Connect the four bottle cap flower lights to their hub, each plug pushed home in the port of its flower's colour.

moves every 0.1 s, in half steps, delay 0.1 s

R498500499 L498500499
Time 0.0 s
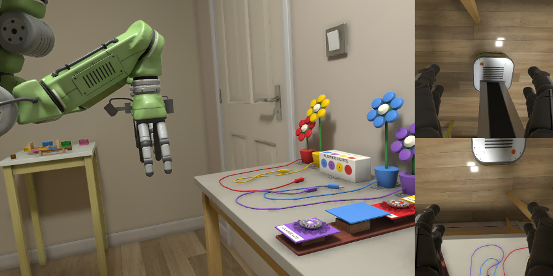C508 R468536414500600500471500596126t518426647i518574647m482574647r482426647e406501378 L452536472500600500529500404126t518574647i518426647m482426647r482574647e380500472

B503501500
B511503500
B522507500
B533510500
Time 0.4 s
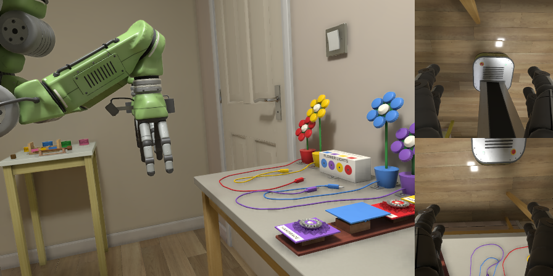C508 R470536415501600500471500596126t518426647i518574647m482574647r482426647e409501380 L454536474501600500529500404126t518574647i518426647m482426647r482574647e383500474

B542513500
R509502509 L509504509 B550515500
B556517500
B558518501
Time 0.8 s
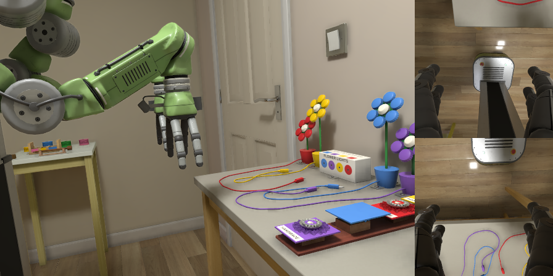C508 R489536427500600500471500596126t518426647i518574647m482574647r482426647e426501392 L473536486500600500529500404126t518574647i518426647m482426647r482574647e401500486

B559518501
B557518500
B554517500
B548515500
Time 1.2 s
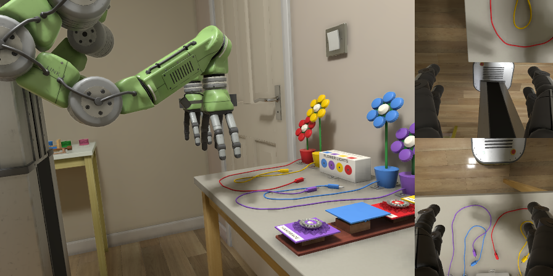C508 R510536442500600500471500596126t518426647i518574647m482574647r482426647e447501406 L494536500500600500529500404126t518574647i518426647m482426647r482574647e421500500

B541512500
B531509500
B520506500
hold
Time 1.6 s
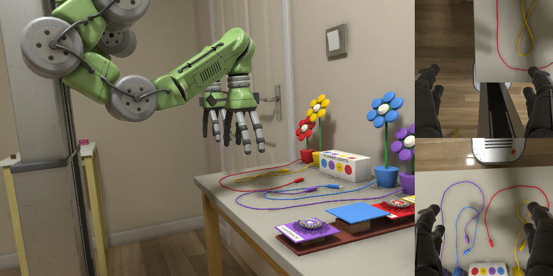C508 R522536450500600500471500596126t518426647i518574647m482574647r482426647e459501413 L506537509500600500529500404126t518574647i518426647m482426647r482574647e433500508

hold
L493496495
hold
hold
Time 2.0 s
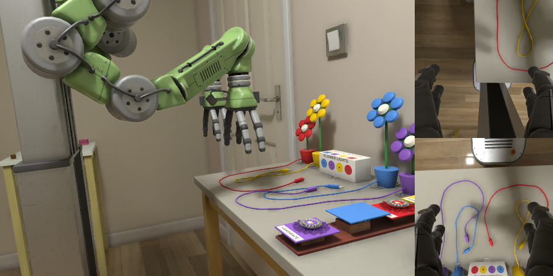C508 R521536449500600500471500596126t518426647i518574647m482574647r482426647e459501414 L505536508500600500529500404126t518574647i518426647m482426647r482574647e433500507

hold
hold
hold
hold
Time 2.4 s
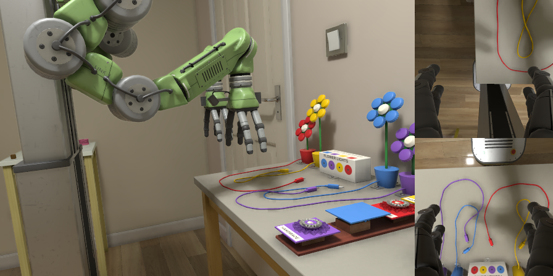C508 R522536450500600500471500596126t518426647i518574647m482574647r482426647e459501414 L506536508500600500529500404126t518574647i518426647m482426647r482574647e434500508

hold
R500500500500498500500t500505500i500495500m500495500r500505500
R506504502499494502500t500510500i500490500m500490500r500510500
R514506505499492502500t500512500i500489500m500489500r500511500
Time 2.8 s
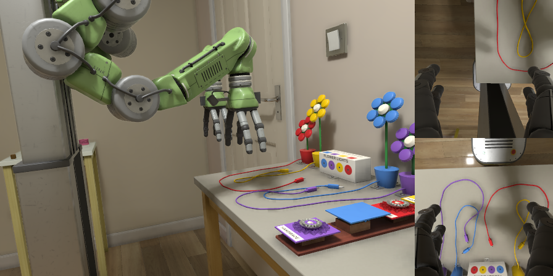C508 R522536450500600500469500595121t518431647i518569647m482569647r482431647e460501414 L505536508500600500529500404126t518574647i518426647m482426647r482574647e433500508

R521508508499492502500t500510500i500489500m500489500r500511500
R526514511500492503500t500507500i500489500m500489500r500511500
R532518513500492503500t500505500i500489500m500489500r500511500
R540522516499492502500t500505500i500489500m500489500r500511500
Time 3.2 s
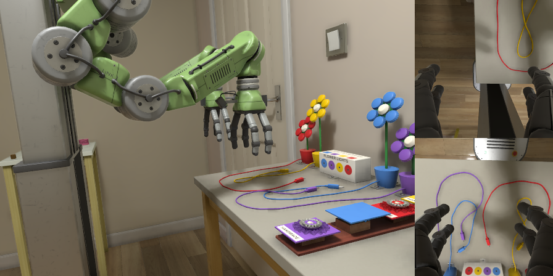C508 R528539452497600499464500593096t518442647i518555647m482555647r482445647e466502417 L506536508500600500529500404126t518574647i518426647m482426647r482574647e433500508

R547524521499492502500t500506500i500489500m500489500r500511500
R550526523499492502500t500507500i500489500m500489500r500511500
R553528523499490502500t500508500i500489500m500489500r500511500e549504525
R553528523499490502500t500509500i500489500m500489500r500511500e549494525
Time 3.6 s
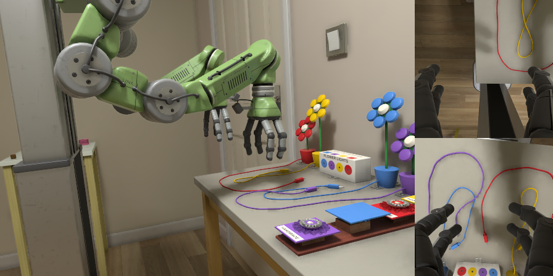C508 R538545456495600497458500591075t518450647i518542647m482542647r482458647e476504423 L506536508500600500529500404126t518574647i518426647m482426647r482574647e433500508

R554528524500492500500t500509500i500488500m500488500r500512500e549494525
R553528523500492500500t500509500i500488500m500488500r500512500
R549526520500492500500t500509500i500487500m500487500r500513500
R543522519500490500500t500512500i500487500m500487500r500513500
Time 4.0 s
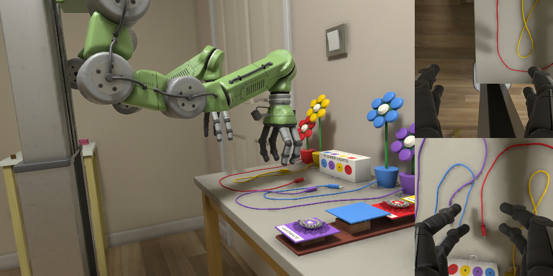C508 R550551461493600496453500588050t518462647i518528647m482528647r482472647e487503428 L506536508500600500529500404126t518574647i518426647m482426647r482574647e433500508

R537520517499490502500t500512499i500488499m500488499r500512499
R529516511499492502500t500513499i500494499m500494499r500506499
R521510508500494500500t500513500i500496500m500496500r500504500
R514506505500494500500t500502500i500496499m500496499r500504499
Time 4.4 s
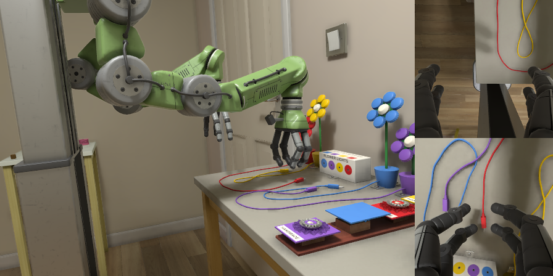C508 R557555464492600495447500585025t518477646i518518646m482518646r482482646e494502432 L506536508500600500529500404126t518574647i518426647m482426647r482574647e433500508

R508504503500494500500t500508497i500483494m500483494r500517494
R504502501500496500500t500503500i500499500m500499500r500501500
Rt500508498i500493498m500493498r500507498
R498498499t500513496i500487494m500487494r500513494
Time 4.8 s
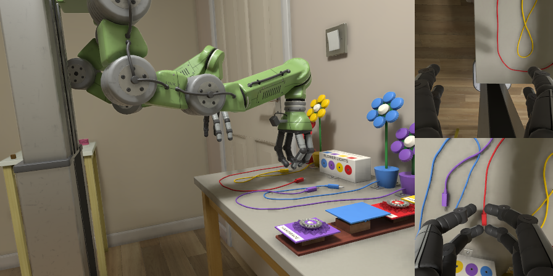C508 R558556464491599494445500583011t518483646i518511645m482511645r482489645e495502433 L506536508500600500529500404126t518574647i518426647m482426647r482574647e433500508

Rt500500501i500506502m500506502r500494502
R497502500
R497524500
R498546499
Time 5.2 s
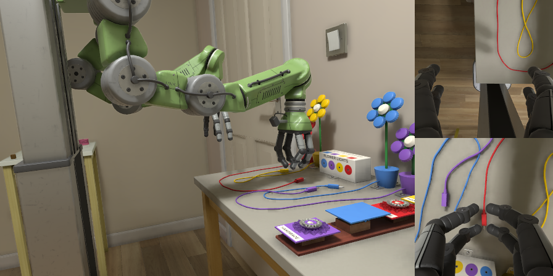C508 R558557465492599494445500583014t518484646i518515646m482515646r482485646e495503433 L506536508500600500529500404126t518574647i518426647m482426647r482574647e433500508

R498550499
R498542499
R498528499
R497516500
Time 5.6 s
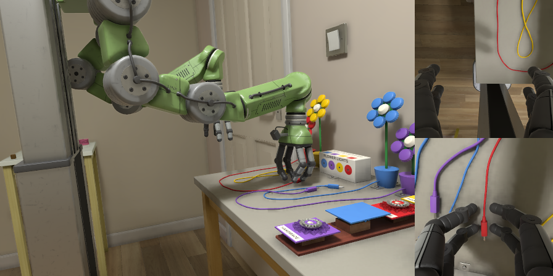C508 R558566465491599494445500583017t518483647i518517647m482517647r482483647e495507432 L506536508500600500529500404126t518574647i518426647m482426647r482574647e433500508

R498506499
hold
hold
Rt500503500i500497500m500498500r500502500
Rt500505500i500495500m500496500r500504500
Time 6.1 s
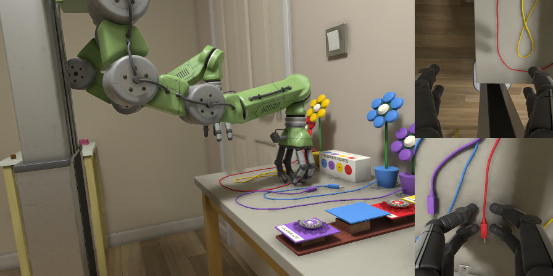C508 R558567465492600495445500583016t518484647i518516647m482516646r482484646e495508432 L505536508500600500529500404126t518574647i518426647m482426647r482574647e433500508

Rt500505500i500495500
Rt500505500i500495500m500496500r500504500
Rt500505500i500495500m500496500r500504500
Rt500505500i500495500m500496500r500504500
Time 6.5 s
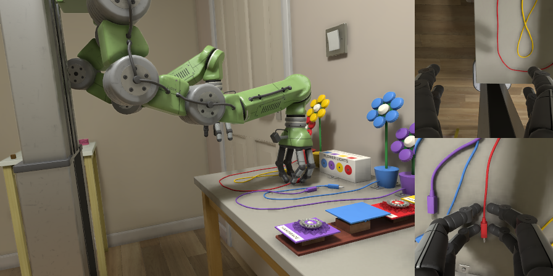C508 R558567465492600495445500583004t518490647i518510647m482513646r482487646e495508432 L506536508500600500529500404126t518574647i518426647m482426647r482574647e433500508

Rt500505500i500494500m500496500r500504500
Rt500501499i500497499m500498499r500502499
Rt500504497i500492495m500491496r500509496
R497496498t500509495i500485492m500484493r500516493
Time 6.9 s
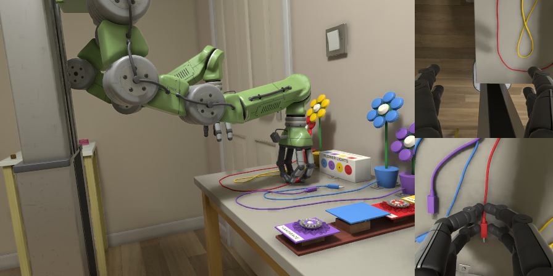C508 R558567465492600495445500583000t518493646i518506646m482512646r482488646e495508432 L506536508500600500529500404126t518574647i518426647m482426647r482574647e433500508

R498482499
R508470496500506500500t500502499i500497498m500495498r500505498
R520466489500510500500t500500499i500499500m500497499r500503499
R541474480500516500500
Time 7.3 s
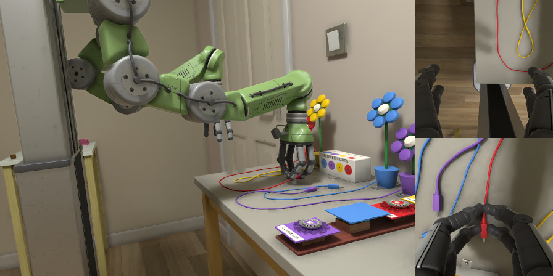C508 R560562464492600495448500585000t518493646i518506646m482512646r482488646e496505432 L506536508500600500529500404126t518574647i518426647m482426647r482574647e433500508

R561482472500518500500i500498499
R571490469500518500500
R570492471500520500500t500502500
R559494476500520500500
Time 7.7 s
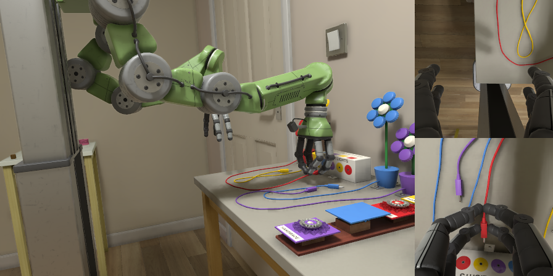C508 R574560458490599496460500592000t518493645i518506645m482512646r482488646e508501433 L506536508500600500529500404126t518574647i518426647m482426647r482574647e433500508

R547494482501518498500
R531494490501514498500i500497499
R517496497500508497500
R506496499498504499500
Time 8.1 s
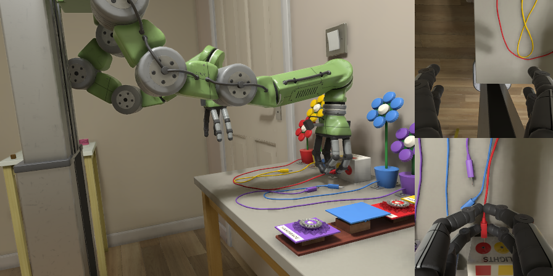C508 R582559456490599497469500595000t518493646i518506646m482512646r482488646e514497432 L506536508500600500529500404126t518574647i518426647m482426647r482574647e433500508

R500498500
hold
R498500499501500498500
R498498499
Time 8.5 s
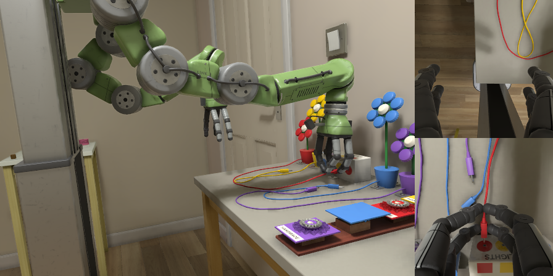C508 R582559456490599497470500595000t518493646i518506646m482512646r482488646e515497433 L506536508500600500529500404126t518574647i518426647m482426647r482574647e433500508

hold
hold
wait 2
R496498499
hold
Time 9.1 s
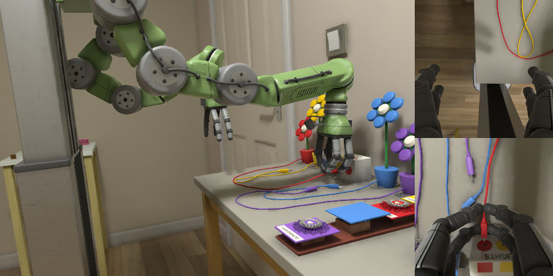C508 R582559456490600497470500595000t518493646i518506646m482512646r482488646e514498432 L506536508500600500529500404126t518574647i518426647m482426647r482574647e433500508

hold
hold
R503498502499498502500
R508498503499498504500
R509498501
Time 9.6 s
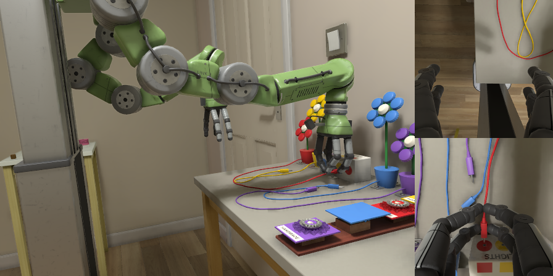C508 R582559456489599497469500595000t518493646i518506646m482512646r482488646e516496433 L506536508500600500529500404126t518574647i518426647m482426647r482574647e433500508

R509498501
R508498503
R508496503
R506498502
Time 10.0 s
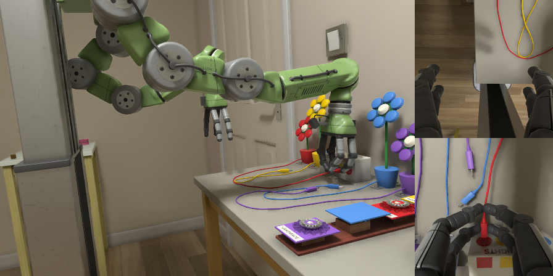C508 R584559457488599497469500595000t518493646i518506646m482512646r482488646e519494434 L506536508500600500529500404126t518574647i518426647m482426647r482574647e433500508

R509498501
R506500502t500502499
Rt500507497i500490496m500489496r500511496
Rt500512494i500483491m500481491r500519491
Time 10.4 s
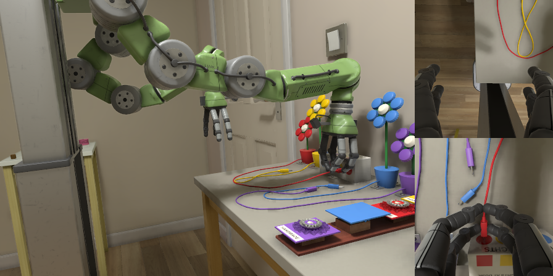C508 R585559457488599497469500595000t518494646i518505645m482511646r482488646e520494434 L505536508500600500529500404126t518574647i518426647m482426647r482574647e433500508

Rt500513494i500482491m500480491r500520491
Rt500512494i500483491m500481491
R500496500t500507496i500489494m500487494r500514494
R497496500t500497500i500501499m500497498r500504498
R496498499t500491501i500509501m500504500r500496500
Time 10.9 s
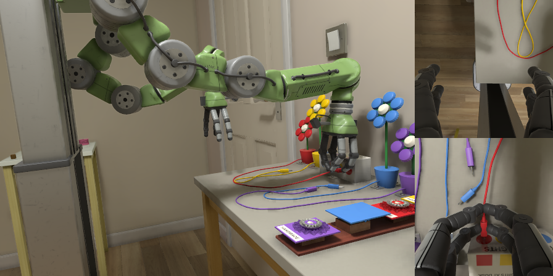C508 R585559457488599497469500595000t518493645i518505645m482511646r482489646e520494434 L506536508500600500529500404126t518574647i518426647m482426647r482574647e433500508

Rt500491502i500510502m500505501r500495501
R486500495t500493501m500505501
R476500493500500497500m500503501
R474502491i500502500m500501500
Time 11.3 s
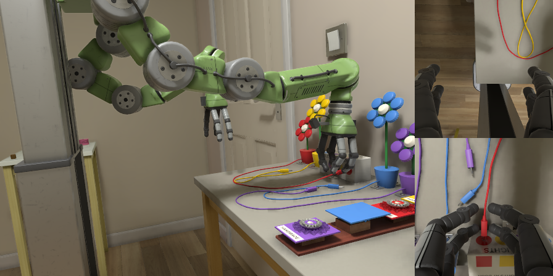C508 R583559456489599497469500595014t518484647i518515647m482516647r482484647e517496433 L506536508500600500529500404126t518574647i518426647m482426647r482574647e433500508

R479500495501502498500
hold
Rr500501500
hold
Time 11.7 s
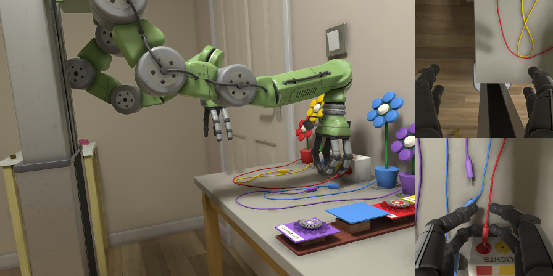C508 R581559456490599497470500595015t518484647i518516647m482516647r482484647e514498432 L506536508500600500529500404126t518574647i518426647m482426647r482574647e433500508

R498500499
hold
hold
R496498502500504493500t500498500i500502500m500502500r500497500
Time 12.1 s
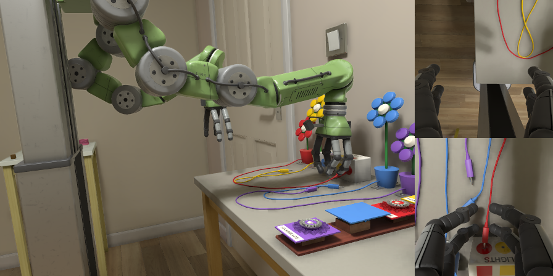C508 R581559456490599497470500595015t518484647i518516647m482516647r482485647e514498432 L506536508500600500529500404126t518574647i518426647m482426647r482574647e433500508

R497500508501508488500
R501504508503512485500i500502500
R505508506506512485500
R507514505503512485500
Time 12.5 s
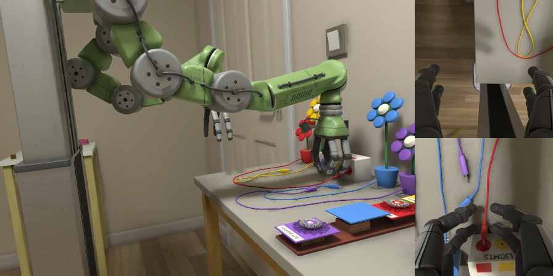C508 R582560457499600500477500597019t518482647i518518647m482518647r482482647e510503431 L506536508500600500529500404126t518574647i518426647m482426647r482574647e433500508

R505512503502510487500
R503506502501506491500
R500502500502502497500
hold
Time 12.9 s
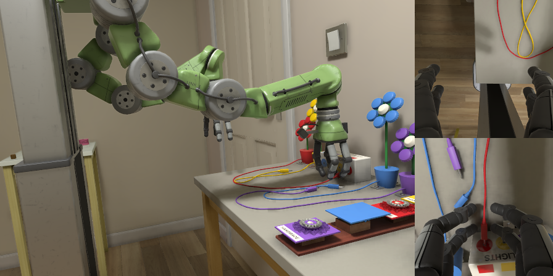C508 R583562458505600501482500598019t518482647i518518647m482518647r482482647e507506431 L506536508500600500529500404126t518574647i518426647m482426647r482574647e433500508

hold
R498502499t500503500i500497500m500497500r500503500
Rt500504499i500494498m500494498r500507498
Rt500502500i500498500m500498500r500503500
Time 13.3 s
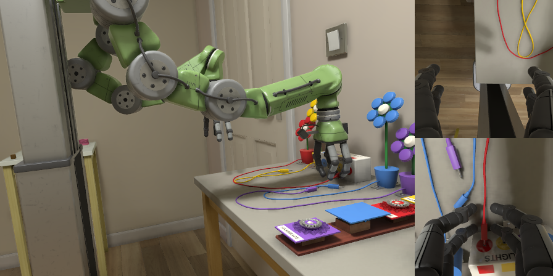C508 R583563458505600501482500598015t518485646i518516646m482516646r482484647e507506431 L506536508500600500529500404126t518574647i518426647m482426647r482574647e433500508

Rt500504500i500495500m500496500r500505500
Ri500497501m500497501
R499500502t500504500i500496500m500496500r500505500
Rt500504500i500495500m500498500r500502500
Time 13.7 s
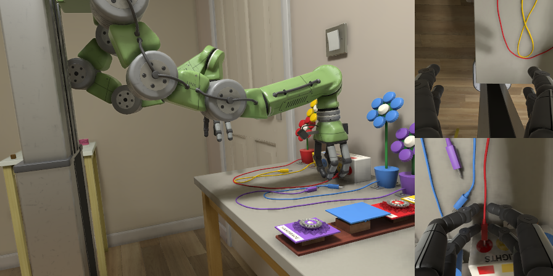C508 R583563458505600501482500598007t518488646i518511647m482513647r482488647e507506431 L506536508500600500529500404126t518574647i518426647m482426647r482574647e433500508

Rt500504500i500495500m500500499r500500499
R498498499t500504500i500495500r500500499
Rt500504500i500495500
Rt500503498i500494497m500493497r500507497
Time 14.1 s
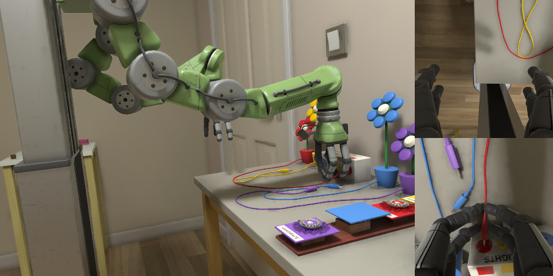C508 R583563458505600501482500598000t518493647i518507647m482513646r482487647e507506431 L506536508500600500529500404126t518574647i518426647m482426647r482574647e433500508

Rt500512494i500482490m500480492r500520491
Rt500514492i500479487m500477489r500523489
R498498499t500507497i500490495m500488496r500512495
R500494497498496506500t500500499i500499499m500497499r500504499
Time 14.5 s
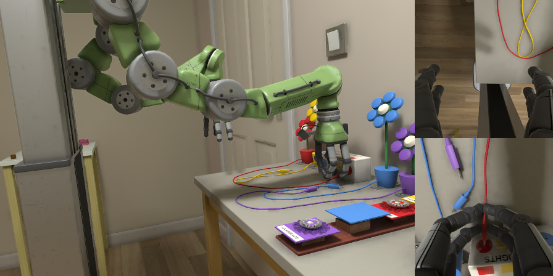C508 R583563458505600501482500598000t518494646i518505645m482511646r482489646e507506431 L506536508500600500529500404126t518574647i518426647m482426647r482574647e433500508

R500492497495494514500
R502490497494492518500t500500499i500499499
R502490497496490519500
R503488495495488521500i500498499
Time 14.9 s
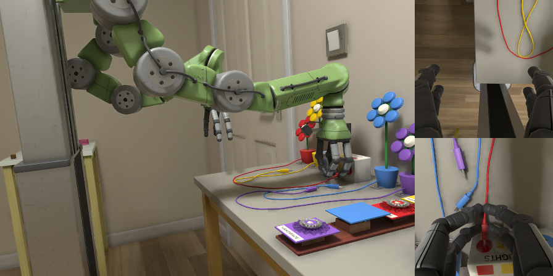C508 R583562457494600498476500597000t518492645i518506645m482512646r482489646e514499433 L506536508500600500529500404126t518574647i518426647m482426647r482574647e433500508

R503488495495490521500
R502490497496492517500
R501492498497494510500
R500494497498496506500t500502500i500497499
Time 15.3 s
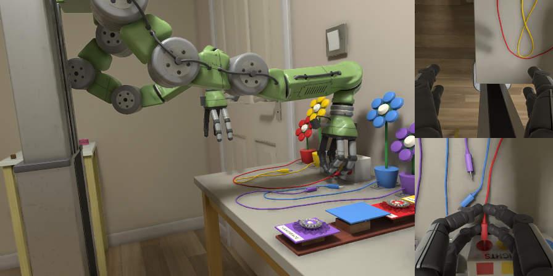C508 R584560456482598494470500595000t518492645i518506645m482512646r482489646e522491435 L506536508500600500529500404126t518574647i518426647m482426647r482574647e433500508

R498496499
hold
hold
hold
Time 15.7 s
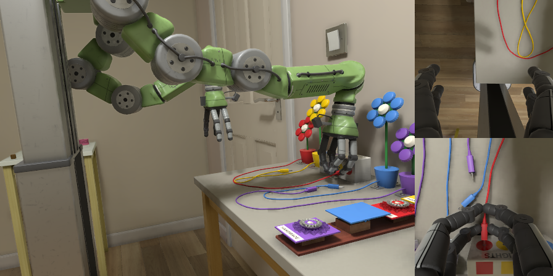C508 R584560456480598494470500595000t518492646i518506646m482512646r482489646e523490435 L506536508500600500529500404126t518574647i518426647m482426647r482574647e433500508

R498496499t500502499
R498494499
R500492500
hold
R502496501
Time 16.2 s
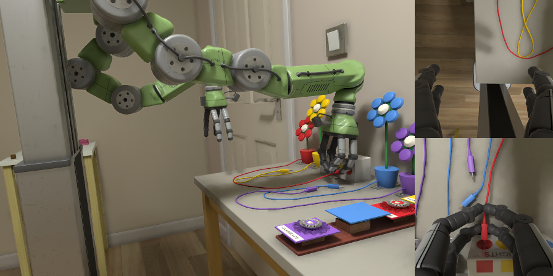C508 R584559456481598494470500595000t518493646i518506646m482512646r482489646e523489436 L506536508500600500529500404126t518574647i518426647m482426647r482574647e433500508

R503496502
R506496502
R508496503501500498500
R508498503
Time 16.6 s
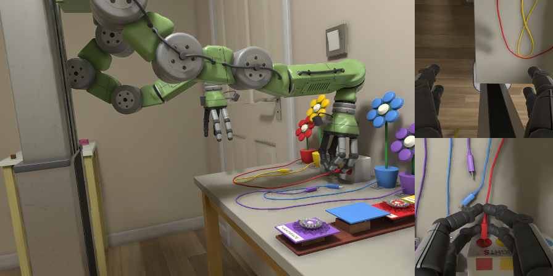C508 R585559457480598494470500595000t518493646i518506646m482512646r482489646e525488436 L505536508500600500529500404126t518574647i518426647m482426647r482574647e433500508

R508496503
R506496502
hold
hold
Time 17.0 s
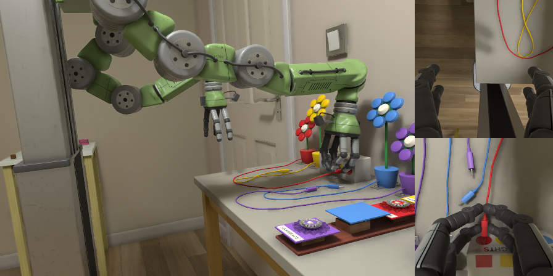C508 R586559457480598494470500595000t518493646i518506646m482512646r482489646e525488436 L506536508500600500529500404126t518574647i518426647m482426647r482574647e433500508

hold
Rt500501500i500498500m500496499r500504499
Rt500496500i500504500m500500499r500500499
R503498500t500491501i500510501m500504500r500495500
Rt500490501i500511501m500505500r500493500
Ri500509501m500505501
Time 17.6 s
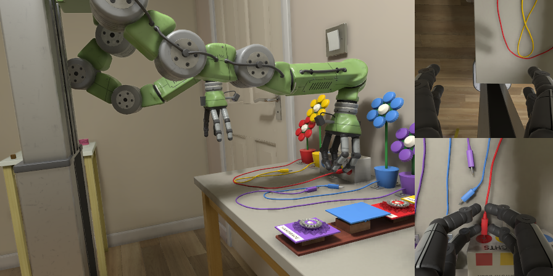C508 R587559457481598494470500595012t518485647i518513646m482515646r482485646e526487436 L506536508500600500529500404126t518574647i518426647m482426647r482574647e433500508

Rt500497500
hold
hold
R496498499
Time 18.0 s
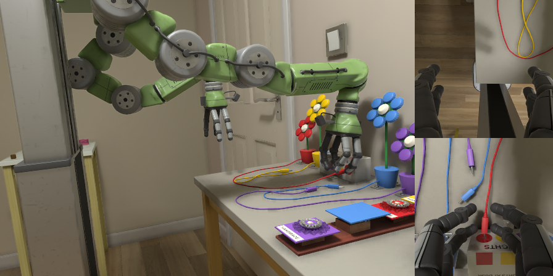C508 R586559457481598494470500595019t518482647i518518647m482518647r482482647e526488436 L506536508500600500529500404126t518574647i518426647m482426647r482574647e433500508

hold
R496500499
hold
R490502497501500498500e491504496 Le503502500
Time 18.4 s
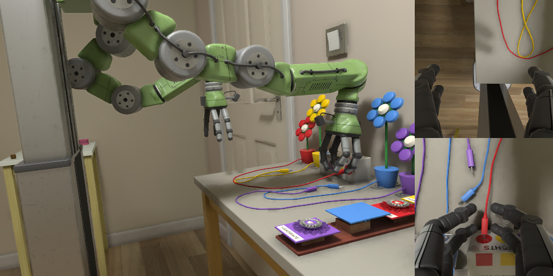C508 R586559457481598494470500595019t518482647i518518647m482518647r482482647e525488436 L506536508500600500529500404126t518574647i518426647m482426647r482574647e433500508

R482504494503500492500
R475506494503502490500
R473506493503502490500
R479502495504500491500
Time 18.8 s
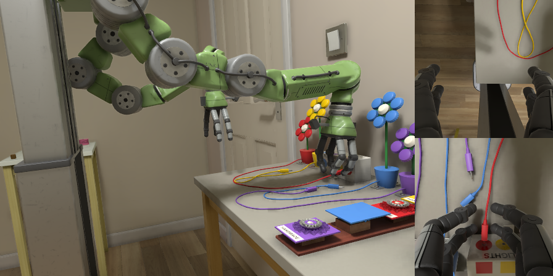C508 R583560456487599496470500596019t518482647i518518647m482518647r482482647e517495434 L506536508500600500529500404126t518574647i518426647m482426647r482574647e433500508

R485502497502500494500
R491500499501500496500
hold
hold
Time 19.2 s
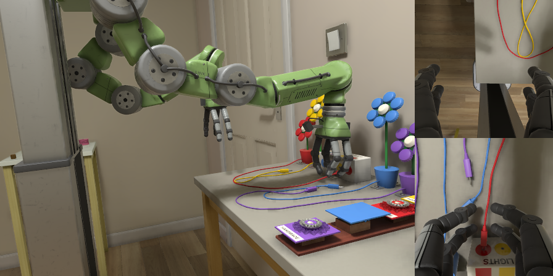C508 R581561456491600497470500595019t518482647i518518647m482518647r482482647e513498432 L506536508500600500529500404126t518574647i518426647m482426647r482574647e433501508

hold
hold
R497502500t500501499i500498499m500498499r500502499
R499504502t500506498i500491497m500491497r500508497
Rt500502500i500498500m500497500r500502500
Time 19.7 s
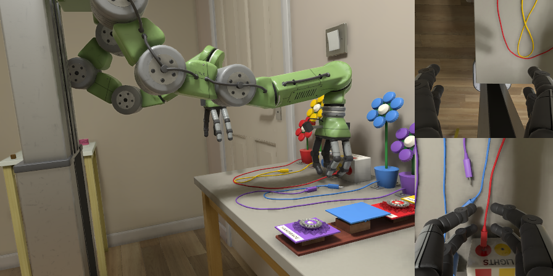C508 R581561456490600497470500595018t518483646i518517646m482517647r482483646e514498433 L506536508500600500529500404126t518574647i518426647m482426647r482574647e433501508

R498500499t500503499i500495498m500494498r500505498
Rt500509497i500487495m500487495r500513495
Rt500503501i500498501m500497501r500502501
R497498500i500500502m500505502r500495502
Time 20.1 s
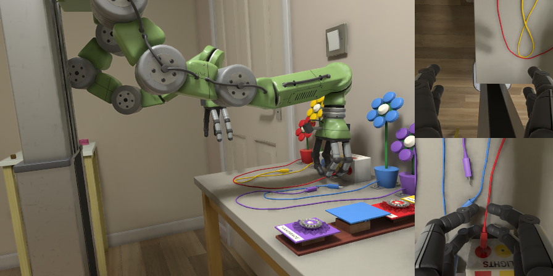C508 R581561456490599497470500595001t518490644i518507643m482509644r482490644e514498432 L506536508500600500529500404126t518574647i518426647m482426647r482574647e433501508

Rt500500502i500502503
Rt500503501i500498501m500504501
Rt500504500
Rt500505500i500496500
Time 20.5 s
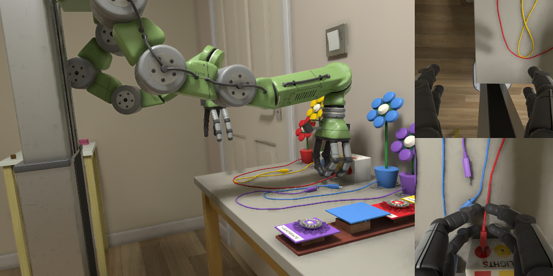C508 R581561456491600497470500595001t518491647i518508646m482514647r482484646e514498433 L506536508500600500529500404126t518574647i518426647m482426647r482574647e433501508

Rt500503499i500497499m500495498r500504499
Rt500509496i500487494m500484494r500514495
Rt500503500i500497500m500495500r500503501
Rm500499502r500501502
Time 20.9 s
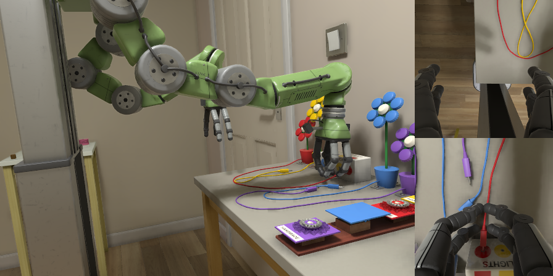C508 R581561456490600497470500595000t518494646i518506646m482506644r482491644e514498433 L506536508500600500529500404126t518574647i518426647m482426647r482574647e433501508

R498498499t500502500m500500502r500500502
R500496497m500497501r500503501
R500494497m500496500r500505500
R500492497r500505500
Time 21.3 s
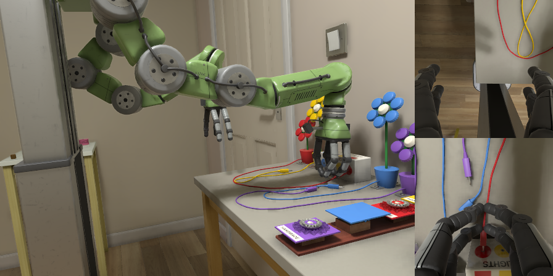C508 R581561456490599497470500595000t518494647i518507648m482506647r482491647e514498432 L506536508500600500529500404126t518574647i518426647m482426647r482574647e433501508

R500492497t500505498i500493497m500495498r500504498
R500494497i500492497m500495498r500505498
R502496497
R506496499t500505498m500495498r500504498
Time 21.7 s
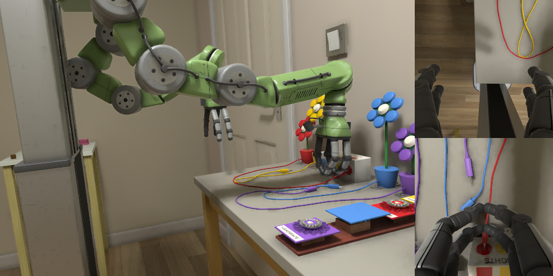C508 R581560456490600497470500595000t518494647i518506647m482505647r482493647e514497432 L506536508500600500529500404126t518574647i518426647m482426647r482574647e433501508

R508496503i500493497
R509496504t500504498
R509496504
R508498503i500494497
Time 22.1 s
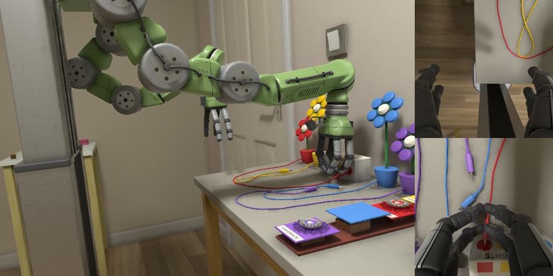C508 R583560456490599497470500595000t518494647i518506647m482505647r482492647e516496433 L506536508500600500529500404126t518574647i518426647m482426647r482574647e433501508

R510496503
R510498503
R508498503
hold
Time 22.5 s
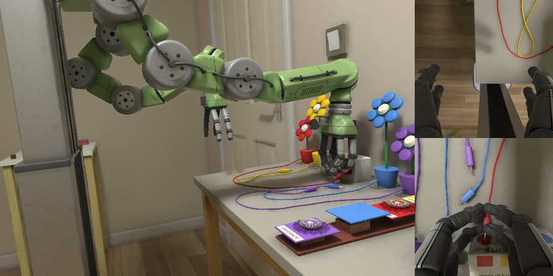C508 R586559457490599497470500595000t518494647i518506647m482505647r482492647e519494434 L506536508500600500529500404126t518574647i518426647m482426647r482574647e433501508

Rt500503498m500496498
hold
Ri500495498
Rt500502498i500497498m500498498r500503498
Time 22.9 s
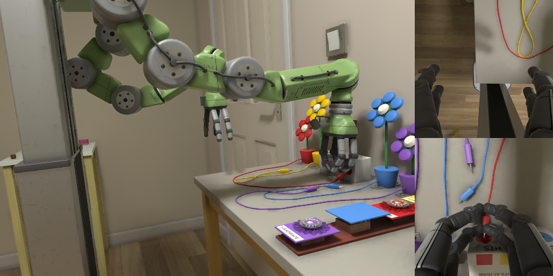C508 R586559457490600497470500595000t518494647i518506647m482505646r482492646e519494434 L506536508500600500529500404126t518574647i518426647m482426647r482574647e433501508

Rt500495499i500504499m500505499r500497499
Rt500488500i500513500m500512500r500490500
Rt500486501i500515501m500514501r500488501
Rt500490500i500511501r500491501
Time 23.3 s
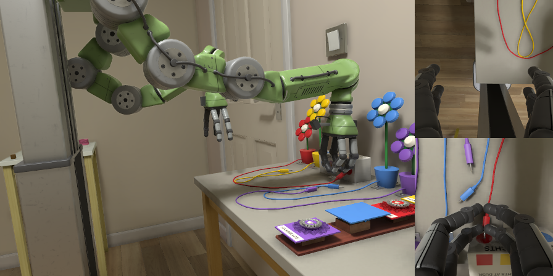C508 R586560457490600497470500595010t518486646i518512646m482511646r482488646e519494434 L506536508500600500529500404126t518574647i518426647m482426647r482574647e433501508

Rt500496500
R496498499m500502500
hold
R496498499501502498500t500501500
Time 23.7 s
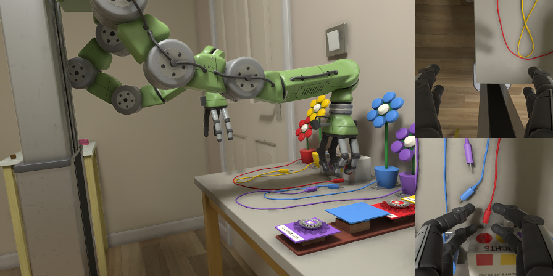C508 R586560457490600497470500595025t518479647i518520647m482520647r482481647e518494434 L506536508500600500529500404126t518574647i518426647m482426647r482574647e433501508

R494498501502504494500i500499500
R494500501501506491500t500501500
R492504501501508491500t500501500
R492508501503510490500m500499500
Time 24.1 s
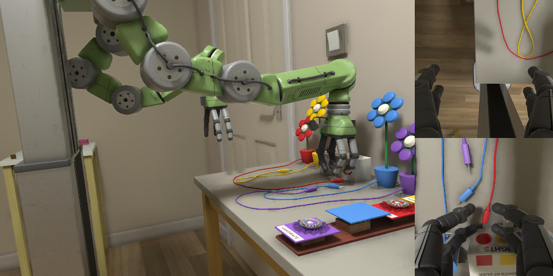C508 R585560457495600498473500596023t518480646i518520647m482520647r482481647e515498433 L506536508500600500529500404126t518574647i518426647m482426647r482574647e433500508

R492516501504510488500
R493520503503508490500
R494520501501506491500
R497516500502504494500
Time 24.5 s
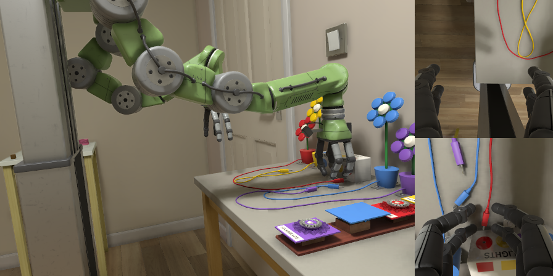C508 R584563458502600500480500598022t518481646i518519647m482519647r482481647e510503432 L506536508500600500529500404126t518574647i518426647m482426647r482574647e433500508

R497512500
hold
R498502499
hold
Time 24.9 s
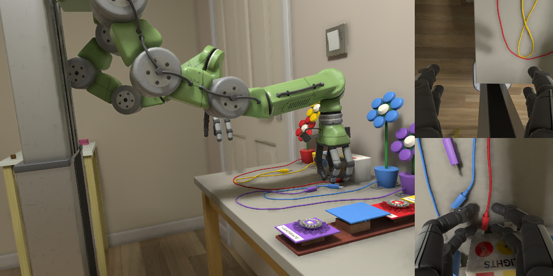C508 R584565458504600501481500598022t518481646i518519647m482519647r482481647e509505431 L506536508500600500529500404126t518574647i518426647m482426647r482574647e433501508

hold
hold
R494498501500510507500t500501500i500497499m500498499r500502499
R489498505498520516500t500506498i500489497m500490497r500510497
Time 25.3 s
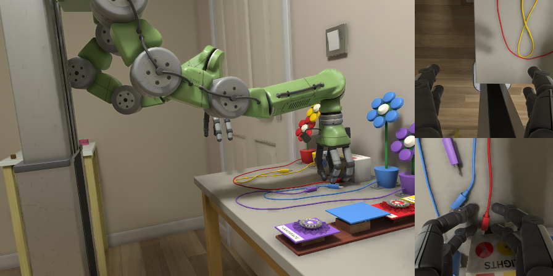C508 R584566458502600501483500599022t518481646i518519647m482518646r482481647e510504432 L506536508500600500529500404126t518574647i518426647m482426647r482574647e433501508

R489498505498524520500t500501499i500497499m500498499r500503499
R489500505497522518500t500507498i500490497m500491497r500510497
R492504501499514512500t500499502i500504502m500503502r500497502
R494506501t500502500i500497499m500497500r500503500
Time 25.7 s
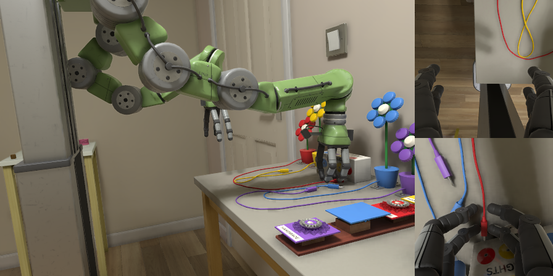C508 R582566459490600500498500600008t518487645i518511645m482512644r482489644e515500433 L506536508500600500529500404126t518574647i518426647m482426647r482574647e433501508

R496506499500500500500t500497502i500506502m500505503r500494503
Rm500504501
Ri500504501r500494501
Rt500499500m500504501r500494501
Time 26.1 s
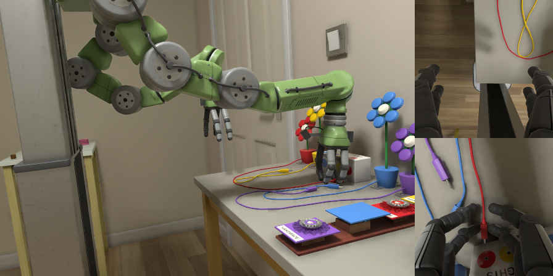C508 R582567459490600500498500600016t518484647i518516646m482515646r482486646e515500433 L505536508500600500529500404126t518574647i518426647m482426647r482574647e433501508

Rm500504501
Rt500504499i500497500m500500501r500500501
Rt500506500i500495500m500497501r500503501
hold
Rt500505500i500495500m500495500r500505500
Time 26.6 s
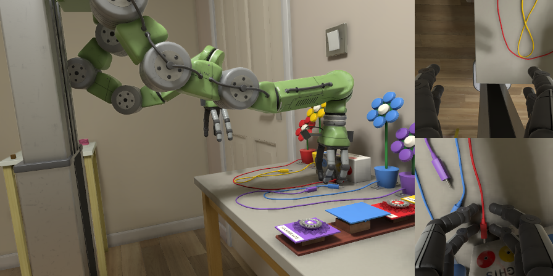C508 R582566459490600500498500600009t518488647i518513647m482515647r482485647e515500433 L506536508500600500529500404126t518574647i518426647m482426647r482574647e433501508

Rt500505500i500495500m500494500r500506500
Rt500505500i500495500m500494500
Rt500505500i500495500m500499500r500501500
R497504498t500501500i500497500m500497499r500503499
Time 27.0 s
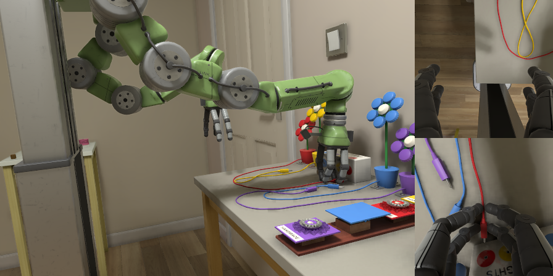C508 R582566459490600500498500600000t518493647i518508647m482512648r482487648e515500433 L505536508500600500529500404126t518574647i518426647m482426647r482574647e433501508

R497502498t500503498i500495498m500492497r500508497
R493494495500494500500t500509495i500486493m500483493r500517493
R490484493500488500500t500514493i500480489m500477489r500523489
R488468489500476500500t500514493i500480489m500477489r500524489
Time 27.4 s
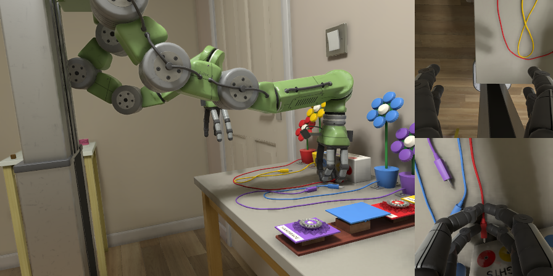C508 R581565458490600499494500600000t518495646i518506646m482510647r482489647e514500433 L506536508500600500529500404126t518574647i518426647m482426647r482574647e433501508

R489460485500468500500r500523489
R496468485500468500500t500507497i500489495m500486494r500514494
R505482489499472502500t500501499i500497498m500493497r500507497
R508492496499484502500i500497499r500507498
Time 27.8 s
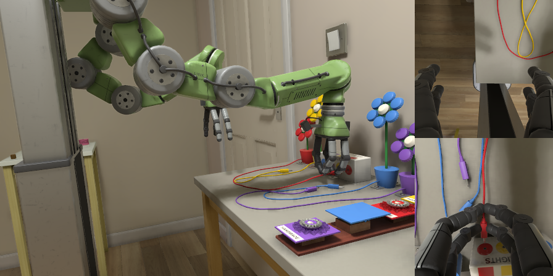C508 R581559456491600497473500596000t518495646i518507646m482511647r482489647e514498432 L505536508500600500529500404126t518574647i518426647m482426647r482574647e433500508

Ri500497499
Rm500492497
Rt500502499r500508497
Ri500497498
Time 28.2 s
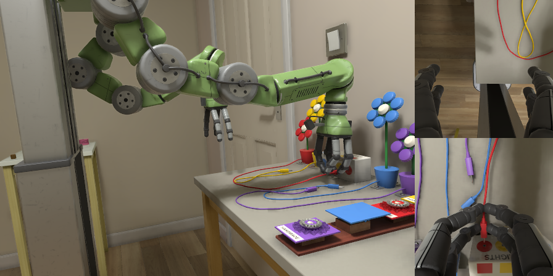C508 R582559456490599497470500596000t518494646i518507646m482511647r482488648e514497433 L506536508500600500529500404126t518574647i518426647m482426647r482574647e433500508

hold
hold
R503500500
R509500501500498500500
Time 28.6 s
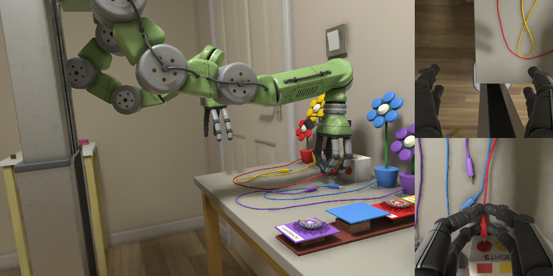C508 R582559456490599497470500596000t518494646i518507646m482511647r482488648e515497433 L506536508500600500529500404126t518574647i518426647m482426647r482574647e433501508

R510498503
R508498503
R508498503
R508498503
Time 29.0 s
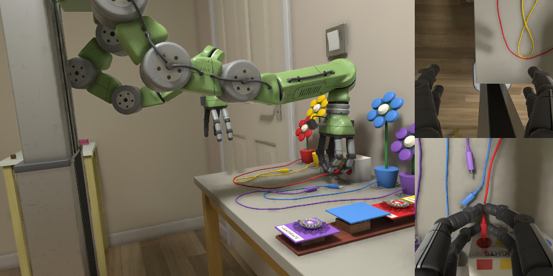C508 R584559456490599497470500595000t518494646i518507646m482511647r482488648e517495433 L506536508500600500529500404126t518574647i518426647m482426647r482574647e433501508

R508498503
R510496503
hold
hold
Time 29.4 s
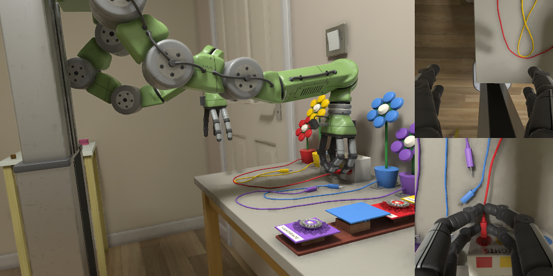C508 R585559457490599497470500595000t518494646i518507646m482511647r482488648e519494434 L505536508500600500529500404126t518574647i518426647m482426647r482574647e433501508

hold
Ri500496499
hold
Ri500497499
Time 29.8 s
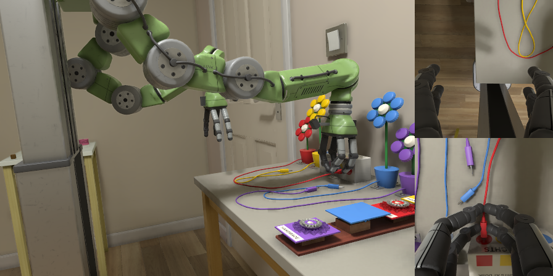C508 R585559457490599497470500595000t518494646i518507646m482511647r482488648e519494434 L505536508500600500529500404126t518574647i518426647m482426647r482574647e433501508

R500498500t500498500i500501500m500496499r500504498
R498498499t500492500i500507500m500502499r500499498
Rt500490500i500509500m500505499r500497499
R494498498r500497499
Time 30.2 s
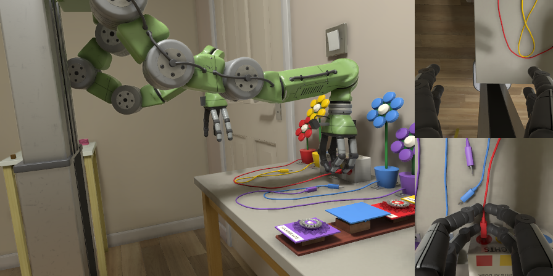C508 R585559457490599497470500595008t518488646i518512646m482513647r482486646e518494434 L506536508500600500529500404126t518574647i518426647m482426647r482574647e433501508

R486498495m500504500
R477500494m500502500
R479502492t500500501i500500501
R485506494
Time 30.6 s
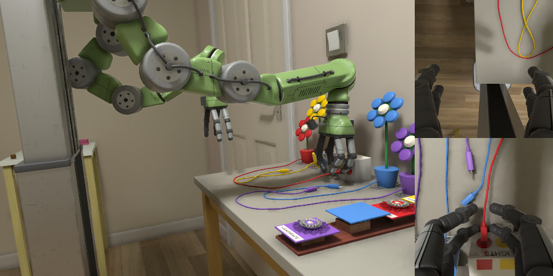C508 R582559456490599497470500595016t518484646i518516646m482516646r482484646e515497433 L506536508500600500529500404126t518574647i518426647m482426647r482574647e433500508

R492504497500502500500
Rt500501500
hold
hold
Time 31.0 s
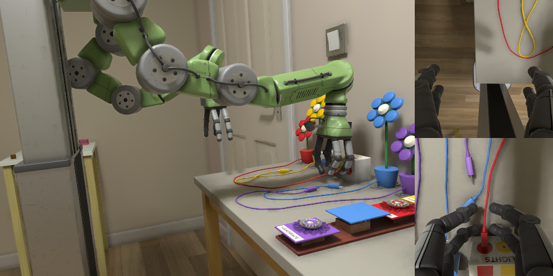C508 R582560456490599497470500596015t518484647i518516647m482516646r482484646e514498432 L506536508500600500529500404126t518574647i518426647m482426647r482574647e433501508

hold
Rt500503499i500496499m500498500r500502500
R498500499t500506499i500494499m500496500r500504500
Rt500505500i500494500
Rt500504500i500495500m500496500r500504500
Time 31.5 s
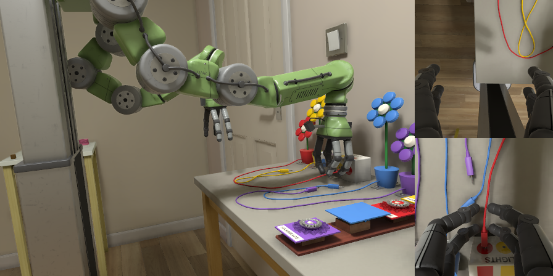C508 R582560456490599497470500596006t518489646i518511646m482513646r482487646e515498432 L506536508500600500529500404126t518574647i518426647m482426647r482574647e433501508

Rt500504500i500495500m500496500r500504500
Rt500504500i500495500m500496500r500504500
Rt500504500i500495500m500496500r500504500
Rt500504500i500495500m500501500r500499500
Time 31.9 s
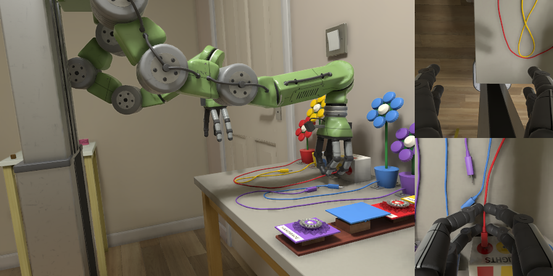C508 R582560456490599497471500596000t518493647i518507647m482510647r482490647e515498432 L506536508500600500529500404126t518574647i518426647m482426647r482574647e433501508

Rt500505500i500494500m500501500r500499500
Rt500506500i500493499
R499498502t500503499i500495498m500498499r500502499
R500496500t500509496i500485493m500488496r500512496
R500496500t500518490i500473485m500476489r500524489
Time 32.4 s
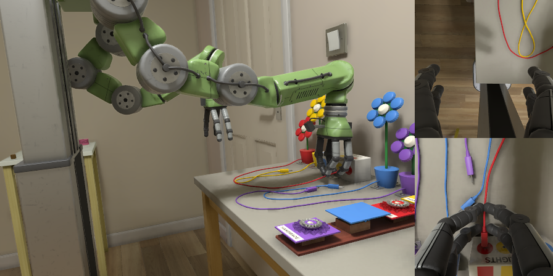C508 R582560456490599497471500596000t518494648i518506649m482511647r482490647e515498433 L506536508500600500529500404126t518574647i518426647m482426647r482574647e433501508

R504496501t500525484i500463475m500467480r500534480
R509496504t500526483i500462473m500466478r500534478
R514494505r500534478
R518492506
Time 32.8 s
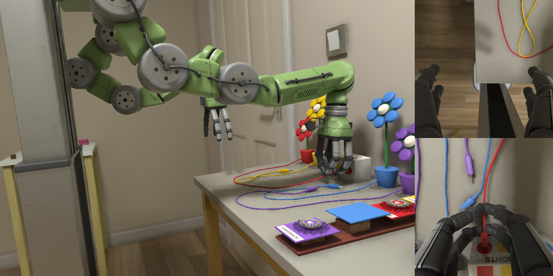C508 R582560456490599497471500596000t518496647i518505648m482508646r482492646e516497433 L505536508500600500529500404126t518574647i518426647m482426647r482574647e433501508

R523494506
R524494507
R523492506
hold
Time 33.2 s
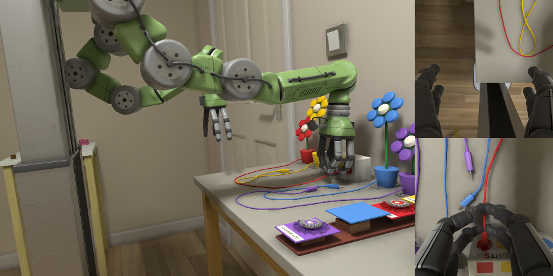C508 R584560456489599497471500596000t518496647i518505648m482508646r482492646e518495434 L505536508500600500529500404126t518574647i518426647m482426647r482574647e433501508

hold
hold
R509496501
R503496500t500524485m500467479
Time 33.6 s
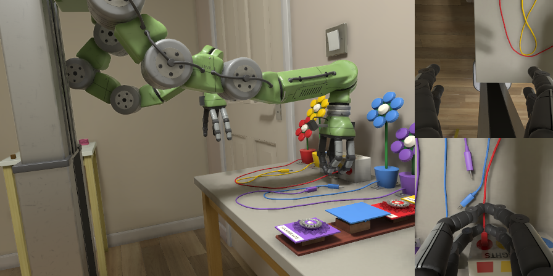C508 R584560456489599497471500596000t518496647i518505648m482508646r482492646e518495434 L505536508500600500529500404126t518574647i518426647m482426647r482574647e433501508

R498498499t500516490i500472482m500475486r500525486
R494498498t500500497i500493494m500493496r500506496
R493496500t500489500i500509498m500507500r500493500
R493492500t500489500i500512499m500509500r500491500
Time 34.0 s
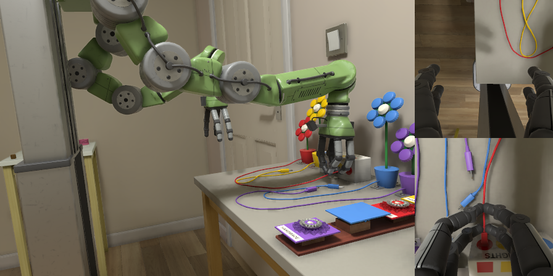C508 R583560456490599497470500596000t518492646i518506646m482509646r482490646e516497433 L506536508500600500529500404126t518574647i518426647m482426647r482574647e433501508

R491484499m500509501r500491501
R487478494m500505501r500495501
R472474485500496500500
R453474474500494500500
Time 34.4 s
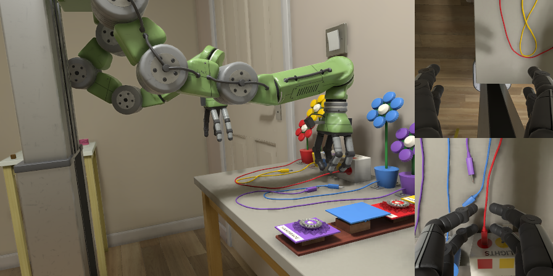C508 R581556455491600497470500595017t518484646i518516646m482517647r482483647e513497432 L506536508500600500529500404126t518574647i518426647m482426647r482574647e433500508

R429486462500494500500m500499500r500501500
R415496454499494502500
R415502454500492503500
R430502460500492503500
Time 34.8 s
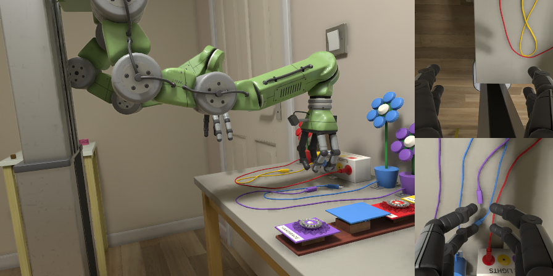C508 R565554446491600497465500594017t518483646i518517646m482516647r482483647e497503425 L505536508500600500529500404126t518574647i518426647m482426647r482574647e433500508

R452502471499494502500
R470502484499494502500
R486500492
R494500498
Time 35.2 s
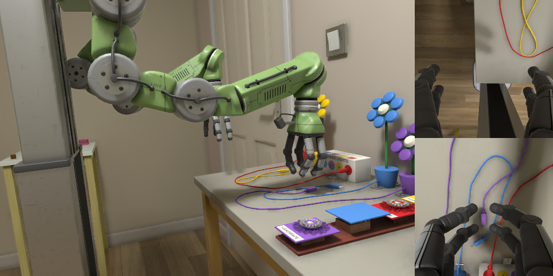C508 R558555442491600497461500592017t518483646i518517646m482516647r482484647e491504423 L506536508500600500529500404126t518574647i518426647m482426647r482574647e433501508

hold
hold
R500524500
R502548501500502500500
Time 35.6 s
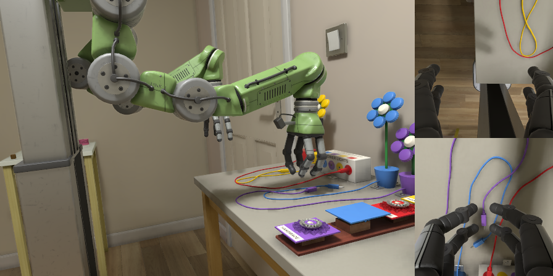C508 R558556442491599496461500592017t518483646i518517646m482516647r482484647e491505423 L506536508500600500529500404126t518574647i518426647m482426647r482574647e433501508

R502554501
R500542500
R498528499
R498516499
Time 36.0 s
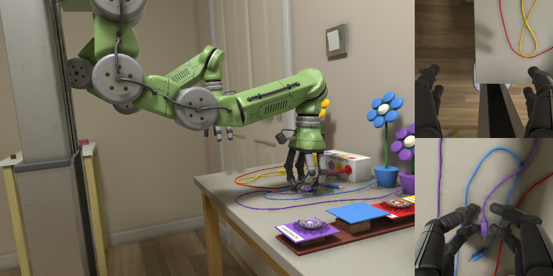C508 R559566442490599496462500593017t518483646i518517646m482516647r482484647e491510423 L506536508500600500529500404126t518574647i518426647m482426647r482574647e433501508

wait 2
R497502500
Rr500499500
Rt500502500i500498500m500497500r500503500
Rt500505500i500496500m500495500r500505500
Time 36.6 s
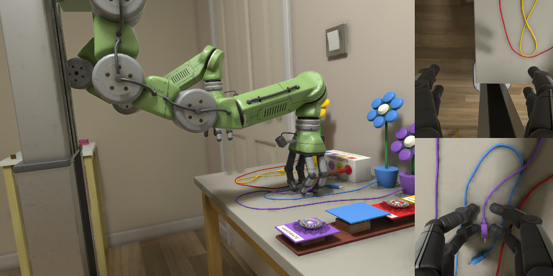C508 R559567442491600497462500593017t518484646i518517646m482516646r482484646e491510423 L506536508500600500529500404126t518574647i518426647m482426647r482574647e433501508

Ri500496500
Rt500505500i500496500m500495500r500505500
Rt500505500i500495500m500495500r500505500
Rm500499500r500500499
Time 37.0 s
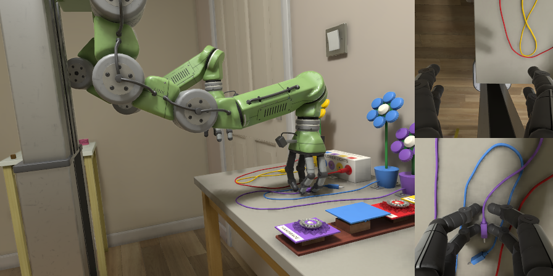C508 R559566442491600497462500593007t518489646i518512646m482512647r482487647e491510423 L506536508500600500529500404126t518574647i518426647m482426647r482574647e433501508

Rt500505500i500495500m500500499r500500499
Rt500504500i500495500m500500499
Ri500495500
R497492498t500501499i500497498m500496499r500503499
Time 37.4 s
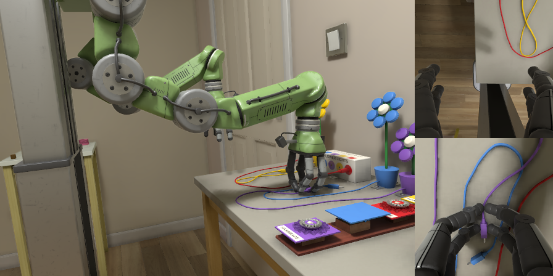C508 R559567443491600497462500593000t518494647i518508647m482512646r482487646e491510423 L506536508500600500529500404126t518574647i518426647m482426647r482574647e433501508

R497480498t500502498i500496497m500494498r500505498
R498460499t500504498i500495497m500493498r500506498
R501448506t500508496i500489495m500487495r500513495
R514454529500502500500t500513494i500482491m500481491r500519492
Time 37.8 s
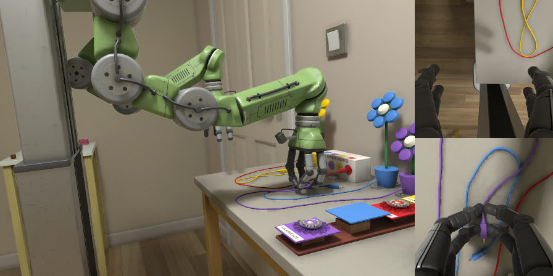C508 R559561442491600497462500593000t518494646i518507646m482511646r482487646e491507423 L506536508500600500529500404126t518574647i518426647m482426647r482574647e433500508

R529470555t500513493i500480490m500479490r500521491
R539486572499504502500t500507497i500490496m500488496r500511496
R543496582500506500500t500501499i500497499m500495499r500504499
R541500583501506498500i500498499
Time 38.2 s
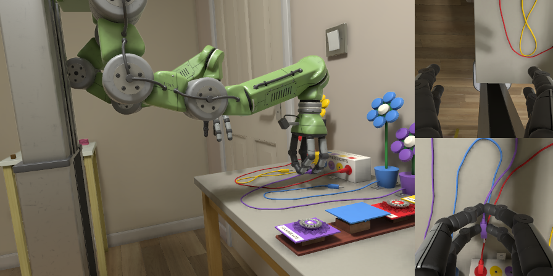C508 R565556454490599496464500593000t518495646i518506646m482510646r482488646e501503430 L506536508500600500529500404126t518574647i518426647m482426647r482574647e433501508

R539500579501506498500t500501499m500495498
R537502565501506498500
R532506552501506498500
R522510531501506498500
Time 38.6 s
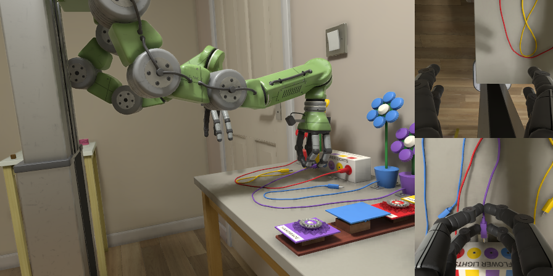C508 R574557469490599496468500595000t518494646i518507646m482511647r482488647e511498439 L506536508500600500529500404126t518574647i518426647m482426647r482574647e433501508

R515512513
R507508500
R501502498
hold
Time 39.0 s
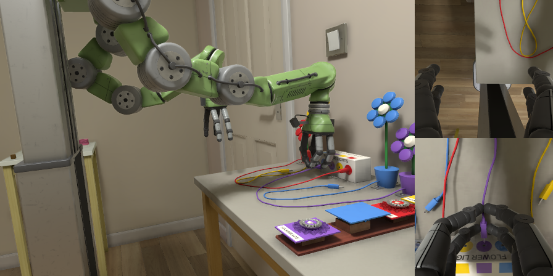C508 R577559472490599497470500595000t518494646i518507646m482511647r482488646e513498440 L506536508500600500529500404126t518574647i518426647m482426647r482574647e433501508

hold
R502498501
R506498502
R509498501
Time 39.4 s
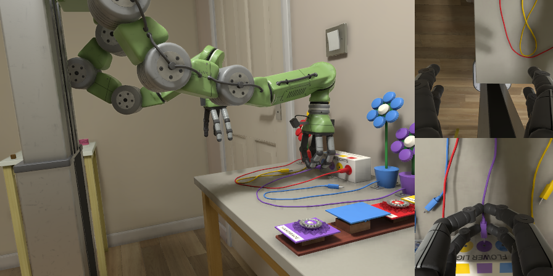C508 R577559473490599497470500595000t518494646i518507646m482511647r482488646e514497441 L506536508500600500529500404126t518574647i518426647m482426647r482574647e433501508

R507500500
R508498503
R508498503
R508498503
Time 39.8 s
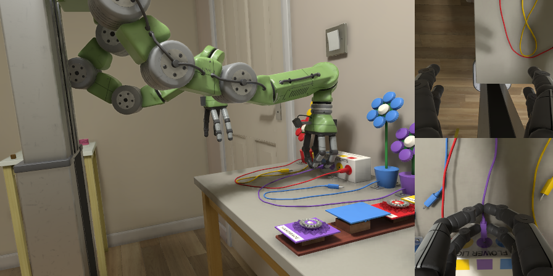C508 R579559473490599497470500595000t518494646i518507646m482511647r482488647e516496441 L506536508500600500529500404126t518574647i518426647m482426647r482574647e433501508

R509496501
hold
R507498500
hold
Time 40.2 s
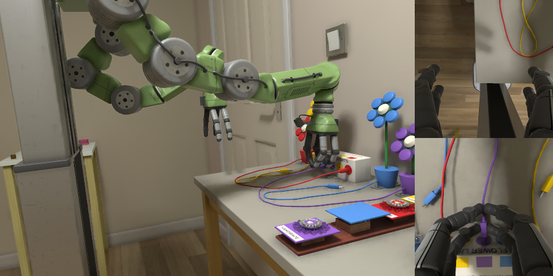C508 R580559473490599497470500596000t518494646i518507646m482511647r482488647e517495442 L505536508500600500529500404126t518574647i518426647m482426647r482574647e433501508

Rt500503499i500497499
hold
R504496501
R506498502
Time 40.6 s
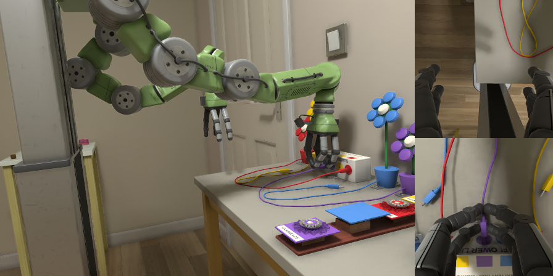C508 R580559473490599497470500596000t518494646i518507646m482511647r482488647e517494442 L505536508500600500529500404126t518574647i518426647m482426647r482574647e433501508

hold
R506498502t500502499
Rt500499500i500500499m500497499r500503499
Rt500493500i500506500m500502499r500499499
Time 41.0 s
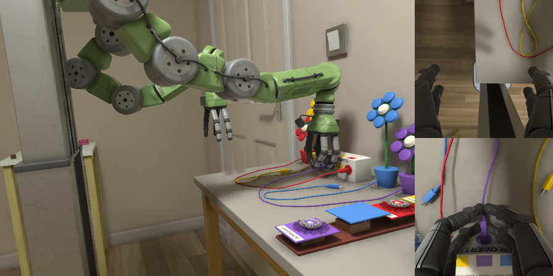C508 R581559474490599497470500596000t518494646i518507646m482511647r482488647e518494442 L505536508500600500529500404126t518574647i518426647m482426647r482574647e433501508

R503498500t500489501i500510501m500505500r500496500
Rm500506500r500496500
hold
Rt500499500i500502500m500502500
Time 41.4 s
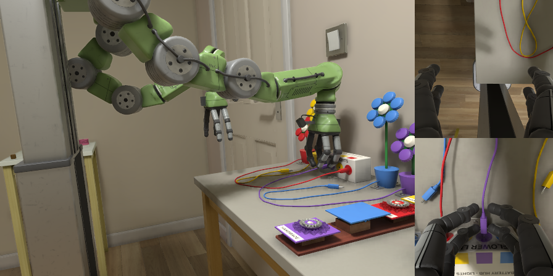C508 R582560474490599497470500595016t518484647i518516647m482516647r482484646e518494442 L506536508500600500529500404126t518574647i518426647m482426647r482574647e433501508

hold
hold
R496498499
hold
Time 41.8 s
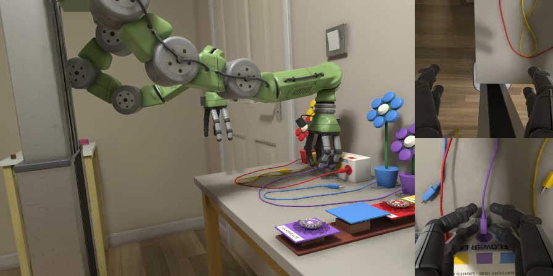C508 R581559474490599497470500595017t518483647i518517647m482517647r482483647e518494442 L506536508500600500529500404126t518574647i518426647m482426647r482574647e433500508

R496498499
R492498497
R485500494
R477502491
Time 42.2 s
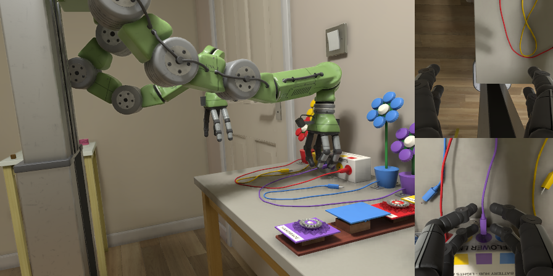C508 R580559474490599497470500595017t518483647i518517647m482517647r482483647e516495441 L506536508500600500529500404126t518574647i518426647m482426647r482574647e433500508

R476504493
R477506494
R486504495
hold
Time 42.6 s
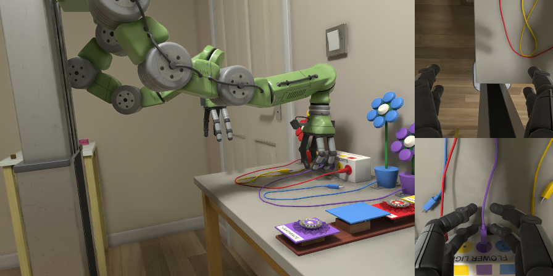C508 R576560472490599497470500595017t518483647i518517647m482517647r482483647e513499440 L506536508500600500529500404126t518574647i518426647m482426647r482574647e433500508

hold
hold
hold
Rt500506500i500495500m500495500r500505500
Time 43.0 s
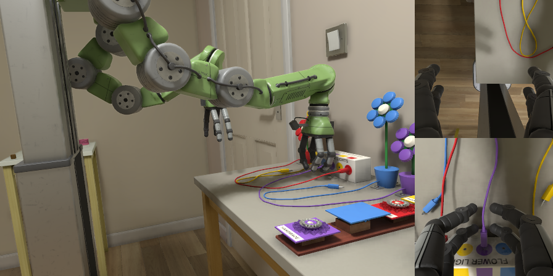C508 R576561472490599497470500595017t518483647i518517647m482517647r482483647e513499440 L506536508500600500529500404126t518574647i518426647m482426647r482574647e433501508

hold
Rt500506500i500495500m500495500r500505500
Rt500506500i500495500m500495500r500505500
Rt500505500i500495500m500495500r500505500
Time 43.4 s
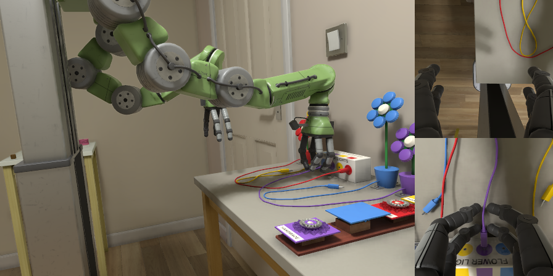C508 R576561472490599497470500595005t518490647i518511647m482511647r482488647e513499440 L506536508500600500529500404126t518574647i518426647m482426647r482574647e433501508

Rt500505500i500495500m500495500r500505500
Ri500495500m500499500r500501500
Rt500503498i500496498m500495497r500505497
Rt500508496i500489494m500487494r500513494
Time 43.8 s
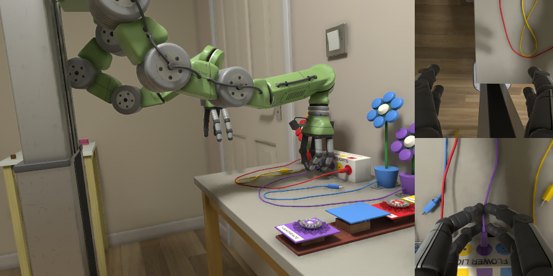C508 R576561472490599497470500595000t518494647i518508647m482510647r482490647e513499440 L506536508500600500529500404126t518574647i518426647m482426647r482574647e433501508

R498498499t500508495i500488493m500486493r500514493
Rt500503499i500496498m500494498r500506498
R498496499t500508496i500489495m500486494r500514494
R501496498t500514493i500480490m500478489r500522489
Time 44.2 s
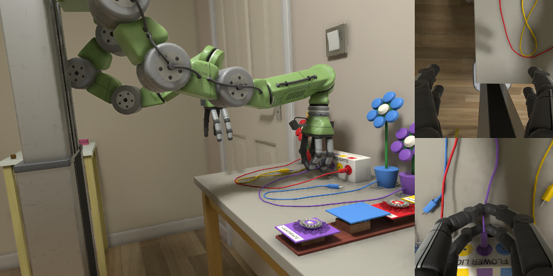C508 R576560472490599497470500595000t518495646i518507646m482509647r482491647e513499440 L506536508500600500529500404126t518574647i518426647m482426647r482574647e433501508

R504496501t500516491i500477487m500475486r500525486
R508496503m500476487
R512496504m500476487r500524487
R513494502
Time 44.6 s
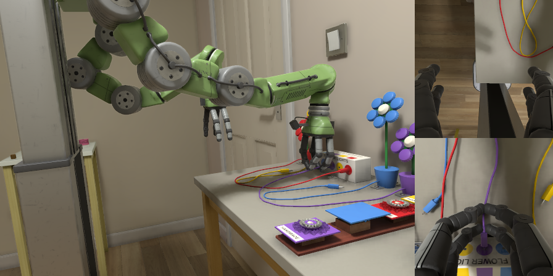C508 R577560472490599497470500595000t518496646i518506646m482508646r482492646e514498441 L505536508500600500529500404126t518574647i518426647m482426647r482574647e433501508

R509496501
hold
hold
R510494503
R515492503t500520488i500471482m500469481r500531481
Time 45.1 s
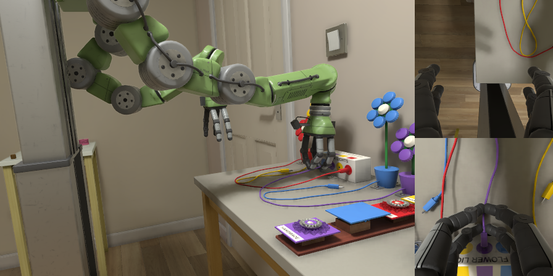C508 R577560472489599497470500596000t518496646i518506646m482508646r482492646e515497441 L505536508500600500529500404126t518574647i518426647m482426647r482574647e433501508

R518492506t500521487i500469480m500467479r500533479
R521492505t500522487
R523492506i500469480
R525492506m500467479
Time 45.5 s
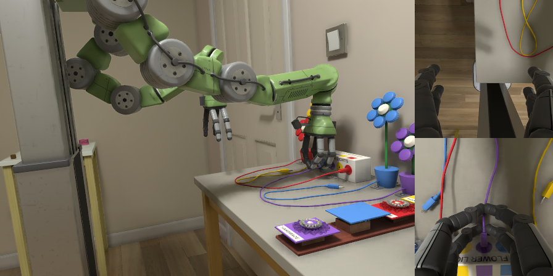C508 R578560473489599497470500596000t518496645i518506646m482508646r482492646e517496442 L505536508500600500529500404126t518574647i518426647m482426647r482574647e433501508

R521494505
Rr500534479
hold
hold
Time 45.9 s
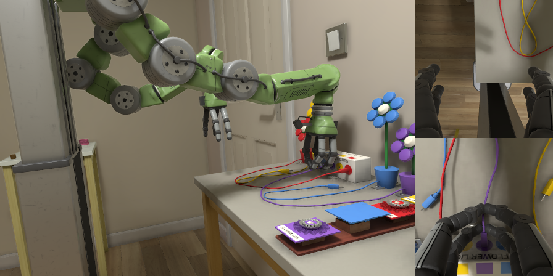C508 R579561473488599497471500596000t518497645i518506646m482508646r482491646e517495442 L505536508500600500529500404126t518574647i518426647m482426647r482574647e433501508

R510494503
R503496500t500521487r500533479
R498498499t500514492i500478487m500476486r500525486
R496498499t500499498i500495496m500494496r500507496
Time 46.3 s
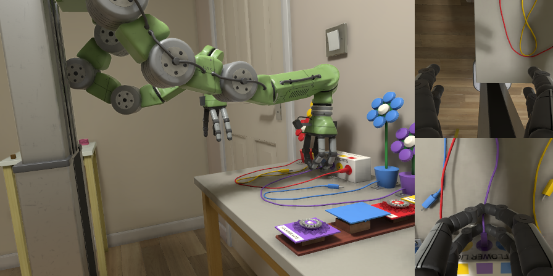C508 R578561473489599497470500595000t518496645i518506646m482508646r482492646e515497441 L506536508500600500529500404126t518574647i518426647m482426647r482574647e434501508

R493496500t500488501i500509501m500507500r500494500
R493492500t500488501i500511501m500509501r500492500
R493486500i500510502m500510501r500491501
R490480500m500506501r500495501
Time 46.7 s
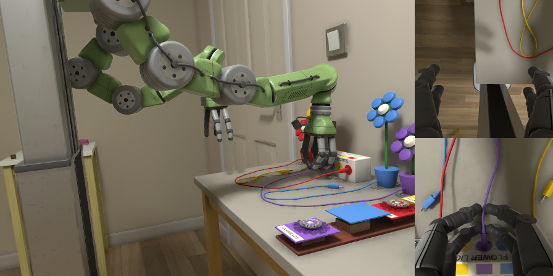C508 R578560473490599497470500595012t518485646i518513646m482514646r482486646e514497441 L506536508500600500529500404126t518574647i518426647m482426647r482574647e433501508

R479472509500506500500m500502500
R467468523500512500500r500501500
R450478546500520500500m500499500r500501500
R436494565500524500500
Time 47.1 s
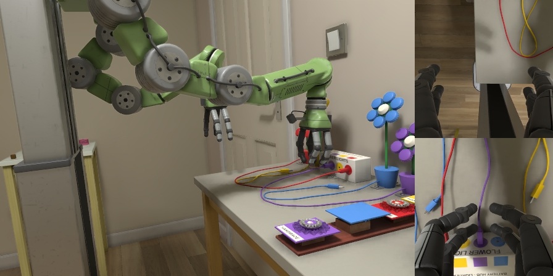C508 R573554476490600498476500597017t518483647i518516647m482517646r482483647e510498442 L506536508500600500529500404126t518574647i518426647m482426647r482574647e433500508

R431500573500526500500
R432502572500528500500
R440502563500528503500
R451500551500526503500
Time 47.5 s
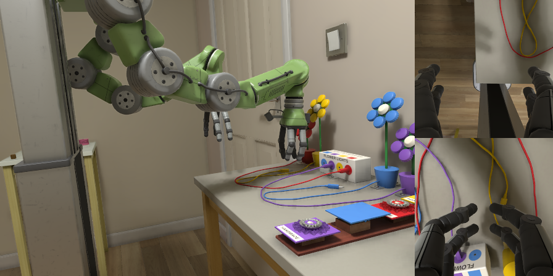C508 R559555491491600499495500600017t518483647i518516647m482517647r482483647e503502447 L506536508500600500529500404126t518574647i518426647m482426647r482574647e433500508

R466498534502524501500
R478500521500522500500
R490500507500514500500
R496498502
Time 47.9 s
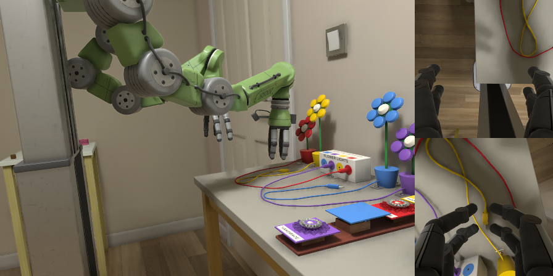C508 R553555498490599501512501599017t518483647i518516647m482517647r482483647e501504449 L506536508500600500529500404126t518574647i518426647m482426647r482574647e433501508

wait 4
R500498497
hold
hold
hold
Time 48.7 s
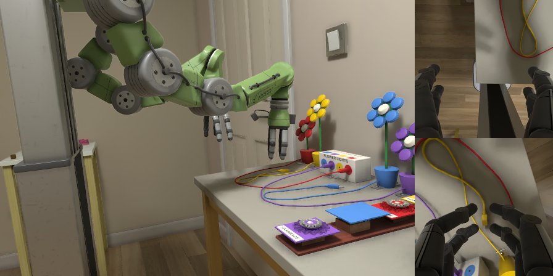C508 R553555498490599501513500599017t518483647i518516647m482517647r482483647e501504449 L506536508500600500529500404126t518574647i518426647m482426647r482574647e433501508

R501524498
R501548498
R500554500
R500540500
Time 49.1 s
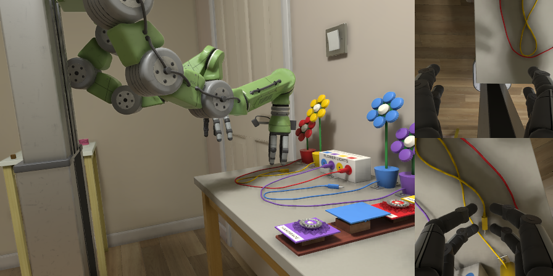C508 R554562498490599501513501599017t518483647i518516647m482517647r482483647e501506449 L506536508500600500529500404126t518574647i518426647m482426647r482574647e433501508

R498528499
R498516499
R497508498
hold
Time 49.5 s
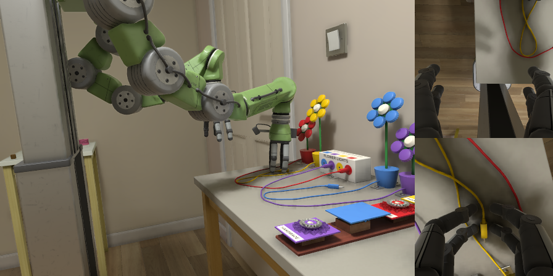C508 R554567498490599501512500599017t518483647i518516647m482516646r482483647e501507448 L506536508500600500529500404126t518574647i518426647m482426647r482574647e433500508

hold
hold
Rt500505500i500495500m500495500r500505500
hold
Rt500505500i500495500r500505500
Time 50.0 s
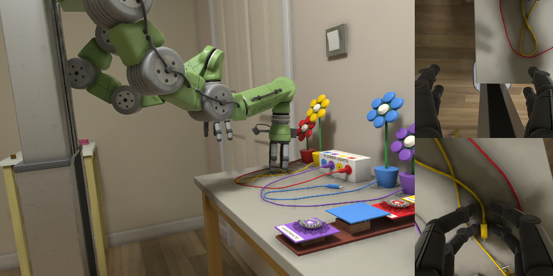C508 R554567498490600501512500599010t518487647i518513647m482514647r482486647e501507448 L506536508500600500529500404126t518574647i518426647m482426647r482574647e433501508

Rt500505500i500495500m500495500r500505500
Rt500505500i500495500m500495500r500505500
Rt500505500i500495500m500499500r500501500
Rt500505500i500495500m500500499r500500499
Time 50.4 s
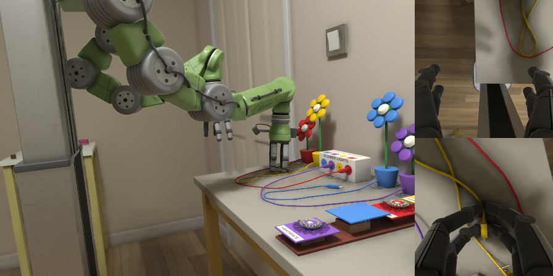C508 R554566498490600501512500599000t518493647i518508647m482512647r482488647e501507448 L505536508500600500529500404126t518574647i518426647m482426647r482574647e433501508

Rt500502499i500497498m500494498r500506498
R497498498t500505497i500491495m500488495r500512495
R497488498t500511494i500483491m500479492r500521492
R498472499t500513493i500480490m500477490r500523490
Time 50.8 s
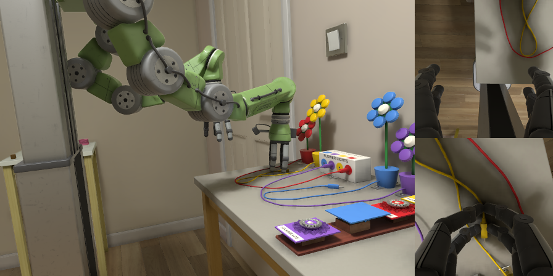C508 R554566498490599501513500599000t518494646i518506646m482511646r482489646e500507448 L506536508500600500529500404126t518574647i518426647m482426647r482574647e433501508

R498452499
R508450486500496500500m500478489r500522489
R522460462500492500500t500505497i500491496m500487494r500514494
R537478441500486500500t500500499i500498499m500493497r500507497
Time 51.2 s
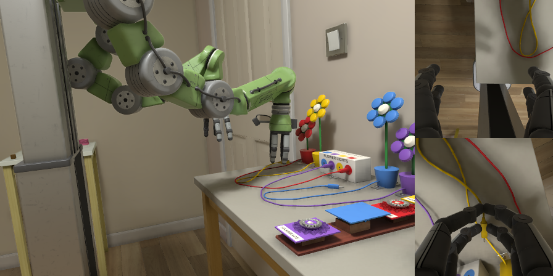C508 R556557495490600501510500600000t518494646i518505646m482510647r482489647e502505447 L505536508500600500529500404126t518574647i518426647m482426647r482574647e433500508

R547490428500482500500i500499499
R550498420500478500500
R550500420500476500500m500492497
R550500420500474500500
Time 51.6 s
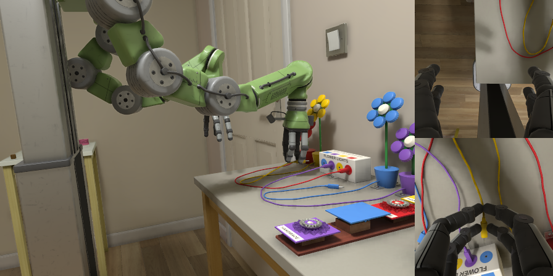C508 R566556480490599500495499600000t518493646i518506646m482511647r482489647e506503441 L506536508500600500529500404126t518574647i518426647m482426647r482574647e433501508

R550500423500474500500
R546502432498474499500
R540506447498476499500
R532510466498480499500i500497499
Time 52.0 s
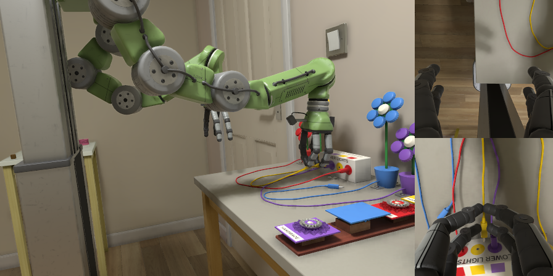C508 R576557466490599498476500597000t518493646i518506646m482511647r482489647e511500436 L506536508500600500529500404126t518574647i518426647m482426647r482574647e433501508

R522512486500488500500e518480498
R511508498500494500500
hold
hold
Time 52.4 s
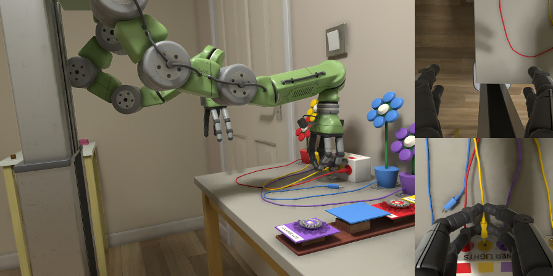C508 R579559464489599497471500596000t518493646i518506646m482511647r482489647e514498436 L506536508500600500529500404126t518574647i518426647m482426647r482574647e433500508

hold
Rt500502499
R500500500500500497500
R504500501501500496500
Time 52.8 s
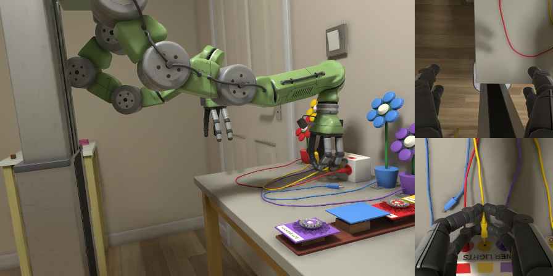C508 R579559464490599497471500596000t518493645i518506646m482511647r482489647e514498436 L506536508500600500529500404126t518574647i518426647m482426647r482574647e433500508

R506500502
R506498502i500497499
R506498502t500503499
R508498503
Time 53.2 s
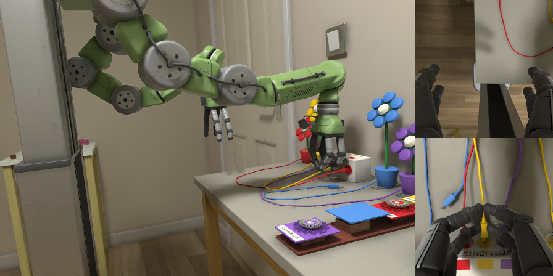C508 R581559465492600497471500596000t518493645i518506646m482511647r482489647e515498437 L506536508500600500529500404126t518574647i518426647m482426647r482574647e433500508

R509498504
R510498503
R509498501
hold
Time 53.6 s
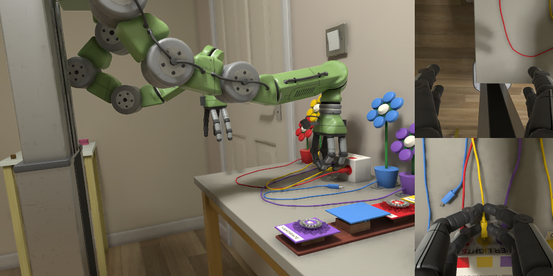C508 R583559465491600498471500596000t518493645i518506646m482511647r482489647e517496437 L505536508500600500529500404126t518574647i518426647m482426647r482574647e433500508

hold
hold
hold
R500498500t500501500i500498499m500493498r500507498
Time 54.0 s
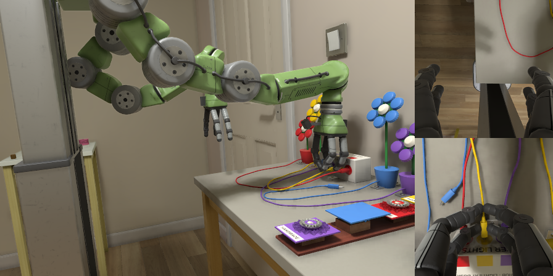C508 R583559465491600497471500596000t518493645i518506646m482511647r482489647e517496437 L506536508500600500529500404126t518574647i518426647m482426647r482574647e433500508

Rt500497500i500503500m500498498r500502498
R498498499t500492501i500508501m500502499r500498499
R497498498t500492501i500509501m500504499r500496499
R489500495m500504500r500496500
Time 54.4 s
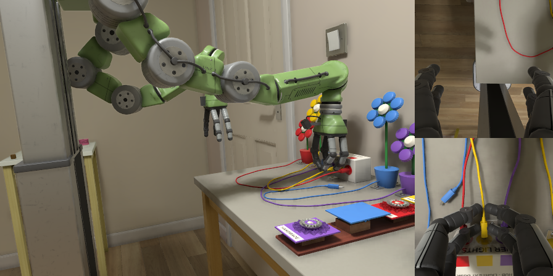C508 R583559465492600498471500596009t518487646i518512646m482513647r482487646e516496437 L506536508500600500529500404126t518574647i518426647m482426647r482574647e433500508

R480502493
R480502493499500502500m500501500r500499500
R483504496
R491502496
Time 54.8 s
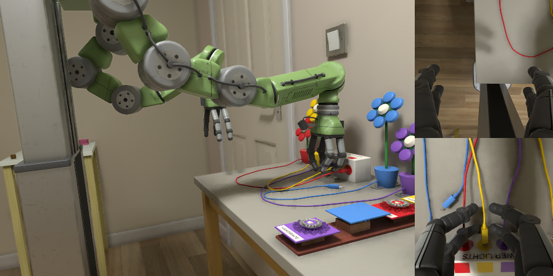C508 R580560464491600497471500596015t518485647i518516647m482516647r482484646e514498436 L506536508500600500529500404126t518574647i518426647m482426647r482574647e433500508

hold
hold
hold
R497500500
Rt500503500i500497500m500497500r500502500
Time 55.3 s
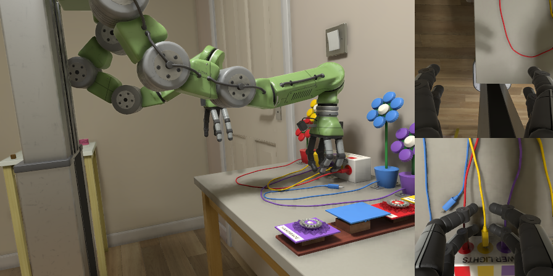C508 R580560464491600497471500596015t518485647i518516647m482516647r482484646e514499436 L506536508500600500529500404126t518574647i518426647m482426647r482574647e433500508

Rt500506500i500495500m500495500r500504500
Ri500495500
Rt500506500i500494500m500495500r500504500
Rt500506500i500494500m500495500r500504500
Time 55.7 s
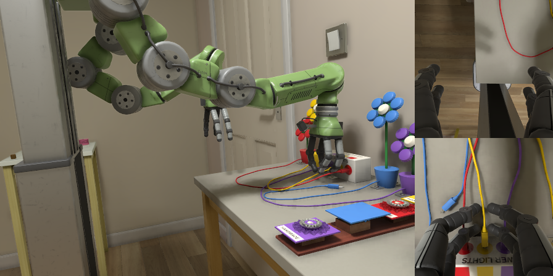C508 R579561464491600497471500596005t518490647i518511647m482512647r482488646e514499436 L506536508500600500529500404126t518574647i518426647m482426647r482574647e433500508

Rt500505500i500494500m500495500r500504500
Rt500501499i500498499m500498499r500501499
Rt500506497i500491495m500490495r500509496
R500496500t500508495i500488493m500487493r500512494
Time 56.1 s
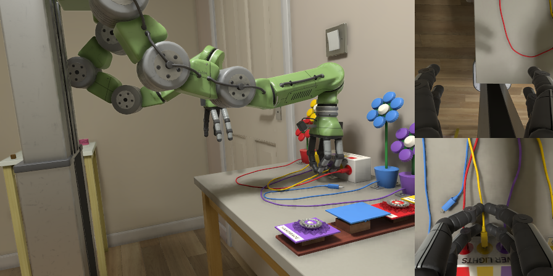C508 R579561464491600497471500596000t518494647i518507647m482510647r482489647e514499436 L506536508500600500529500404126t518574647i518426647m482426647r482574647e433500508

Rt500509496i500487494m500486494r500513495
R501494498i500489495m500488495
R506494502t500516491i500477487m500476487r500524487
R510494503t500523486i500468479m500467478r500533479
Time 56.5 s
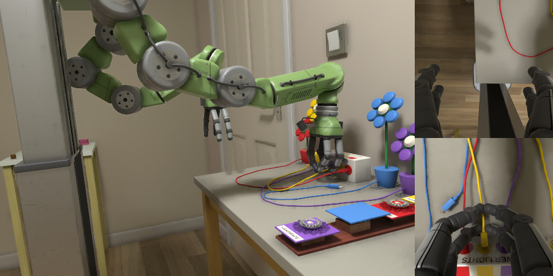C508 R579560464491600497471500596000t518495646i518506646m482508646r482490646e514498436 L505536508500600500529500404126t518574647i518426647m482426647r482574647e433500508

R515494503500498500500
R519494504r500532480
R523494506501500498500m500468479
R524494507
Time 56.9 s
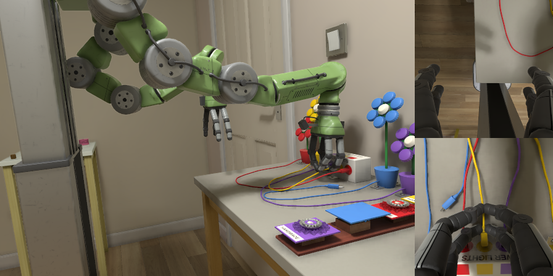C508 R581560464489599497470500595000t518496645i518506645m482508646r482491646e517496437 L505536508500600500529500404126t518574647i518426647m482426647r482574647e433500508

hold
hold
R519492504
hold
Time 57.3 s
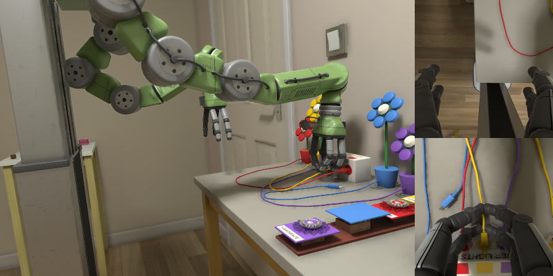C508 R581560465488599497471500596000t518496645i518506645m482508646r482491646e518495438 L505536508500600500529500404126t518574647i518426647m482426647r482574647e433500508

hold
R512494501
R503496500t500521487
R498498499t500514491i500478486m500476486r500523487
R496498499t500499498i500496496m500494496r500506496
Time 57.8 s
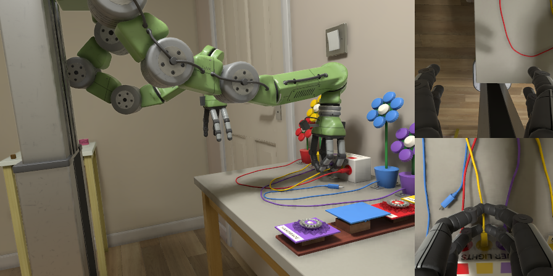C508 R581561465490599497470500596000t518496645i518506645m482507646r482491645e516497437 L506536508500600500529500404126t518574647i518426647m482426647r482574647e434500508

R494496498t500489501i500509501m500507501r500494501
R494494498t500489501i500511502m500510501r500492501
R494492498m500510501r500492501
R494490498m500506501r500495501
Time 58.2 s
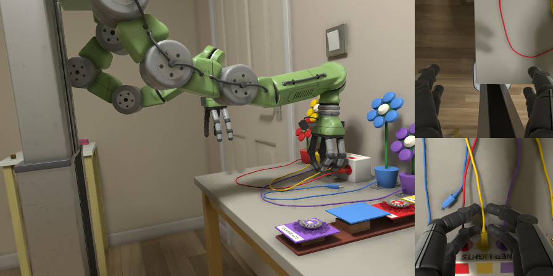C508 R580560464490599497470500595013t518485646i518514646m482516646r482485646e515498437 L506536508500600500529500404126t518574647i518426647m482426647r482574647e433500508

R494488498m500501500r500499500
R495486497500502500500
R493482495500512500500
R490478493500522500500
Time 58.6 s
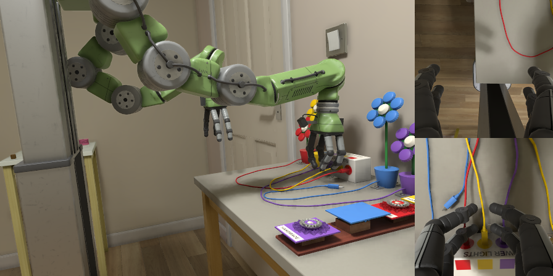C508 R579557464490600498473500596016t518484646i518516647m482517647r482483646e514498436 L506536508500600500529500404126t518574647i518426647m482426647r482574647e433500508

R489480485500530500500
R486486475500534500500
R484492467499536502500
R485498462499536502500
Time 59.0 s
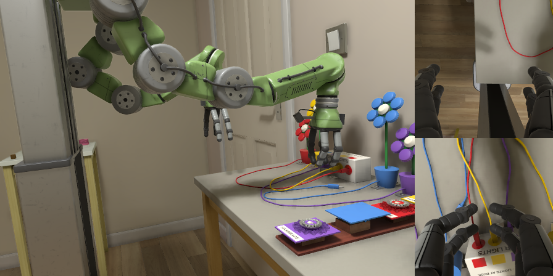C508 R577554459490600500496500600016t518484646i518516647m482517647r482483646e511500433 L506536508500600500529500404126t518574647i518426647m482426647r482574647e433500508

R488500465500538500500
R489502467500538500500
R490500473500538500500
R491500479500536500500
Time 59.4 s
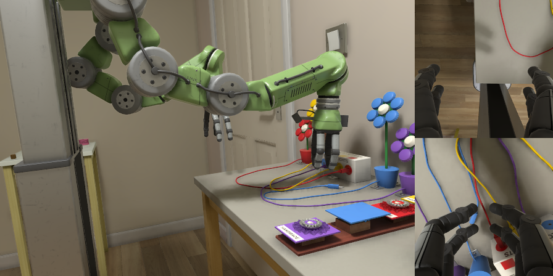C508 R575555453490600503524500597016t518484646i518516647m482517647r482483646e508504429 L506536508500600500529500404126t518574647i518426647m482426647r482574647e433500508

R494500484500536500500
R495500487499534502500
R497500493499532502500
R498498496500528500500
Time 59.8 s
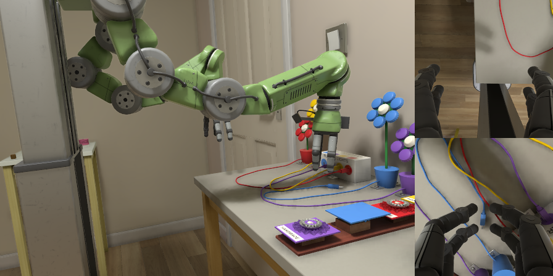C508 R574555450491599505547500588016t518484646i518516647m482517647r482483646e507506427 L506536508500600500529500404126t518574647i518426647m482426647r482574647e433500508

R498498499500516500500
R498498499500506500500
hold
hold
R499524502e502520501
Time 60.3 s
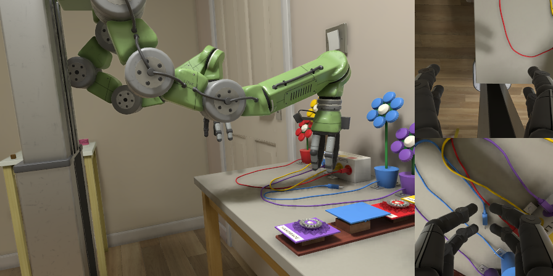C508 R575555450491599505554500584016t518484646i518516647m482517647r482483646e507506426 L506536508500600500529500404126t518574647i518426647m482426647r482574647e433500508

R499548502e498526499
R499554502e497524498
R500538500
R498528499
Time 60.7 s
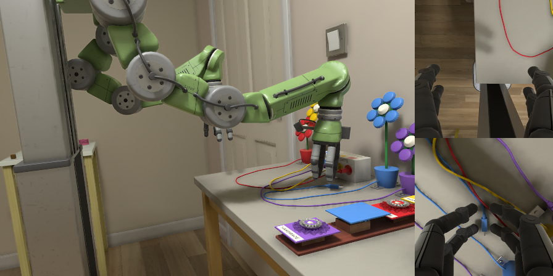C508 R575563450491599505553500585016t518484646i518516647m482517647r482483646e506511426 L506536508500600500529500404126t518574647i518426647m482426647r482574647e433501508

R498518499
hold
hold
hold
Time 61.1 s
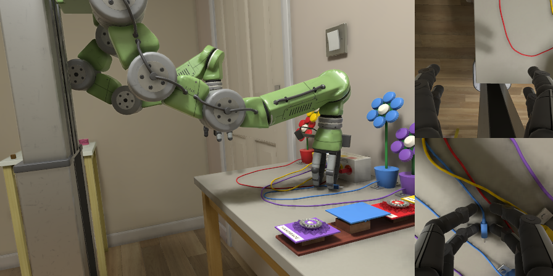C508 R575567450492599506553500585016t518484646i518516647m482516646r482483646e506511426 L506536508500600500529500404126t518574647i518426647m482426647r482574647e433501508

Rt500502500i500497500m500498500r500502500
Rt500504500i500495500m500496500r500504500
Ri500494499m500496500r500504500
Rt500504500i500494499m500496500r500504500
Rt500504500i500495500m500496500r500504500
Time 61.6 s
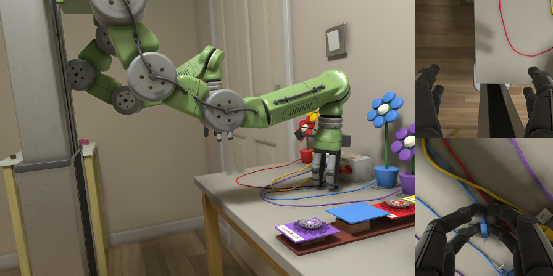C508 R575567450492599506553500585007t518488646i518511646m482513646r482487646e506511426 L506536508500600500529500404126t518574647i518426647m482426647r482574647e433501508

Rt500504500i500496500m500496500r500504500
Rt500504500i500496500m500501500r500499500
Rt500504500i500495500m500501500r500499500
Rt500504500i500495500
Rt500505500i500495500
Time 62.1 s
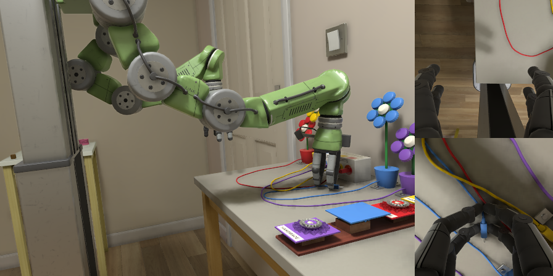C508 R575567450492599505553500585000t518493647i518506647m482512646r482487646e506511426 L506536508500600500529500404126t518574647i518426647m482426647r482574647e433501508

Rt500505500i500494499
R496496499t500506500i500494499
R496490499t500504498i500493497m500497499r500504499
R498482499t500509495i500486493m500489496r500511496
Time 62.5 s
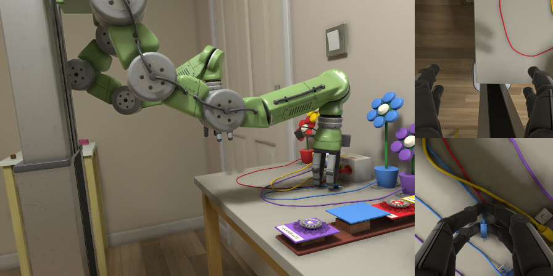C508 R575566450491599505553500585000t518495648i518506649m482513647r482487647e506511426 L506536508500600500529500404126t518574647i518426647m482426647r482574647e433501508

R500474500t500514492i500478488m500481492r500519492
R497464500t500517491i500475486m500478490r500521490
R497458500r500521490
R496458512500492500500
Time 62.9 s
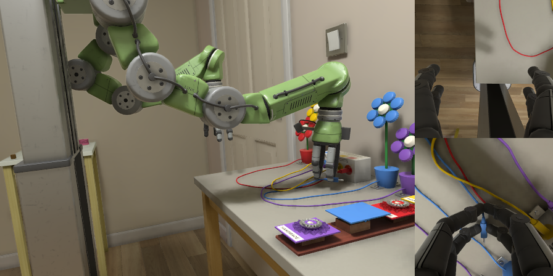C508 R575559450491599506553500585000t518495647i518505648m482510646r482489646e506509427 L506536508500600500529500404126t518574647i518426647m482426647r482574647e433501508

R494464525500484500500
R493478541500474500500t500510495i500484492m500489495r500512495
R491492550500468500500t500505498i500492497m500495499r500505499
R491500555500466500500t500504498
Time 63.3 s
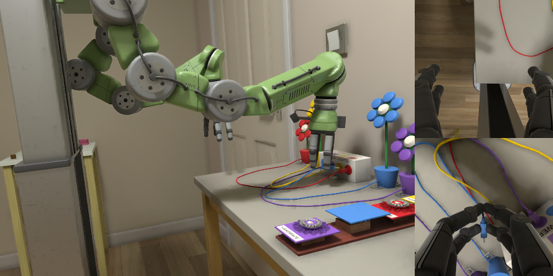C508 R574555458491599504539500592000t518495647i518506648m482510646r482488647e508506430 L506536508500600500529500404126t518574647i518426647m482426647r482574647e433501508

R491500557500464500500i500492496r500506498
R491500557500462500500t500504497i500492496
R491498555501460498500
R491500555501460498500i500493497
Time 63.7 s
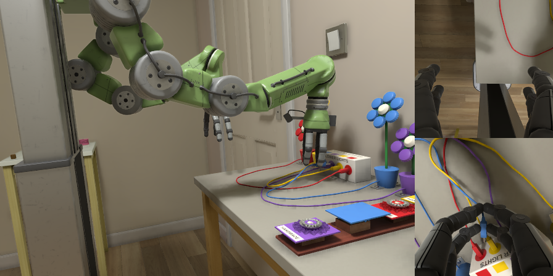C508 R572555470490599501512500599000t518493647i518505648m482510647r482488647e509503437 L506536508500600500529500404126t518574647i518426647m482426647r482574647e433501508

R492500553500462500500t500504498
R496504544500462500500
R502506536503464500500i500494497
R508512520503466500500
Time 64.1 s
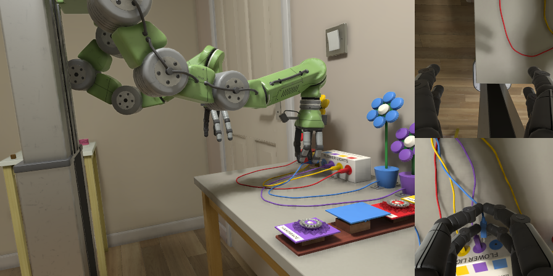C508 R572556479490599498485500599000t518493647i518505648m482510647r482488647e511500443 L506536508500600500529500404126t518574647i518426647m482426647r482574647e433501508

R511514508500470500500t500504498
R510514500500480500500
R507508500t500503498
hold
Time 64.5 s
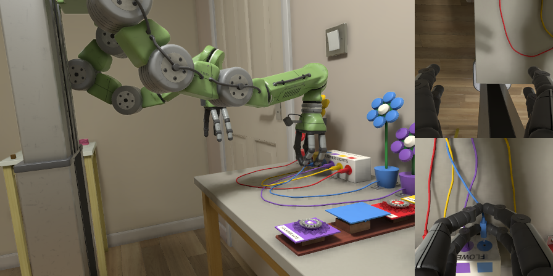C508 R574559480490599497470500595000t518493647i518505647m482510647r482488647e513498444 L506536508500600500529500404126t518574647i518426647m482426647r482574647e433501508

Ri500495498
Ri500495497
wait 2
R501498498t500503498
R504498501i500495498
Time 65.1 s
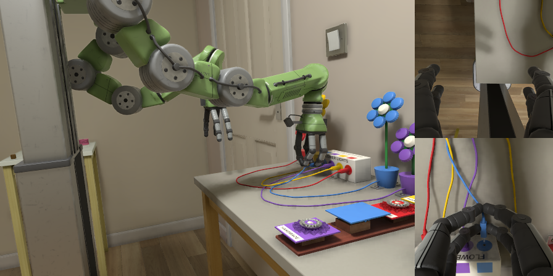C508 R574559481490599497471500596000t518493646i518505647m482510647r482488647e513498444 L506536508500600500529500404126t518574647i518426647m482426647r482574647e433501508

R506498502i500496498
R508498503
R509498501
R509498501
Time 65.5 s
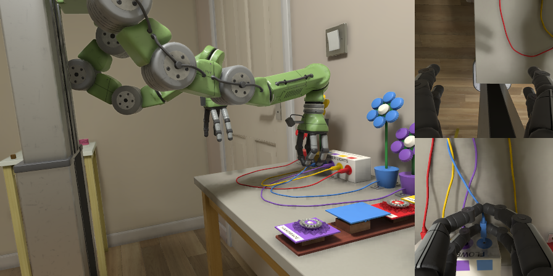C508 R576559481490599497471500596000t518493646i518505646m482510647r482488647e515497445 L506536508500600500529500404126t518574647i518426647m482426647r482574647e433501508

R508498503
R510496503t500502499
hold
hold
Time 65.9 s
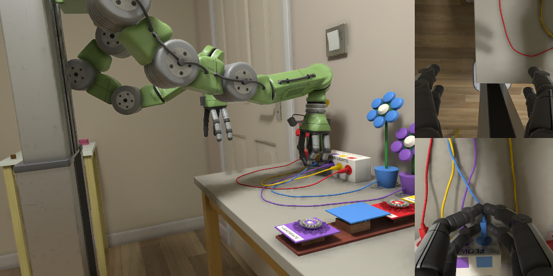C508 R577559482489599497471500596000t518493646i518505646m482511647r482488647e517495446 L505536508500600500529500404126t518574647i518426647m482426647r482574647e433501508

R504498501
hold
hold
hold
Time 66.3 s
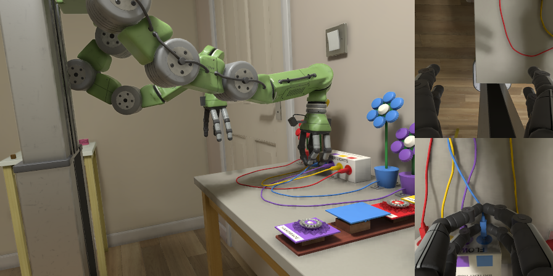C508 R578559482489599497471500596000t518492646i518505646m482510647r482488647e517495446 L505536508500600500529500404126t518574647i518426647m482426647r482574647e433501508

Rt500502499i500497499m500495498
Rt500497500i500503500m500498499r500503499
Rt500490500i500512501m500503499r500499499
Rt500486501i500516501m500506500r500496500
R500498500t500490501i500513501
Rt500496500i500506500m500504500r500497500
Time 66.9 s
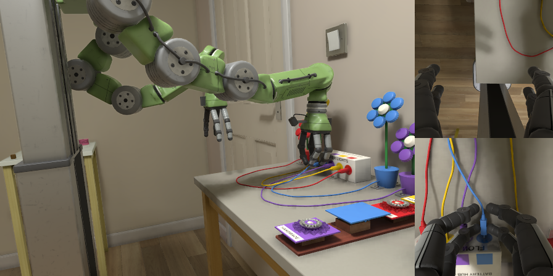C508 R579559482490599497471500596019t518481646i518517647m482514647r482486647e517495446 L506536508500600500529500404126t518574647i518426647m482426647r482574647e433501508

Rt500501500
Ri500499500
R494498498t500502500i500498500
R494500498
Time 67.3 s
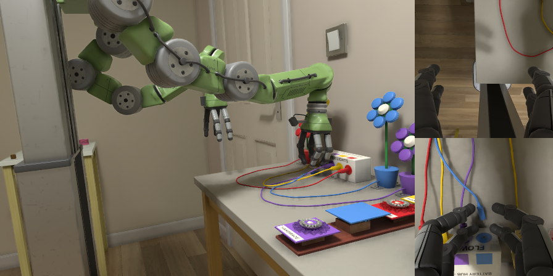C508 R578559482490599497471500596023t518481646i518520647m482517647r482484647e517495446 L506536508500600500529500404126t518574647i518426647m482426647r482574647e433501508

R492502497
R485502494t500501500
R479502492i500499499
R479504492
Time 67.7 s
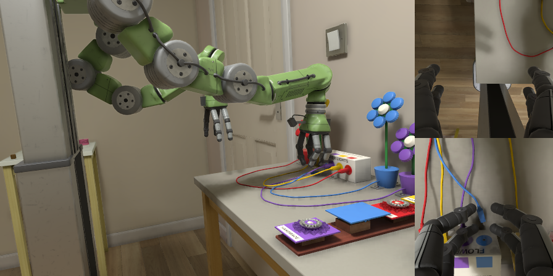C508 R576560481490599497471500596020t518482646i518518647m482517646r482484647e514498445 L506536508500600500529500404126t518574647i518426647m482426647r482574647e433501508

R483504493t500501500i500499499
R489502495i500499500
hold
hold
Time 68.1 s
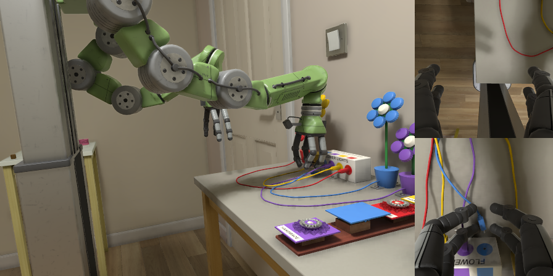C508 R573560480490599497471500596017t518483646i518517646m482517646r482484647e512500444 L506536508500600500529500404126t518574647i518426647m482426647r482574647e433501508

R496500499500512500500m500499500r500501500
R491498499499526502500i500498499m500498499r500502499
R485498497500536503500t500504499i500493498m500493498r500508498
R480500493500538503500t500501500i500500501m500500501r500501500
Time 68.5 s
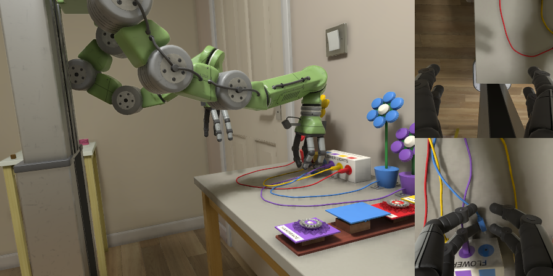C508 R573560480489599498482500598016t518483646i518516646m482516646r482485646e512501443 L506536508500600500529500404126t518574647i518426647m482426647r482574647e433501508

R480508491499538504500t500503499i500495499m500495499r500505499
R484514488499534504500t500500501i500501501m500501501r500498501
R490520490500524503500t500502500i500496499m500496499r500503499
R495522494500514500500t500506498i500491497m500491497r500508497
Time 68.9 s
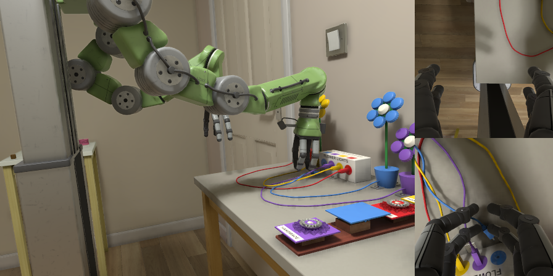C508 R569563479486599501508500600010t518486646i518512646m482512646r482488646e509505441 L506536508500600500529500404126t518574647i518426647m482426647r482574647e433501508

R498516496t500500501i500502501m500502501r500498501
R500510497t500498501
Rm500506502
Rr500496501
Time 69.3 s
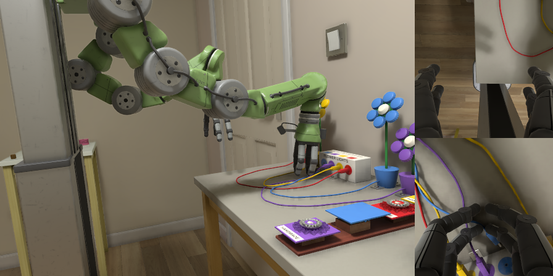C508 R569566478487599502512500599009t518487646i518512646m482512646r482488646e509506441 L506536508500600500529500404126t518574647i518426647m482426647r482574647e433501508

Ri500501500
Rt500505500i500495500m500495500r500504500
Rm500495500
Rt500505500i500495500m500495500r500505500
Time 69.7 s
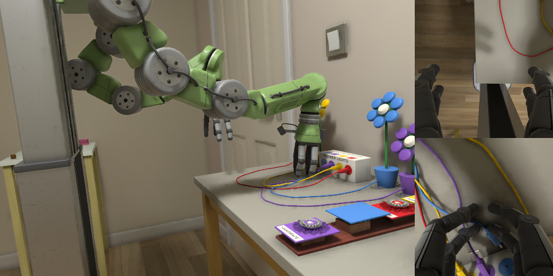C508 R569566478487599502512500599008t518488647i518512647m482512647r482488647e509506441 L506536508500600500529500404126t518574647i518426647m482426647r482574647e433501508

Rt500505500i500494500m500495500r500505500
Rt500505500i500494500m500495500r500505500
Rt500505500i500494500m500495500r500506500
Rt500506499i500494499m500500499r500506499
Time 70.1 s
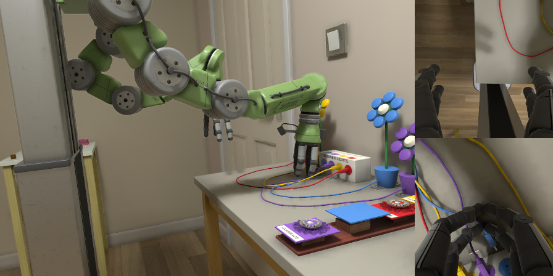C508 R569566478487599502511500599000t518493647i518507648m482507647r482492647e509506441 L506536508500600500529500404126t518574647i518426647m482426647r482574647e433501508

Rt500506499i500493499r500507499
R497498500500498500500t500504498i500493497m500494498r500506497
R495498504500496500500t500507496i500487494m500487496r500510495
R491496509500492500500t500508496r500510495
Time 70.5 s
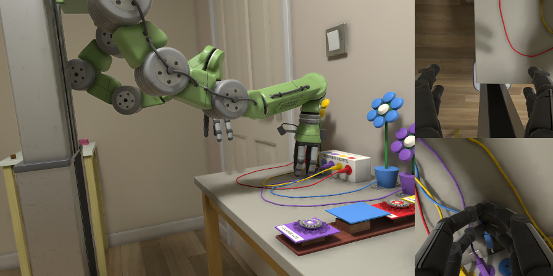C508 R569566478487599501511500599000t518494648i518506648m482507647r482496647e509506441 L506536508500600500529500404126t518574647i518426647m482426647r482574647e433501508

R488496514500490500500r500509496
R485496521500490500500t500509496i500487494m500489495r500510495
R481498526500490500500t500510496i500486493m500487494r500511495
R481500526500490500500t500511495i500484492m500486493r500513494
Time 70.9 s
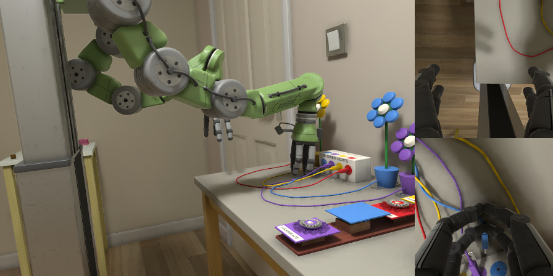C508 R567565482487599500504500600000t518495647i518506648m482506647r482495647e508505443 L506536508500600500529500404126t518574647i518426647m482426647r482574647e433501508

R483500524500490500500i500483492m500484493r500515493
R487500518500490500500t500512494i500482491m500483492r500516492
R490500510500490500500t500513494i500480490m500482491r500518491
R494500505502492501500t500511494i500483491m500484491r500515492
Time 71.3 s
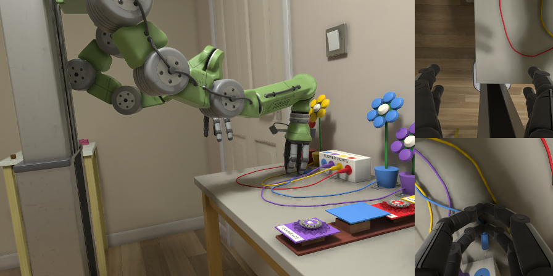C508 R564566486487599499497501600000t518495647i518506648m482506647r482495647e507505445 L506536508500600500529500404126t518574647i518426647m482426647r482574647e433501508

Rt500502497i500494495m500495496r500505496
Rt500492499i500506498m500507499r500493499
Rt500489500i500511499m500511500r500489500
hold
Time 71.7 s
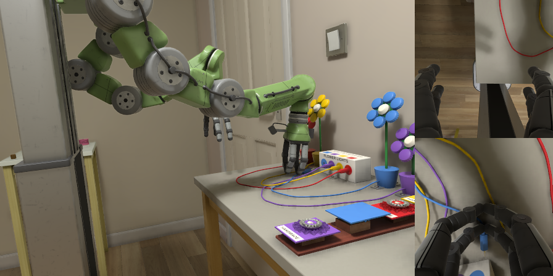C508 R564566487486599499494500600000t518491646i518507646m482508646r482492646e507505445 L506536508500600500529500404126t518574647i518426647m482426647r482574647e433501508

hold
Rr500496501
Rr500497500
Rr500497500
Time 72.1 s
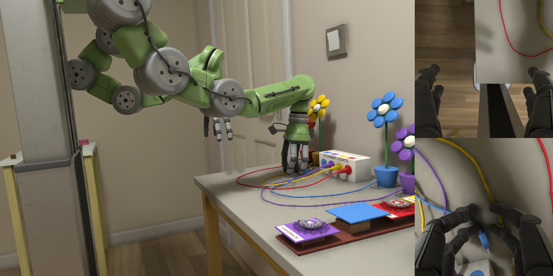C508 R564566487486599499494500600016t518484647i518516646m482516647r482485647e507505445 L506536508500600500529500404126t518574647i518426647m482426647r482574647e433501508

hold
R498494499
R498488499
R506482499500496497500r500500501
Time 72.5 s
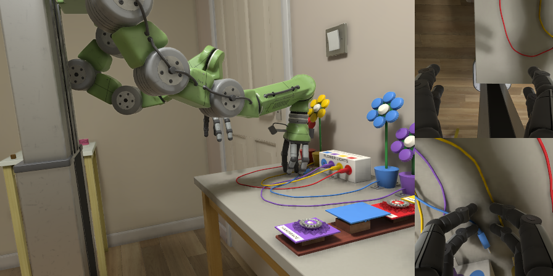C508 R564565487486599499494500600017t518483647i518516646m482517647r482482646e507505445 L506536508500600500529500404126t518574647i518426647m482426647r482574647e433501508

R516478499501488496500r500501500
R522480501501482496500
R520488499501482496500
R513496499501486496500r500501500
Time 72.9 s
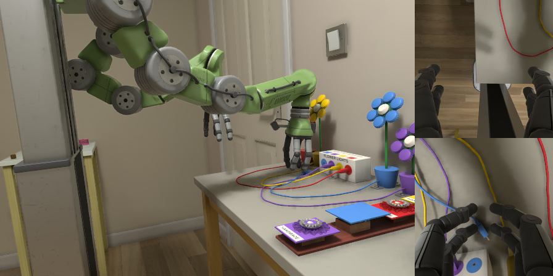C508 R567562487489599498485500599017t518483647i518516646m482517647r482483647e509502446 L506536508500600500529500404126t518574647i518426647m482426647r482574647e433501508

hold
hold
R497498498500500500500
hold
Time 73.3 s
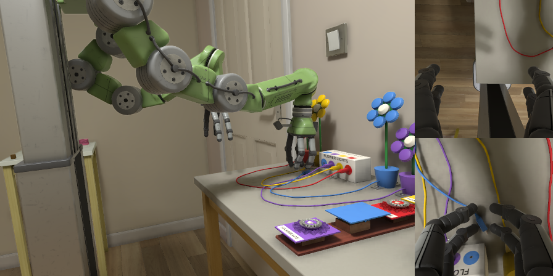C508 R569562487490600498481500598017t518483647i518516646m482517647r482483647e510502446 L506536508500600500529500404126t518574647i518426647m482426647r482574647e433501508

R500498497500492500500
R500498493500476500500
R501498488500464500500
R499498487500460500500
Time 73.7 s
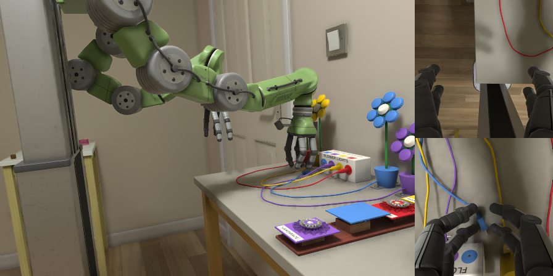C508 R569561486490599497467500594017t518483647i518516646m482517647r482483647e510501446 L506536508500600500529500404126t518574647i518426647m482426647r482574647e433501508

R499498487500460500500
R501498488500462500500
R501506491500470500500
R499522494500484500500
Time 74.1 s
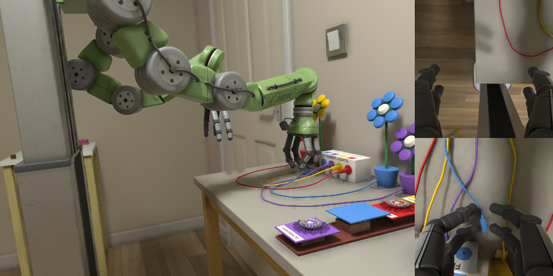C508 R569562484491599494443500582017t518483647i518516646m482517647r482483647e509501446 L506536508500600500529500404126t518574647i518426647m482426647r482574647e433501508

R500528497
R498522499
R498510499
hold
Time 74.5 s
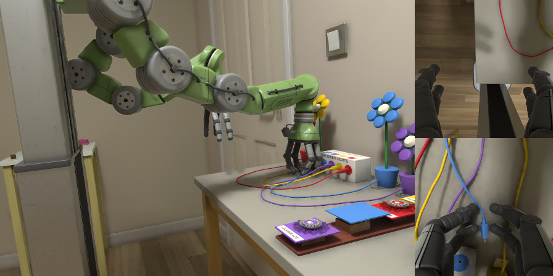C508 R570566484491599494442500581017t518483647i518516646m482516647r482483647e509502446 L506536508500600500529500404126t518574647i518426647m482426647r482574647e433501508

R497502498
R498502499
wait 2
Rt500506500i500495500m500495500r500505500
hold
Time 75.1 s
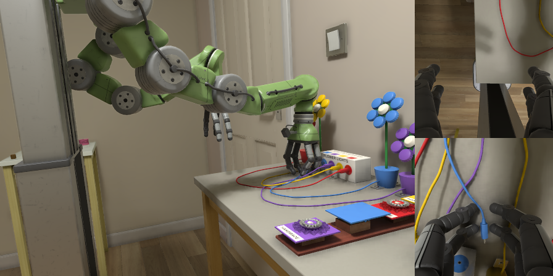C508 R569566484492599494442500581016t518484647i518516646m482516647r482484647e509502446 L505536508500600500529500404126t518574647i518426647m482426647r482574647e433501508

Rt500506500i500495500m500495500r500505500
Rt500506500i500495500m500495500r500505500
Rt500506500i500495500m500499500r500501500
Rt500506500i500495500
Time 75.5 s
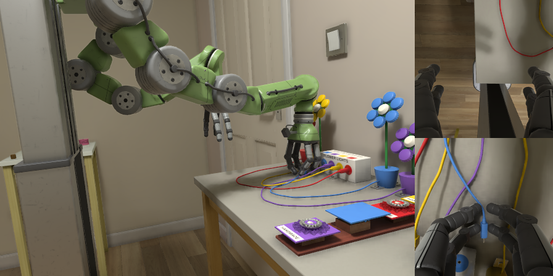C508 R570566484492600494442500581003t518492647i518510647m482513647r482488647e509502446 L506536508500600500529500404126t518574647i518426647m482426647r482574647e433501508

Rt500506500i500495500
Rt500506500i500494500
R497498498t500505499i500494499
R497492498500504500500i500492499
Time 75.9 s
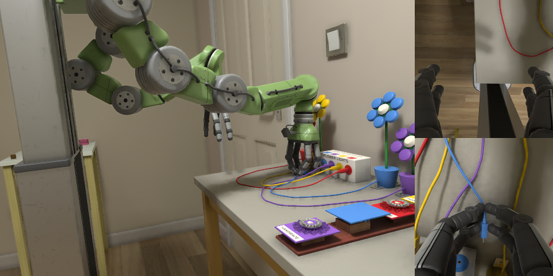C508 R570566484492600494442500581000t518496648i518508648m482513647r482488647e509502446 L506536508500600500529500404126t518574647i518426647m482426647r482574647e433501508

R500480497500510500500t500507496i500492496m500495498r500505498
R502468494500520500500t500511494i500486493m500488495r500512495
R508466489500530500500t500516492i500479489m500481492r500519492
R514472480500534500500t500518491i500476487m500479490r500521490
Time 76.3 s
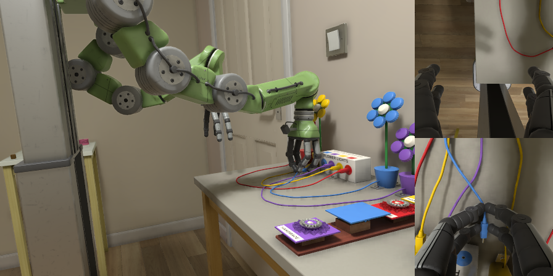C508 R570562483491600495450500587000t518497647i518508648m482512646r482489646e510501445 L506536508500600500529500404126t518574647i518426647m482426647r482574647e433501508

R518482481500530500500t500517491
R515492489500524500500
R510496497500516500500
R504498498500508500500
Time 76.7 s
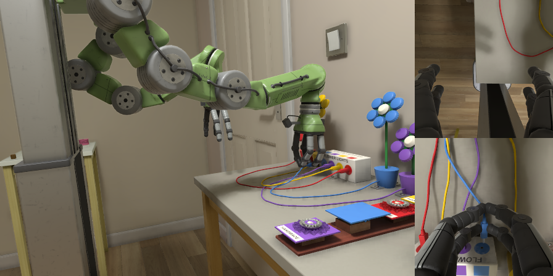C508 R573559480490600497468500595000t518498647i518508648m482511646r482490646e512500444 L506536508500600500529500404126t518574647i518426647m482426647r482574647e433501508

hold
hold
hold
R500498500498494503500
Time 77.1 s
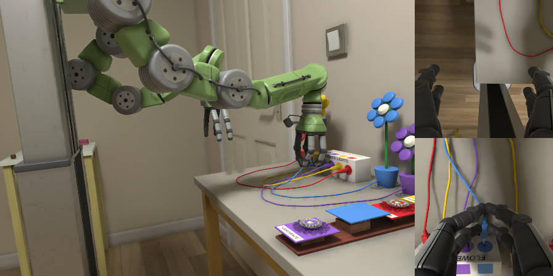C508 R574559480490600497470500595000t518498647i518508648m482511646r482490646e513500444 L506536508500600500529500404126t518574647i518426647m482426647r482574647e433501508

R503496500497488508500
R504496501
R503498500
R504500501
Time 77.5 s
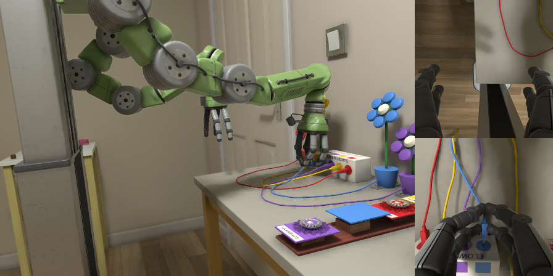C508 R575559481487599495465500594000t518498647i518508648m482511646r482490646e515497445 L506536508500600500529500404126t518574647i518426647m482426647r482574647e433501508

R506498502
R508496503
R509498501
R509498501
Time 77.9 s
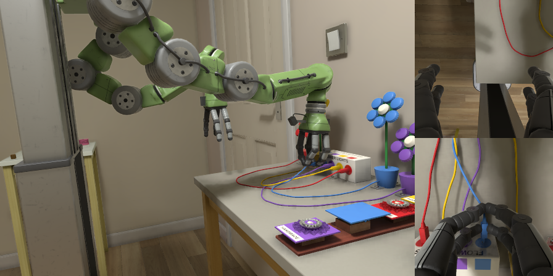C508 R577559481487599495465500594000t518498647i518508648m482511646r482490646e517495446 L506536508500600500529500404126t518574647i518426647m482426647r482574647e433501508

R509498501
hold
hold
hold
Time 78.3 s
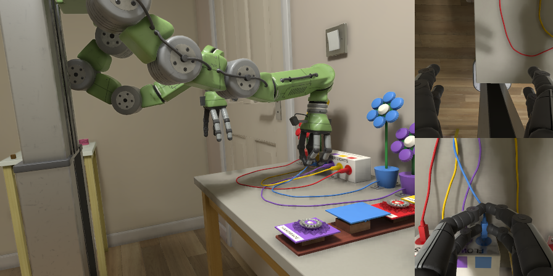C508 R577559481487599495465500594000t518498647i518508648m482511646r482490646e518494447 L505536508500600500529500404126t518574647i518426647m482426647r482574647e433501508

R503498500
R498498499
R497496498
R496498499
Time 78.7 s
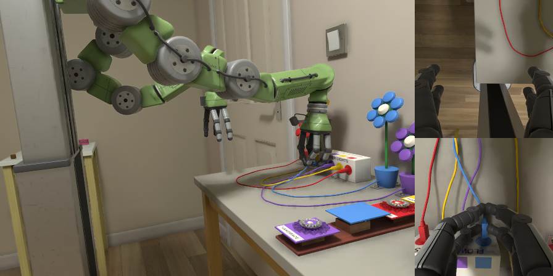C508 R577559481487599495465500594000t518498647i518508648m482511646r482490646e518494446 L506536508500600500529500404126t518574647i518426647m482426647r482574647e433501508

R496498499
hold
hold
hold
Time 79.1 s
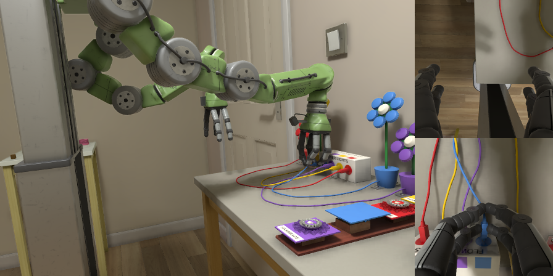C508 R577559481487599495465500594000t518498647i518508648m482511646r482490646e517495446 L506536508500600500529500404126t518574647i518426647m482426647r482574647e433501508

hold
R498500499t500519489i500472484m500477488r500523488
R498502499t500521488i500470482m500474486r500526486
R501502498i500469481m500473485
R504500501
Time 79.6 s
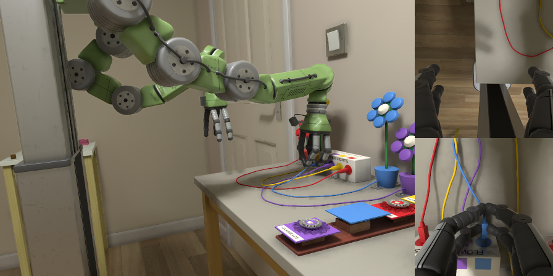C508 R577560481487599495465500594000t518498647i518508648m482511646r482490646e518495446 L506536508500600500529500404126t518574647i518426647m482426647r482574647e433501508

R507498500
R509496501
R510496503t500518489i500473484m500477488r500523488
R510496503t500511494i500483491m500486494r500514494
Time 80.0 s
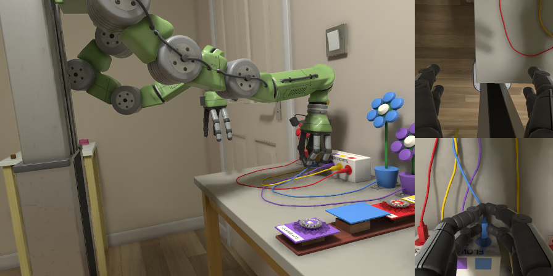C508 R578559481487599495465500594000t518498647i518508648m482511646r482490646e519493447 L505536508500600500529500404126t518574647i518426647m482426647r482574647e433501508

R507498500t500504498i500493497m500495499r500504499
Rt500503498i500493497
Ri500493496
Ri500493497r500505498
Rt500503498i500494497
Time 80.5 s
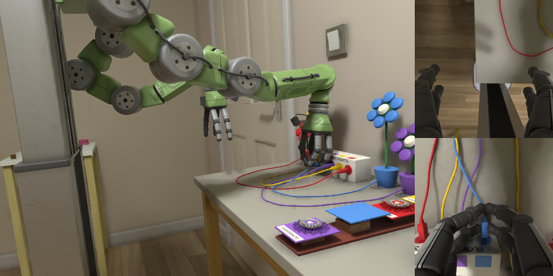C508 R578560482487599495466500594000t518497647i518509647m482512647r482489647e519493447 L505536508500600500529500404126t518574647i518426647m482426647r482574647e433501508

R501498498t500499498i500498498m500496498r500503498
R498498499t500490499i500505499m500500499r500499499
R498498499t500486500i500510500m500503500r500496500
R497498498r500496500
R488500496500502497500m500503499
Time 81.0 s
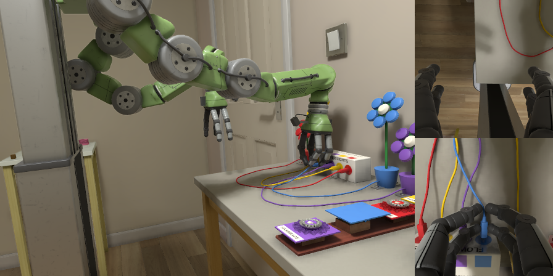C508 R578560482487599495465500594012t518486646i518514647m482514647r482486646e519494447 L506536508500600500529500404126t518574647i518426647m482426647r482574647e433501508

R477500494501506496500t500499500i500502500m500502500
R475502494501508496500m500501500
R479502495502508497500t500501500i500499500
R488502496t500501500
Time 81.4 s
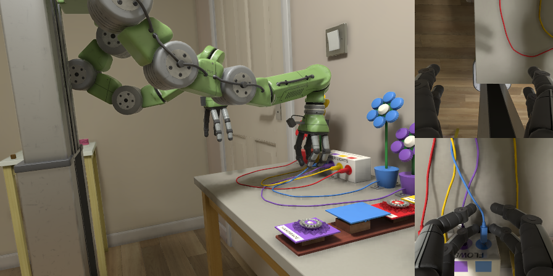C508 R575560481490599496469500595019t518482647i518518647m482516647r482484646e513499445 L506536508500600500529500404126t518574647i518426647m482426647r482574647e433501508

Rt500501500i500499500
R500500497500500500500
Rt500501500i500499500
hold
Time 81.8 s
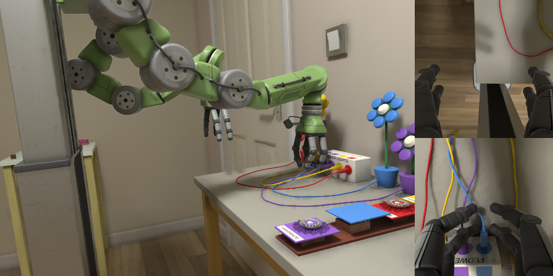C508 R574560481490599497470500595017t518483646i518517647m482516647r482484646e513500444 L506536508500600500529500404126t518574647i518426647m482426647r482574647e433501508

hold
Rt500502500i500496500m500497500r500502500
R498500499t500505500i500494500m500495500r500505500
Ri500494500m500495500
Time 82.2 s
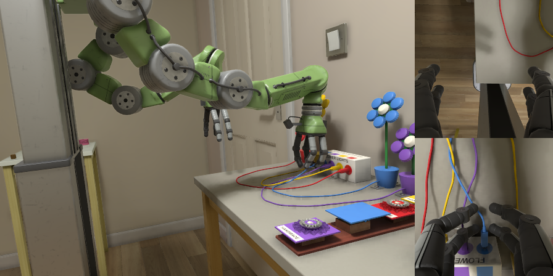C508 R574560480490599497470500595011t518486646i518514647m482514647r482486646e513500444 L506536508500600500529500404126t518574647i518426647m482426647r482574647e433501508

Rt500505500i500494499m500495500r500505500
Rt500505500i500494499m500495500r500505500
Rt500505500i500494500m500494500r500505500
Rt500505500i500495500m500499500r500501500
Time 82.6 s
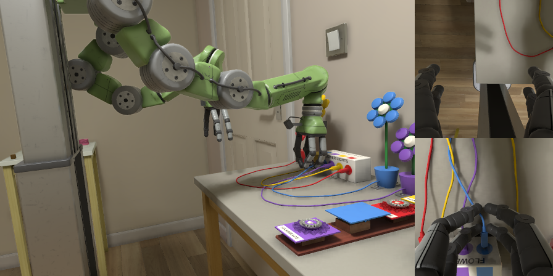C508 R574561481490599497470500595000t518492647i518507647m482510648r482490647e513500444 L506536508500600500529500404126t518574647i518426647m482426647r482574647e433501508

Rt500505500i500495500m500500499r500500499
Rt500506500i500493499r500500499
R498498499t500503498i500494497m500493497r500506498
R498496499t500504497i500493496m500491497r500508498
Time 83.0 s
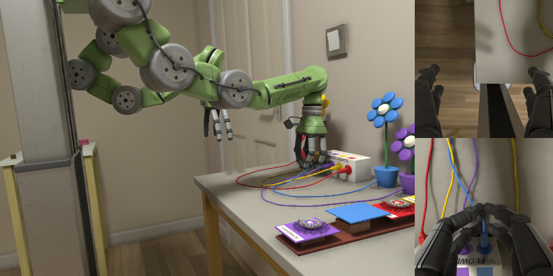C508 R574561481490599497470500595000t518494648i518506648m482510647r482490647e513500444 L506536508500600500529500404126t518574647i518426647m482426647r482574647e433501508

R500494500t500505497i500492496m500490498r500509498
Rt500509496i500487494m500486495r500514495
R504496501t500518491i500475486m500473486r500526486
R509496501t500525484i500464475m500463475r500537476
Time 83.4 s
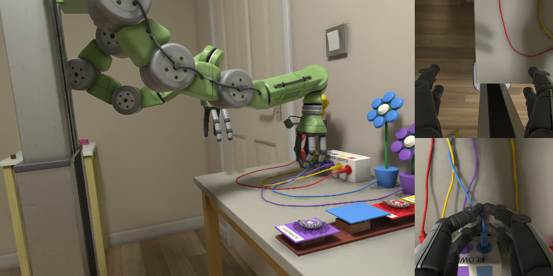C508 R574560481490599497470500595000t518495647i518505647m482508647r482491647e513499444 L505536508500600500529500404126t518574647i518426647m482426647r482574647e433501508

R510494503
R515494503t500524485
R519494504
R522492503e514478505
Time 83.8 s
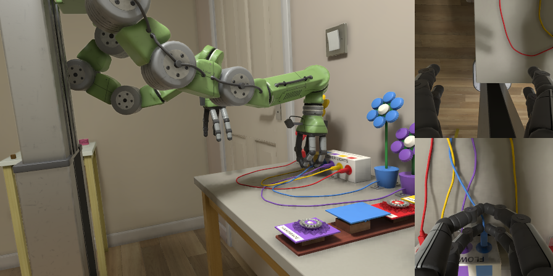C508 R575560481488599497471500596000t518496646i518505647m482508647r482492647e515498445 L505536508500600500529500404126t518574647i518426647m482426647r482574647e434501508

R524492505
R527492507
hold
Rm500464476
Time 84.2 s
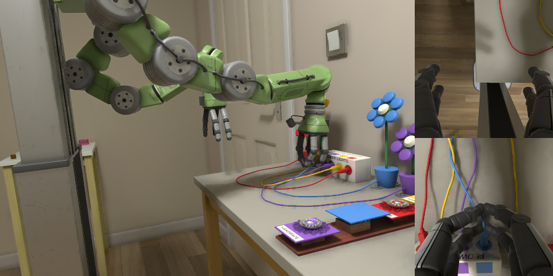C508 R576560481488599497471500596000t518496646i518505647m482507647r482492647e517495446 L505536508500600500529500404126t518574647i518426647m482426647r482574647e433501508

hold
R519496504
R518496503
R510496503
R503498500t500523486i500465476r500535477
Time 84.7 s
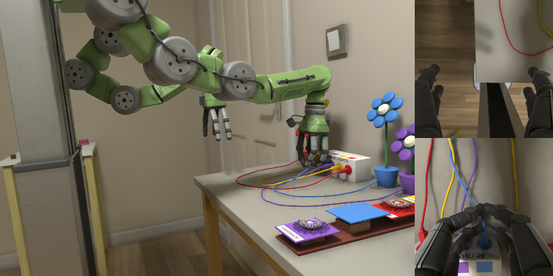C508 R576560481489599497471500596000t518496646i518505647m482507647r482492647e516496446 L505536508500600500529500404126t518574647i518426647m482426647r482574647e434501508

R498498499t500515491i500475484m500474484r500526485
R496498499t500500498i500495495m500493495r500507495
R494496498t500489500i500510499m500507499r500493499
R493492500t500489501i500512501m500510500r500491500
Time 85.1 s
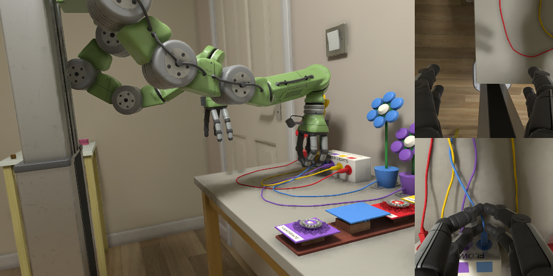C508 R576560481490599497470500596000t518493646i518505646m482508647r482491647e514498445 L506536508500600500529500404126t518574647i518426647m482426647r482574647e434501508

R493486500t500491501m500510500r500491500
R492480497i500506501m500506500r500495500
R489464492m500502500r500499500
R482448487t500497500i500503500m500502500r500498500
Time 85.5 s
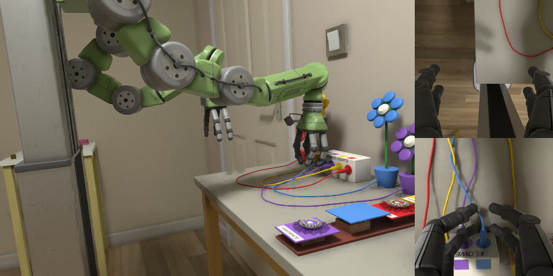C508 R574557481490599497470500595016t518483647i518516647m482517646r482483646e513498444 L506536508500600500529500404126t518574647i518426647m482426647r482574647e433501508

R471436475t500492500i500508500m500507500r500493500
R459434464t500487500i500513500m500513500r500487500
R459440461t500484500i500517500m500517500r500483500
R463452466t500482500i500519500m500518500r500481500
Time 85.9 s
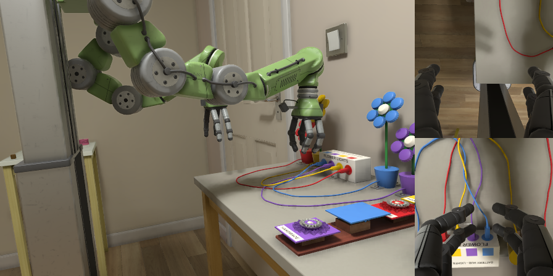C508 R568544476491600498470500596035t518474647i518525647m482526646r482475646e506496440 L506536508500600500529500404126t518574647i518426647m482426647r482574647e433501508

R474468474t500482500i500519500m500519500r500481500
R483482483t500482500i500519500m500519500r500481500
R493490493t500482500i500519500m500519500r500481500
Rt500483500i500519500m500519500r500481500
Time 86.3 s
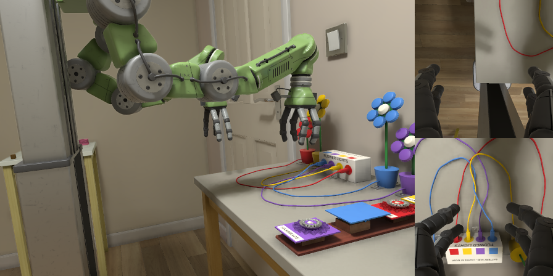C508 R564538471491600498470500595080t518451647i518548647m482548647r482452647e503494437 L506536508500600500529500404126t518574647i518426647m482426647r482574647e433501508

Rt500484500i500519499m500519500r500481500
Rt500484500i500518500m500517500r500483500
Ri500512500
Ri500505500e496488499
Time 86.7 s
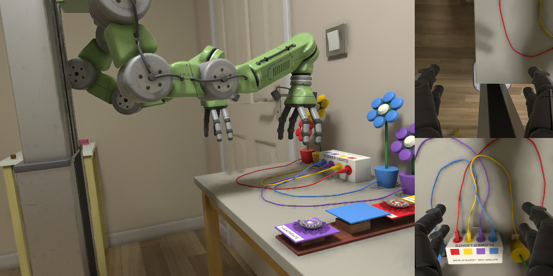C508 R564538471490599497470500596126t518430647i518572647m482571647r482429647e504494437 L506536508500600500529500404126t518574647i518426647m482426647r482574647e433501508

Rt500498500m500501500
Re496488499
hold
hold
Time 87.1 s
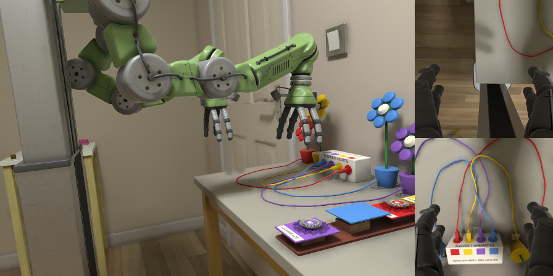C508 R564538471490599497470500595126t518426647i518573647m482574647r482426647e503492437 L506536508500600500529500404126t518574647i518426647m482426647r482574647e433501508

hold
hold
hold
hold
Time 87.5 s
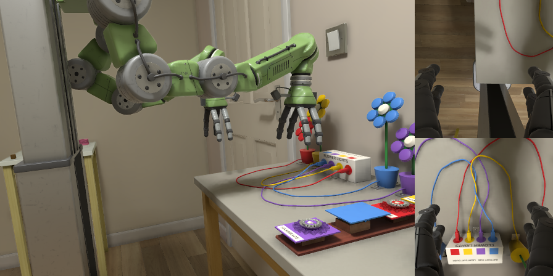C508 R564538471490599497470500595126t518426647i518573647m482574647r482426647e503492437 L506536508500600500529500404126t518574647i518426647m482426647r482574647e433501508

hold
hold
hold
hold
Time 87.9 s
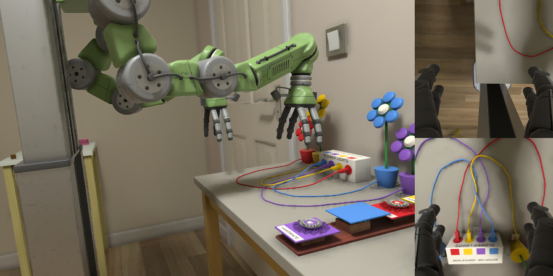C508 R564538471490599497470500595126t518426647i518573647m482574647r482426647e503492437 L506536508500600500529500404126t518574647i518426647m482426647r482574647e433501508

done
